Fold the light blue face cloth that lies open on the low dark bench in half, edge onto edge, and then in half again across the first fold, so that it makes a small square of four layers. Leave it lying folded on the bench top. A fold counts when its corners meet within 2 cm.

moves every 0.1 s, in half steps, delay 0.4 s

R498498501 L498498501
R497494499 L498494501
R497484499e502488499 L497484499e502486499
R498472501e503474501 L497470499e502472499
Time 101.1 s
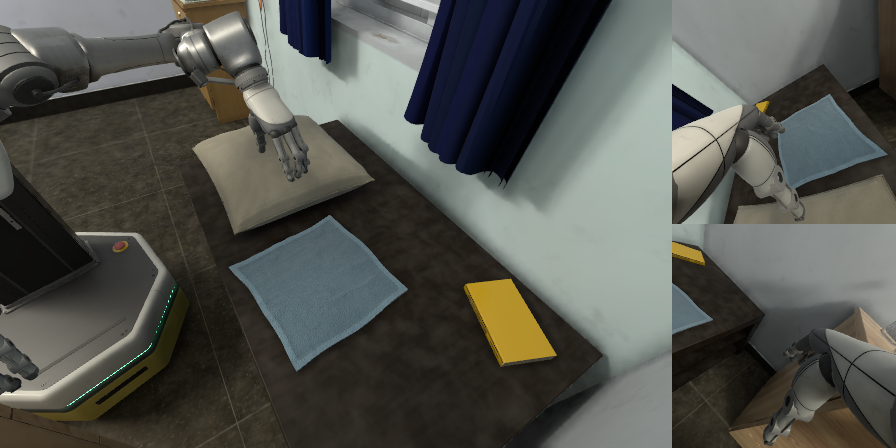C548 R401596287500600500570500428104t509490633i525612635m507613635r489613631e337505244 L472599385500600500430500572104t509510633i525388635m506387635r489387631e408571474

R498462501e503464501 L498458501e502462499
R498452501e498458501 L498450501e502458499
R497450499e498458501 L497450499e504456498
R497456499e500462500 L497456499e502460499
R498460501e502462499 L498458501e502460499
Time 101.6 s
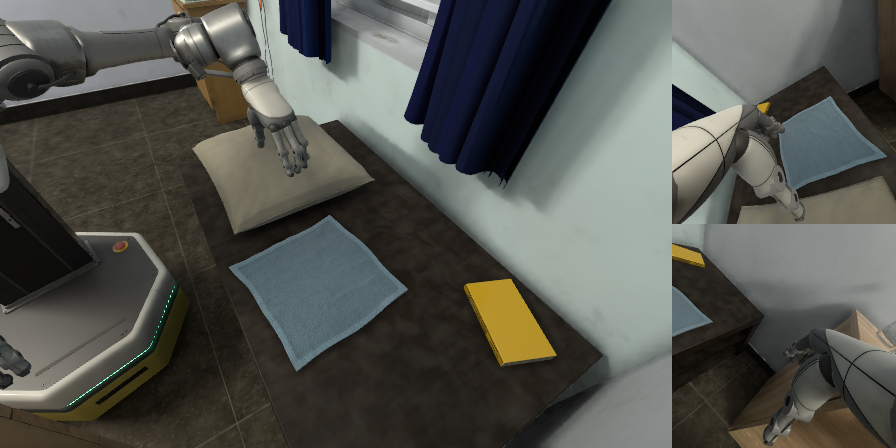C548 R401592287500600500570500428104t509490633i525612635m507613635r489613631e337501244 L472595385500600500430500572104t509510633i525388635m506387635r489387631e408568474

R498460501e503462501 L498460501e500460500
R498458501e503462501 L498458501e500460500
R498458501e502462499 L498458501e502460499
R497458499e502462499 L498458501e502460499
R497460499e503462501 L497458499e500458500
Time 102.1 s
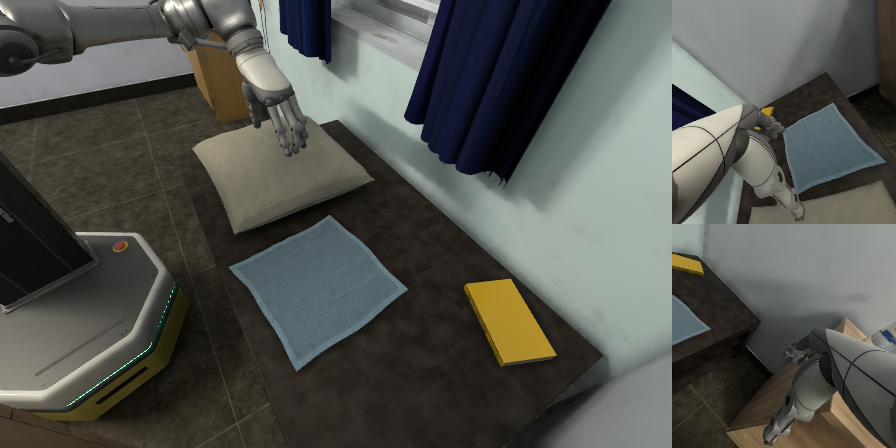C548 R401579287500600500570500428104t509490633i525612635m507613635r489613631e336490244 L472582385500600500430500572104t509510633i525388635m506387635r489387631e408557474

R496460502e503462501 L497458499e500458500
R496460502e503464501 L496460502e500460500
R498460501e503464501 L498460501e500462500
R497462499e503464501 L497460499e502462499
R497468499e504468500 L497466499e500464500
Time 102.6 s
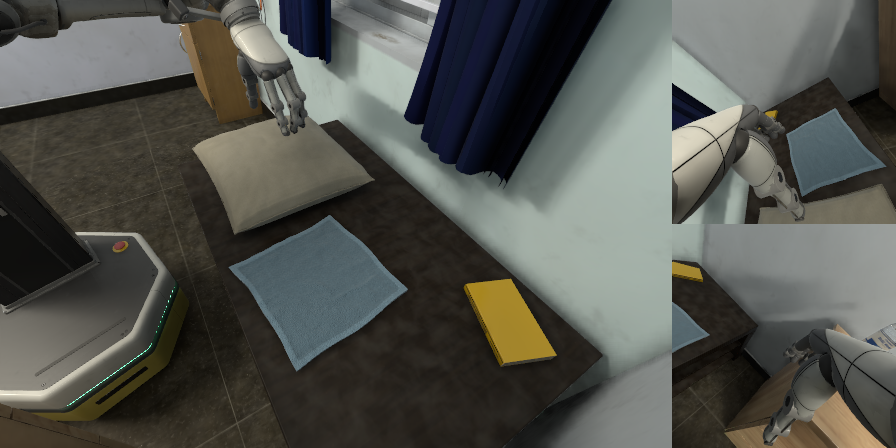C548 R401568287500600500570500428104t509490633i525612635m507613635r489613631e336479244 L472571385500600500430500572104t509510633i525388635m506387635r489387631e408546474

R498478501e508476499 L498478501e498472501
hold
hold
R497498499
hold
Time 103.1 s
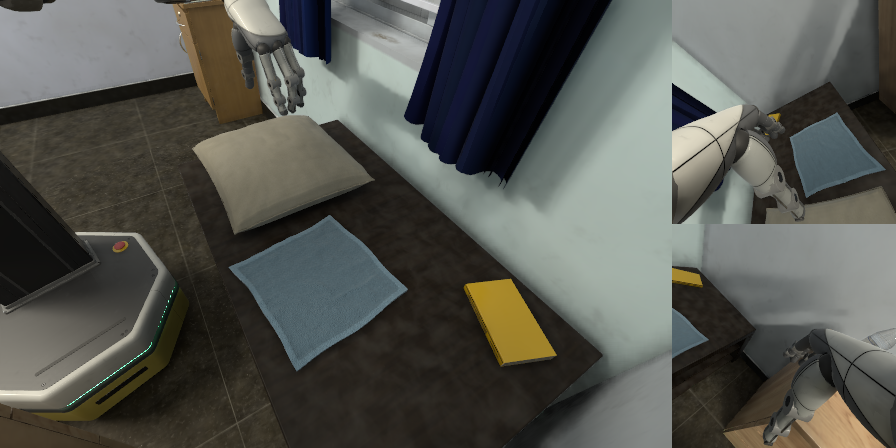C548 R401559287500600500570500428104t509490633i525612635m507613635r489613631e336468244 L472562385500600500430500572104t509510633i525388635m506387635r489387631e408535474

hold
L496512491t500498501i500502501m500502500r500502500
L499530481499502498500t501494501i500506501m500506500r500506500
L496554469t501491501i500509501m500509500r500509500
L491576463497504497500t502490500i500508499m500511500r500511500
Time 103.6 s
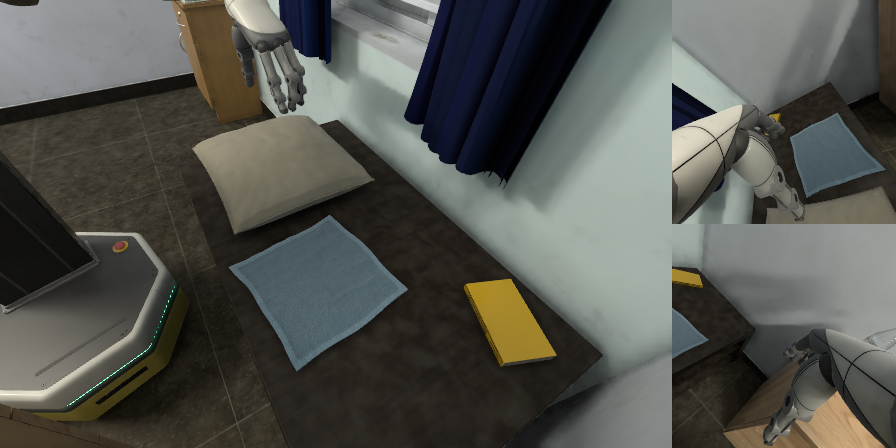C548 R401558287500600500570500428104t509490633i525612635m507613635r489613631e337467244 L472562385500600500430500572104t509510633i525388635m506387635r489387631e408534474

L484588461497504497500t502490500i500503498m500511500r500511500
L478590463497504497500t502491500m500511500r500511500
L473588466497504497500t502491500i500502499m500511500r500511500
L469590467497504497500t502490500i500507500m500511500r500511500
L468590470497504499500t502490500i500510500m500511500r500511500
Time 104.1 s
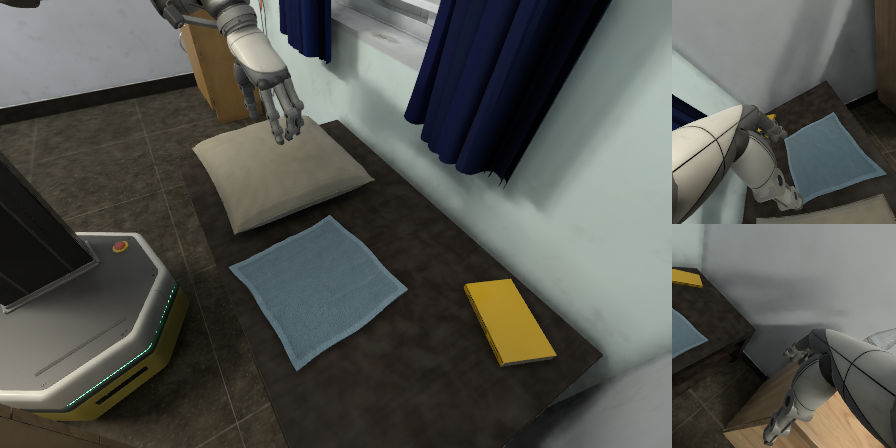C548 R401558287500600500570500428104t509490633i525612635m507613635r489613631e337467244 L472576378501600499432501573084t510499634i525400638m506398635r489398631e410537473

L466588471497504499500t502490500i500511500m500511500r500511500
L464588471497504497500t502491500i500511500m500511500r500511500
L463588474497504497500t501491500i500511500m500507500r500505500
L461588475t501491500i500511500m500505500r500505500
L460588476497504499500t500498500i500511500m500504500r500504500
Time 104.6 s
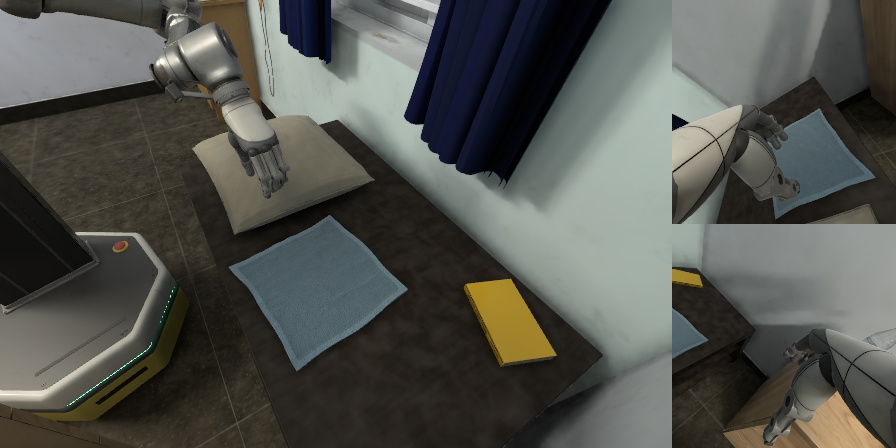C548 R401558287500600500570500428104t509490633i525612635m507613635r489613631e337467244 L465601369502600497434503575057t513485634i525408635m506415635r489415631e407554468

L458586476497504497500t500497500i500505500
L459584478498504496500m500501500
L459578480499504498500t501489498i500504499m500503499
L463568483497504499500t500499500i500502500m501500500
L472548490m501500500
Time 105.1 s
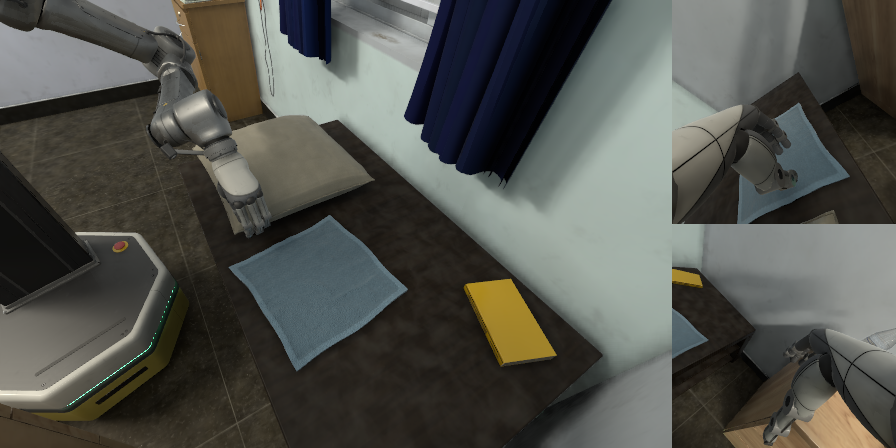C548 R401558287500600500570500428104t509490633i525612635m507613635r489613631e337467244 L455626361504600495437506578033t514474634i525425636m506426635r489425631e397574462

L482530494t499504501m500499500
L490514496
L496502500499500498500
hold
hold
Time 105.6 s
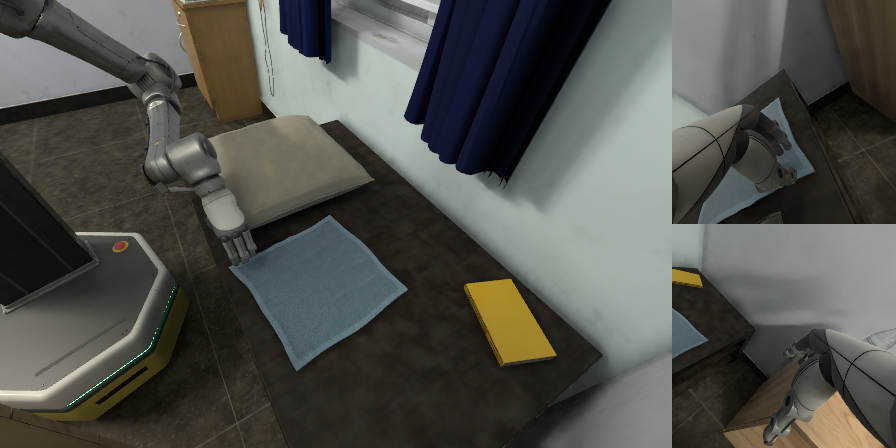C548 R401558287500600500570500428104t509490633i525612635m507613635r489613631e337467244 L446645357505600494440508579028t515471634i525427636m507427635r489426631e385587456

hold
hold
L498496501
hold
L498496501
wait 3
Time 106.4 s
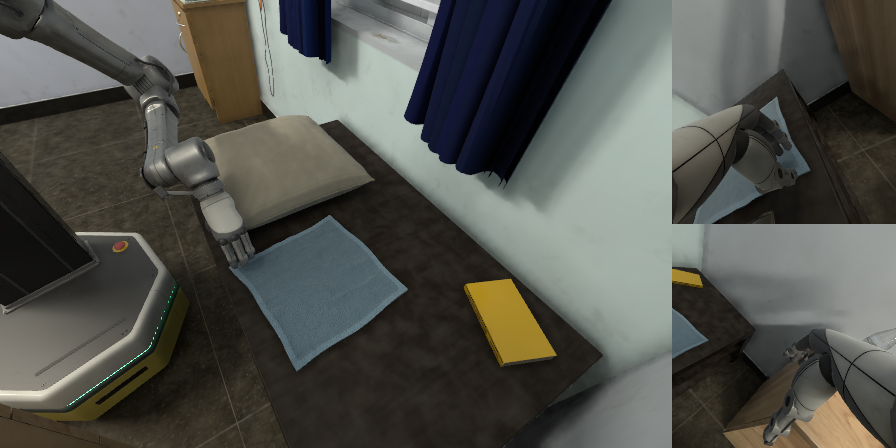C548 R401558287500600500570500428104t509490633i525612635m507613635r489613631e337467244 L445646356506600493440509579029t515472634i525427636m506427635r489426631e383588455

L499502498
L499508498
L497510499
L497508499
L499508498
L499508498
L497510499
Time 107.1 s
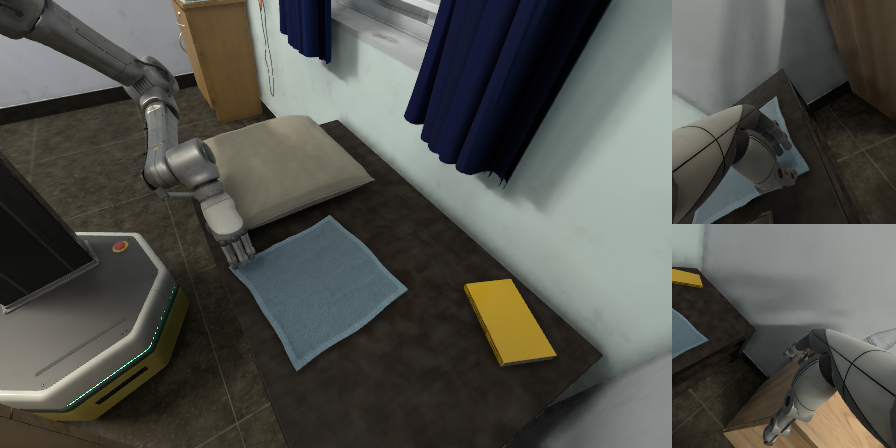C548 R401558287500600500570500428104t509490633i525612635m507613635r489613631e337467244 L445647356506600493440509579029t515472634i525427636m506427635r489426631e383589455

L498510501
L498508501
L498508501
L500510500
L499510498
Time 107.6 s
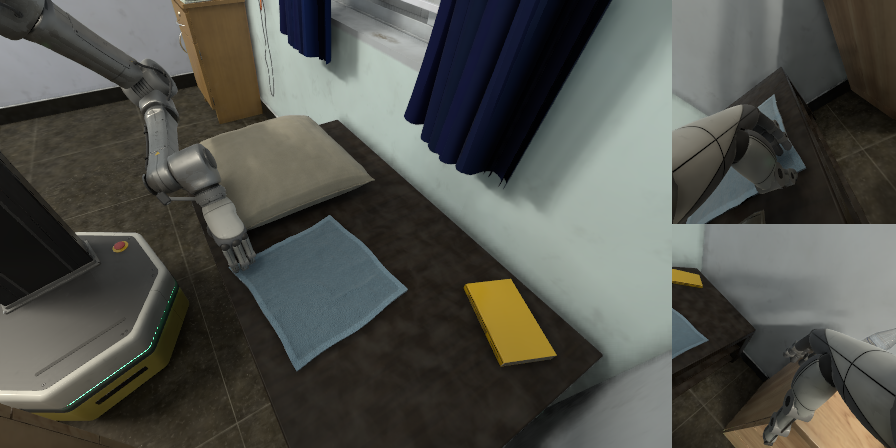C548 R401558287500600500570500428104t509490633i525612635m507613635r489613631e337467244 L445650356506600493440509579029t515472634i525427636m506427635r489426631e382590454

L497508499
L498508501
L498508501
L500508500
L498498501
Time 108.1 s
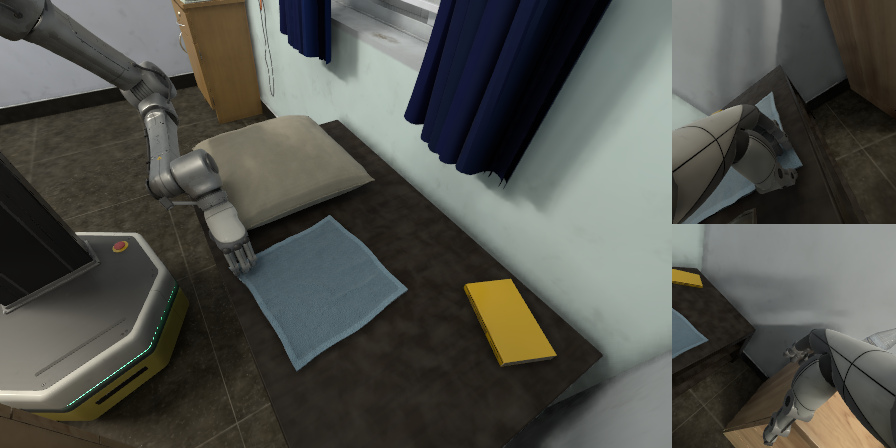C548 R401558287500600500570500428104t509490633i525612635m507613635r489613631e337467244 L445653356505600493440509579029t515472634i525427636m506427635r489426631e381591453

hold
L500498500
hold
hold
hold
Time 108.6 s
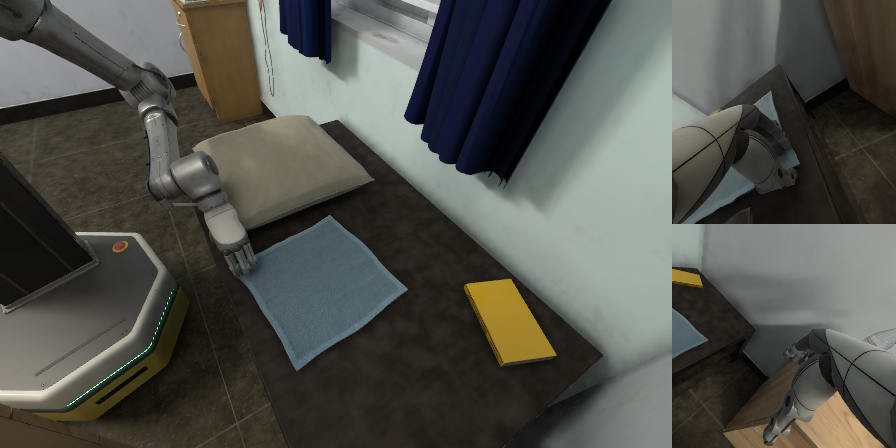C548 R401558287500600500570500428104t509490633i525612635m507613635r489613631e337467244 L445654356505600493440509579029t515472634i525427636m506427635r489426631e381591452

L501500497t501496500i500503500m500502501r500503500
L503502497t501494500i500505500m500504500r500505500
L502504495i500506500m500505500r500505500
L502502495t501495500i500506500m500505500r500505500
L502502495t501494500i500506500m500505500r500505500
L504502494i500506500m500505500r500505500
L502502495t501494500i500506500m500505500r500505500
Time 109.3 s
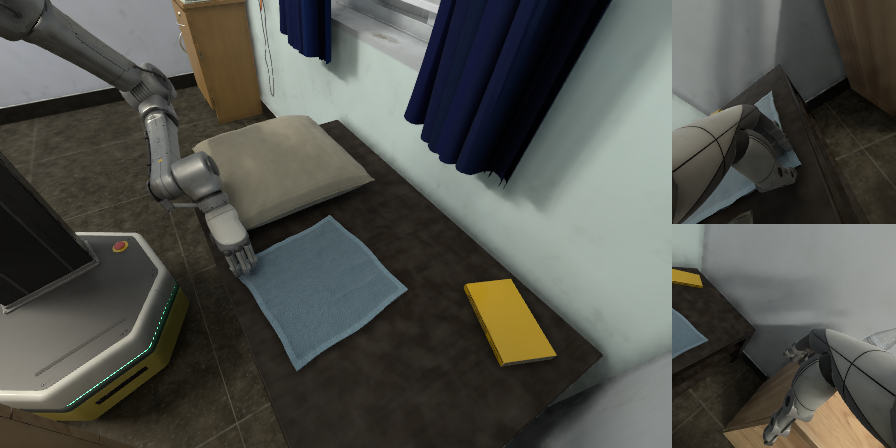C548 R401558287500600500570500428104t509490633i525612635m507613635r489613631e337467244 L446654355506600493440509579023t515470635i525431636m506430635r489430631e381591452

L502502495t501494500i500506500m500505500r500505500
L502502495t501493500i500507500m500505500r500505500
L502502495t501492499i500507499m500505500r500505500
L502504495t502490499i500508498m500506500r500505500
Lt501494499m500506500r500505500
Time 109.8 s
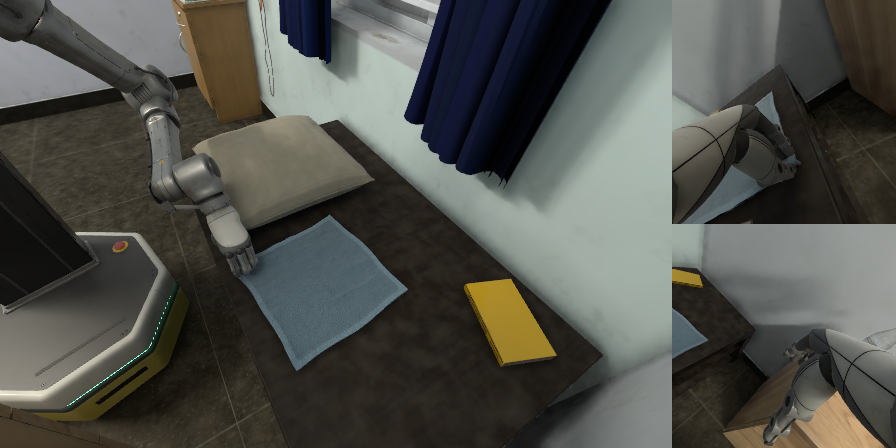C548 R401558287500600500570500428104t509490633i525612635m507613635r489613631e337467244 L447654354506600493440509579010t516465635i525439636m506437635r489437631e383592451

Lm500506500r500505500
Lt501493498i499502499m500502499r500505500
Lt502485496i498506498m500504498
L497502499t503476492i497510496m499506496
L500496496t503472490i496514495m499508496
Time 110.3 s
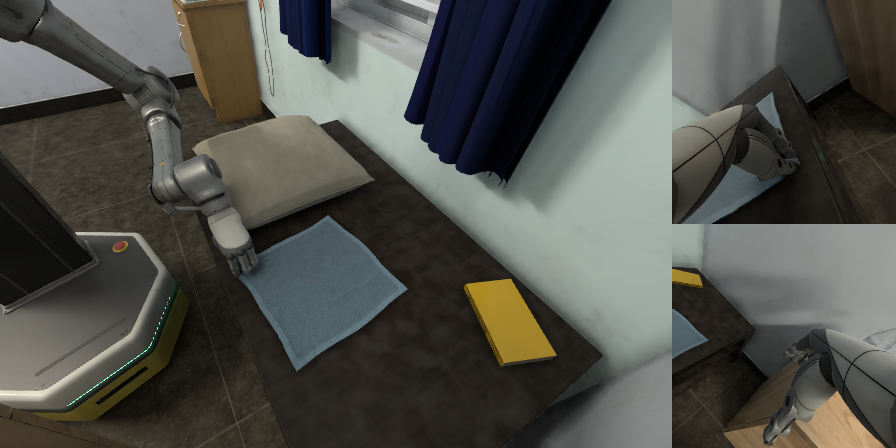C548 R401558287500600500570500428104t509490633i525612635m507613635r489613631e337467244 L448654353506600493440509579001t516461636i526445636m507443637r489445632e384592450

L501490493t503473489
L506476489t503473489
L511466485501500502500t503473489i496514494
L513460479t503473489
L514460477t503473489
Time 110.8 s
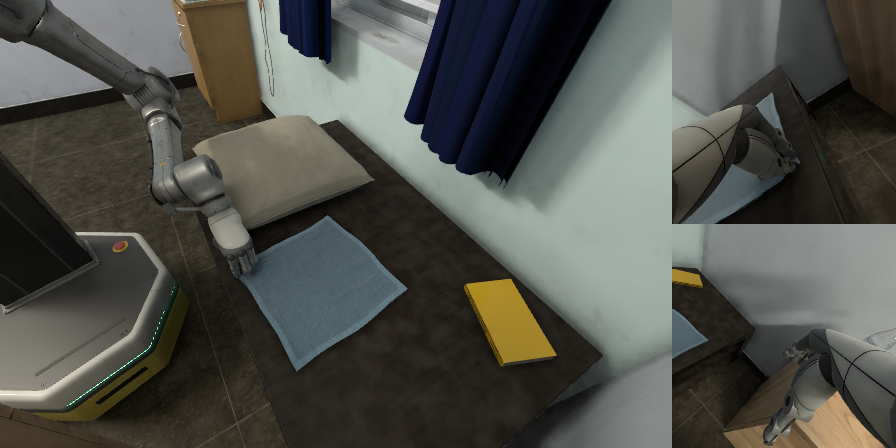C548 R401558287500600500570500428104t509490633i525612635m507613635r489613631e337467244 L448654352506600493440509579000t517459636i526445636m506444636r489449632e384593449

L511468480502500499500t503473489
L510478487t503473489
L504488494t503473490
Lt503473490
Lt503474489
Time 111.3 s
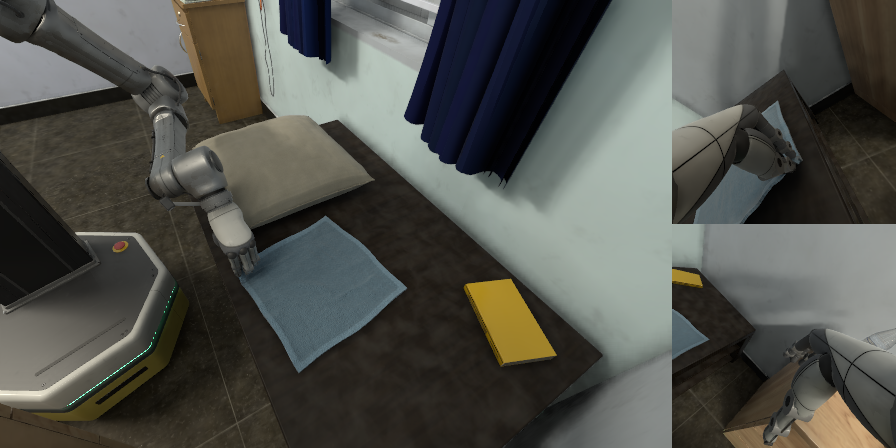C548 R401558287500600500570500428104t509490633i525612635m507613635r489613631e337467244 L452645347505600494440508579000t517459635i526445636m506444636r489449632e391592447

Lt503474489
Lt503474489
L499496498t503473490
L506486489501500502500t503473490
L515472479t503473490
L527458461503500501500t503474489
L539450447503500501500t503474489i496515494m500508496
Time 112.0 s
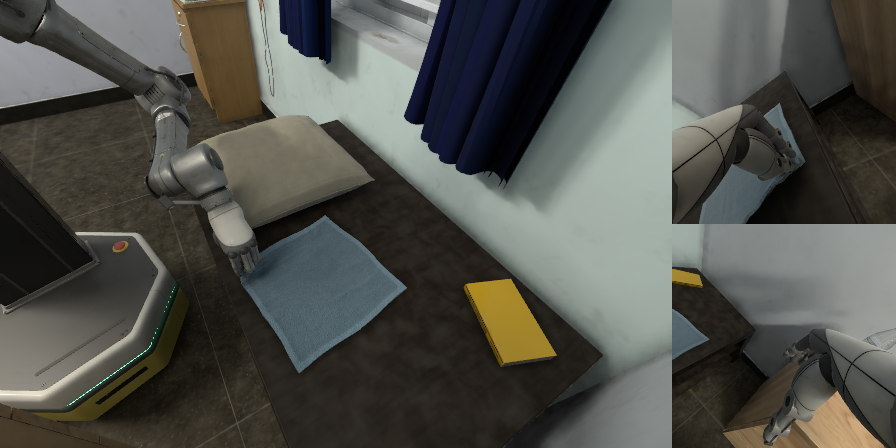C548 R401558287500600500570500428104t509490633i525612635m507613635r489613631e337467244 L452643346505600494440507579000t517459635i526445636m506444636r489449632e393591446

L544452439503500503500t503474489
L546458433503500503500t503473490
L549468430503500501500t503473490
L552480427503500501500t503473489
L552494427503500501500t503473489i496515494
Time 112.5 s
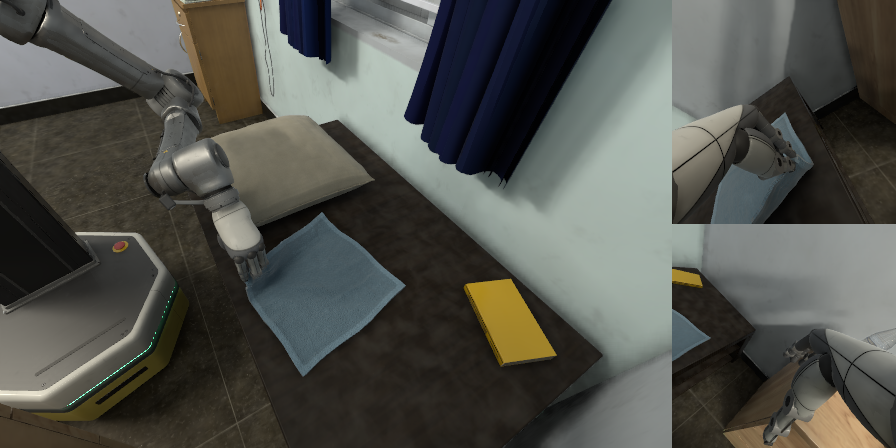C548 R401558287500600500570500428104t509490633i525612635m507613635r489613631e337467244 L460634337503600496440505579000t517459635i526445636m507444636r489449632e403591440

L550508427503502501500t503473489
L550522432503500501500t503473489m499508496
L543538437503500501500t503473489
L535552449503500501500t503473489
L527558461503500501500t503473489
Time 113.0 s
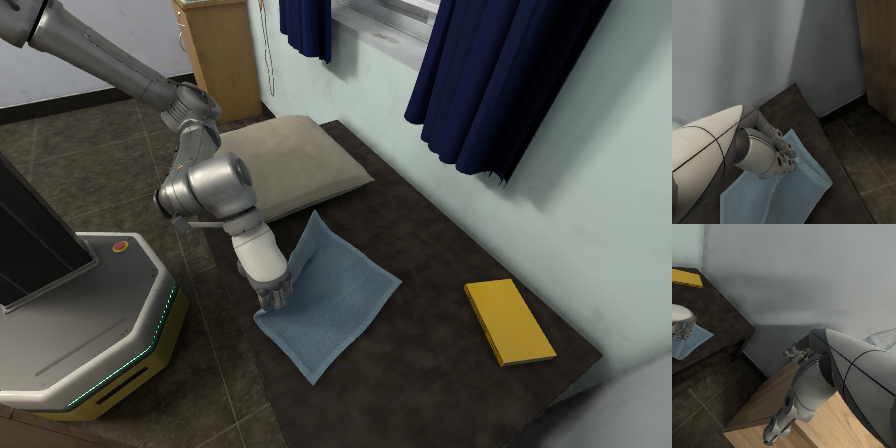C548 R401558287500600500570500428104t509490633i525612635m507613635r489613631e337467244 L474630317500600500440501580000t517459636i525445636m507444636r489449632e420589419

L516554476t503473489
L506548489502500499500t503473489
L500536496t503473489
L499522498502500499500t503473489
Lt503473489
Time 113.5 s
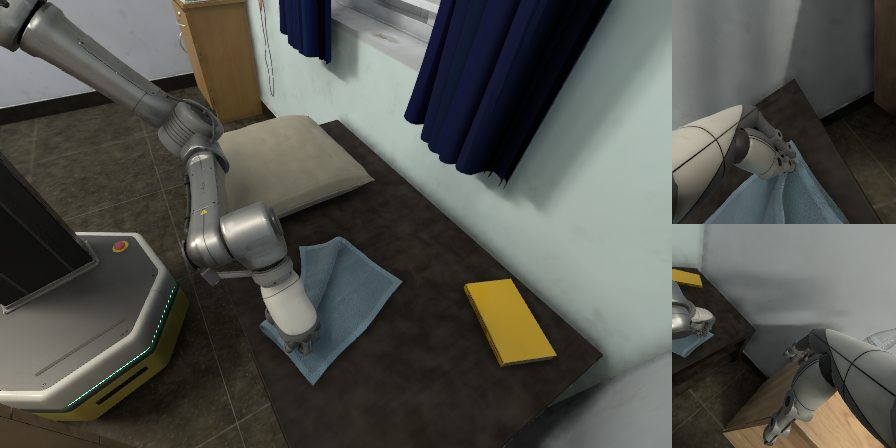C548 R401558287500600500570500428104t509490633i525612635m507613635r489613631e337467244 L485642303497600503440496580000t517459636i525445636m506445636r489449632e426589399

L498500501t503472489
Lt503472489
Lt503472489
Lt503473489
L501494497t503473489
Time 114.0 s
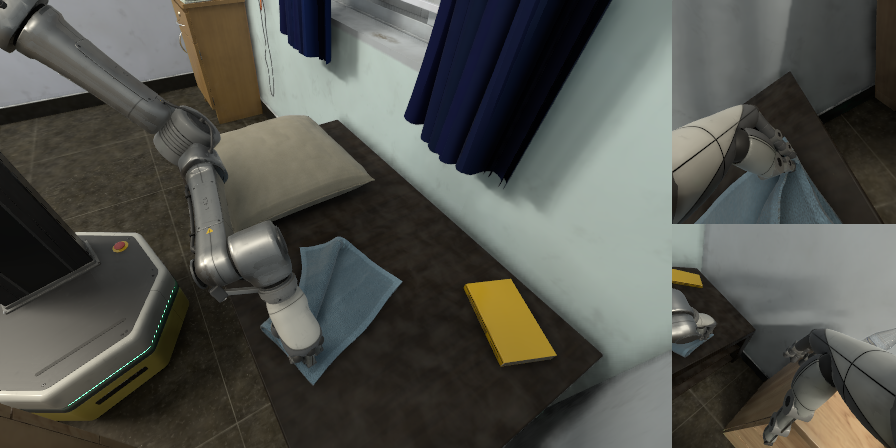C548 R401558287500600500570500428104t509490633i525612635m507613635r489613631e337467244 L486649302497600504440495580000t517459636i525445636m506445636r489449632e425591394

L506490493t503472489
L513486484t503472489
L519484477t503472489
L519494479t503472489
L517504482t503472489
L511508489t503472489
L506506493t503472489
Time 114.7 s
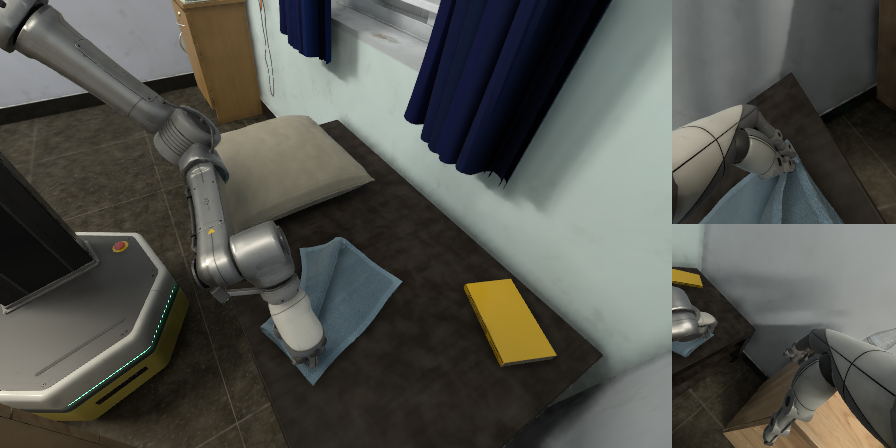C548 R401558287500600500570500428104t509490633i525612635m507613635r489613631e337467244 L487648300497600504440495580000t517459636i525445636m506445636r489449632e426590392

Lt503472489
Lt503472489
Lt503472489
Lt503472489
Lt503473489r500499500
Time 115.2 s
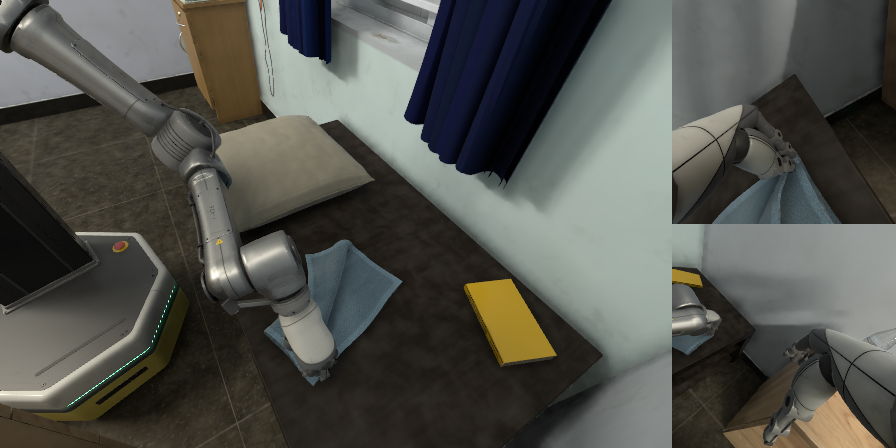C548 R401558287500600500570500428104t509490633i525612635m507613635r489613631e337467244 L492649296497600504440495580000t517459636i525445636m506445636r489449632e428588386

Lt502482493i498507497m500502498r500494500
Lt500499497i500491501m500490499r500489500
Lt498511499i500483501m500486500r500476502
Lt498513499i500481501m500485500r500482501
Lt498514500i500483498m500488500r500489499
Lt499506500i500493498m500494500
Lt500501500i500499499m500498500
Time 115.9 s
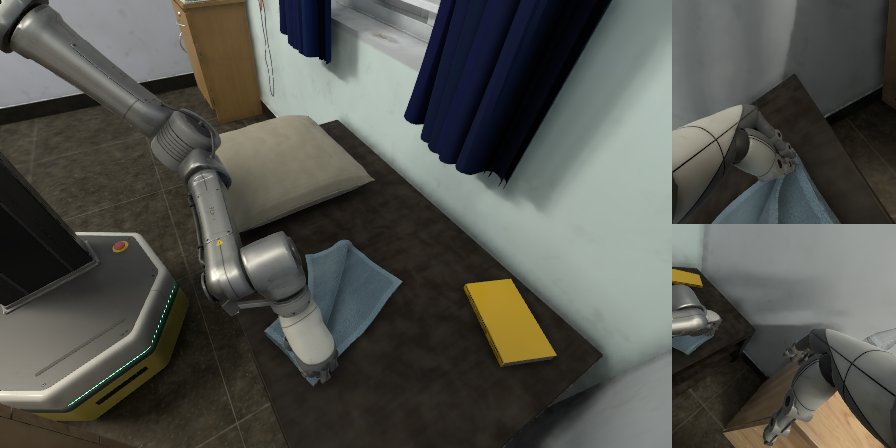C548 R401558287500600500570500428104t509490633i525612635m507613635r489613631e337467244 L492649296498600504440495580001t517459634i525443636m506440635r489442631e428588386

hold
L499496498
L501494497500498500500
L502484499500490500500
L503474501499482498500
L503460514498474496500
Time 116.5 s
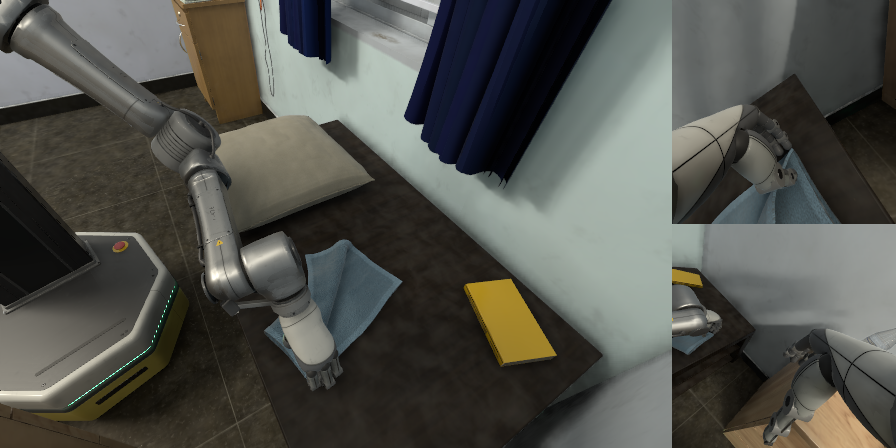C548 R401558287500600500570500428104t509490633i525612635m507613635r489613631e337467244 L492649296498600504440495580029t515472634i525426636m506427635r489427631e428588386

L506450530498466494500
L506450556498464494500
L502458579500464496500
L501468591500464496500
L498478594500464496500
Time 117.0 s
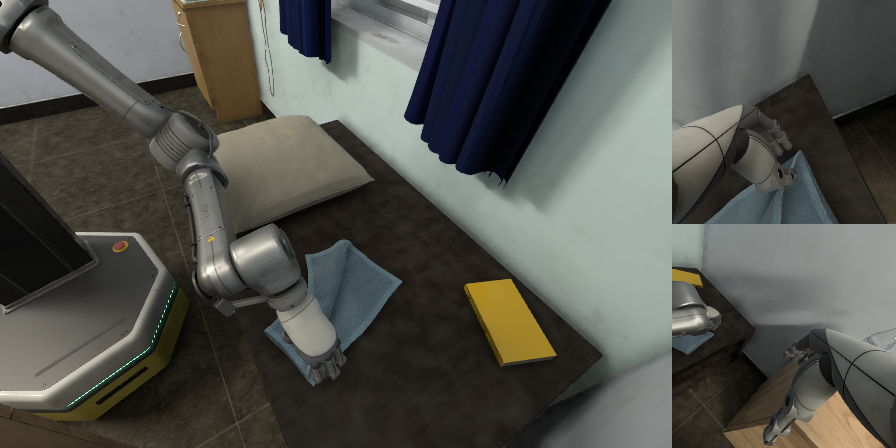C548 R401558287500600500570500428104t509490633i525612635m507613635r489613631e337467244 L493643298498600503428497569029t515472634i525427636m506427635r489427631e427589386

L497488598500464496500
L497496598500464496500e468514554
L495502599500464496500
L495508599500464496500
L495516597498464496500
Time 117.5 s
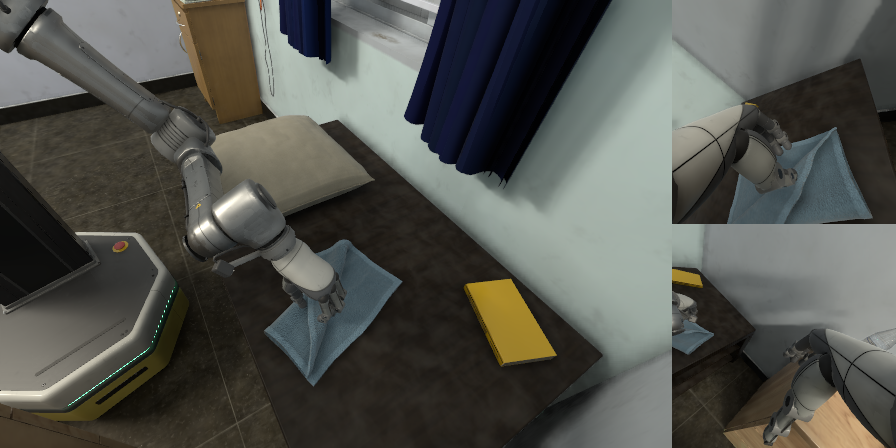C548 R401558287500600500570500428104t509490633i525612635m507613635r489613631e337467244 L493634320502600501409501541029t515472634i525427636m506427635r489427631e420594400

L496522595500462496500
L495526582500464496500
L494528565500466496500
L497524545500472496500
L497520525501478497500
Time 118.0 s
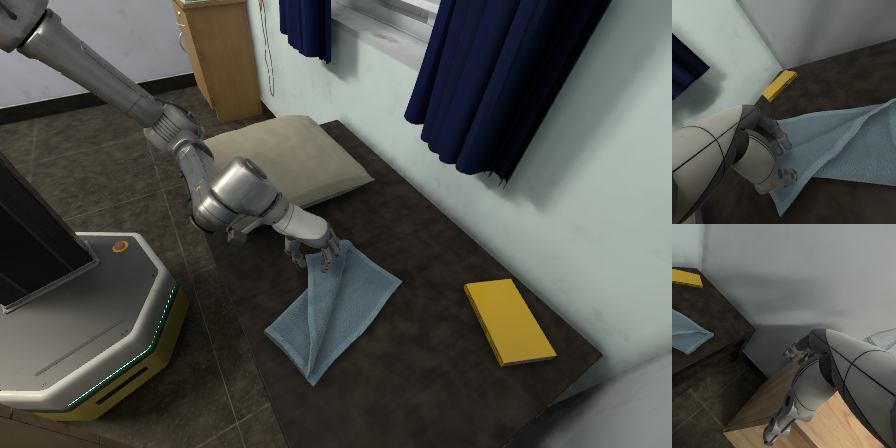C548 R401558287500600500570500428104t509490633i525612635m507613635r489613631e337467244 L493636347506600501400506507029t515472634i525427636m506427635r489427631e409599414

L498510512e498502494
Le504498500
hold
hold
hold
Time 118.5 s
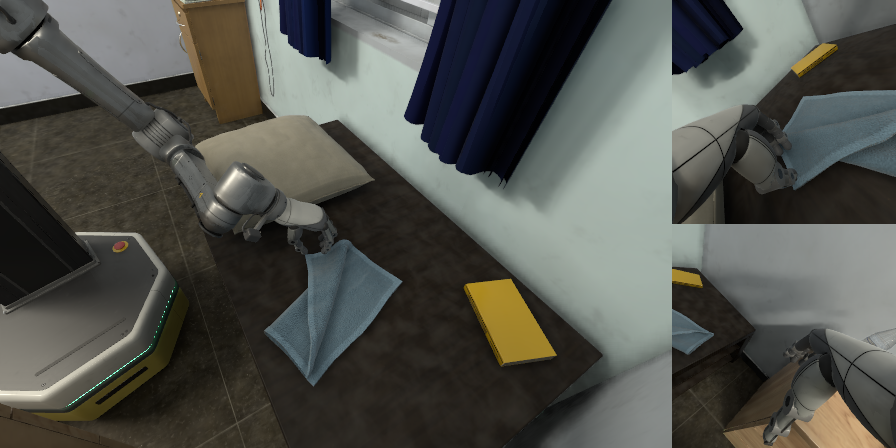C548 R401558287500600500570500428104t509490633i525612635m507613635r489613631e337467244 L492643360508600502402508481029t515472634i525427636m506427635r489427631e400603416

hold
hold
L499498498
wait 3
L494504502
L490514506
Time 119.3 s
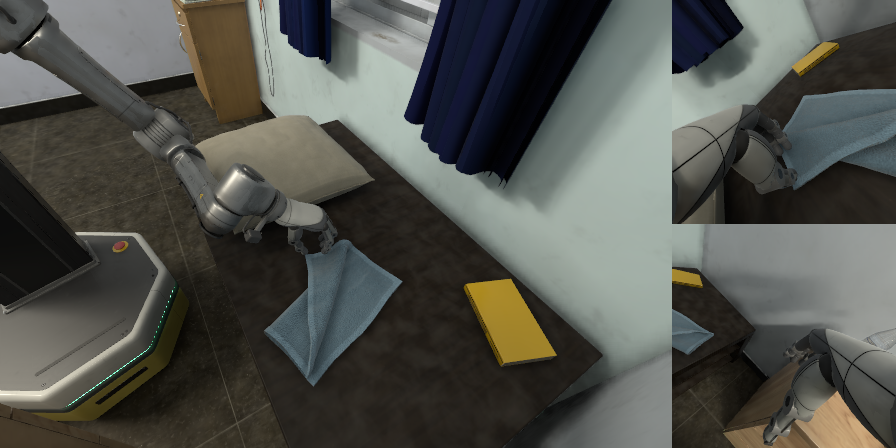C548 R401558287500600500570500428104t509490633i525612635m507613635r489613631e337467244 L492643360508600502402509481029t515472634i525427636m506427635r489427631e400603416

L488522507
L488526507
L490526506
L492526506
L495524504
L496518502
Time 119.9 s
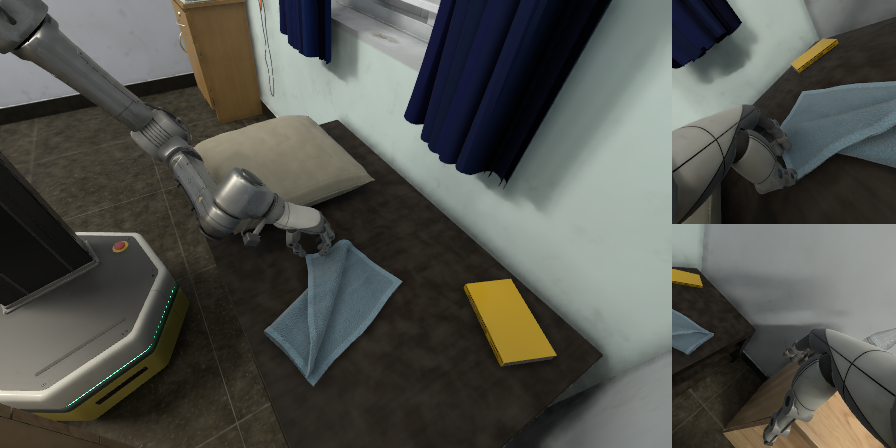C548 R401558287500600500570500428104t509490633i525612635m507613635r489613631e337467244 L491647361508600502402509481029t515472634i525427636m506427635r489427631e398604417

L496512502
L497506499
hold
hold
L503502501t500498500i500502500m500502500r500501500
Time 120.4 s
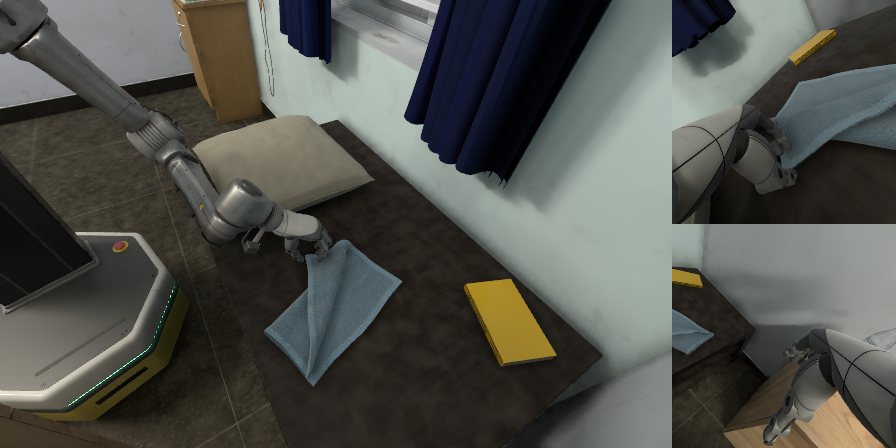C548 R401558287500600500570500428104t509490633i525612635m507613635r489613631e337467244 L489654362508600502402509481029t515472634i525427636m506427635r489427631e395605417

L504502500t501495500i500506500m500505500r500504500
L505502502
L505502502i500506500m500505500r500504500
L505502502t501495500i500506500m500505500r500504500
L507502501i500506500m500505500r500504500
L508502503t501495500i500506500m500505500r500504500
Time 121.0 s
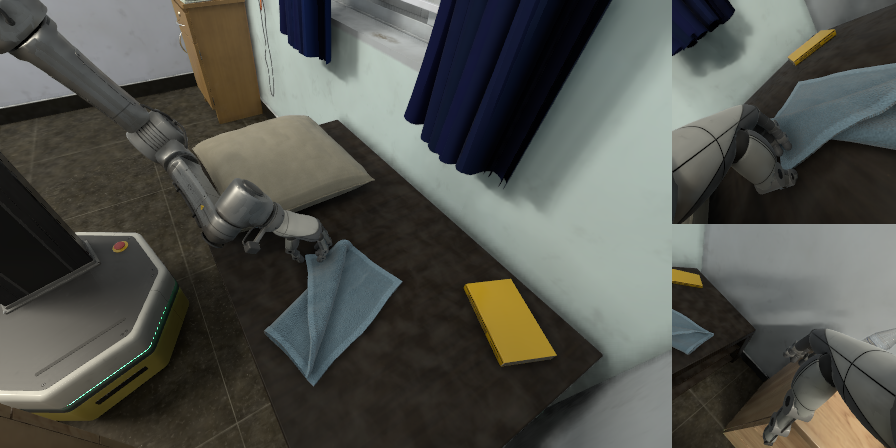C548 R400558287500600500570500428104t509490633i525612635m507613635r489613631e337467244 L490654362508600502402508481027t515472634i525429636m506429635r489428631e396605417

L506502504t501495500i500506500m500505500r500504500
L505502502t501494500i500506500m500505500r500504500
L505502502t501494500i500507500m500505500r500504500
Lt501493500i500507499m500505500r500504500
Lt501492500i499506499m500505500r500504500
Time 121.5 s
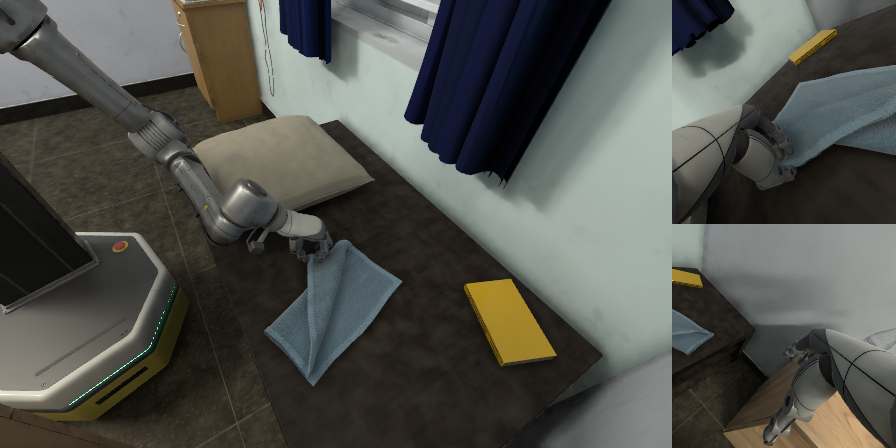C548 R401558287500600500570500428104t509490633i525612635m507613635r489613631e337467244 L492654362508600502402508481013t516467635i525438636m506437635r489434631e397604416

Lt502490499m500506500r500505500
Lt501494498m500507499r500505500
Lt502487497i499504499m500505498r500506500
L501504502t503478494i498509497m499507496r500505500
L503498501t504470490i497513495m499509495
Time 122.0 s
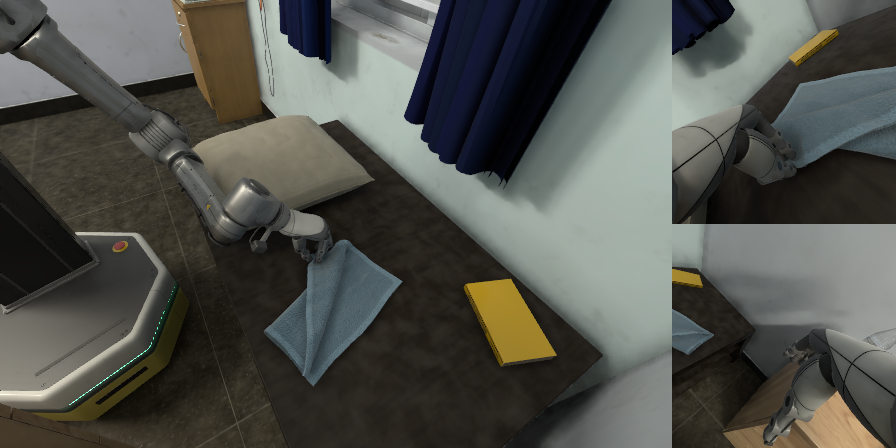C548 R400558287500600500570500428104t509490633i525612635m507613635r489613631e337467244 L493654362508600502402508481004t516464636i526446636m507442637r489440631e398604416

L504490500t504469489i496513495m499510495e510494504
L509478496500502500500t504472489
L513464495500504500500t503472489
L517458493500504500500t503473489i497515494
L518460492500504500500t503473489
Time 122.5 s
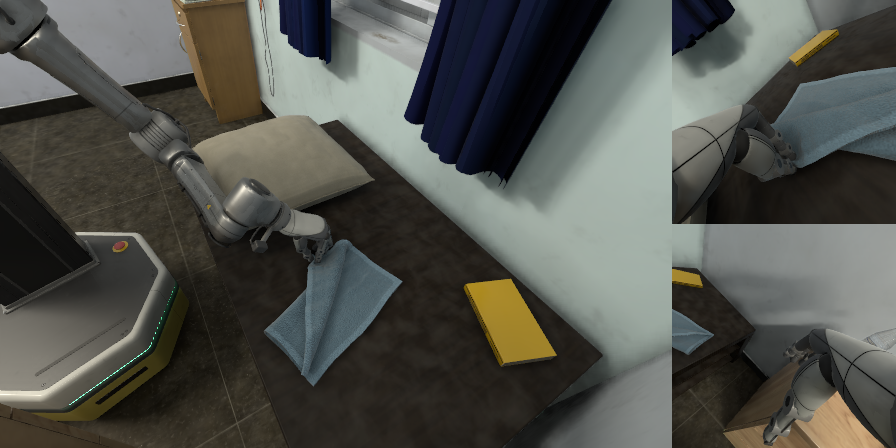C548 R401558287500600500570500428104t509490633i525612635m507613635r489613631e337467244 L493654363508600502402509481000t517461636i526447635m506445636r489448631e398604416

L515468494500504500500t503473489
L509476496t503473489
Lt503473489
Lt503473489
Lt503473489
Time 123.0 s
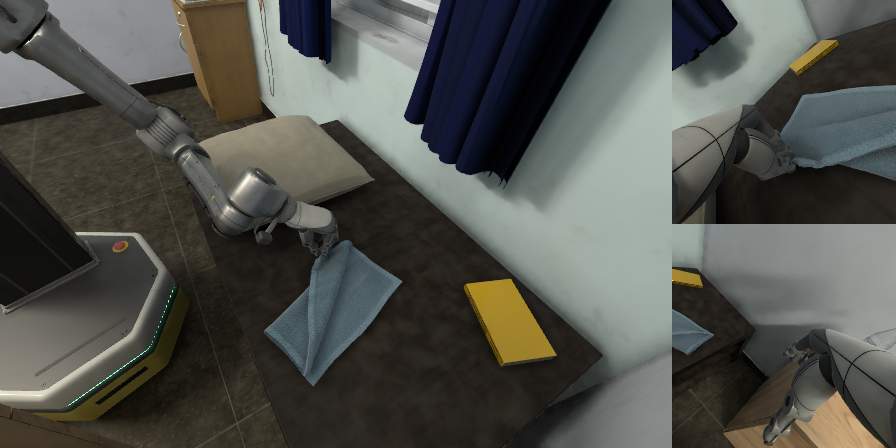C548 R401558287500600500570500428104t509490633i525612635m507613635r489613631e337467244 L497646361508600502402508484000t517459636i522446635m506445636r489448631e403602417

Lt503473489
Lt503473489
Lt503473489
Lt503473489
Lt503473489
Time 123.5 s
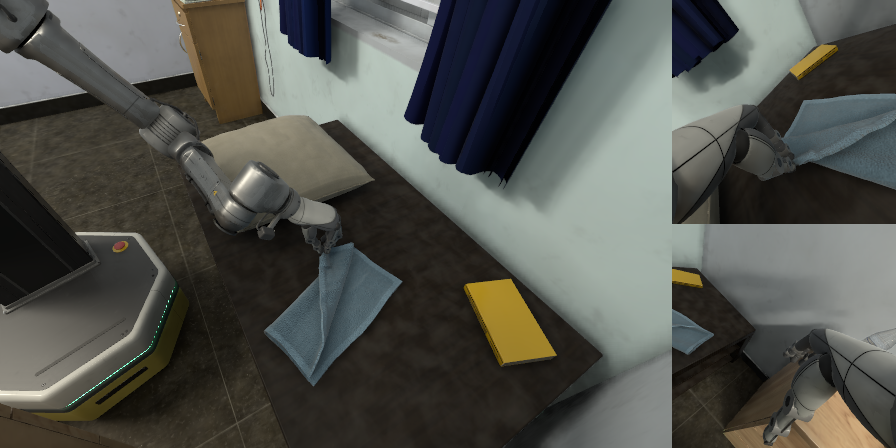C548 R401558287500600500570500428104t509490633i525612635m507613635r489613631e337467244 L499643361508600502401508485000t517459636i522446635m506446636r489448631e405601416

Lt503473489
Lt503473489
Lt503473489
Lt503473489
Lt503473489
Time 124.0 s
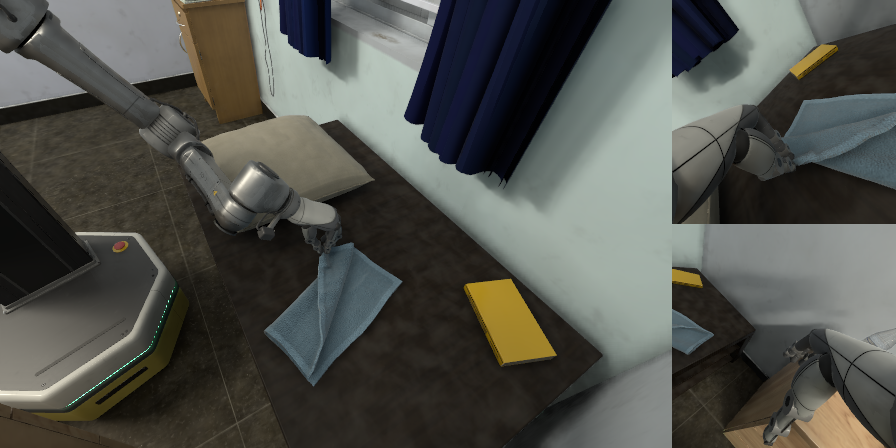C548 R401558287500600500570500428104t509490633i525612635m507613635r489613631e337467244 L499643361508600502402508485000t517460636i522446635m506446636r489448631e404601416

Lt503473489
L502494499500502500500t503473489
L509484496499504503500t503473489
L518470492499506503500t503473489
L536454487501510502500t503473489
L551444481501512502500t503473489
L564444476501512502500t503473489
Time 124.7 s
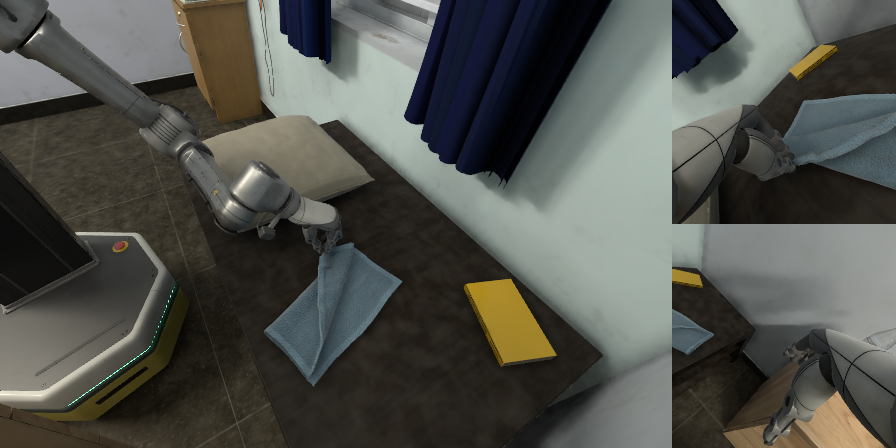C548 R401558287500600500570500428104t509490633i525612635m507613635r489613631e337467244 L499643360508600502401508486000t517460636i522446635m506446636r489448631e405601417

L571456473499514503500t503473489e566458471
L575476471499514503500t503473489e564458465
L577494471499512503500t503473489
L573518472498512501500t503473490
L565538475500514500500t503473490
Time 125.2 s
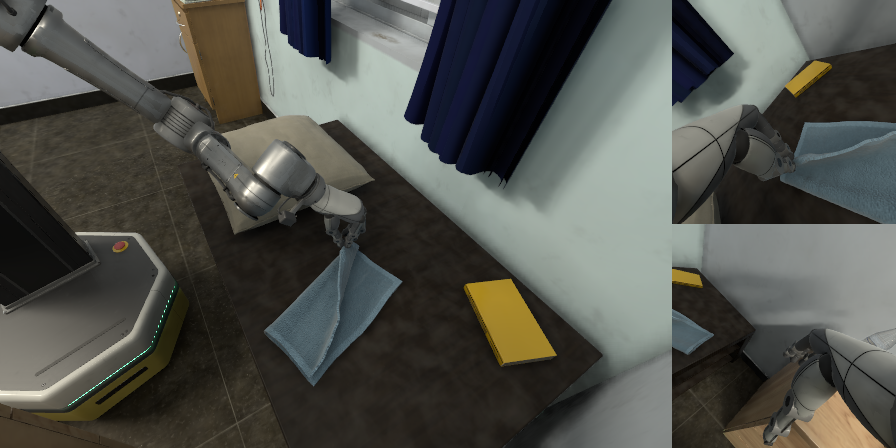C548 R401558287500600500570500428104t509490633i525612635m507613635r489613631e337467244 L513631356505600501400505496000t517460636i522446635m506446636r489448631e416594413

L551554481500514500500t503473489
L533560486500512500500t503473489
L518556492498512501500t503473489
L509546496498512501500t503473489
L502534499500510500500t503473489
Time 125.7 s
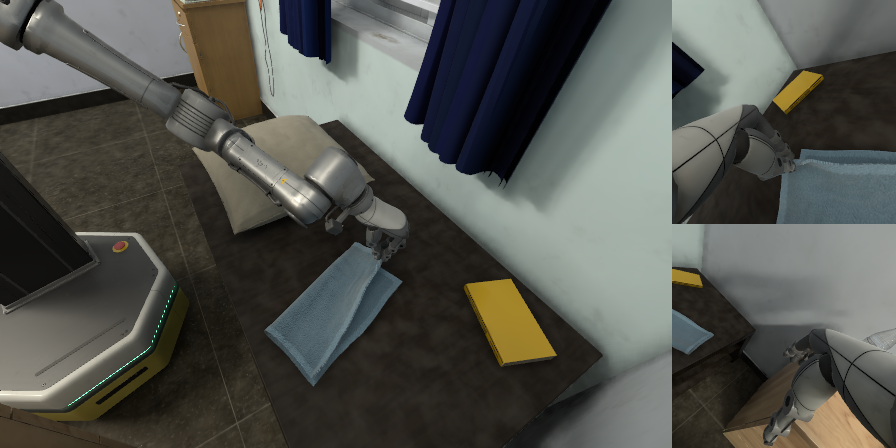C548 R401558287500600500570500428104t509490633i525612635m507613635r489613631e337467244 L532635348502600501400502509000t517459636i522446636m506446636r489448631e431584401

L498522501500508500500t503473489
Lt503473489
L497498499t503473489
Lt503473489
Lt503473489
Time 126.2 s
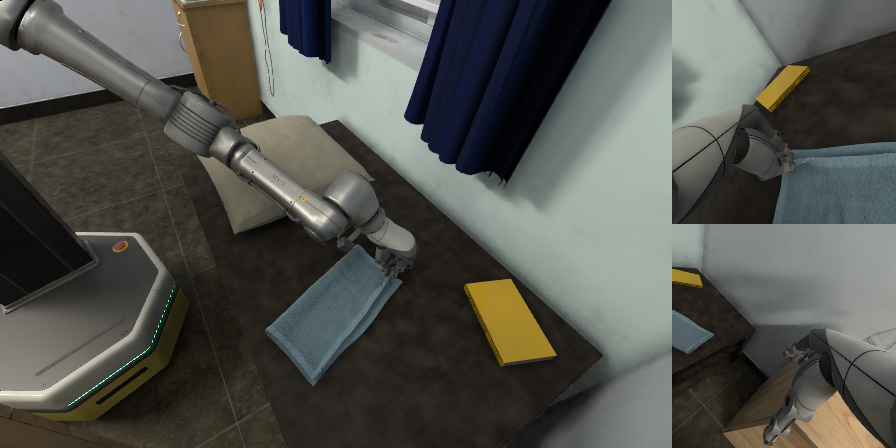C548 R401558287500600500570500428104t509490633i525612635m507613635r489613631e337467244 L537649347500600501402500519000t517459636i522446636m506446636r489448631e434582392

Lt503473489
Lt503473489
Lt503473489
L496496502t503473489
Lt503473489
Lt503473489
Lt503473489
Lt503473489
Lt503477491i500513495m500504497r500498501
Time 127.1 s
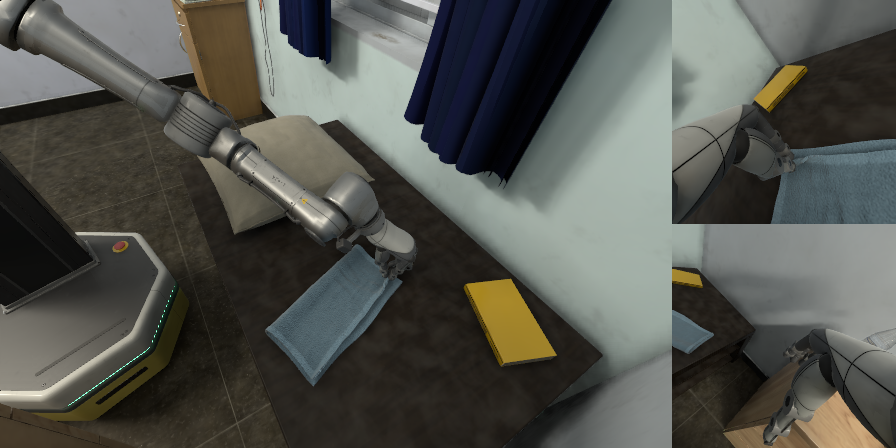C548 R401558287500600500570500428104t509490633i525612635m507613635r489613631e337467244 L537649347500600500402500520000t517459636i522446636m506446636r489448631e434582391

Lt500493496i503496500m501493499r500488501
Lt497514499i503482502m501480501r500474502
Lt497521500i501474501m500483500r500480500
Lt497521500m500483499r500489499
Lt498511500m500491499r500493498
Lt500503500m500495500
Li500499499
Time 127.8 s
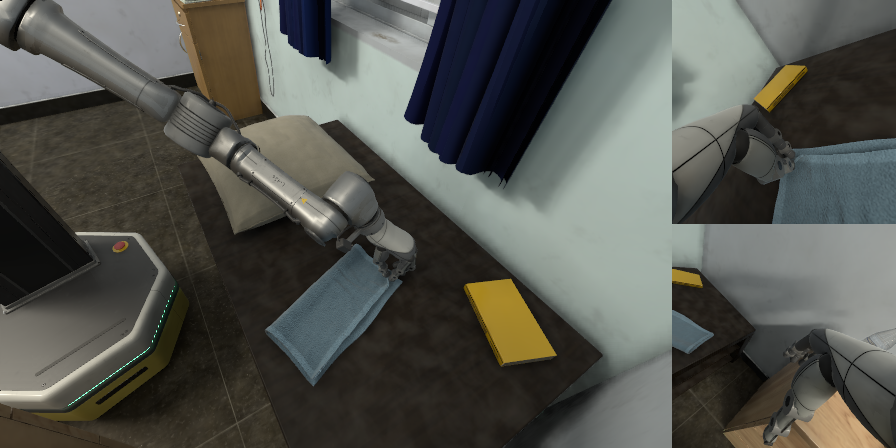C548 R401558287500600500570500428104t509490633i525612635m507613635r489613631e337467244 L537649347500600500402500520009t517462634i525439637m507433636r489431633e434582391

hold
hold
hold
L499494498
L500488496500496500500
L501480493501488497500
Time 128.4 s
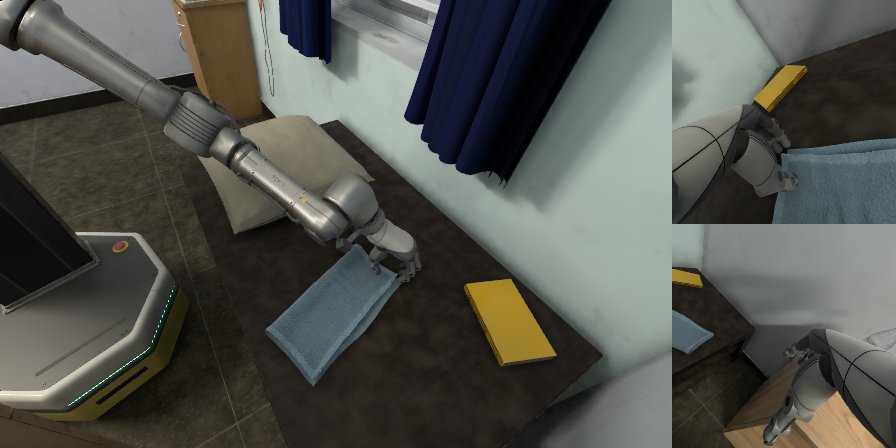C548 R401558287500600500570500428104t509490633i525612635m507613635r489613631e337467244 L537649347500600500402500520040t514478634i525422635m507421635r489421631e434582392

L495470483502480495500
L485460469502474495500
L470458454500468496500
L454460437502468495500
L443466426502468495500
L438474422502468495500e480512437
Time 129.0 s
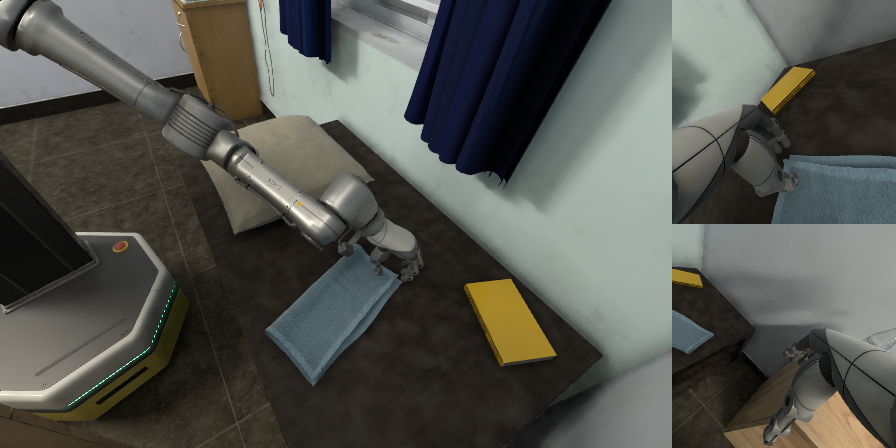C548 R401558287500600500570500428104t509490633i525612635m507613635r489613631e337467244 L537645344502600501400502509040t514478634i525422635m507421635r489421631e434582390

L435480421503468497500e480506430
L435484421503468497500e478502420
L433490422503468497500e474498416
L431494422503468497500e472492412
L431498422502468495500e471486408
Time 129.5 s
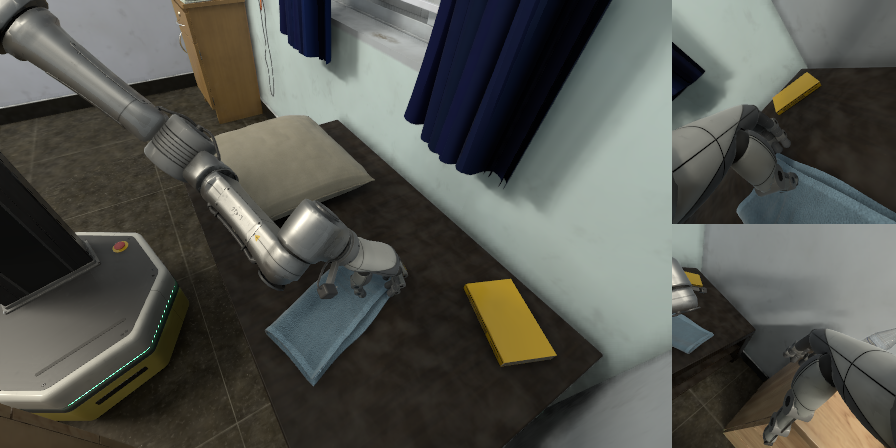C548 R401558287500600500570500428104t509490633i525612635m507613635r489613631e337467244 L524636326507600503403507479040t514478634i525422635m507421635r489421631e428587379

L431502422502468495500e471478404
L435506427503468497500e473470403
L444510437503468497500e475458402
L458512450503472497500
L472510468501480497500
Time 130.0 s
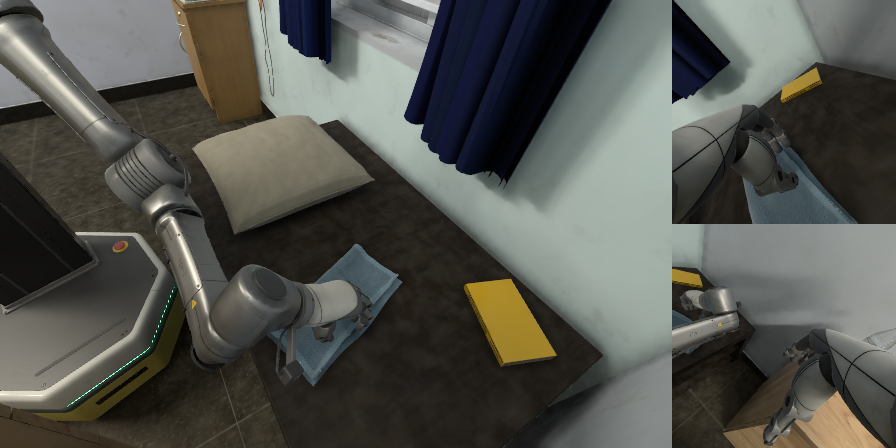C548 R401558287500600500570500428104t509490633i525612635m507613635r489613631e337467244 L506634305510599507414512450040t514478634i525422635m507421635r489421631e421587357

L483506485501488497500
hold
hold
hold
L496498502
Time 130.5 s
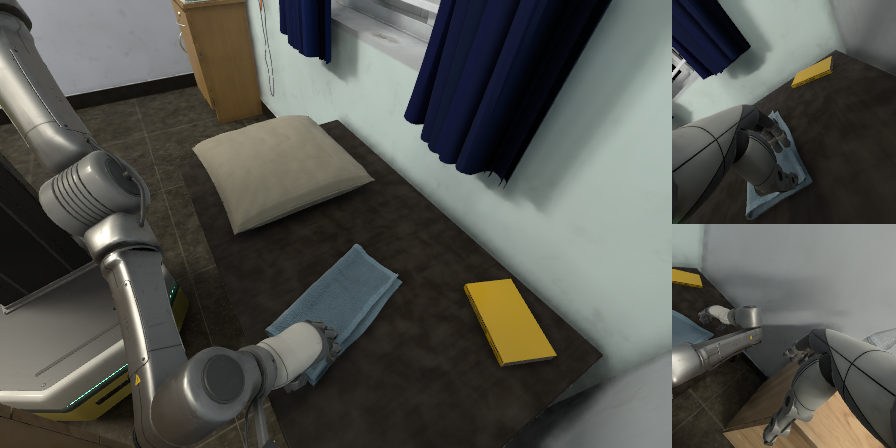C548 R401558287500600500570500428104t509490633i525612635m507613635r489613631e337467244 L495638291511599511430516431040t514478634i525422635m507421635r489421631e415577335

hold
L496498502
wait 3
L495508509t500501500i500499500m500499500r500499500
L492520516
L492530518
L492534518
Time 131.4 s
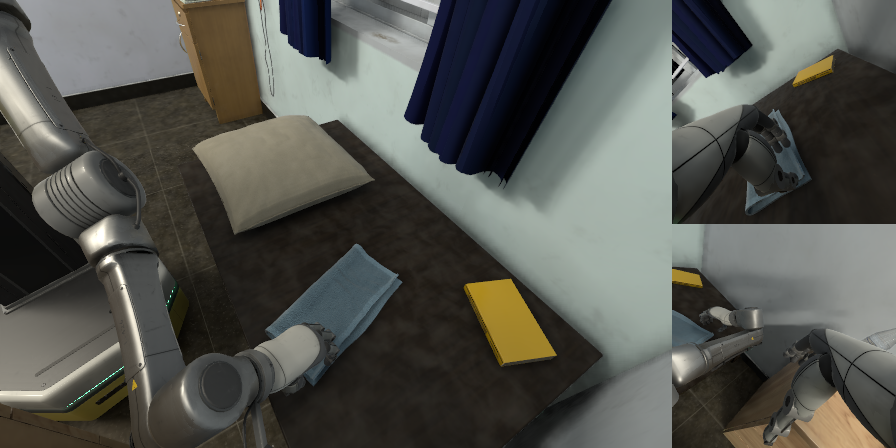C548 R401558287500600500570500428104t509490633i525612635m507613635r489613631e337467244 L495638291511599512430516430040t514478634i525422635m507421635r489421631e414576333

L492538516
L493538514
L495530509
L496524506
L497516503
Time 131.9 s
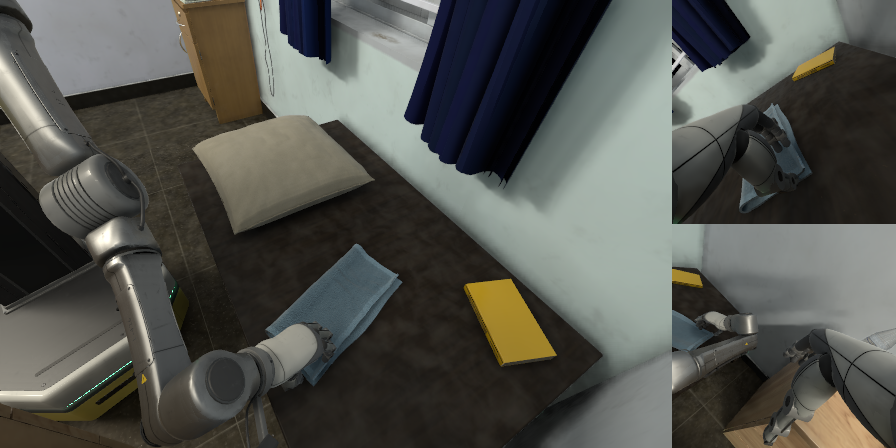C548 R401558287500600500570500428104t509490633i525612635m507613635r489613631e337467244 L493646295511599512430516430041t514478634i525421635m507420635r489420631e413580336

L496508502
L494504502
hold
L497504503500498500500t500501500
hold
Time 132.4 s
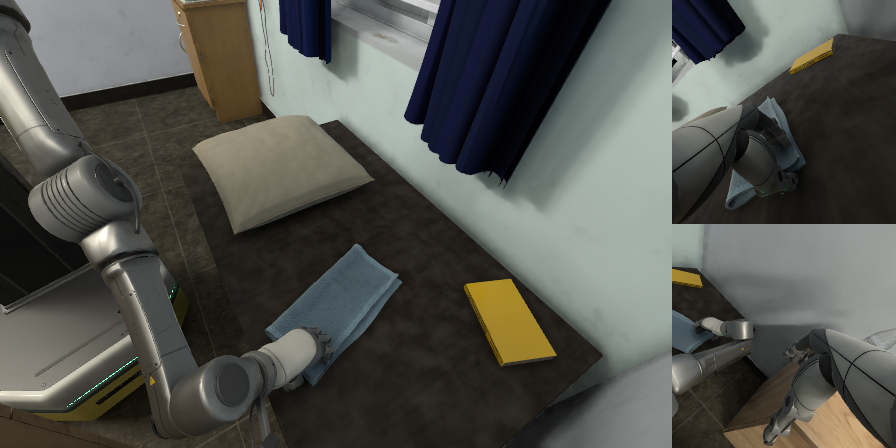C548 R400558287500600500570500428104t509490633i525612635m507613635r489613631e337467244 L493653296511599512430516430041t514478634i525421635m507420635r489420631e412578333

hold
L497504508t500499500i500501500m500502500r500501500
L499504509t501496500i500504500m500505500r500504500
L500504511t501496500m500505500
L501504513i500504500m500505500r500504500
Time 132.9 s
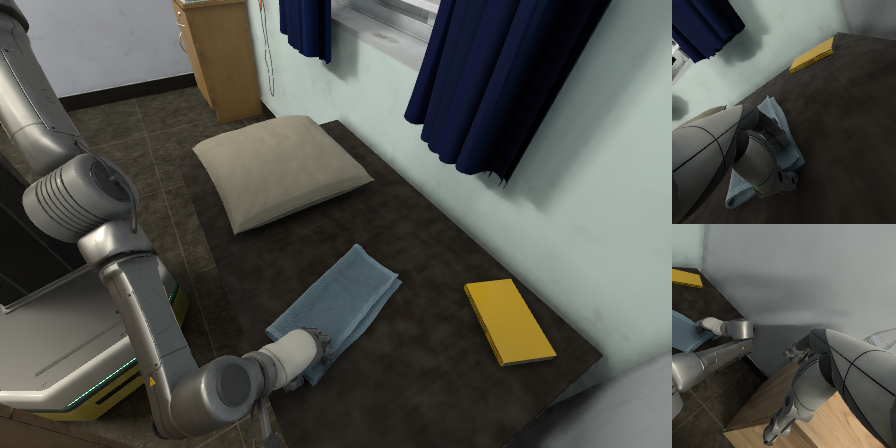C548 R400558287500600500570500428104t509490633i525612635m507613635r489613631e337467244 L493653296510599511431515430040t514477634i525421635m507420635r489420631e412577332

L501504513t501496500i500504500m500505500r500504500
L501504513i500504500m500505500r500504500
L501504513i500504500m500505500r500504500
L501504513t501495500i500504500m500505500r500504500
L503504514i500504500m500506500r500504500
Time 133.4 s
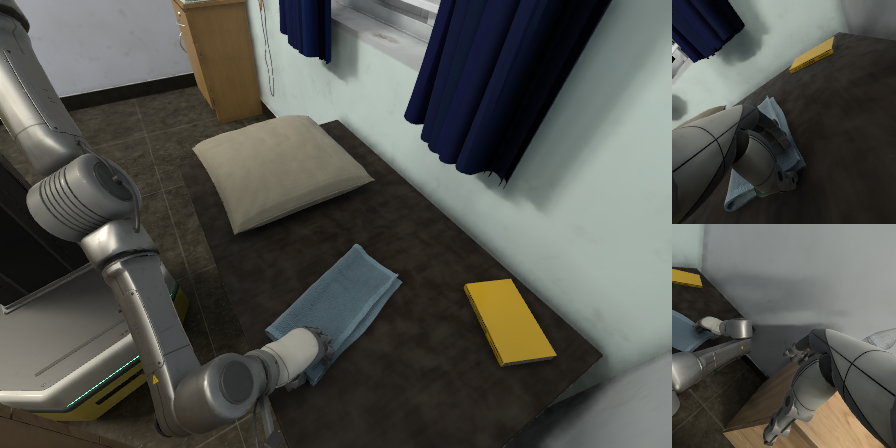C548 R400558287500600500570500428104t509490633i525612635m507613635r489613631e337467244 L494653296510599511431515430035t514477634i525425635m507426635r489424631e412577333

L503504514t501495500i500504500m500506500r500504500
L501504513t501495500i500504500m500506500r500504500
L501504513t501494500i500504500m500506499r500504500
L501502513t501494500i500504500m500506499r500504500
L501502513t501494500i500504501m500506500r500504500
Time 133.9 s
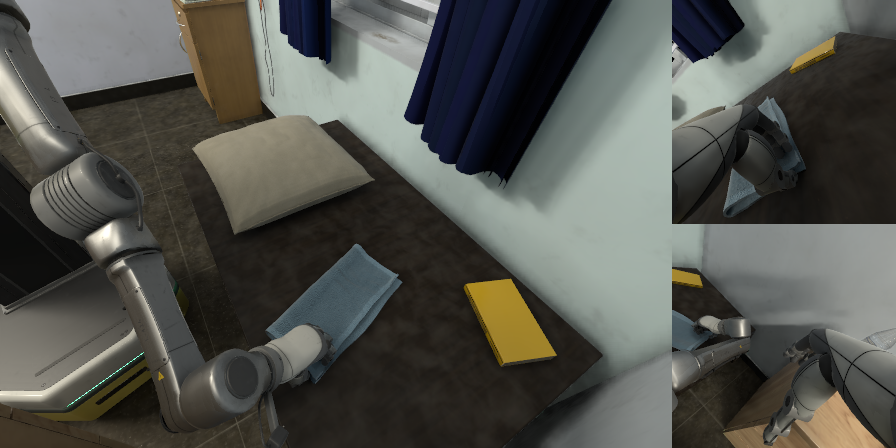C548 R400558287500600500570500428104t509490633i525612635m507613635r489613631e337467244 L495653298510599511431515430026t514475634i525432635m507434636r489430631e413577333

Lt501494500i500504500m500505500r500504500
L497502508t501494500i500504500m500505500r500504500
Lt501493500i500505500m500506500r500504500
L496502506t501493499r500504500
Lt501492499i500506500m500502499r500504500
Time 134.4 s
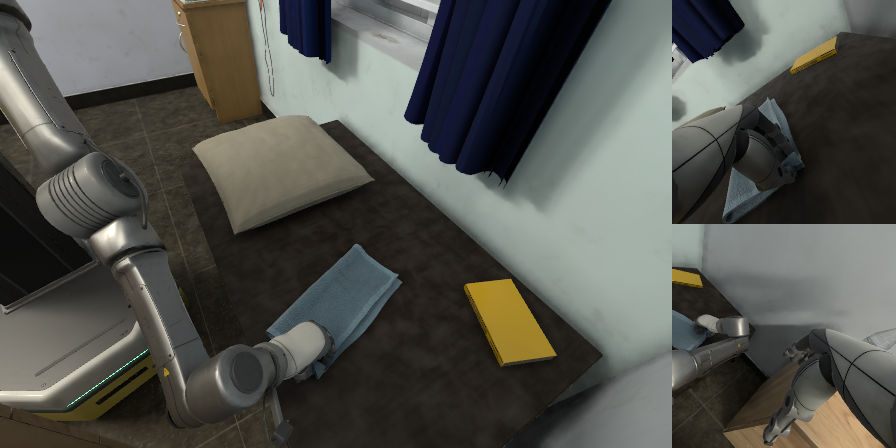C548 R400558287500600500570500428104t509490633i525612635m507613635r489613631e337467244 L496654299511599511431515430013t515469635i525439635m507442635r489436631e414578335

L496502506t501496499i500506499r500505500
L498498505500502500500t501492498i500504498m499504498r500506500
L499490509499502503500t502484496i498507497m499508498r500505500
L503476514499502503500t503476492i497510495m499510496
L509466518498504501500t503474491i497511495r500502500
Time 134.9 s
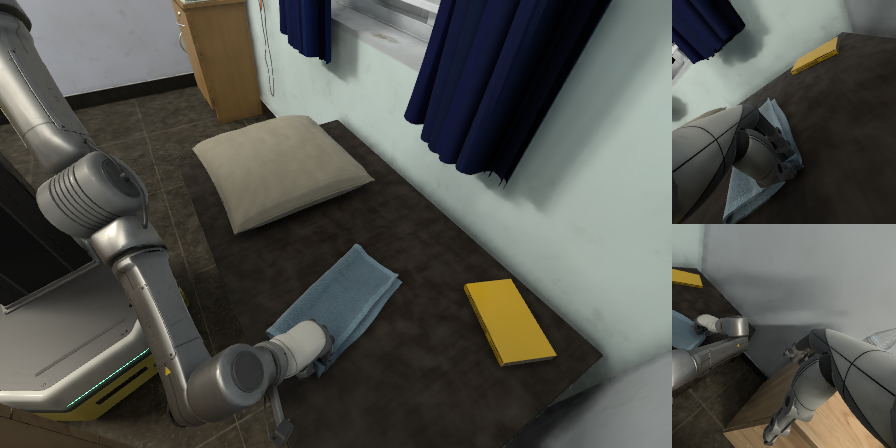C548 R400558287500600500570500428104t509490633i525612635m507613635r489613631e337467244 L497653300511599512431516430006t516466635i525444636m507444636r489443631e414578335

L512460519498504501500t503475491i497512495m499510495
L512458519499502503500t503476491
L511466517499502503500t503476491
L507478512t502477492i498513495
L502488506t503477491
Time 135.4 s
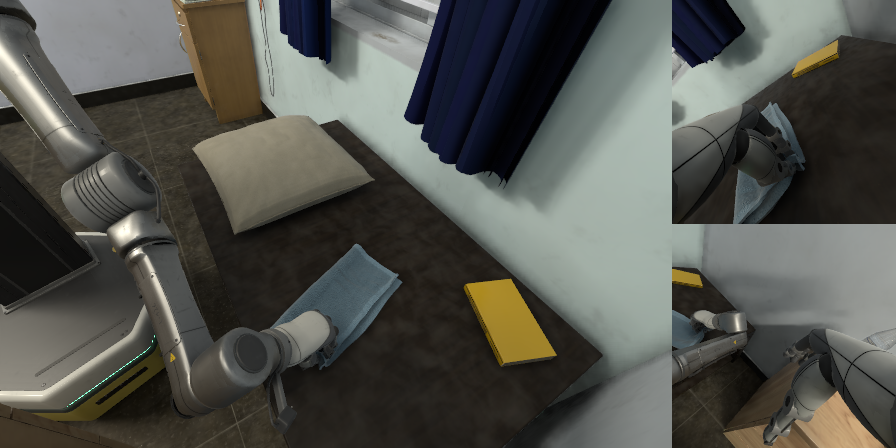C548 R401558287500600500570500428104t509490633i525612635m507613635r489613631e337467244 L498649303510599510429514431001t516463635i525445635m507446637r489448631e415583342

Lt503476491
Lt503476491
Lt503476491
Lt503476491
Lt503476491
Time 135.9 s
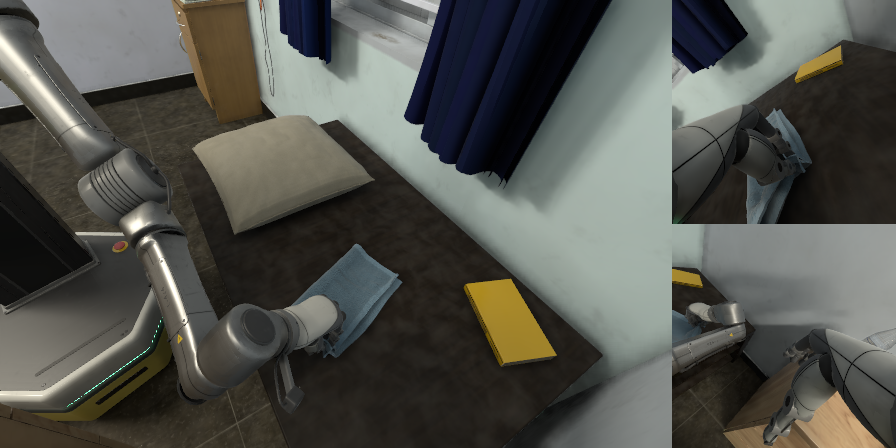C548 R401558287500600500570500428104t509490633i525612635m507613635r489613631e337467244 L500643306508599509428513432001t516462635i524445636m506446637r489449631e417585347

L500496500t503476491
Lt503476491
Lt503476491
Lt503476491
Lt503476491
Lt503476491
L502490506498502501500t503476491
L510478513499504503500t503476491
L520464527498506505500t503476491
L531450539496508506500t503476491
L541444552494510507500t503476491
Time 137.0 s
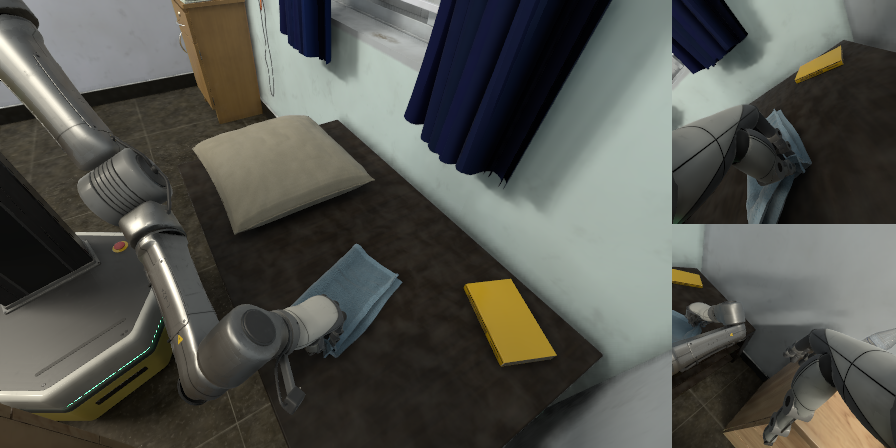C548 R401558287500600500570500428104t509490633i525612635m507613635r489613631e337467244 L501642305508599509428512432001t516462635i524445636m506446637r489449631e417585347

L548446558494510507500t503476491
L551458561496510506500t503476491e537488548
L555466564496510506500t503476491
L554480569496508506500t503476491
L554498569496508506500t503476491
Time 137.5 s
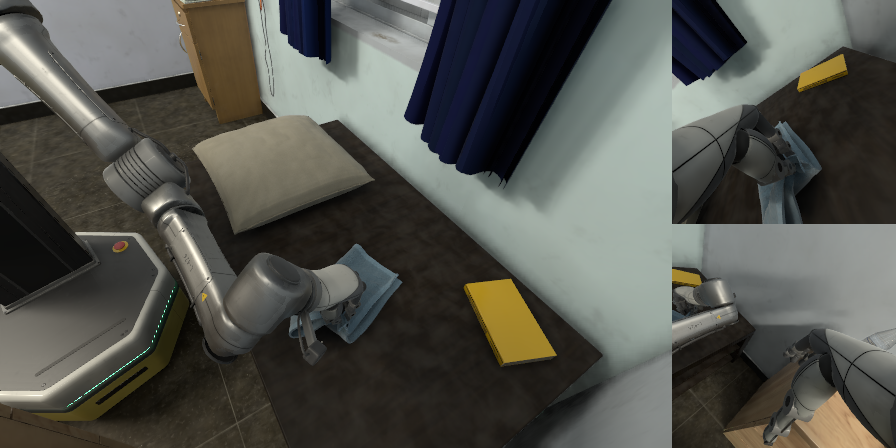C548 R401558287500600500570500428104t509490633i525612635m507613635r489613631e337467244 L509631315504600505422506437000t516462635i524445636m506446637r489449631e421586356

L553516567496510506500t503476491
L549532562495510504500t503476491
L541548552495508504500t503476491
L532558541493508505500t503476491
L520556527493510505500t503476491
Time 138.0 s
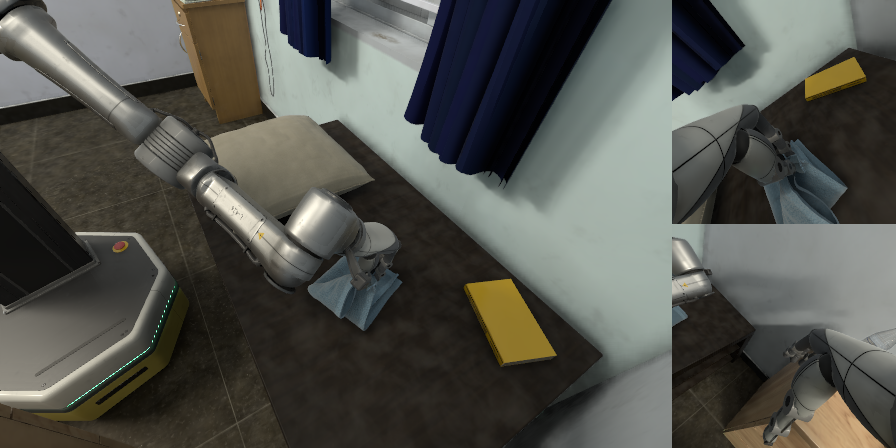C548 R401558287500600500570500428104t509490633i525612635m507613635r489613631e337467244 L524627333498600501417499444000t516462635i524445636m506446637r489449631e430582368

L511548515495510504500t503476491
L505534507497508503500t503476491
L499522503497506503500t503476491
L496512502t503476491
L497502499498502501500t503476491
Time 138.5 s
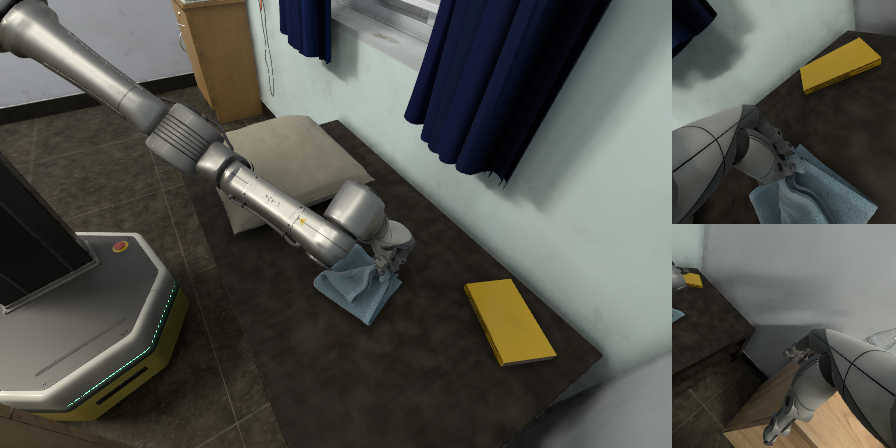C548 R401558287500600500570500428104t509490633i525612635m507613635r489613631e337467244 L533641344491600497413491452000t516462635i524445636m506446637r489449631e435579372

L497498499t503476491
Lt503476491
Lt503476491
Lt503476491
Lt502479493i498510496m500506496r500497500
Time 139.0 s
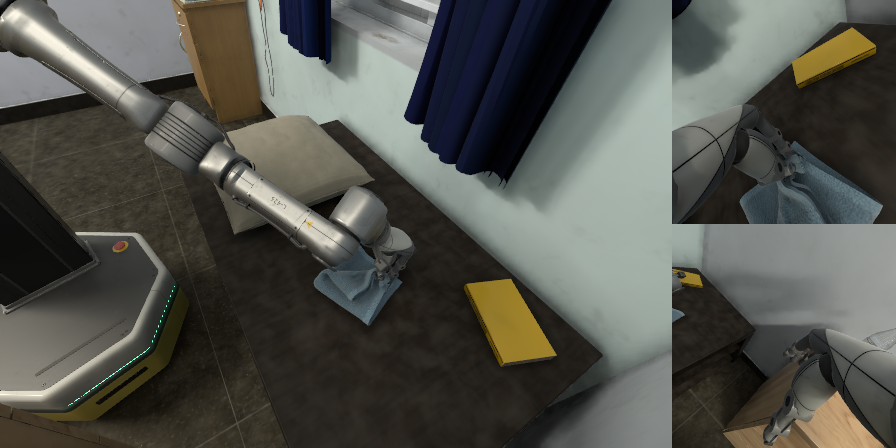C548 R401558287500600500570500428104t509490633i525612635m507613635r489613631e337467244 L534646345489599495411487456000t516462635i524445636m506446636r489449631e436577371

Lt500492496i500497499m501494498r500488501
Lt498508499i501483500m501482499r500483501
Lt498514500i501479500m500476501r500481500
Lt497517501i500480499m499483500
Lt498509501i500490500r500490499
Li500498500m500499499
Lt500499500
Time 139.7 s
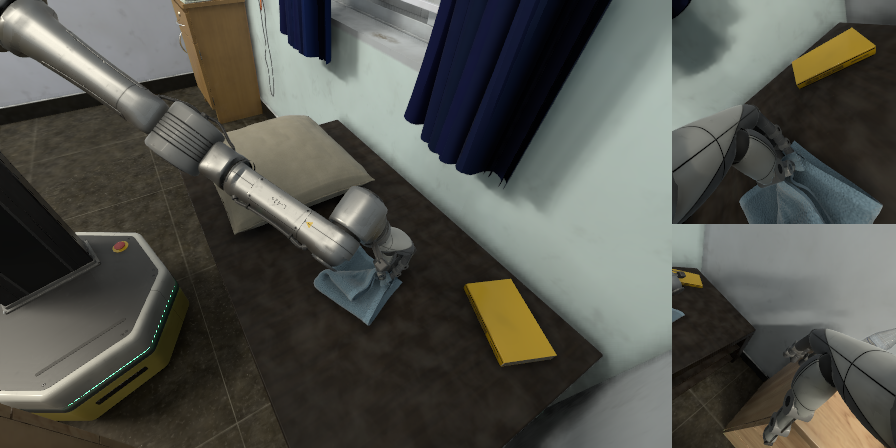C548 R401558287500600500570500428104t509490633i525612635m507613635r489613631e337467244 L534646345489599495411488456011t516463633i525436636m507436635r489436632e436577371

L498494501
L499494503
L500490504501498497500
L500482504504494494500
L496470500506488493500
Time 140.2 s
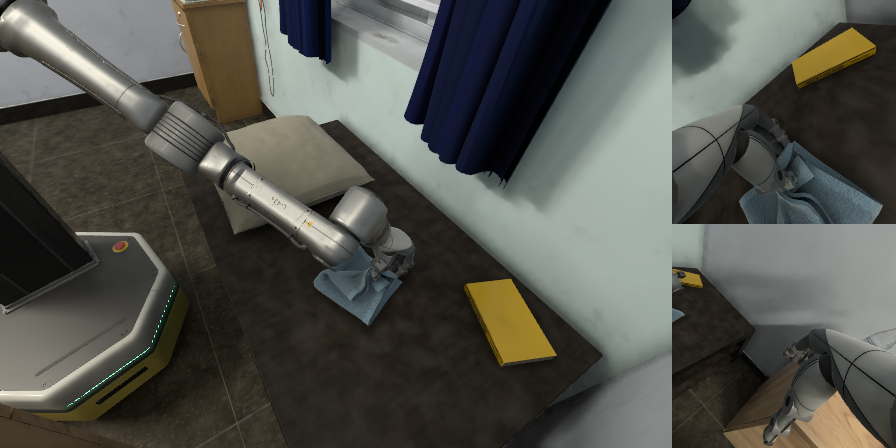C548 R401558287500600500570500428104t509490633i525612635m507613635r489613631e337467244 L534646345489599495411487456036t514476634i525423635m506423635r489423631e436577371

L486458493507484491500
L471452482508482488500
L452454468508482488500
L439464456509484490500
L434476451511482489500e471522477
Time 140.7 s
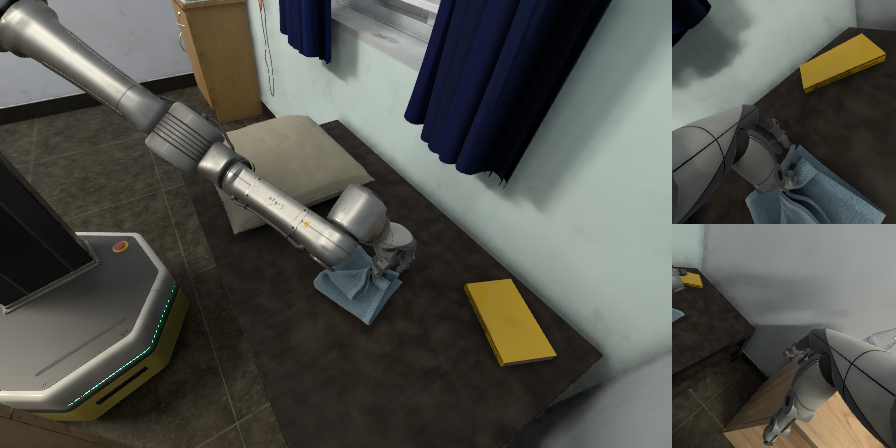C548 R401558287500600500570500428104t509490633i525612635m507613635r489613631e337467244 L534642345493600497414493450035t514475634i525423635m506423635r489423631e436577371

L435490453511482489500
L441500457509482490500
L454506467507484491500
L469510478506488493500
L482508488505492496500
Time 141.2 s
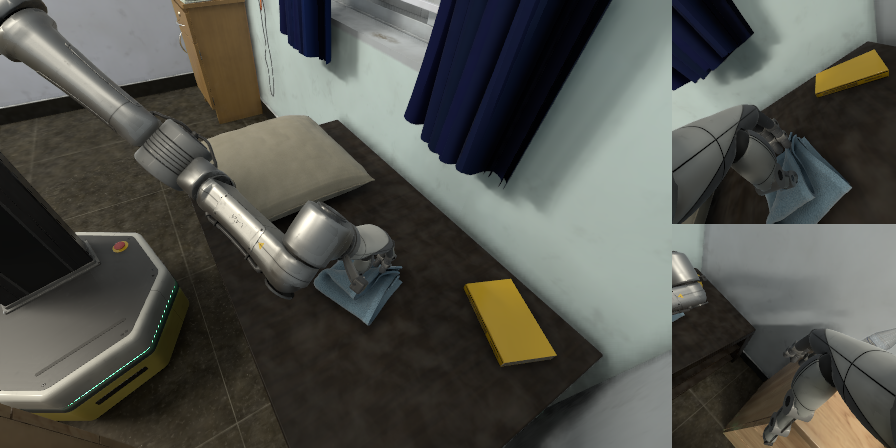C548 R401558287500600500570500428104t509490633i525612635m507613635r489613631e337467244 L521632335505600505423507436036t514475634i525423635m506423635r489423631e428585370

hold
hold
hold
L498510510
L495524519
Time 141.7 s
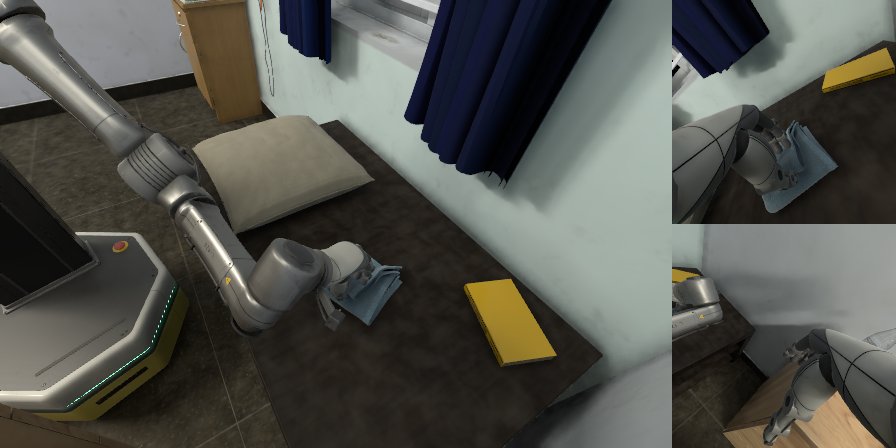C548 R401558287500600500570500428104t509490633i525612635m507613635r489613631e337467244 L513635329511599512432516428035t514475634i525424635m506423635r489423631e423588363

L494536522
L496540521
L497538514
L497530508
L497520503
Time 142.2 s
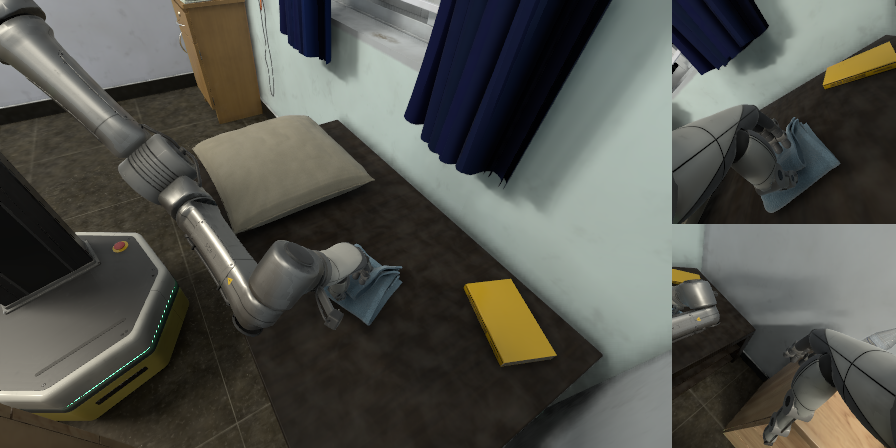C548 R401558287500600500570500428104t509490633i525612635m507613635r489613631e337467244 L512639332510599512432516429035t514475634i525424635m506423635r489423631e422589365

L497512503
hold
L498498501
hold
hold
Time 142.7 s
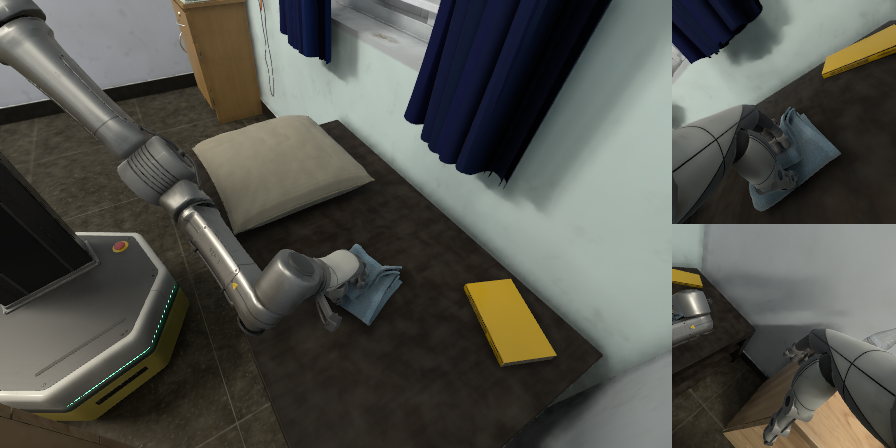C548 R401558287500600500570500428104t509490633i525612635m507613635r489613631e337467244 L512648334510599512432516429035t514475634i525424635m506423635r489423631e421591365

L499496503t501496500i500504500m500504500r500503500
L502496504t501495500i500505500m500505500r500504500
L504498505t501495500i500505500m500505500r500504500
L504498505t501495500i500506500m500505500r500504500
L502496506t501496500i500505500m500505500r500504500
L502496506t501496500i500506500m500505500r500504500
L502496506t501496500i500506500m500505500r500504500
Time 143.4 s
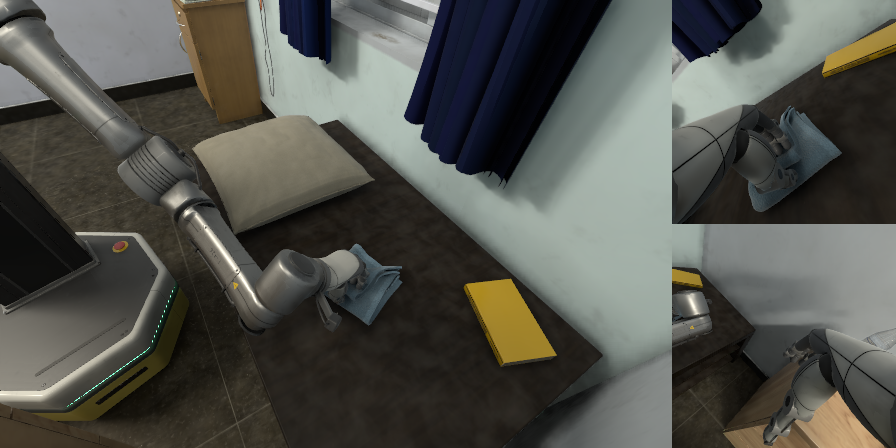C548 R401558287500600500570500428104t509490633i525612635m507613635r489613631e337467244 L512648335511599512432516428030t515472634i525426636m506426635r489425631e421591366

L502496506t501496500i500506500m500505500r500504500
L502498506t501496500i500506500m500505500r500504500
L502498506t501496500i500506500m500505500r500504500
L502496506t501496500i500506500m500505500r500504500
L502496506t501496500i500507499m500505500r500504500
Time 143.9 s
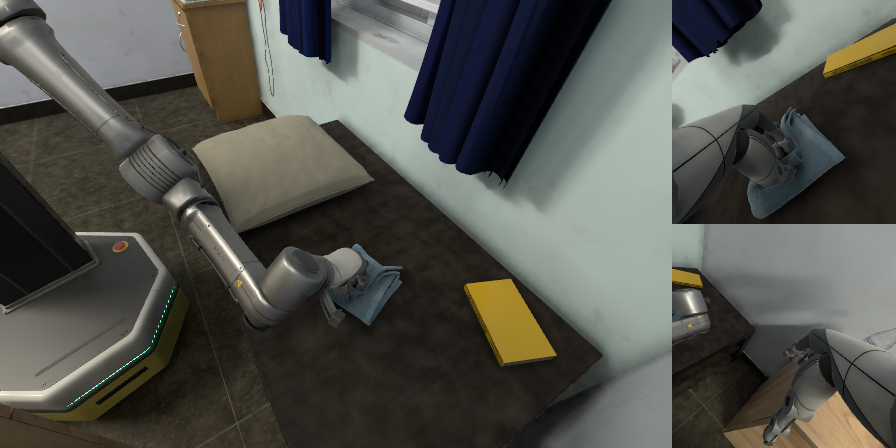C548 R401558287500600500570500428104t509490633i525612635m507613635r489613631e337467244 L514648336511599512432516429016t516466634i525434636m506433635r489431631e421590366

L502498504t501495500i500508499m500506500r500504500
Lt501493499i499507498m500506499r500504500
Lt501497499m500506499r500504500
L498496501t501492498i498504499m500502499r500505500
Lt502483495i497508497m500504498r500508500
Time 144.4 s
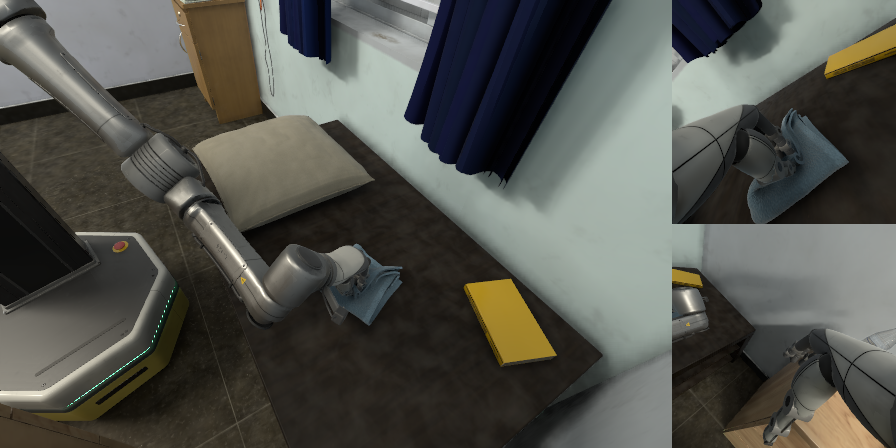C548 R401558287500600500570500428104t509490633i525612635m507613635r489613631e337467244 L515648338511599512432516429005t516462635i526442636m506441636r489438631e422590367

L499496503t503475491i497512495m499506496
L499492503t503473490i496514494m499507496
L500484504498498501500t503474490
L500474511498496501500t503475491
L502464514498496501500t503475491i498515494
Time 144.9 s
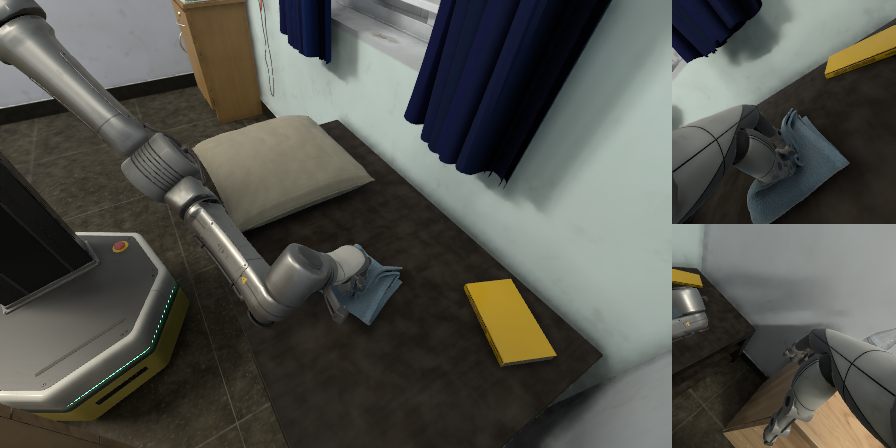C548 R401558287500600500570500428104t509490633i525612635m507613635r489613631e337467244 L515648338511599512432516429002t516463635i525444636m507444636r489445631e422590367

L501460519497496503500t503475491
L502460521t503475491
L501468519498498501500t503475490
L501478513t503475490
L500488506500498500500t503475490
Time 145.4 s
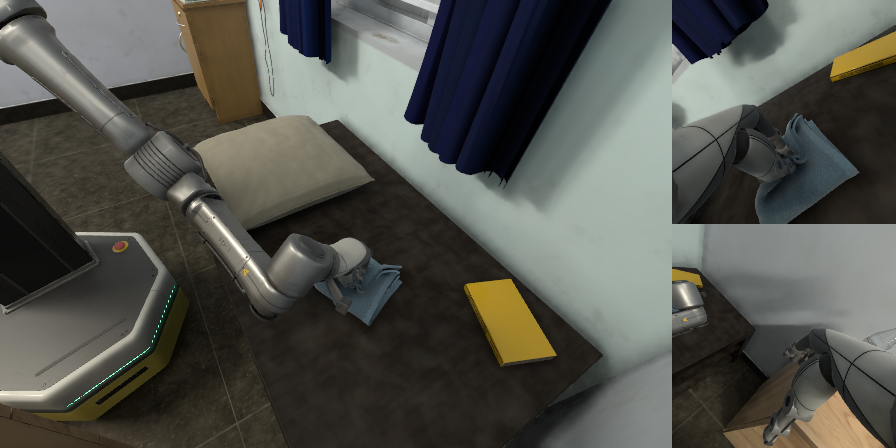C548 R401558287500600500570500428104t509490633i525612635m507613635r489613631e337467244 L516643340510599511433514427000t517460635i524444636m506444635r489449631e423590369

L499494503t503475490
Lt503475490
Lt503475490
L499496503t503475490
L501488513496494502500t503475490
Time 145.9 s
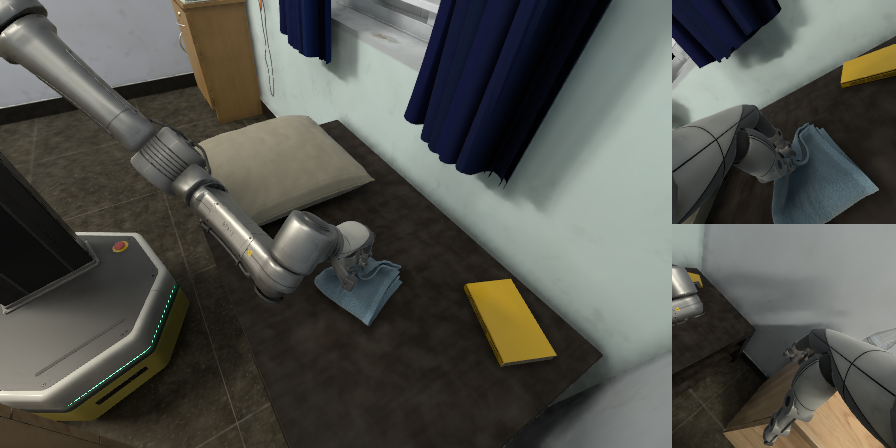C548 R401558287500600500570500428104t509490633i525612635m507613635r489613631e337467244 L517637344508599509435512425000t517460635i525445636m506444635r489449631e424590372

L503478527493488505500t503475490e513490510
L507482549490484506500t503475490e517488521
L513494568487480510500t503475490e515490526
L511518565485478511500t503475490
L507542549487478510500t503475490
L506546530488480507500t503475490
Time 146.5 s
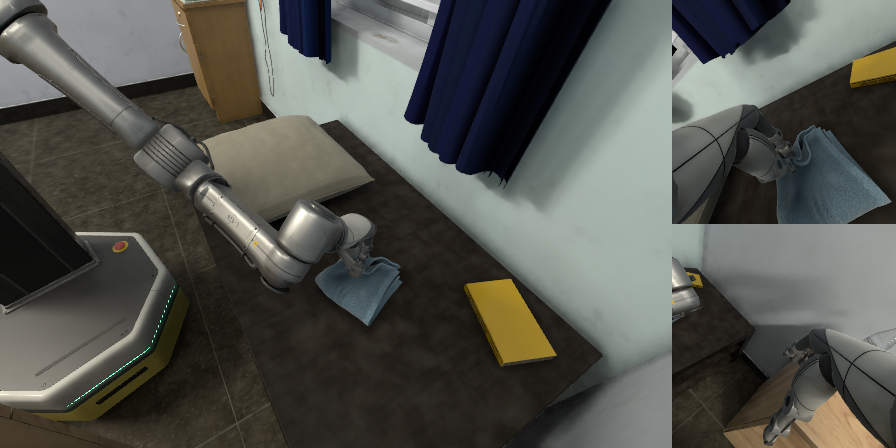C548 R401558287500600500570500428104t509490633i525612635m507613635r489613631e337467244 L517634348505600506439508421000t517460635i525445636m506444635r489449631e425589374

L502540516488480507500t503475490
L499528509490484506500t503475490
L497516503492488506500t503475490
L498504501t503475490
Lt503475490
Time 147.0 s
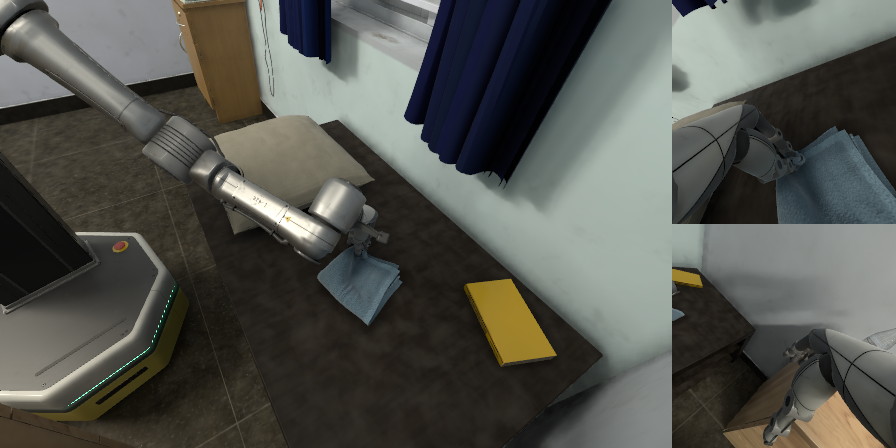C548 R401558287500600500570500428104t509490633i525612635m507613635r489613631e337467244 L520643361497600493456492411000t517461635i526445636m506444635r489449631e428587377

Lt503475490
Lt503475490
L496498502500498500500t503475490
L493494509500490500500t503475490
L488490518499484498500t503475490
L487494521499482498500t503475490
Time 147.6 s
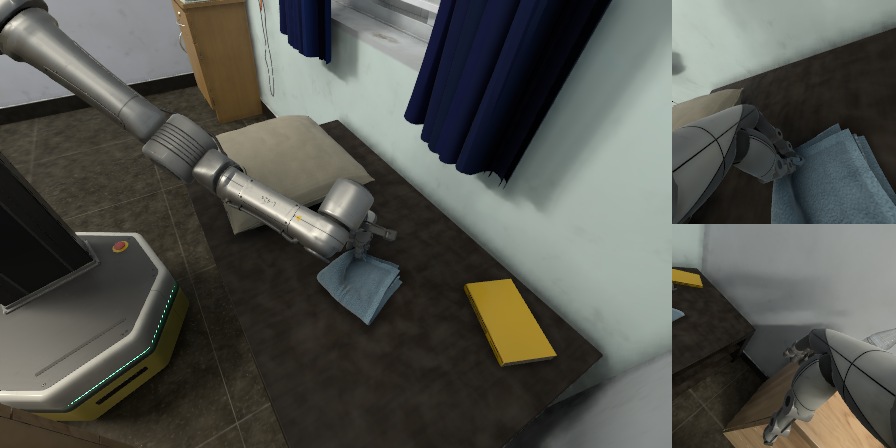C548 R401558287500600500570500428104t509490633i525612635m507613635r489613631e337467244 L520647362494599487463486408000t517461635i526445636m506444635r489449631e430585375

L487498516500484500500t503475490
L493498509501490502500t503475490
Lt503475490
Lt503475490
Lt503475490
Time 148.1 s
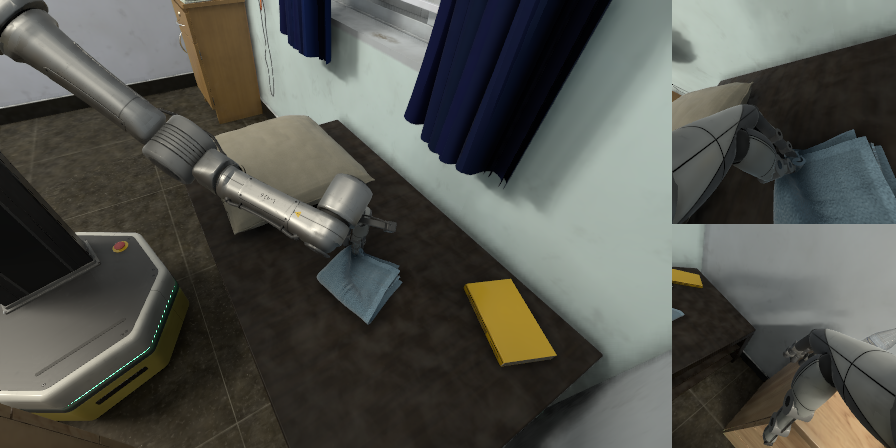C548 R401558287500600500570500428104t509490633i525612635m507613635r489613631e337467244 L518646365496599486474486405000t517461635i526445636m506444635r489449631e429586376

Lt503475491i496513495m500507497r500499500
Lt501485494i498505498m500500499r499493501
Lt499503498i500487501m500487500r500485501
Lt498515499i501478500m500479501r500475501
Lt497517500i500477500m500482500
Lt497516500i500483498m500487500r500490499
Lt499506500i499494499r500494499
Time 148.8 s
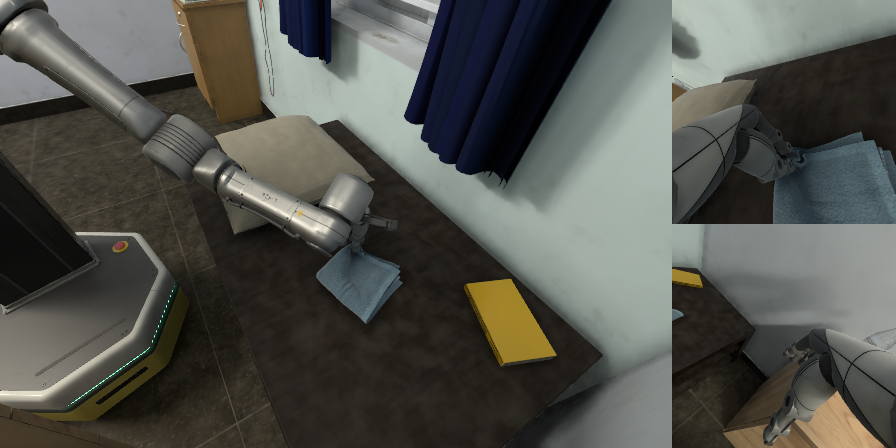C548 R401558287500600500570500428104t509490633i525612635m507613635r489613631e337467244 L517646366496599487477486404000t517461635i525445636m506444635r489447631e429586376

Lm500497500r500497499
Li500501500
hold
hold
L496496502
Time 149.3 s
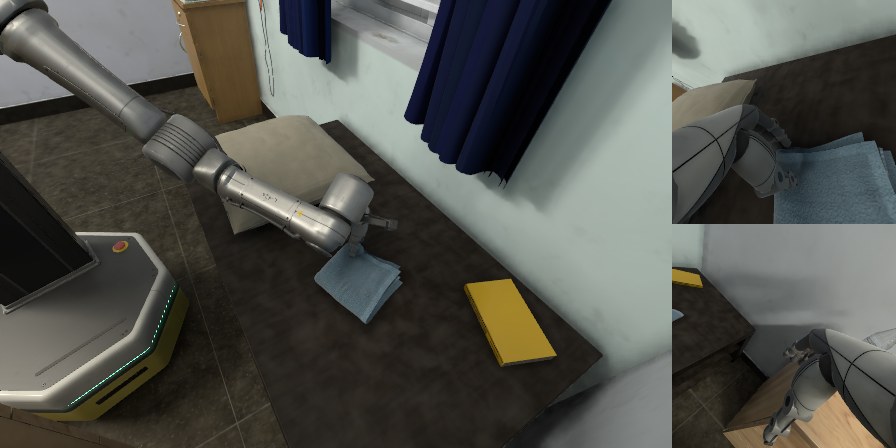C548 R401558287500600500570500428104t509490633i525612635m507613635r489613631e337467244 L517646366496599487477486404041t514478634i525421635m506422635r489424631e429586376

L497492503
L499484507499504498500
L503474507499510498500
L509458501500514500500
L517444493500518500500
L528430480500520500500
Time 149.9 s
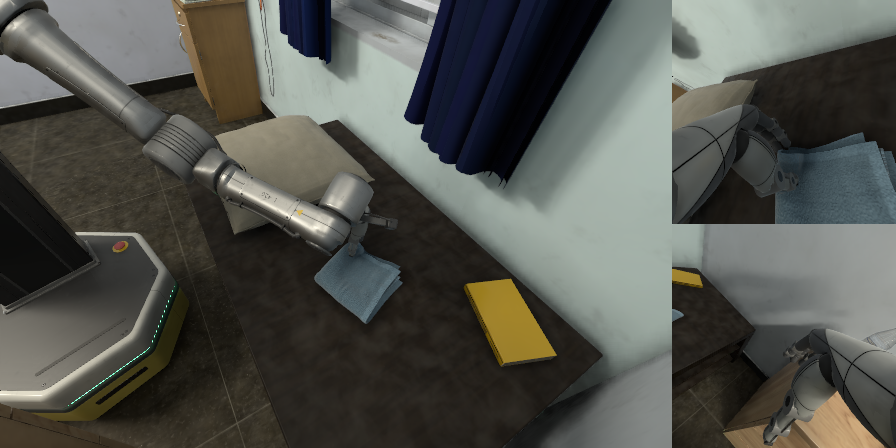C548 R401558287500600500570500428104t509490633i525612635m507613635r489613631e337467244 L517645366496599486476486404040t514478634i525421635m506421635r489421631e429586376

L539422469500518500500
L544420460500518500500
L544426456500518500500
L543436458500518500500
L538450461500518500500
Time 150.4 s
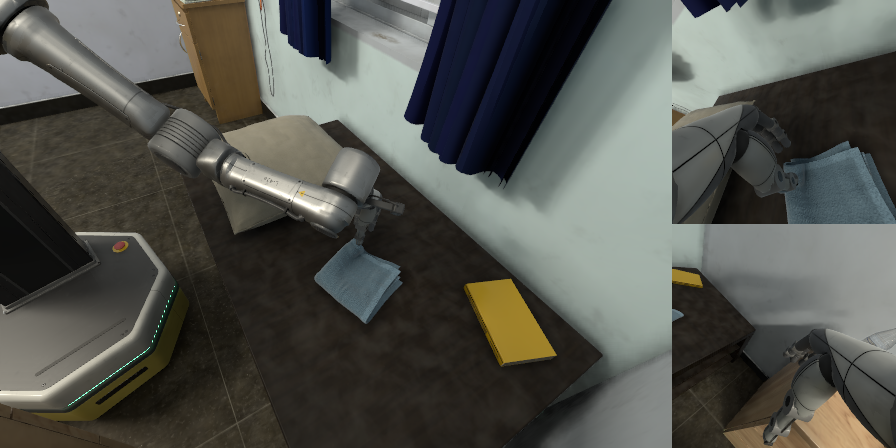C548 R401558287500600500570500428104t509490633i525612635m507613635r489613631e337467244 L523631364494599487462486409040t514478634i525421635m506421635r489421631e431584378

L529466471499516498500
L519482479499512498500
L507492491
hold
hold
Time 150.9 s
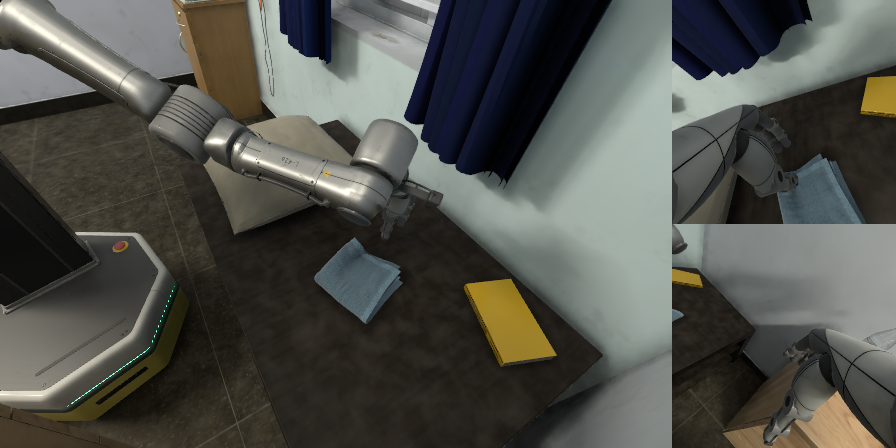C548 R401558287500600500570500428104t509490633i525612635m507613635r489613631e337467244 L535615353491599489447486417040t514478634i525421635m506421635r489421631e441569369

hold
L498498501
R497506499e502512499 L498506501e504502500
R498520501e502526499 L497518499e503516501
R498536501e502540499 L496532502e501532497
R497546499e504548498 L498542501e500538494
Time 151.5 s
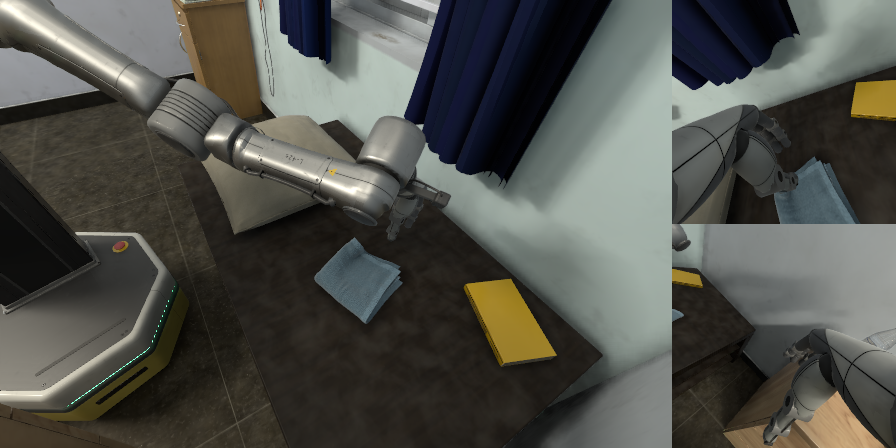C548 R401558287500600500570500428104t509490633i525612635m507613635r489613631e337467244 L537614351491599489444486419040t514478634i525421635m506421635r489421631e443566367

R497554499e506554498 L498552501e500540494
R498550501e506552498 L497548499e500540494
R496544502e504548498 L496542500e500540496
R496538502e501544497 L496536502e500538496
R496536502e499542498 L498534501e502536495
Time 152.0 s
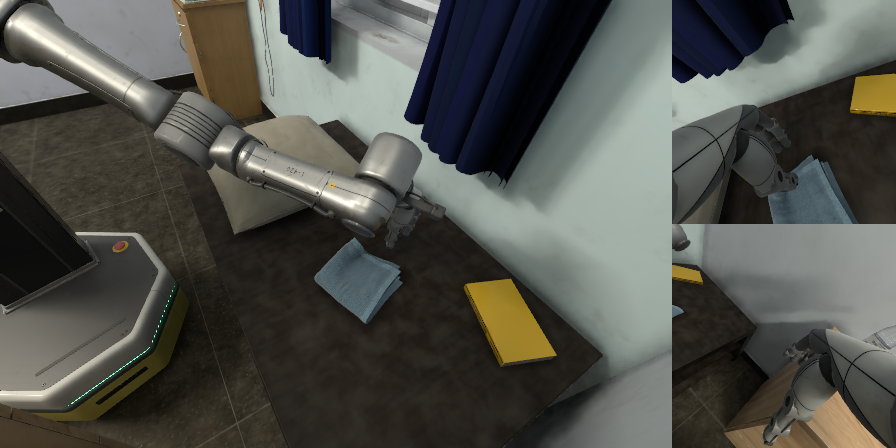C548 R401566287500600500570500428104t509490633i525612635m507613635r489613631e337474244 L537622351491599489444486419040t514478634i525421635m506421635r489421631e443572368

R497540499e499546498 L497538499e502538495
R497540499e499546498 L498538501e500540496
R498532501e497542499 L498530501e501538497
R498516501e497528499 L498514501e503524497
L496502502
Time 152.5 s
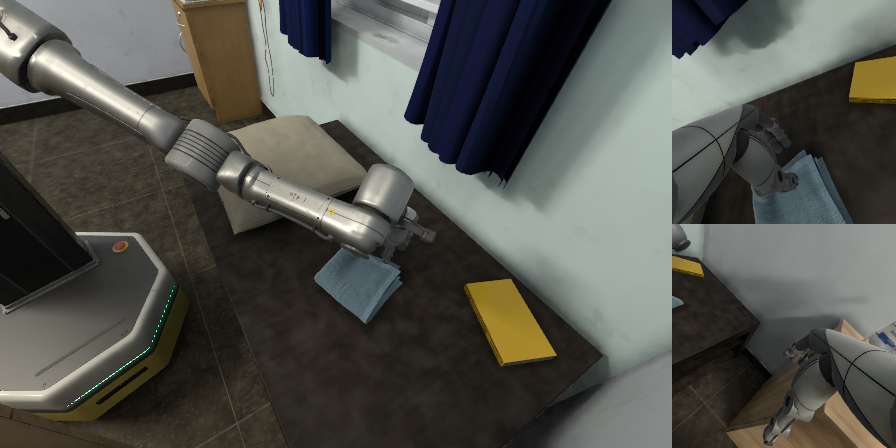C548 R401579287500600500570500428104t509490633i525612635m507613635r489613631e338487244 L537635351491599489444486419040t514478634i525421635m506421635r489421631e443584367

hold
hold
hold
hold
L503506503498502501500t500501500i500498500m500498500r500498500
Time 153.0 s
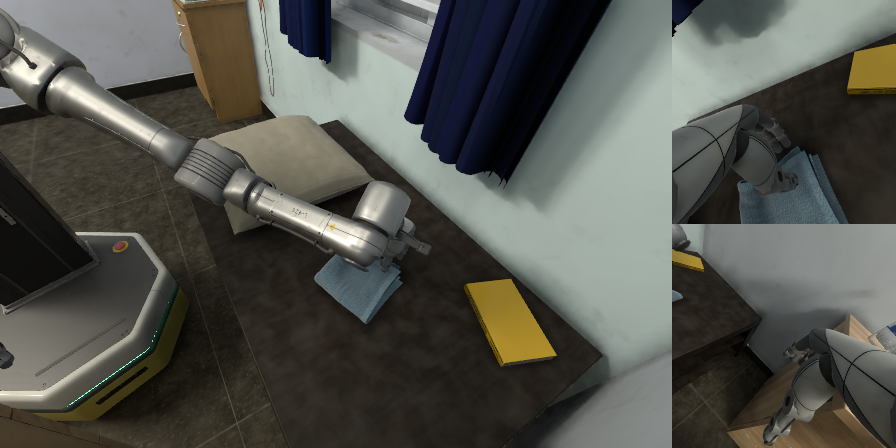C548 R401586287500600500570500428104t509490633i525612635m507613635r489613631e337494244 L537642351491599489444486419040t514478634i525421635m506421635r489421631e443593368

L509516507494502502500
L512524508492502506500
L512528508490502506500t500501500
L508526508490504506500
L502520506489502505500
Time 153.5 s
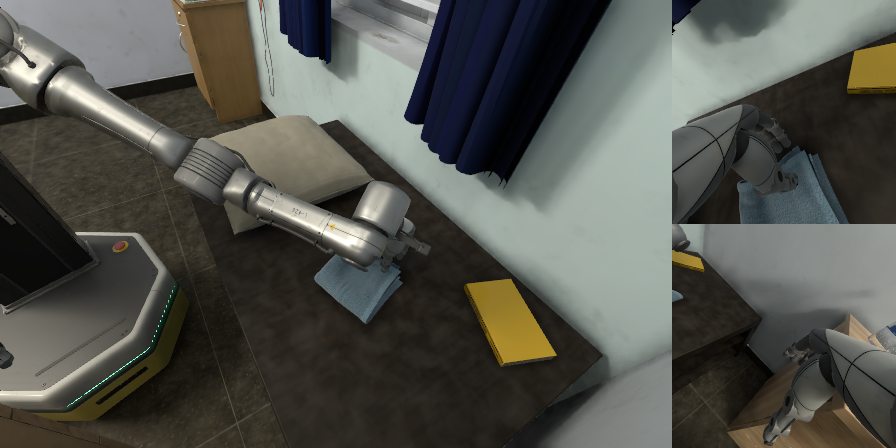C548 R401586287500600500570500428104t509490633i525612635m507613635r489613631e337494244 L537643351491599488443485419041t514478634i525421635m506421635r489421631e444592368

L500512504491502504500
L497508503494502502500
hold
hold
L494496500500500500500
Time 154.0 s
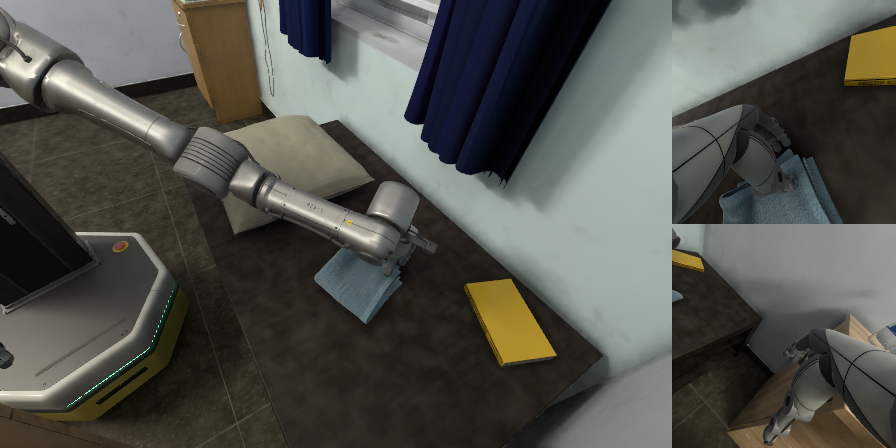C548 R401586287500600500570500428104t509490633i525612635m507613635r489613631e337494244 L540650353484597479443474422043t514479634i525419635m506419635r489419631e447585365

hold
Lt500498500i500501500m500502500r500501500
Lt501495500i500505500m500505500r500505500
L494494500
L492494497t501495500i500505500m500505500r500505500
L491494495t501496500i500505500m500505500r500505500
L492494497t501496500i500505500m500505500r500505500
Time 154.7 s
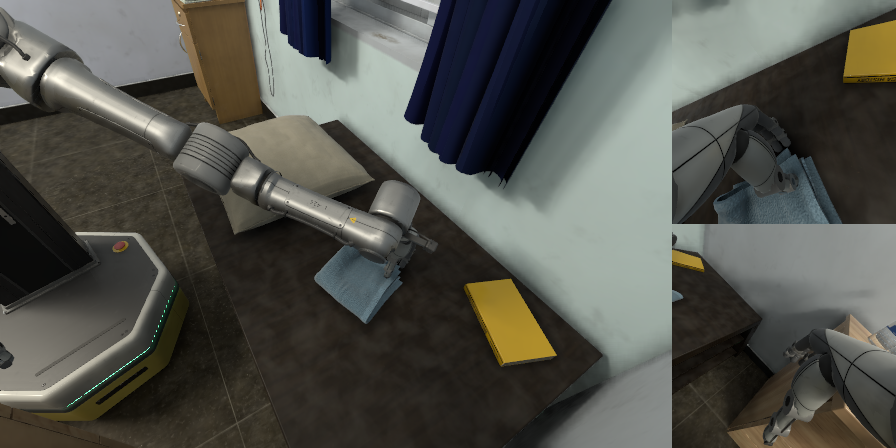C548 R401586287500600500570500428104t509490633i525612635m507613635r489613631e337494244 L540652353483596477443471423043t514479634i525420635m506419635r489419631e448583364

L492494497t501496500i500505500m500505500r500505500
L491494495t501496500i500505500m500505500r500505500
L490494496t501496500i500505500m500505500r500505500
L490496498t501496500i500505500m500505500r500505500
L492496497t501496500i500505500m500505500r500505500
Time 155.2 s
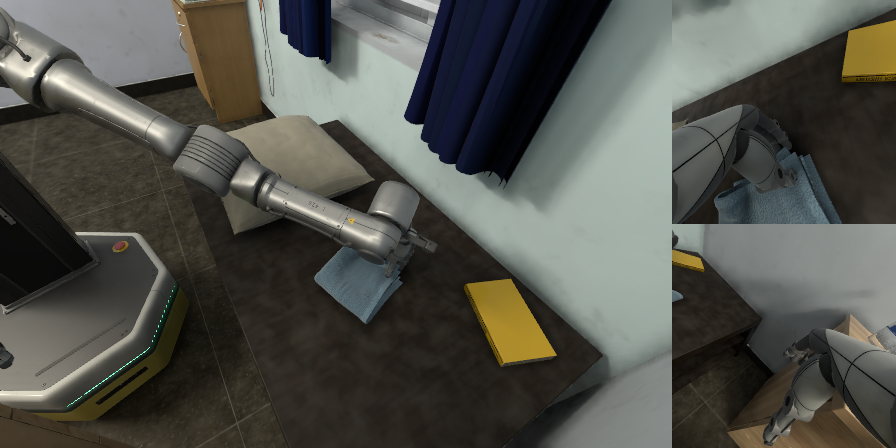C548 R401586287500600500570500428104t509490633i525612635m507613635r489613631e337494244 L540651352483596477443471423028t515472634i525428635m506427635r489427631e447584365

L493494494t501496500i500505500m500505500r500505500
L491494495t501496500i500505500m500505500r500505500
L492494497t501496500i500505500m500505500r500505500
L492494497t501496500i500505500m500505500r500505500
Lt501496500i500506500m500505500r500505500
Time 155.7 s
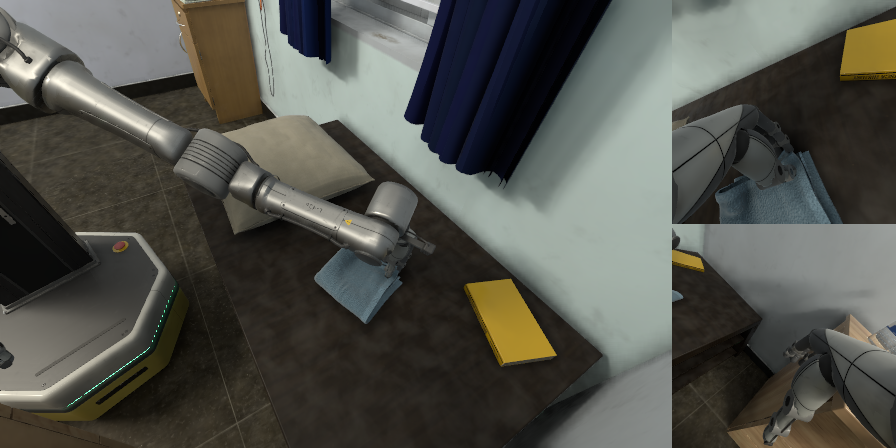C548 R401586287500600500570500428104t509490633i525612635m507613635r489613631e337494244 L539651351483596477443471423015t516466634i525435635m506435635r489435631e446586365

L495496498t501495500i500506500m500506500r500505500
L495496498t501494500i500507499m500506499r500505500
Lt501493499m500507499r500505500
L496494502t501491497i498506498m500504498
Lt502481494i497510496m499508496
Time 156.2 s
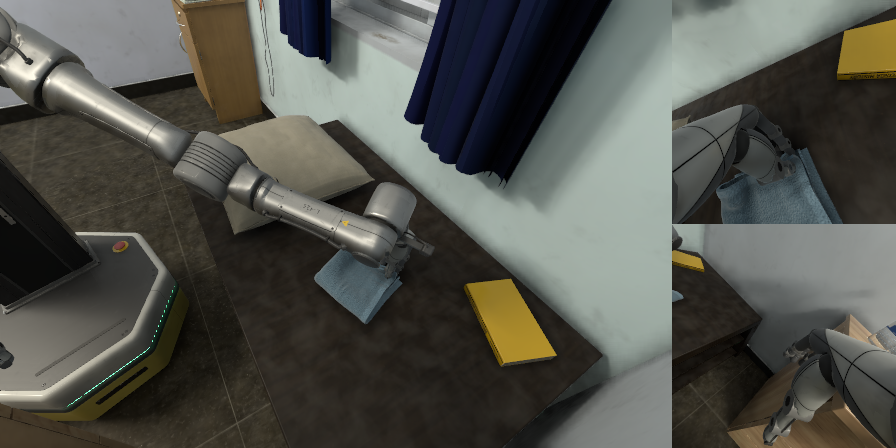C548 R401586287500600500570500428104t509490633i525612635m507613635r489613631e337494244 L538650350483596477442471423004t516462635i525442636m506442636r489442631e445588366

Lt503473490i495515494m499510495
Lt503472490
Lt503473490
Lt503473490i497515494
Lt503473490
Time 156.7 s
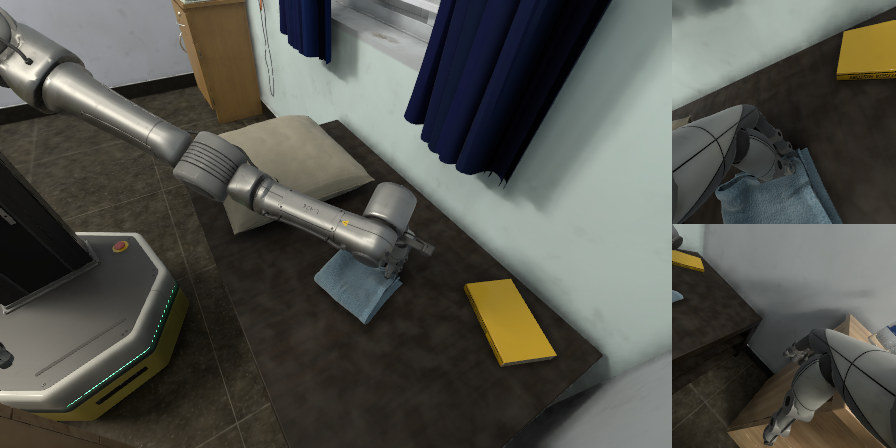C548 R401586287500600500570500428104t509490633i525612635m507613635r489613631e337494244 L538650349483596477443471423001t516462635i526445636m507444637r489448631e445588366

Lt503473490
L494496500t503473490
Lt503473490i500516494
Lt503473490
Lt503473490
Lt503473490i493512495
Lt503473490
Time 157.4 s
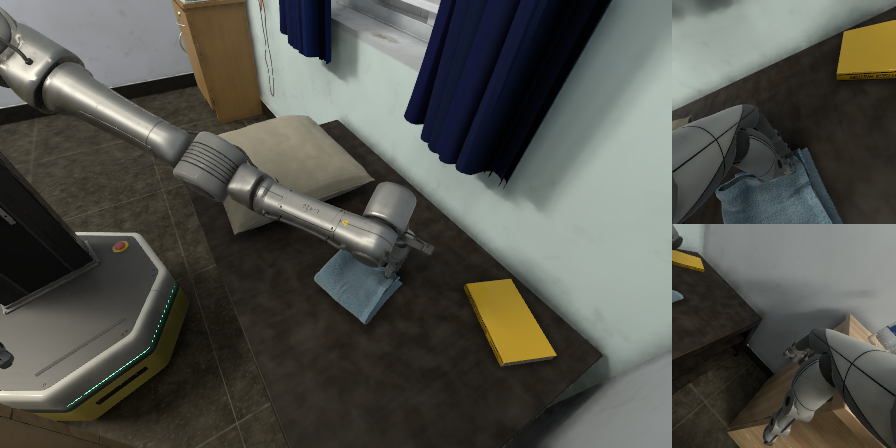C548 R401586287500600500570500428104t509490633i525612635m507613635r489613631e337494244 L538650349483596477442471423000t516461636i522445636m507445637r489449631e445588366

L496494500t503473490
L492494497t503473490i496515494
L488494492t503473490
L484494487t503473490
L482492483t503473490
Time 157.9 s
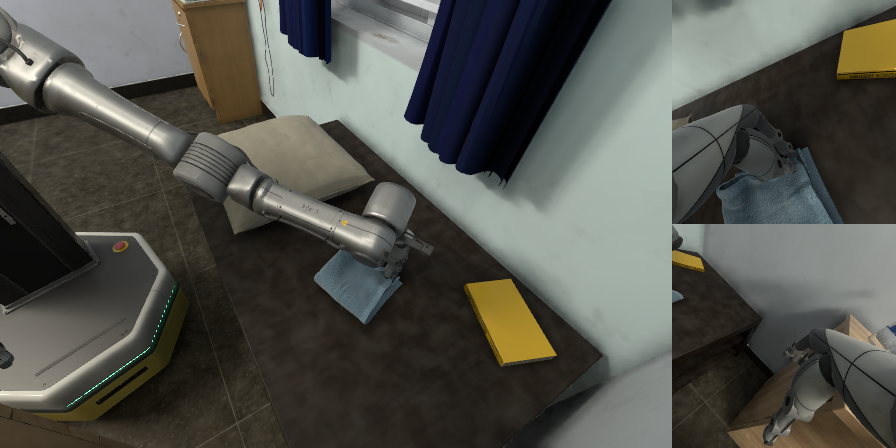C548 R401586287500600500570500428104t509490633i525612635m507613635r489613631e337494244 L537650349483596477443471423000t517461635i525446636m507445637r489449631e445589366

L479494481t503473490
L478496479t503473490
L480496478t503473490
L483496481t503473490
L484498483t503473490
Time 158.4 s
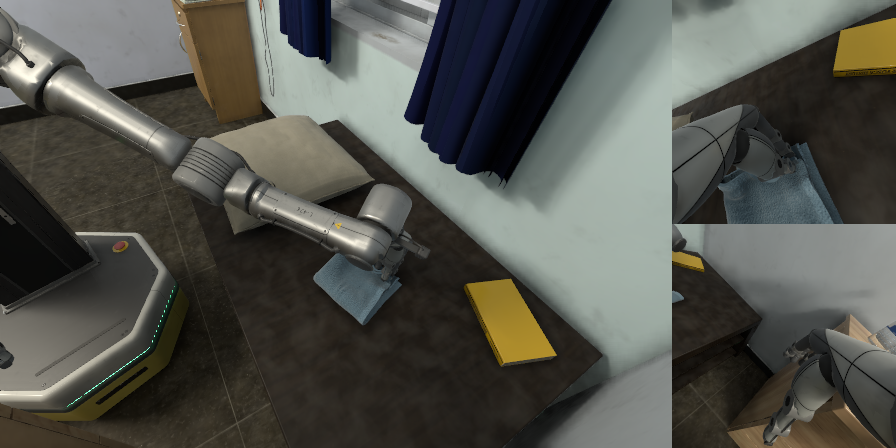C548 R401586287500600500570500428104t509490633i525612635m507613635r489613631e337494244 L535649347483596477443471423000t517461636i523445636m506445637r489449631e443592366

L487498488t503473490
L491496493t503473490
L494496496t503473490
Lt503473490
Lt503473490
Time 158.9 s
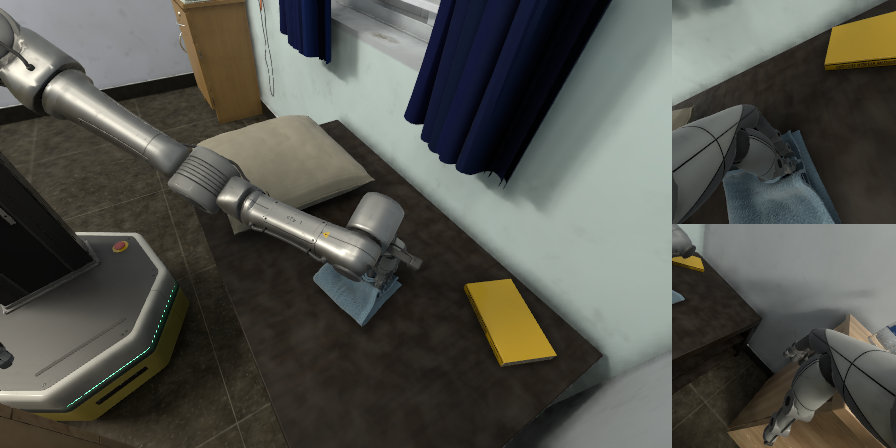C548 R401586287500600500570500428104t509490633i525612635m507613635r489613631e337494244 L530649341483596477442471423000t517461636i523445636m506445637r489449631e441596365

Lt503473490
Lt503473490
L496496495t503473490
L491494489t503473490
L489494483t503473490
L489494483t503473490
L491494489t503473490
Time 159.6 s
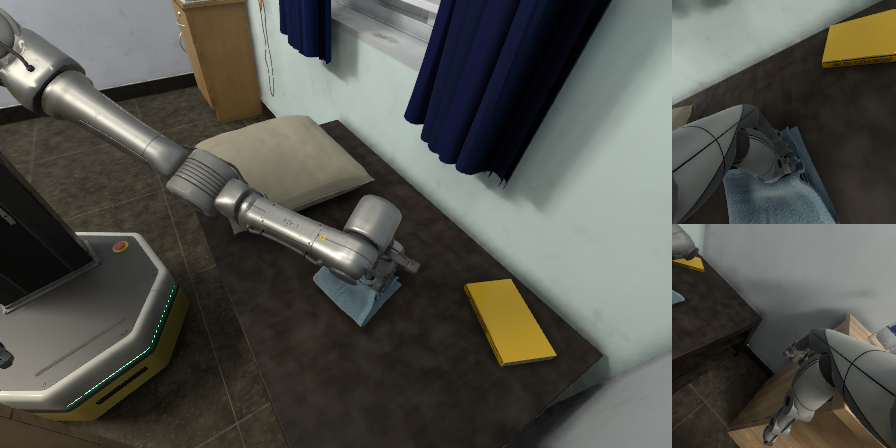C548 R401586287500600500570500428104t509490633i525612635m507613635r489613631e337494244 L529649340483596477442471423000t517461636i523445636m506445637r489449631e440596364

L494496496t503473490
Lt503473490
Lt503473490
Lt503473490
L501496502t503473490
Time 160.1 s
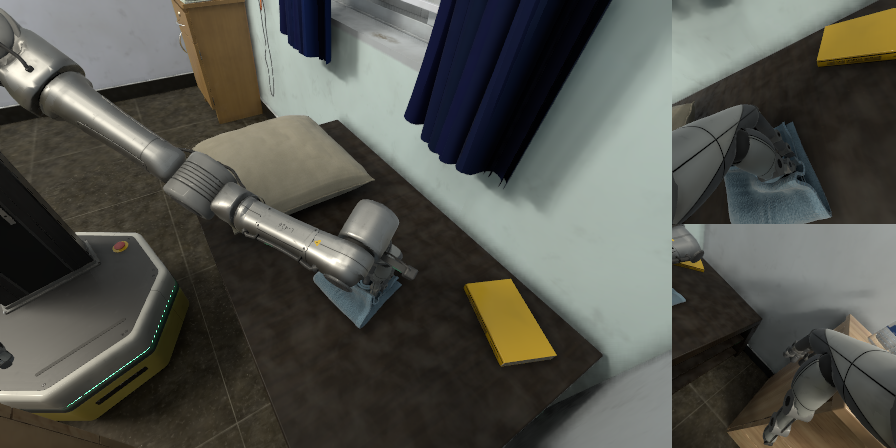C548 R401586287500600500570500428104t509490633i525612635m507613635r489613631e337494244 L528648336483596477442471423000t517461636i523445636m506445637r489449631e439597363

L505494507502502499500t503473490
L512492513503502497500t503473490
L520490518503504497500t503473490
L525492520503504497500t503473490
L531494522505504496500t503473490
L530498520504504494500t503473490
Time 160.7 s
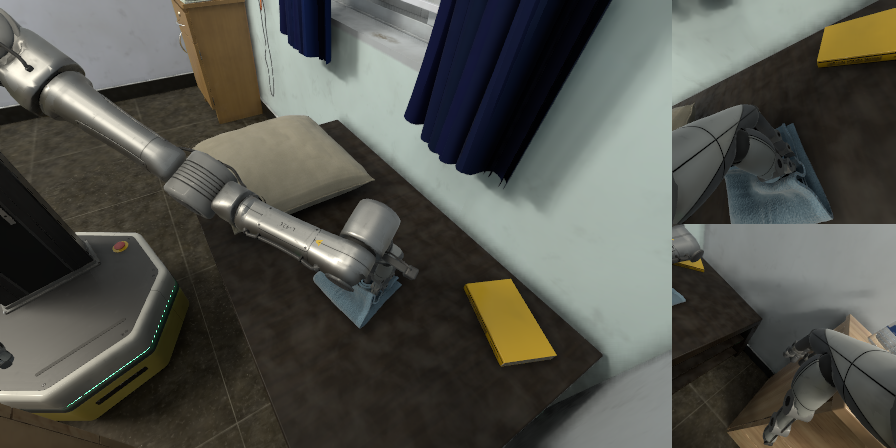C548 R401586287500600500570500428104t509490633i525612635m507613635r489613631e337494244 L529648337483596478442472424000t517461636i523445636m506445637r489449631e439596363

L526502515504504494500t503473490
L518504512505504496500t503473490
L512502508503504497500t503473490
L504500505t503473490
L498498501501500497500t503473490
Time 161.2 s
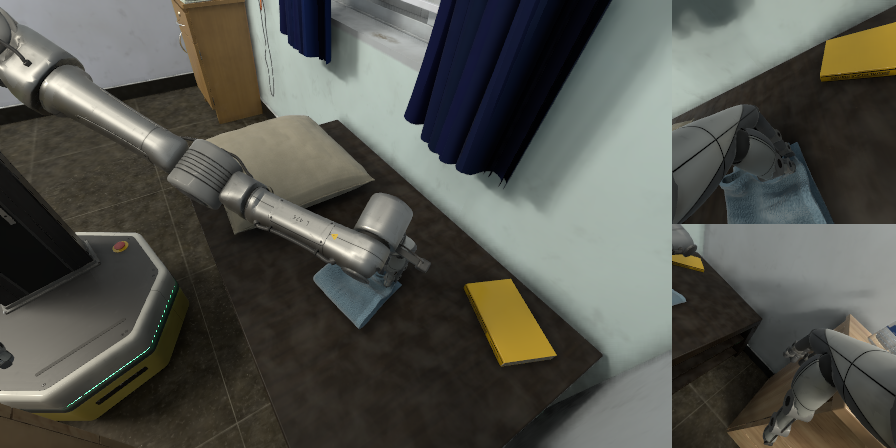C548 R401586287500600500570500428104t509490633i525612635m507613635r489613631e337494244 L537647343485597482438477425000t517461636i523445636m506445637r489449631e443590362

Lt503473490
L496496500t503473490
Lt503473490
Lt503477491i499512495m500507495r500497500
Lt500493496i501498499m500495498r500487501
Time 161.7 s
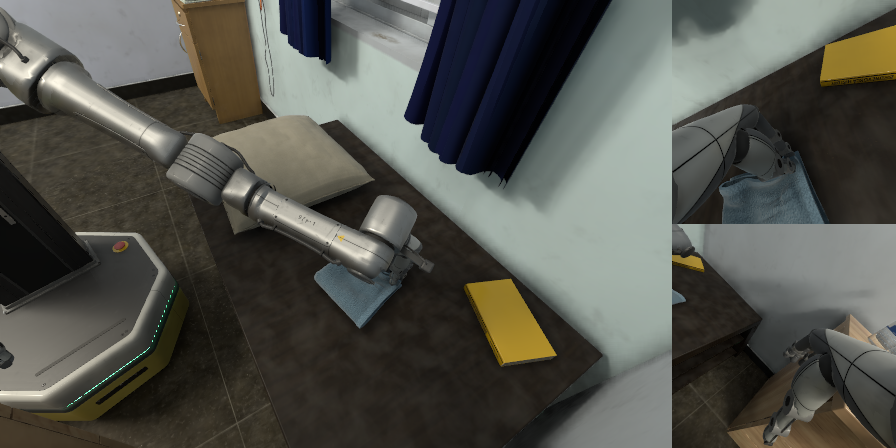C548 R401586287500600500570500428104t509490633i525612635m507613635r489613631e337494244 L540649344487598484436479426000t517461636i523445636m506445637r489449631e445586361

Lt498510498i501483500m500482498r500477501
Lt497518499i500478500m500479499r500476500
Lt497521500i499479499m500480499
Lt498511500i500488499m500491500
Li500497499
Lt500499500
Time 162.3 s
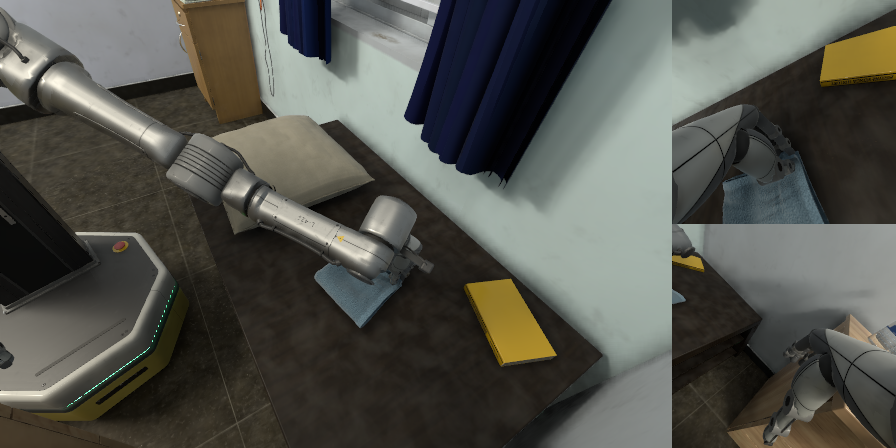C548 R401586287500600500570500428104t509490633i525612635m507613635r489613631e337494244 L540649344487598484436480426011t516463634i525437636m507434635r489432632e445586361

Lm500501500
L497494503
L497488503502500499500
L498480505503500497500
L490470506505500496500
L478460509507498495500
L462450507508498492500
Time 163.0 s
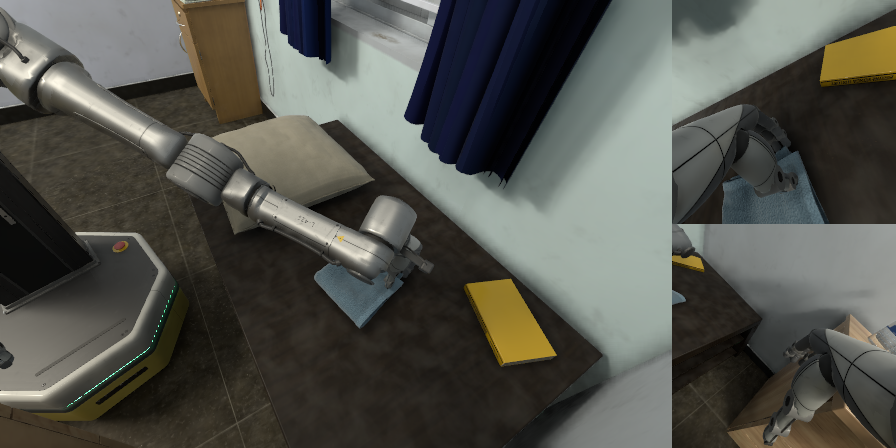C548 R401586287500600500570500428104t509490633i525612635m507613635r489613631e337494244 L540649344487598484436480426040t514477634i525421635m507421635r489421631e445586361

L447444507508498492500
L436446507508498494500
L427448506509498496500
L428456504509498496500e474538521
L434466503508498494500e477530518
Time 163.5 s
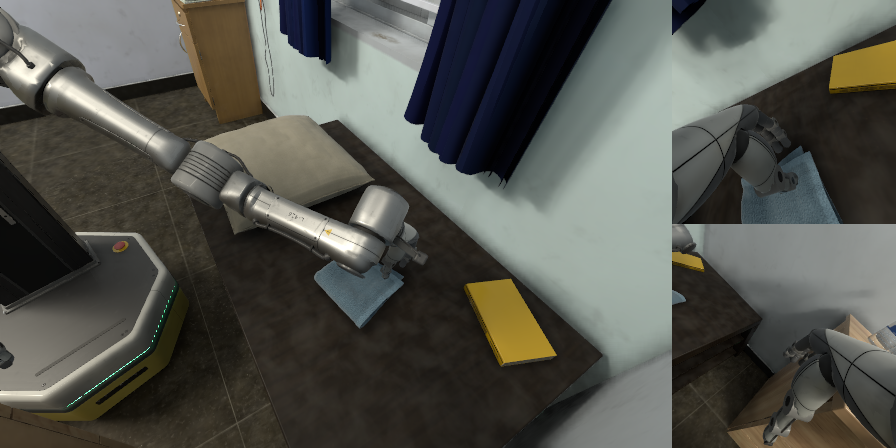C548 R401586287500600500570500428104t509490633i525612635m507613635r489613631e337494244 L536640346492599489436487424040t514477634i525421635m507421635r489421631e442595367

L447478502507498497500e480524510
L461488501506500498500
L476496499504500500500
hold
hold
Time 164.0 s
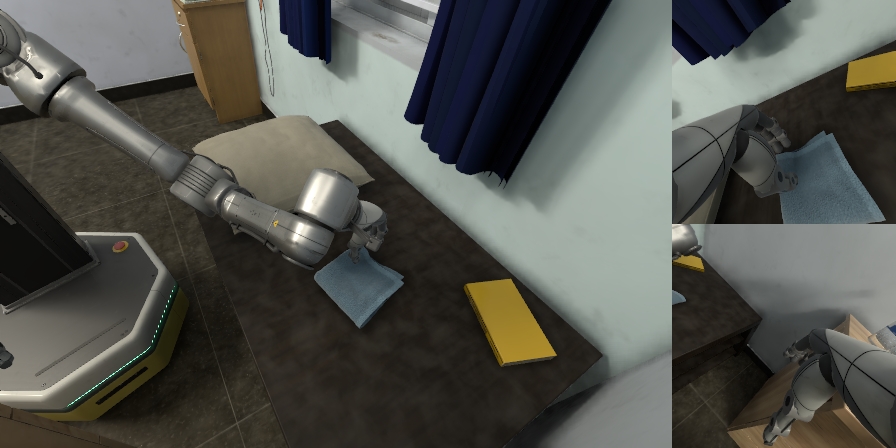C548 R401586287500600500570500428104t509490633i525612635m507613635r489613631e337494244 L518628348499600497437497422040t514477634i525421635m507421635r489421631e434608374

hold
hold
hold
L500496500
hold
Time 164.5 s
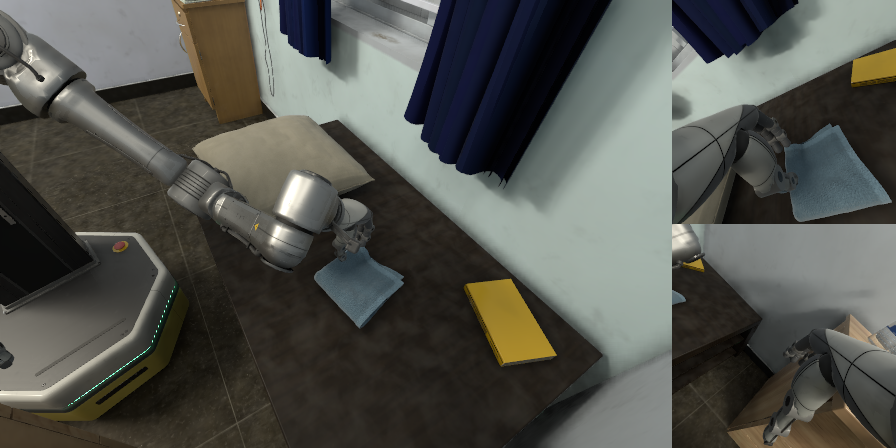C548 R401586287500600500570500428104t509490633i525612635m507613635r489613631e337494244 L513627348500600500437500422040t514477634i525421635m507421635r489421631e431611375

L500498500
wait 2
L511498500t500499500m500501500r500502500
L528502499498500501500t501496500i500503500m500505500r500505500
L546510496496502502500r500505500
L560520495494502502500t501496500i500503500m500505500
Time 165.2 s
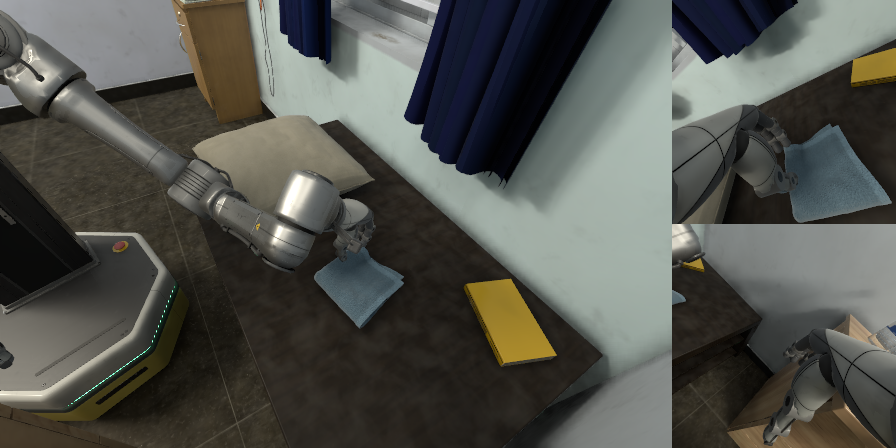C548 R401586287500600500570500428104t509490633i525612635m507613635r489613631e337494244 L514627348500600500437500422040t514477634i525421635m507421635r489421631e432611375

L566536497494502502500t500497500i500503500
L561550496494502502500t500499500i500499500m499500500
L544560497494502502500t500493499i500503500m500502500
L528562499494502502500t500499500i500501500m500500501
L513556501494502502500t500496500m500501500
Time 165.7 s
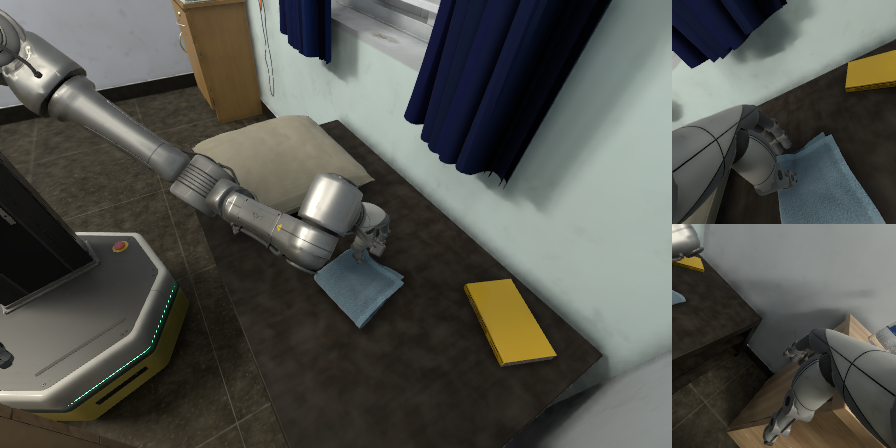C548 R401586287500600500570500428104t509490633i525612635m507613635r489613631e337494244 L523630347498600498437497423032t515474634i525424635m507426635r489426631e436605372

L504544500494502500500t500490498i499505499m500503499
L500530500t500502501i500501501m500500499
L498518501498500501500m500499500
L497508499498500501500t499507501
hold
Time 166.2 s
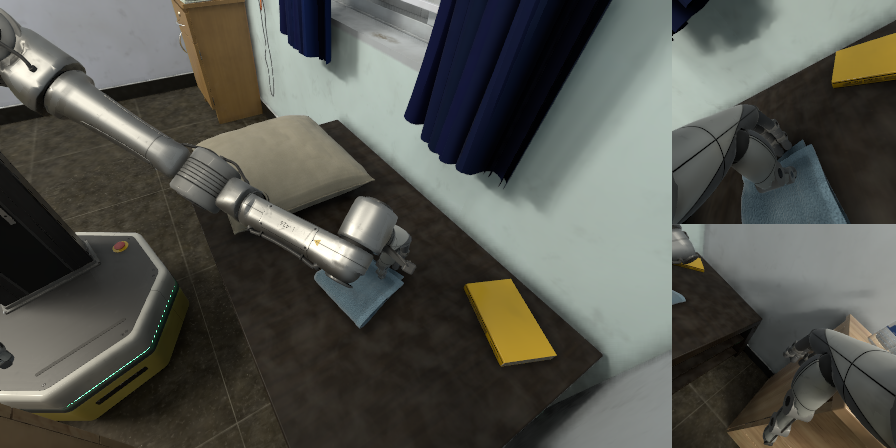C548 R401586287500600500570500428104t509490633i525612635m507613635r489613631e337494244 L534645347493600493436490424026t515470634i525427635m506428636r489426631e440597367

Lt500501500
Li500500499
L498496501500502500500t500498500i500503499m500501500r500502500
L497496503500508500500t500496499r500505500
L498496505500512500500t501488497i499507499m500503499r500507500
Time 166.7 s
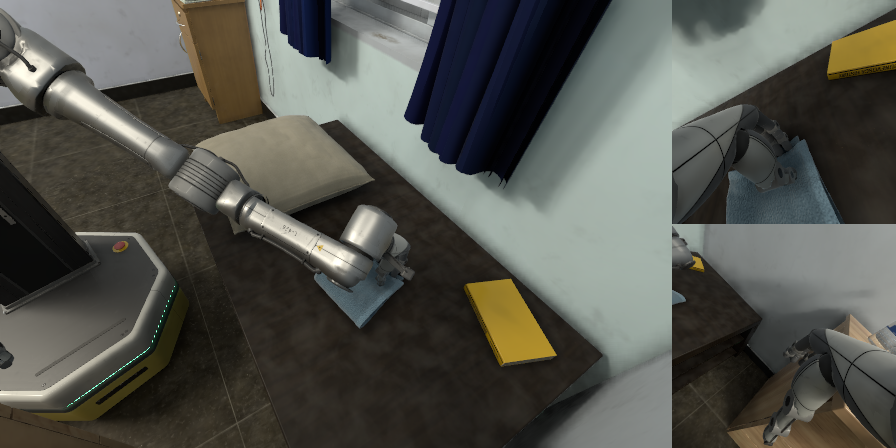C548 R401586287500600500570500428104t509490633i525612635m507613635r489613631e337494244 L535651346492599491435488425027t515471634i525428636m506428635r489426631e440598366

L500498504498518501500t502482495i499510498m500504499
L500498506498524501500t501481494i499510497m500505498
L499498509498526501500t500488496i499508498m500504499r500502500
L499496507500524500500t499496499i500503499r500503500
L500498504500518500500t498501501i500501500m500500501
L499498503498514501500t498504502r500503500
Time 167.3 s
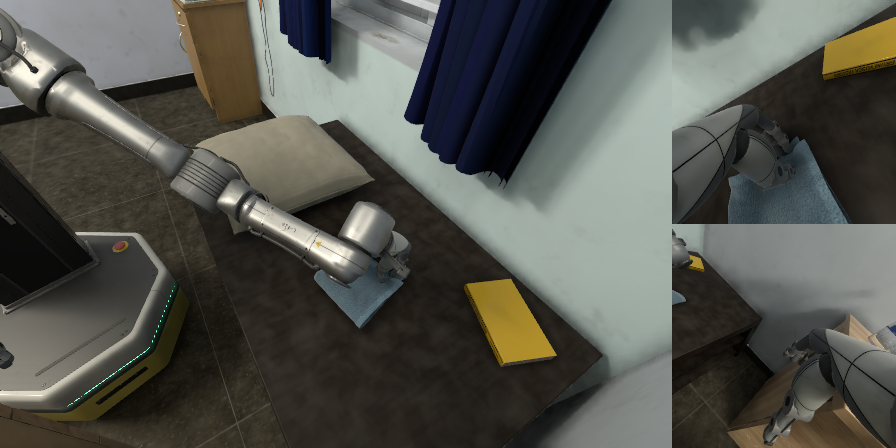C548 R401586287500600500570500428104t509490633i525612635m507613635r489613631e337494244 L535651347491599491429487431012t517461632i524434634m506431634r489433632e439600369

L499496503t498505502i500499501
Lt498505502r500502500
Lt499504501m500500501
Lt499504501i501499501
Lr500501500
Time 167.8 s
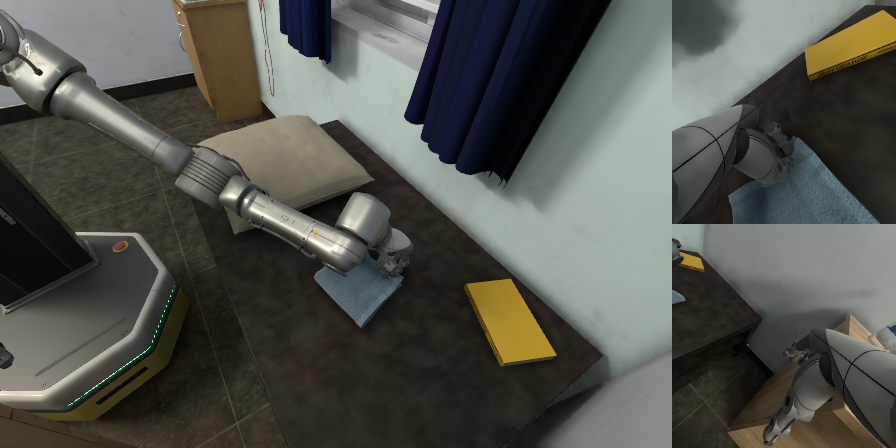C548 R401586287500600500570500428104t509490633i525612635m507613635r489613631e337494244 L535651348488599493417486446003t518456631i524438633m506434634r489436631e438603375

hold
L501494502t499504501i500497500m500498500r500497500
L503492503t499508501i500492500m500494500r500491500
L504488505t498510500i500490500m500492500r500490500
L504482505t499508500i500492500r500489500
L502472504501494497500
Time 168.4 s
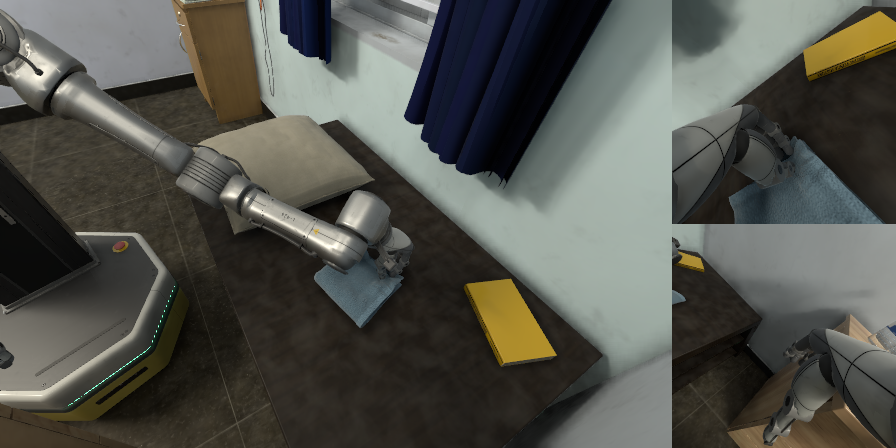C548 R401586287500600500570500428104t509490633i525612635m507613635r489613631e337494244 L535651349488599492416486447011t517462633i525436635m506434635r489439631e438603375

L495462504505488496500
L483448507506482493500e502498504
L471436508506478493500e497504508
L453442511506476493500
L438456513507476495500
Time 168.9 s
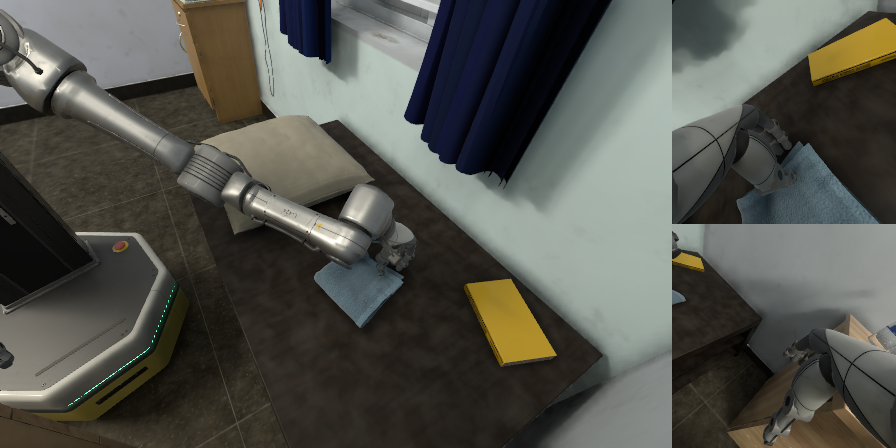C548 R401586287500600500570500428104t509490633i525612635m507613635r489613631e337494244 L537647350490599493418487444031t515473634i525426635m506426635r489425631e439601375

L435474511507474495500
L441488509507476495500
L456496508506480498500
L472500505504486498500
L486500503
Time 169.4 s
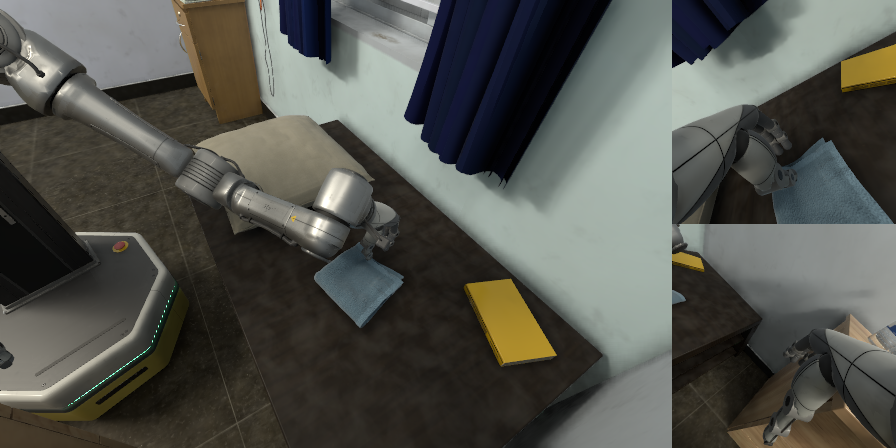C548 R401586287500600500570500428104t509490633i525612635m507613635r489613631e337494244 L526633353497600497431496428031t515473634i525426635m506426635r489425631e436606378

L494498500503498501500
hold
hold
L498506496503504497500t500502500i500497500m500498500r500498500
L497514493506506493500t499506500i500494500m500494500r500495500
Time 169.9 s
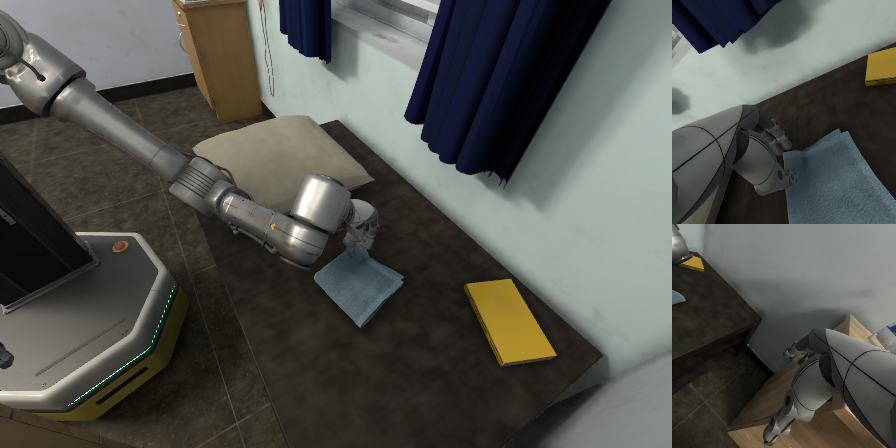C548 R401586287500600500570500428104t509490633i525612635m507613635r489613631e337494244 L518633354501600500441500419031t515473634i525426635m506426635r489425631e431611378

L494522492511508491500t499509500i500491500m500491500r500491500
L495530489513510488500t498509500i500491500m500491500r500491500
L496534491514510488500
L495536493514512488500
L495532493514512486500
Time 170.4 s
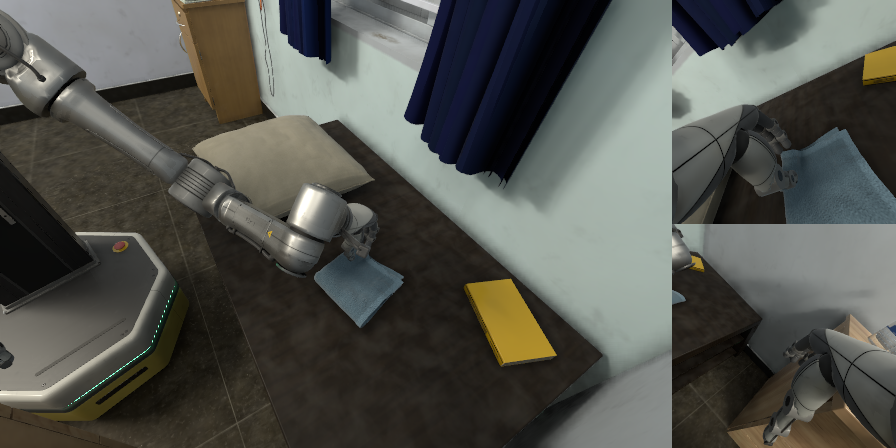C548 R401586287500600500570500428104t509490633i525612635m507613635r489613631e337494244 L518635353503600504439505421038t514476634i525422635m506422635r489421632e431612378

L496530495512510487500
L497520497511508489500
L496512500506506493500
L499506503496500502500
L500504506489494511500
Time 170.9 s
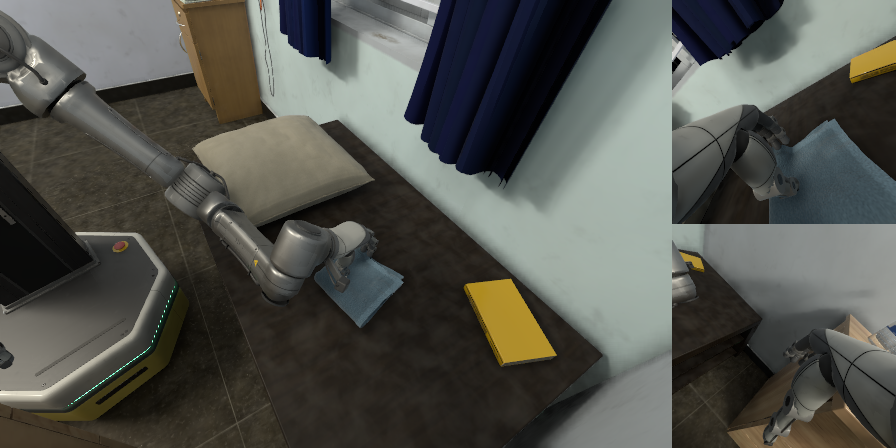C548 R401586287500600500570500428104t509490633i525612635m507613635r489613631e337494244 L517645352516597517433523429053t513484634i525414635m506415635r489414631e426617381

L500504506482488518500e514488488
L501504508478486520500
L500502506481488517500
L500500504486492512500
L499500503492492508500
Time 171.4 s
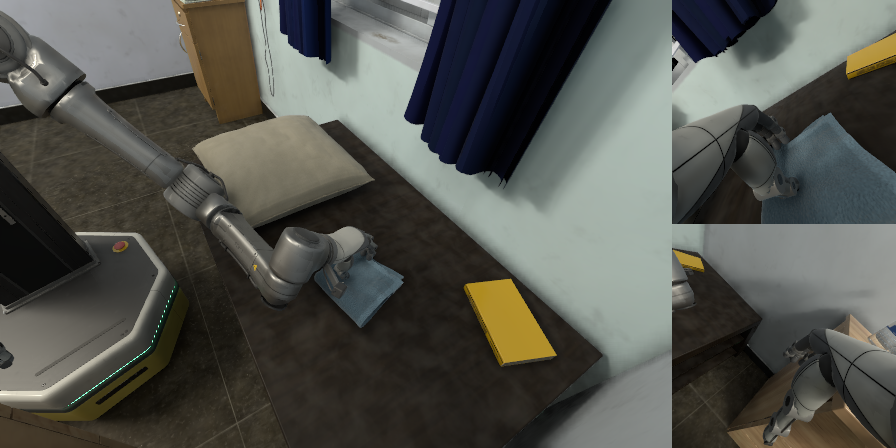C548 R401586287500600500570500428104t509490633i525612635m507613635r489613631e337494244 L517648352514598515433521429053t513484634i525414635m506415635r489414631e424618382

L497498503497492503500
L497496503498492501500
L497496503500490500500
L497498503500490500500
L496498502498490501500
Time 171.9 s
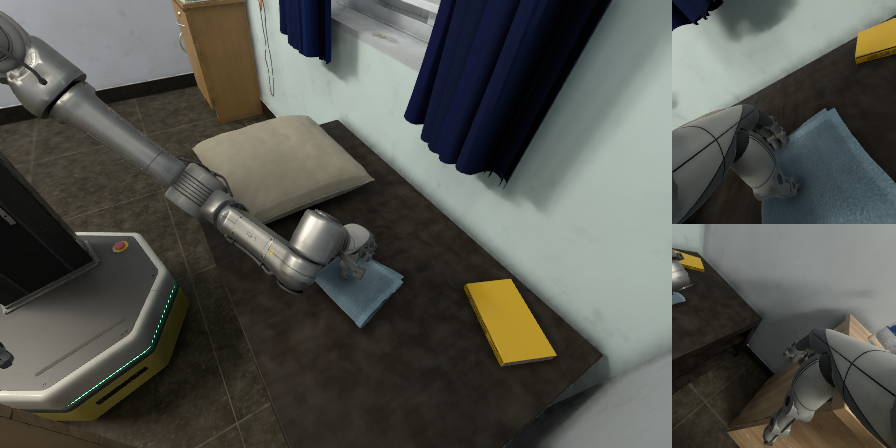C548 R401586287500600500570500428104t509490633i525612635m507613635r489613631e337495244 L517650353501600502439502421053t513484634i525414635m506415635r489414631e427616379

L496498502498490501500
hold
L499498503500498500500
L499496503500498500500
L498496501
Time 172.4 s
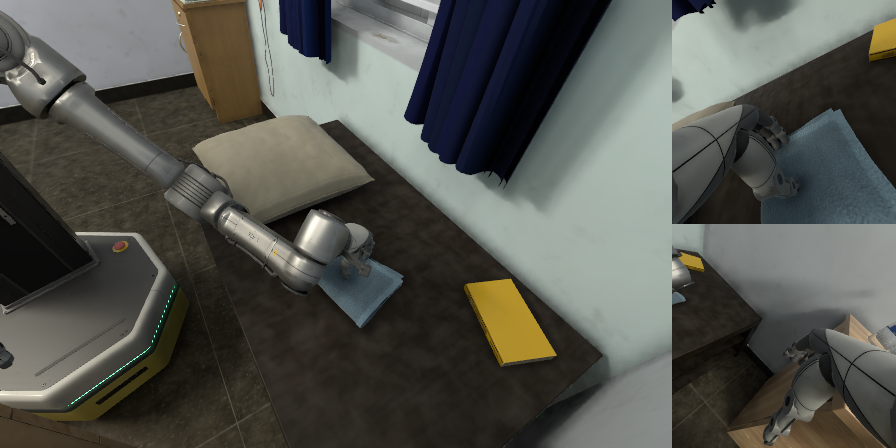C548 R401586287500600500570500428104t509490633i525612635m507613635r489613631e337495244 L517650353500600500446501416053t513484634i525414635m506415635r489414631e428615377

hold
hold
L498502501
L498508501500498500500
L494506502500492500500
L494500502500486500500
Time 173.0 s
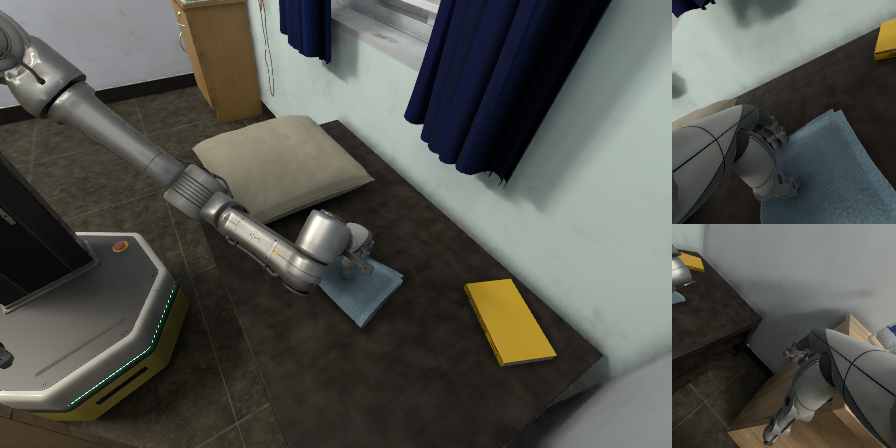C548 R401586287500600500570500428104t509490633i525612635m507613635r489613631e337495244 L517650354500600500448500414053t513484634i525414635m506415635r489414631e428614376

L494498502500484500500
L494498502500486500500
hold
Li500500501m500499501
hold
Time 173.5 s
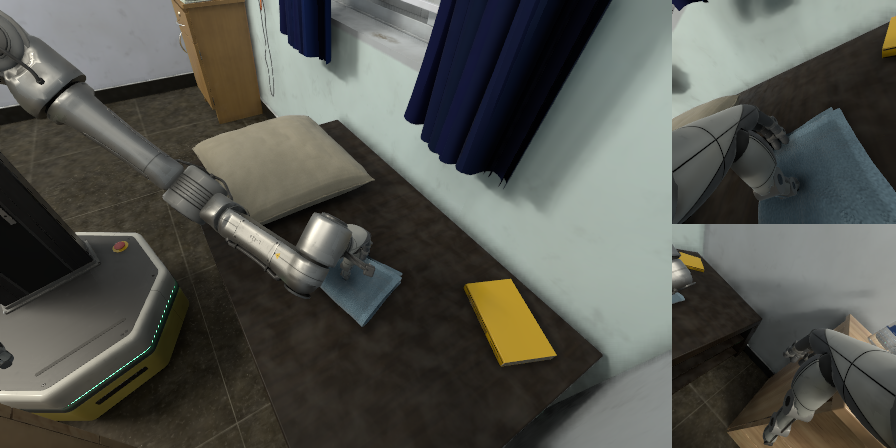C548 R401586287500600500570500428104t509490633i525612635m507613635r489613631e337495244 L516651354500600500453500412053t513484634i525414635m506415635r489414631e428614374

hold
L498488501500504500500t499504500i500496500m500496500r500497500
L497474499500508500500t499509500i500492500m500492500r500493500
L495454498500514500500t498512500i500487499m500487499r500490500
L491438495500516500500t498511500i500489500m500489500r500489500
L487430490500516500500t498510500i500490500m500490500r500489500
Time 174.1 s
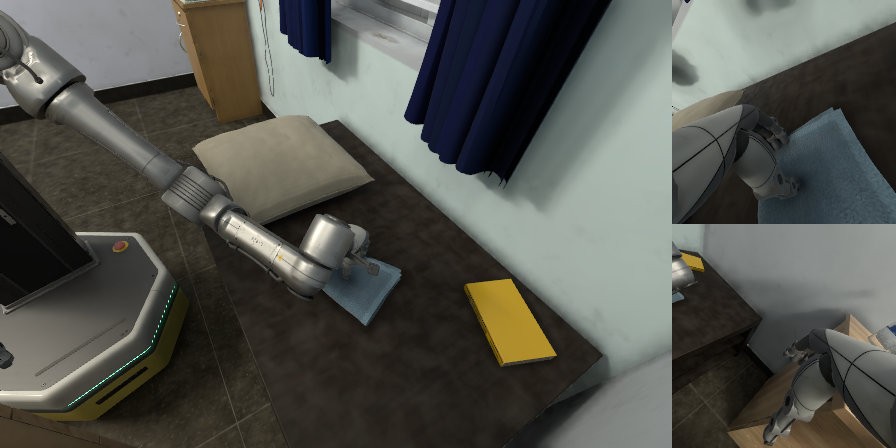C548 R401586287500600500570500428104t509490633i525612635m507613635r489613631e337495244 L516651354500600500459500409053t513484634i525415636m506414636r489414631e428613373

L482428483500518500500t499507500i500494500m500494500r500492500e508492510
L473432477500518500500
L466438471500518500500e489504474
L465450467500518500500e475512450
L465464469500516500500e472512449
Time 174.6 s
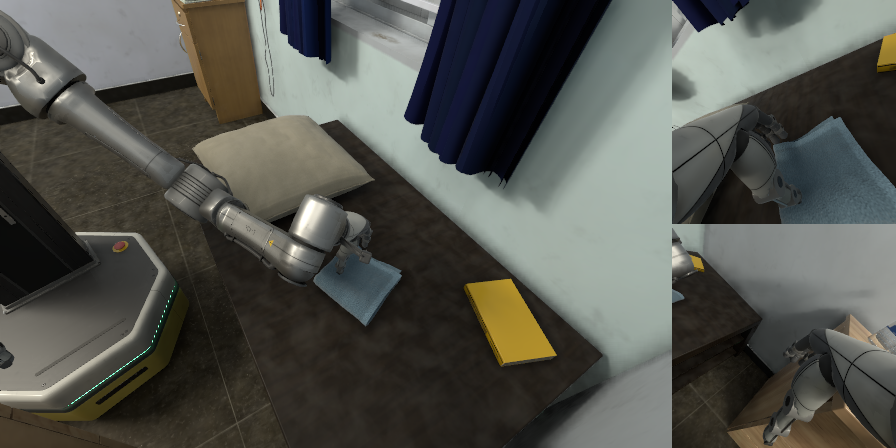C548 R401586287500600500570500428104t509490633i525612635m507613635r489613631e337495244 L514639353500600500448500415081t511497634i525400636m507400636r489401632e429614376

L474478478501512502500e479510465
L481488486501508502500e488506481
L491494493500504500500e494502492
L495496498500502500500
hold
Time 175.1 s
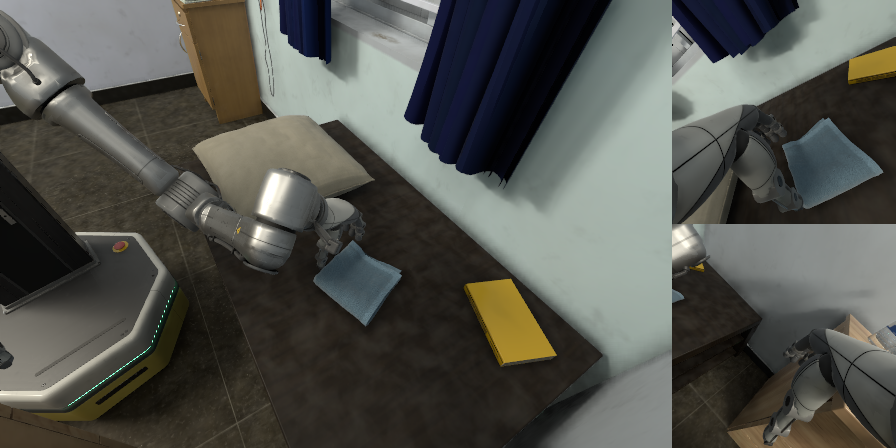C548 R401586287500600500570500428104t509490633i525612635m507613635r489613631e337494244 L506624345501600500434501425089t510502634i525397635m507397635r489396632e425615369

hold
L500498500
L505498502500504500500
L519502503501516502500e513494521
L537506506501530502500e524490542
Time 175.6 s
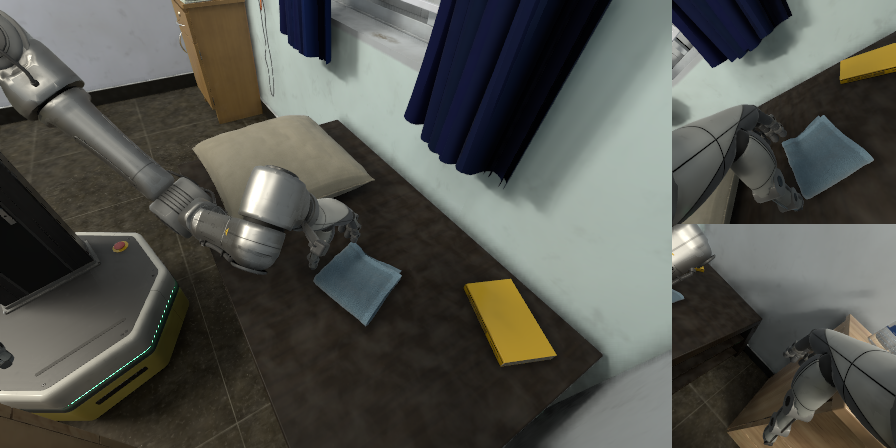C548 R401586287500600500570500428104t509490633i525612635m507613635r489613631e337494244 L504623343500600500431500428089t510502634i525397635m507397635r489396632e423616367

L553510513500544504500e534484562
L561514516500556506500e541476578
L564514519499564507500e543468593
L560516525499566507500e542460602
L549514530497564508500e539452605
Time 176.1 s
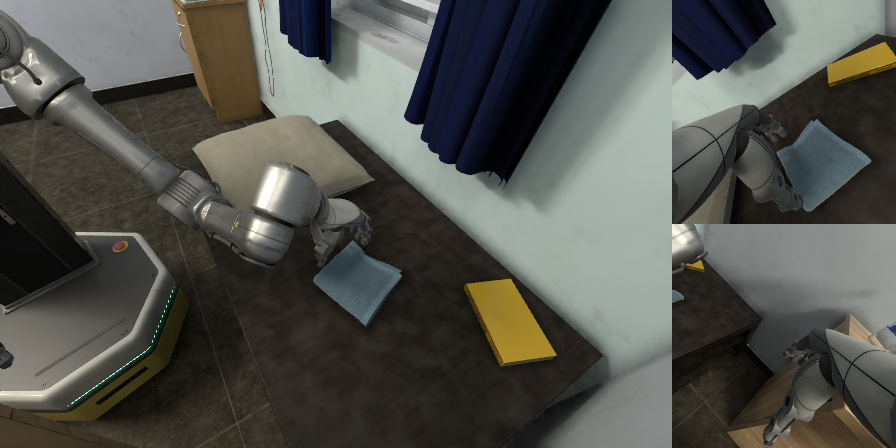C548 R401586287500600500570500428104t509490633i525612635m507613635r489613631e337494244 L510624344498600501420499440089t510502634i525397635m507397635r489396632e426615372

L538512534495560509500e533448601
L530506535494552507500e525446591
L520502533493542505500e517450577
L511500528493532503500e512458560
L505498522494520500500e506472541
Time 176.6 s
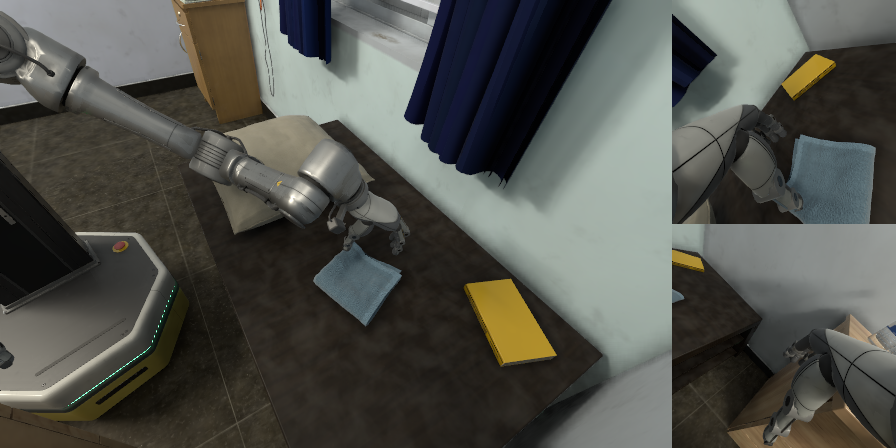C548 R401586287500600500570500428104t509490633i525612635m507613635r489613631e337494244 L525629351491599505401491494089t510502634i525397635m507397635r489396632e437605396

L503496512496510500500e503486518
hold
hold
hold
L496504502t500498500i500503500m500503500r500502500
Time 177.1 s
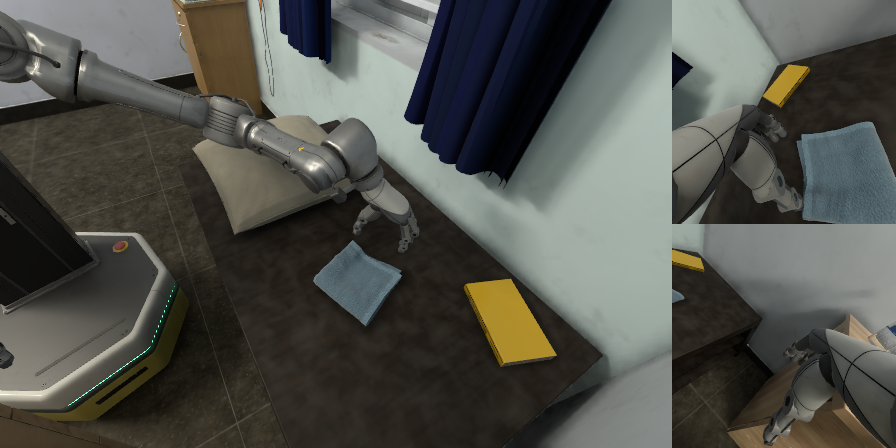C548 R401586287500600500570500428104t509490633i525612635m507613635r489613631e337494244 L530631358488599504404488525089t510502634i525397635m507397635r489396632e441593415

L496514502t501494500i500506500m500507500r500506500
L498524501t501491500i500509500m500510500r500509500
L497530499t502490500i500510500m500510500r500511500
L497532499t501496500i500505500m500505500r500504500
L498532501t501496500i500504500m500504500r500504500
L498532501t500499500i500501500m500501500
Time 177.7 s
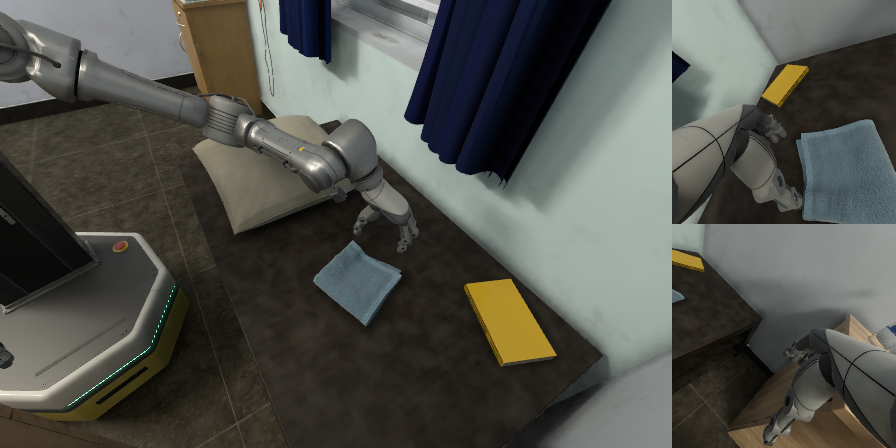C548 R401586287500600500570500428104t509490633i525612635m507613635r489613631e337494244 L529633358488599503404488526084t510500634i525400635m507399635r489398632e441594416

L496534500t500492500i500505500m500503500
L496534500t500499500i500501500m500501500
L498532501t500495500i500503500m500502500
L500526500500498500500t500502500i500499500m500499500
L498520501t500501500i500499500
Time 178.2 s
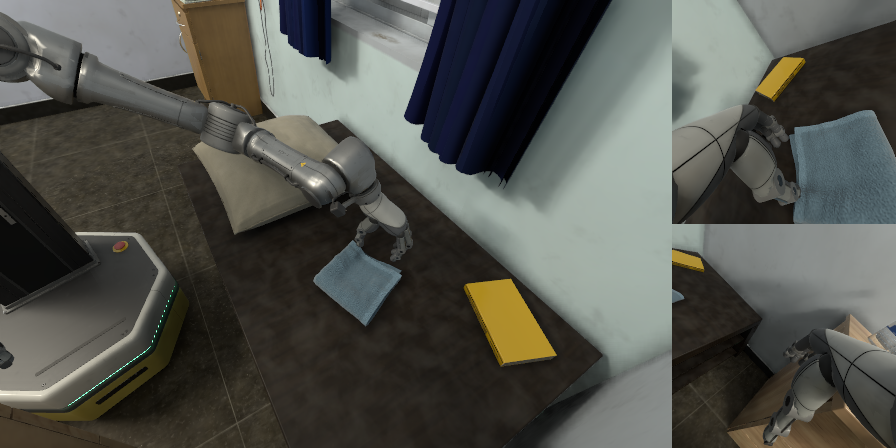C548 R401586287500600500570500428104t509490633i525612635m507613635r489613631e337494244 L530642358488599503404488526065t512490634i525409635m506409635r489408632e439597415

L497512499m500499500
L498508501
hold
Li500498500
hold
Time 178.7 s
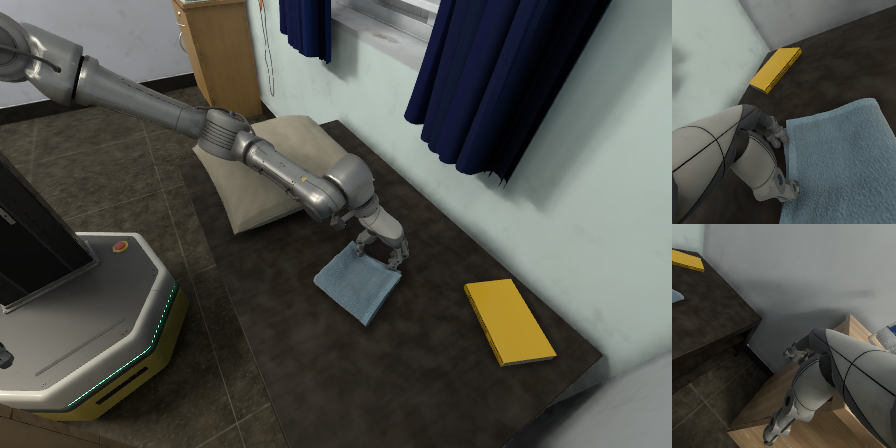C548 R401586287500600500570500428104t509490633i525612635m507613635r489613631e337494244 L529651358488599503404487525061t512488634i525411635m506410635r489409632e438600413

hold
L498502501500502500500t499504500i500494500m500497500r500497500
L496504502t499508500i500490500m500494500r500494500
L494502502499504498500t498510500i500488500m500493500r500494500
L494502502499506498500t499509499i500487499
L495502504i500489499m500498500
L495502504500504500500
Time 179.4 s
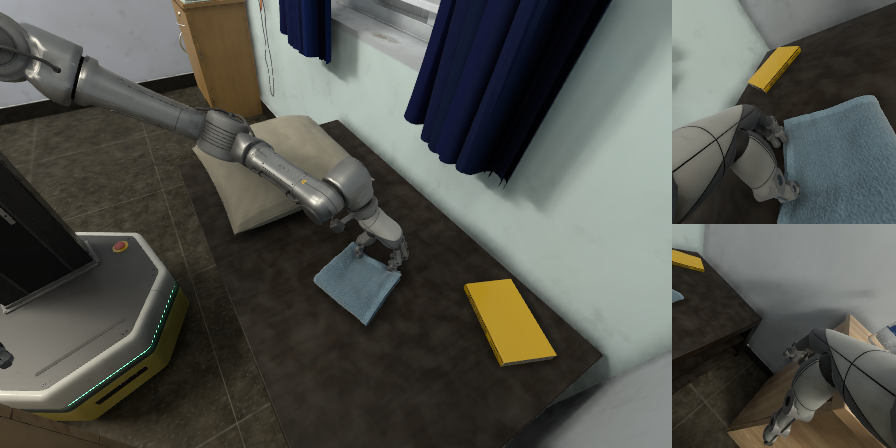C548 R401586287500600500570500428104t509490633i525612635m507613635r489613631e337494244 L529652358488599503404488526062t512488634i525411635m506409635r489408632e437601413

L495502504502506499500i500494499
hold
L496500502500504500500t500495501i500502501m500501500r500502500
Lt501490501i500507501m500502500r500505500
Lt501487501i500509501m500503500
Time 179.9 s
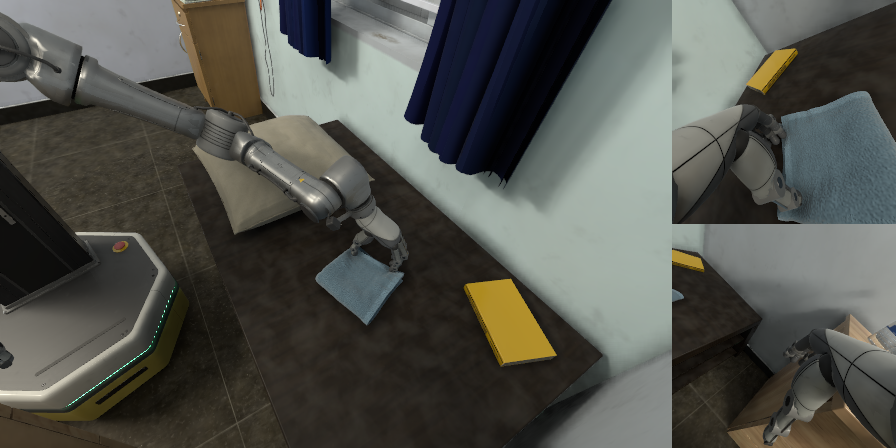C548 R401586287500600500570500428104t509490633i525612635m507613635r489613631e337495244 L528652359490599503405490530081t511498633i525400635m507403635r489403632e436601415

Lt500489500m500503500
Lt500493500i500506500m500503500r500503500
Lt500497500i500505500m500504500r500504500
Lt500499500i500505500m500504500r500506500
hold
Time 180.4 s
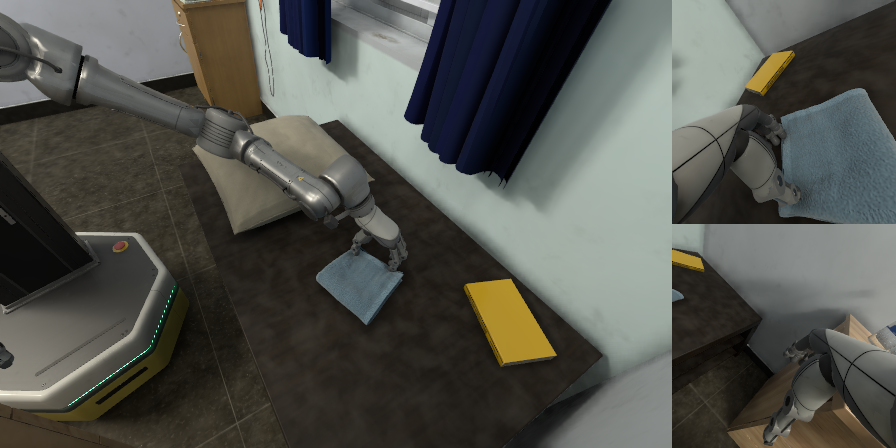C548 R401586287500600500570500428104t509490633i525612635m507613635r489613631e337495244 L528652359491600503406491533072t512491634i525403635m506404635r489407632e436601416

Lm500502500r500504500
Lm500502500
Lr500502500
L496500502500502500500t499503500i500499501m500498500r500497500
L494500502t498513501i500489502m500487501r500486501
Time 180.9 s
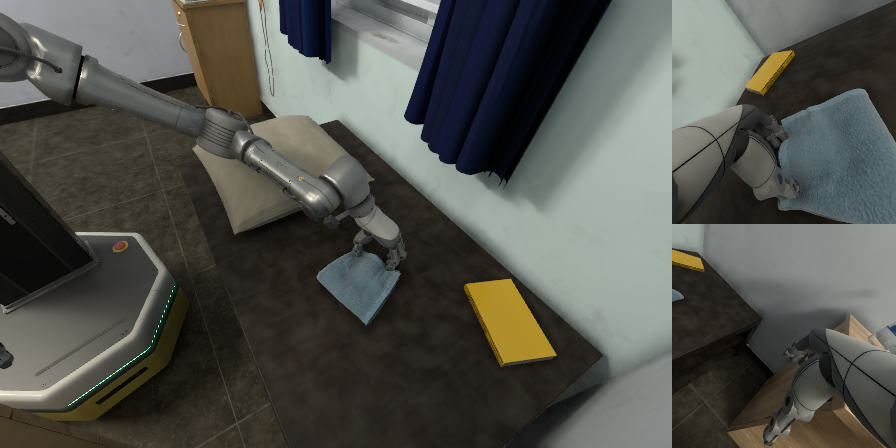C548 R401586287500600500570500428104t509490633i525612635m507613635r489613631e337494244 L528652359491600503406490533061t512486634i525408635m506410635r489413632e436601416

L493500505500502500500t497521499i500485500m500479500r500479500
L493500505500504500500t497521498i500482498m500480499r500477499
L493502505t498516497i500483496m500488499r500484499
L494502502500502500500t498511497i501485496
L494500502500502500500t499507497i501490496
L494496502500504500500
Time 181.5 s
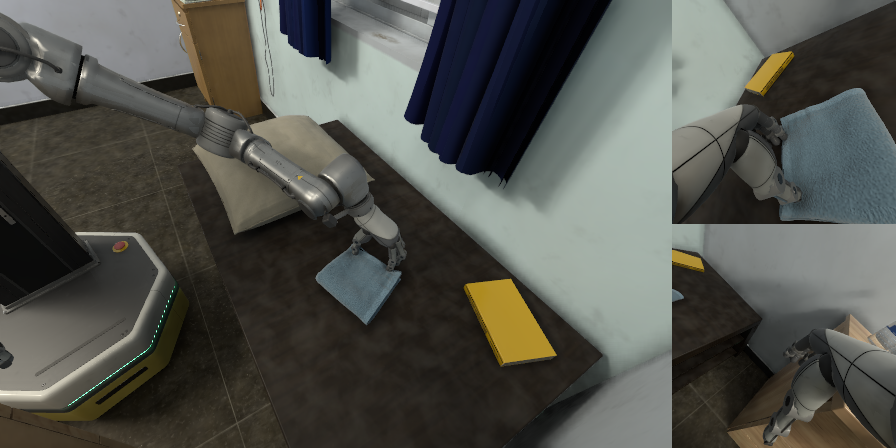C548 R400586287500600500570500428104t509490633i525612635m507613635r489613631e337494244 L528652360492600503406491534081t511498635i525401637m506399636r489402633e435601417

L495494504t500498501i500498499
L495496504499502498500t501496502i500502501
L493498505499504498500i500505503
L493496505t500497501
L494496502500502500500i500505502
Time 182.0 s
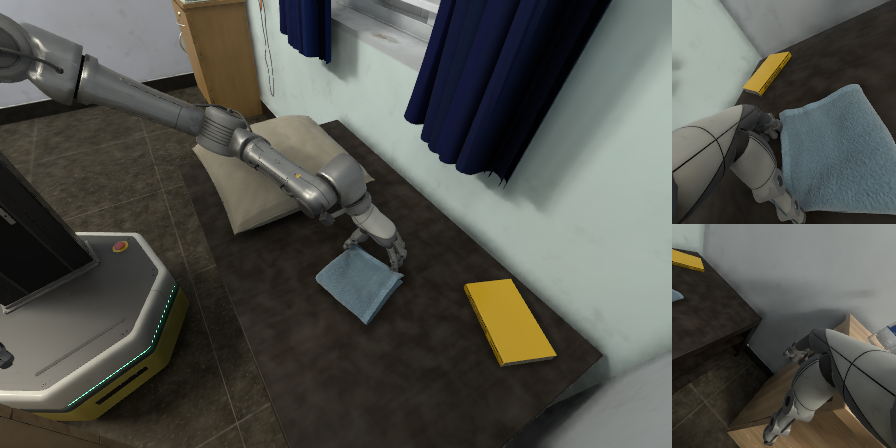C548 R401586287500600500570500428104t509490633i525612635m507613635r489613631e337494244 L527652361492600503407491537104t508515631i525383632m507388635r489386632e435601419

L494496502500502500500
L496490502499502498500i500503501
L496480502
L496464500
L495448498i500499500
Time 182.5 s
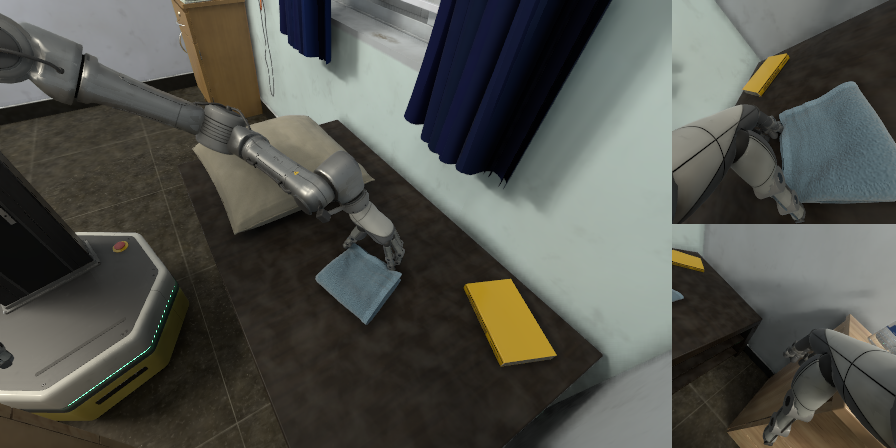C548 R401586287500600500570500428104t509490633i525612635m507613635r489613631e337494244 L526652362493600503408492539104t509511633i525386634m507388635r489386632e434601421

L490438498
L485434495499500498500
L478434494
L473436492
L469444487500500500500
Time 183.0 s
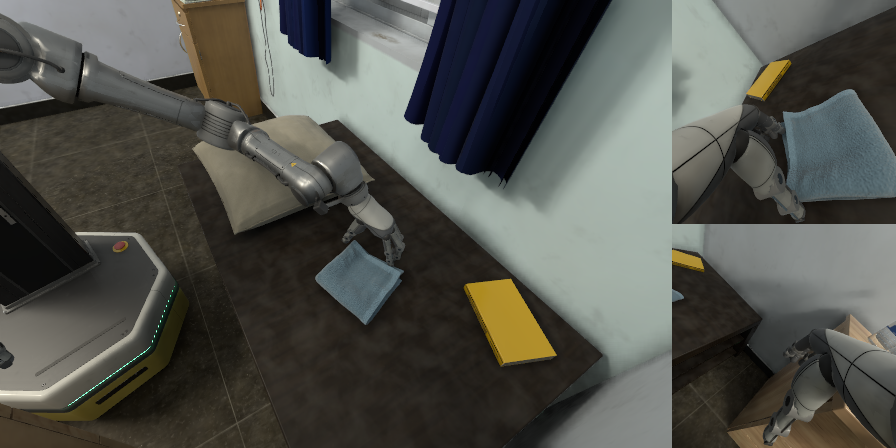C548 R401586287500600500570500428104t509490633i525612635m507613635r489613631e337494244 L525645362494600503409493540104t509511633i525389635m507388635r489386632e434599424

L469454487e505486511
L472468490
L480480493500500500500
L488488496
hold
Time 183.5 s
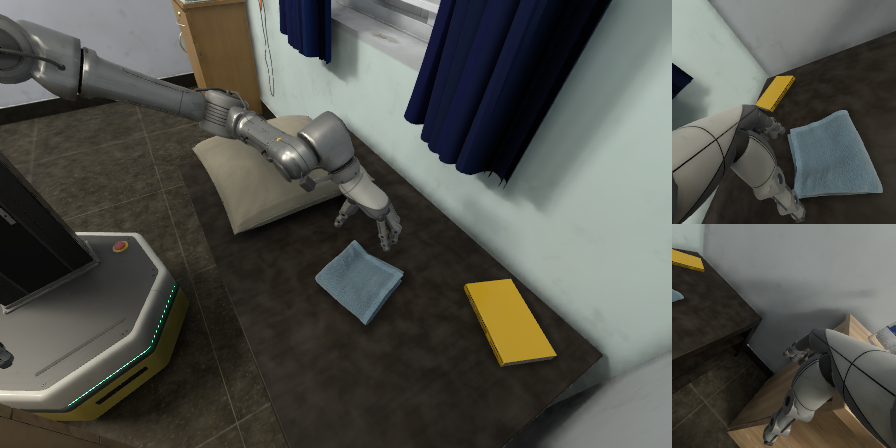C548 R401586287500600500570500428104t509490633i525612635m507613635r489613631e337494244 L519629359495600502408495540104t509511633i525389635m507388635r489386632e435595428

hold
hold
hold
hold
hold
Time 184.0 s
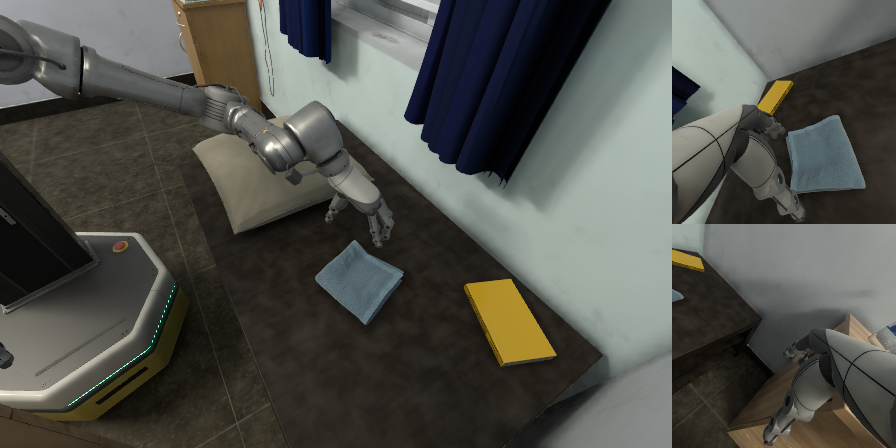C548 R401586287500600500570500428104t509490633i525612635m507613635r489613631e337495244 L515624358495600502408495540104t509511633i525389635m507388635r489386632e435594430

hold
hold
hold
hold
hold
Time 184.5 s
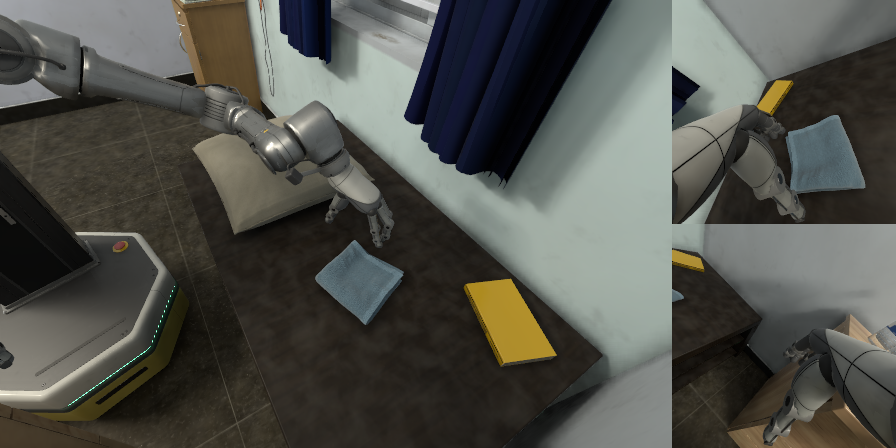C548 R401586287500600500570500428104t509490633i525612635m507613635r489613631e337495244 L515624358495600502408495540104t509511633i525389635m507388635r489386632e435594430

hold
hold
hold
hold
hold
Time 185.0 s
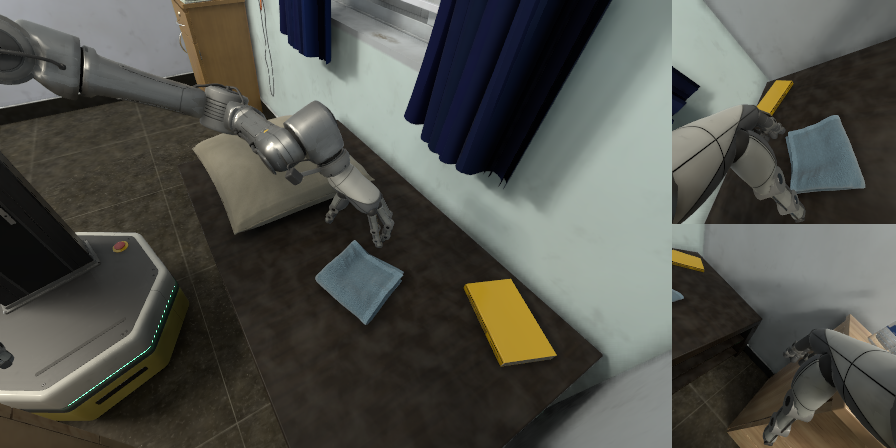C548 R401586287500600500570500428104t509490633i525612635m507613635r489613631e337495244 L515624358495600502408495540104t509511633i525389635m507388635r489386632e435594430

done
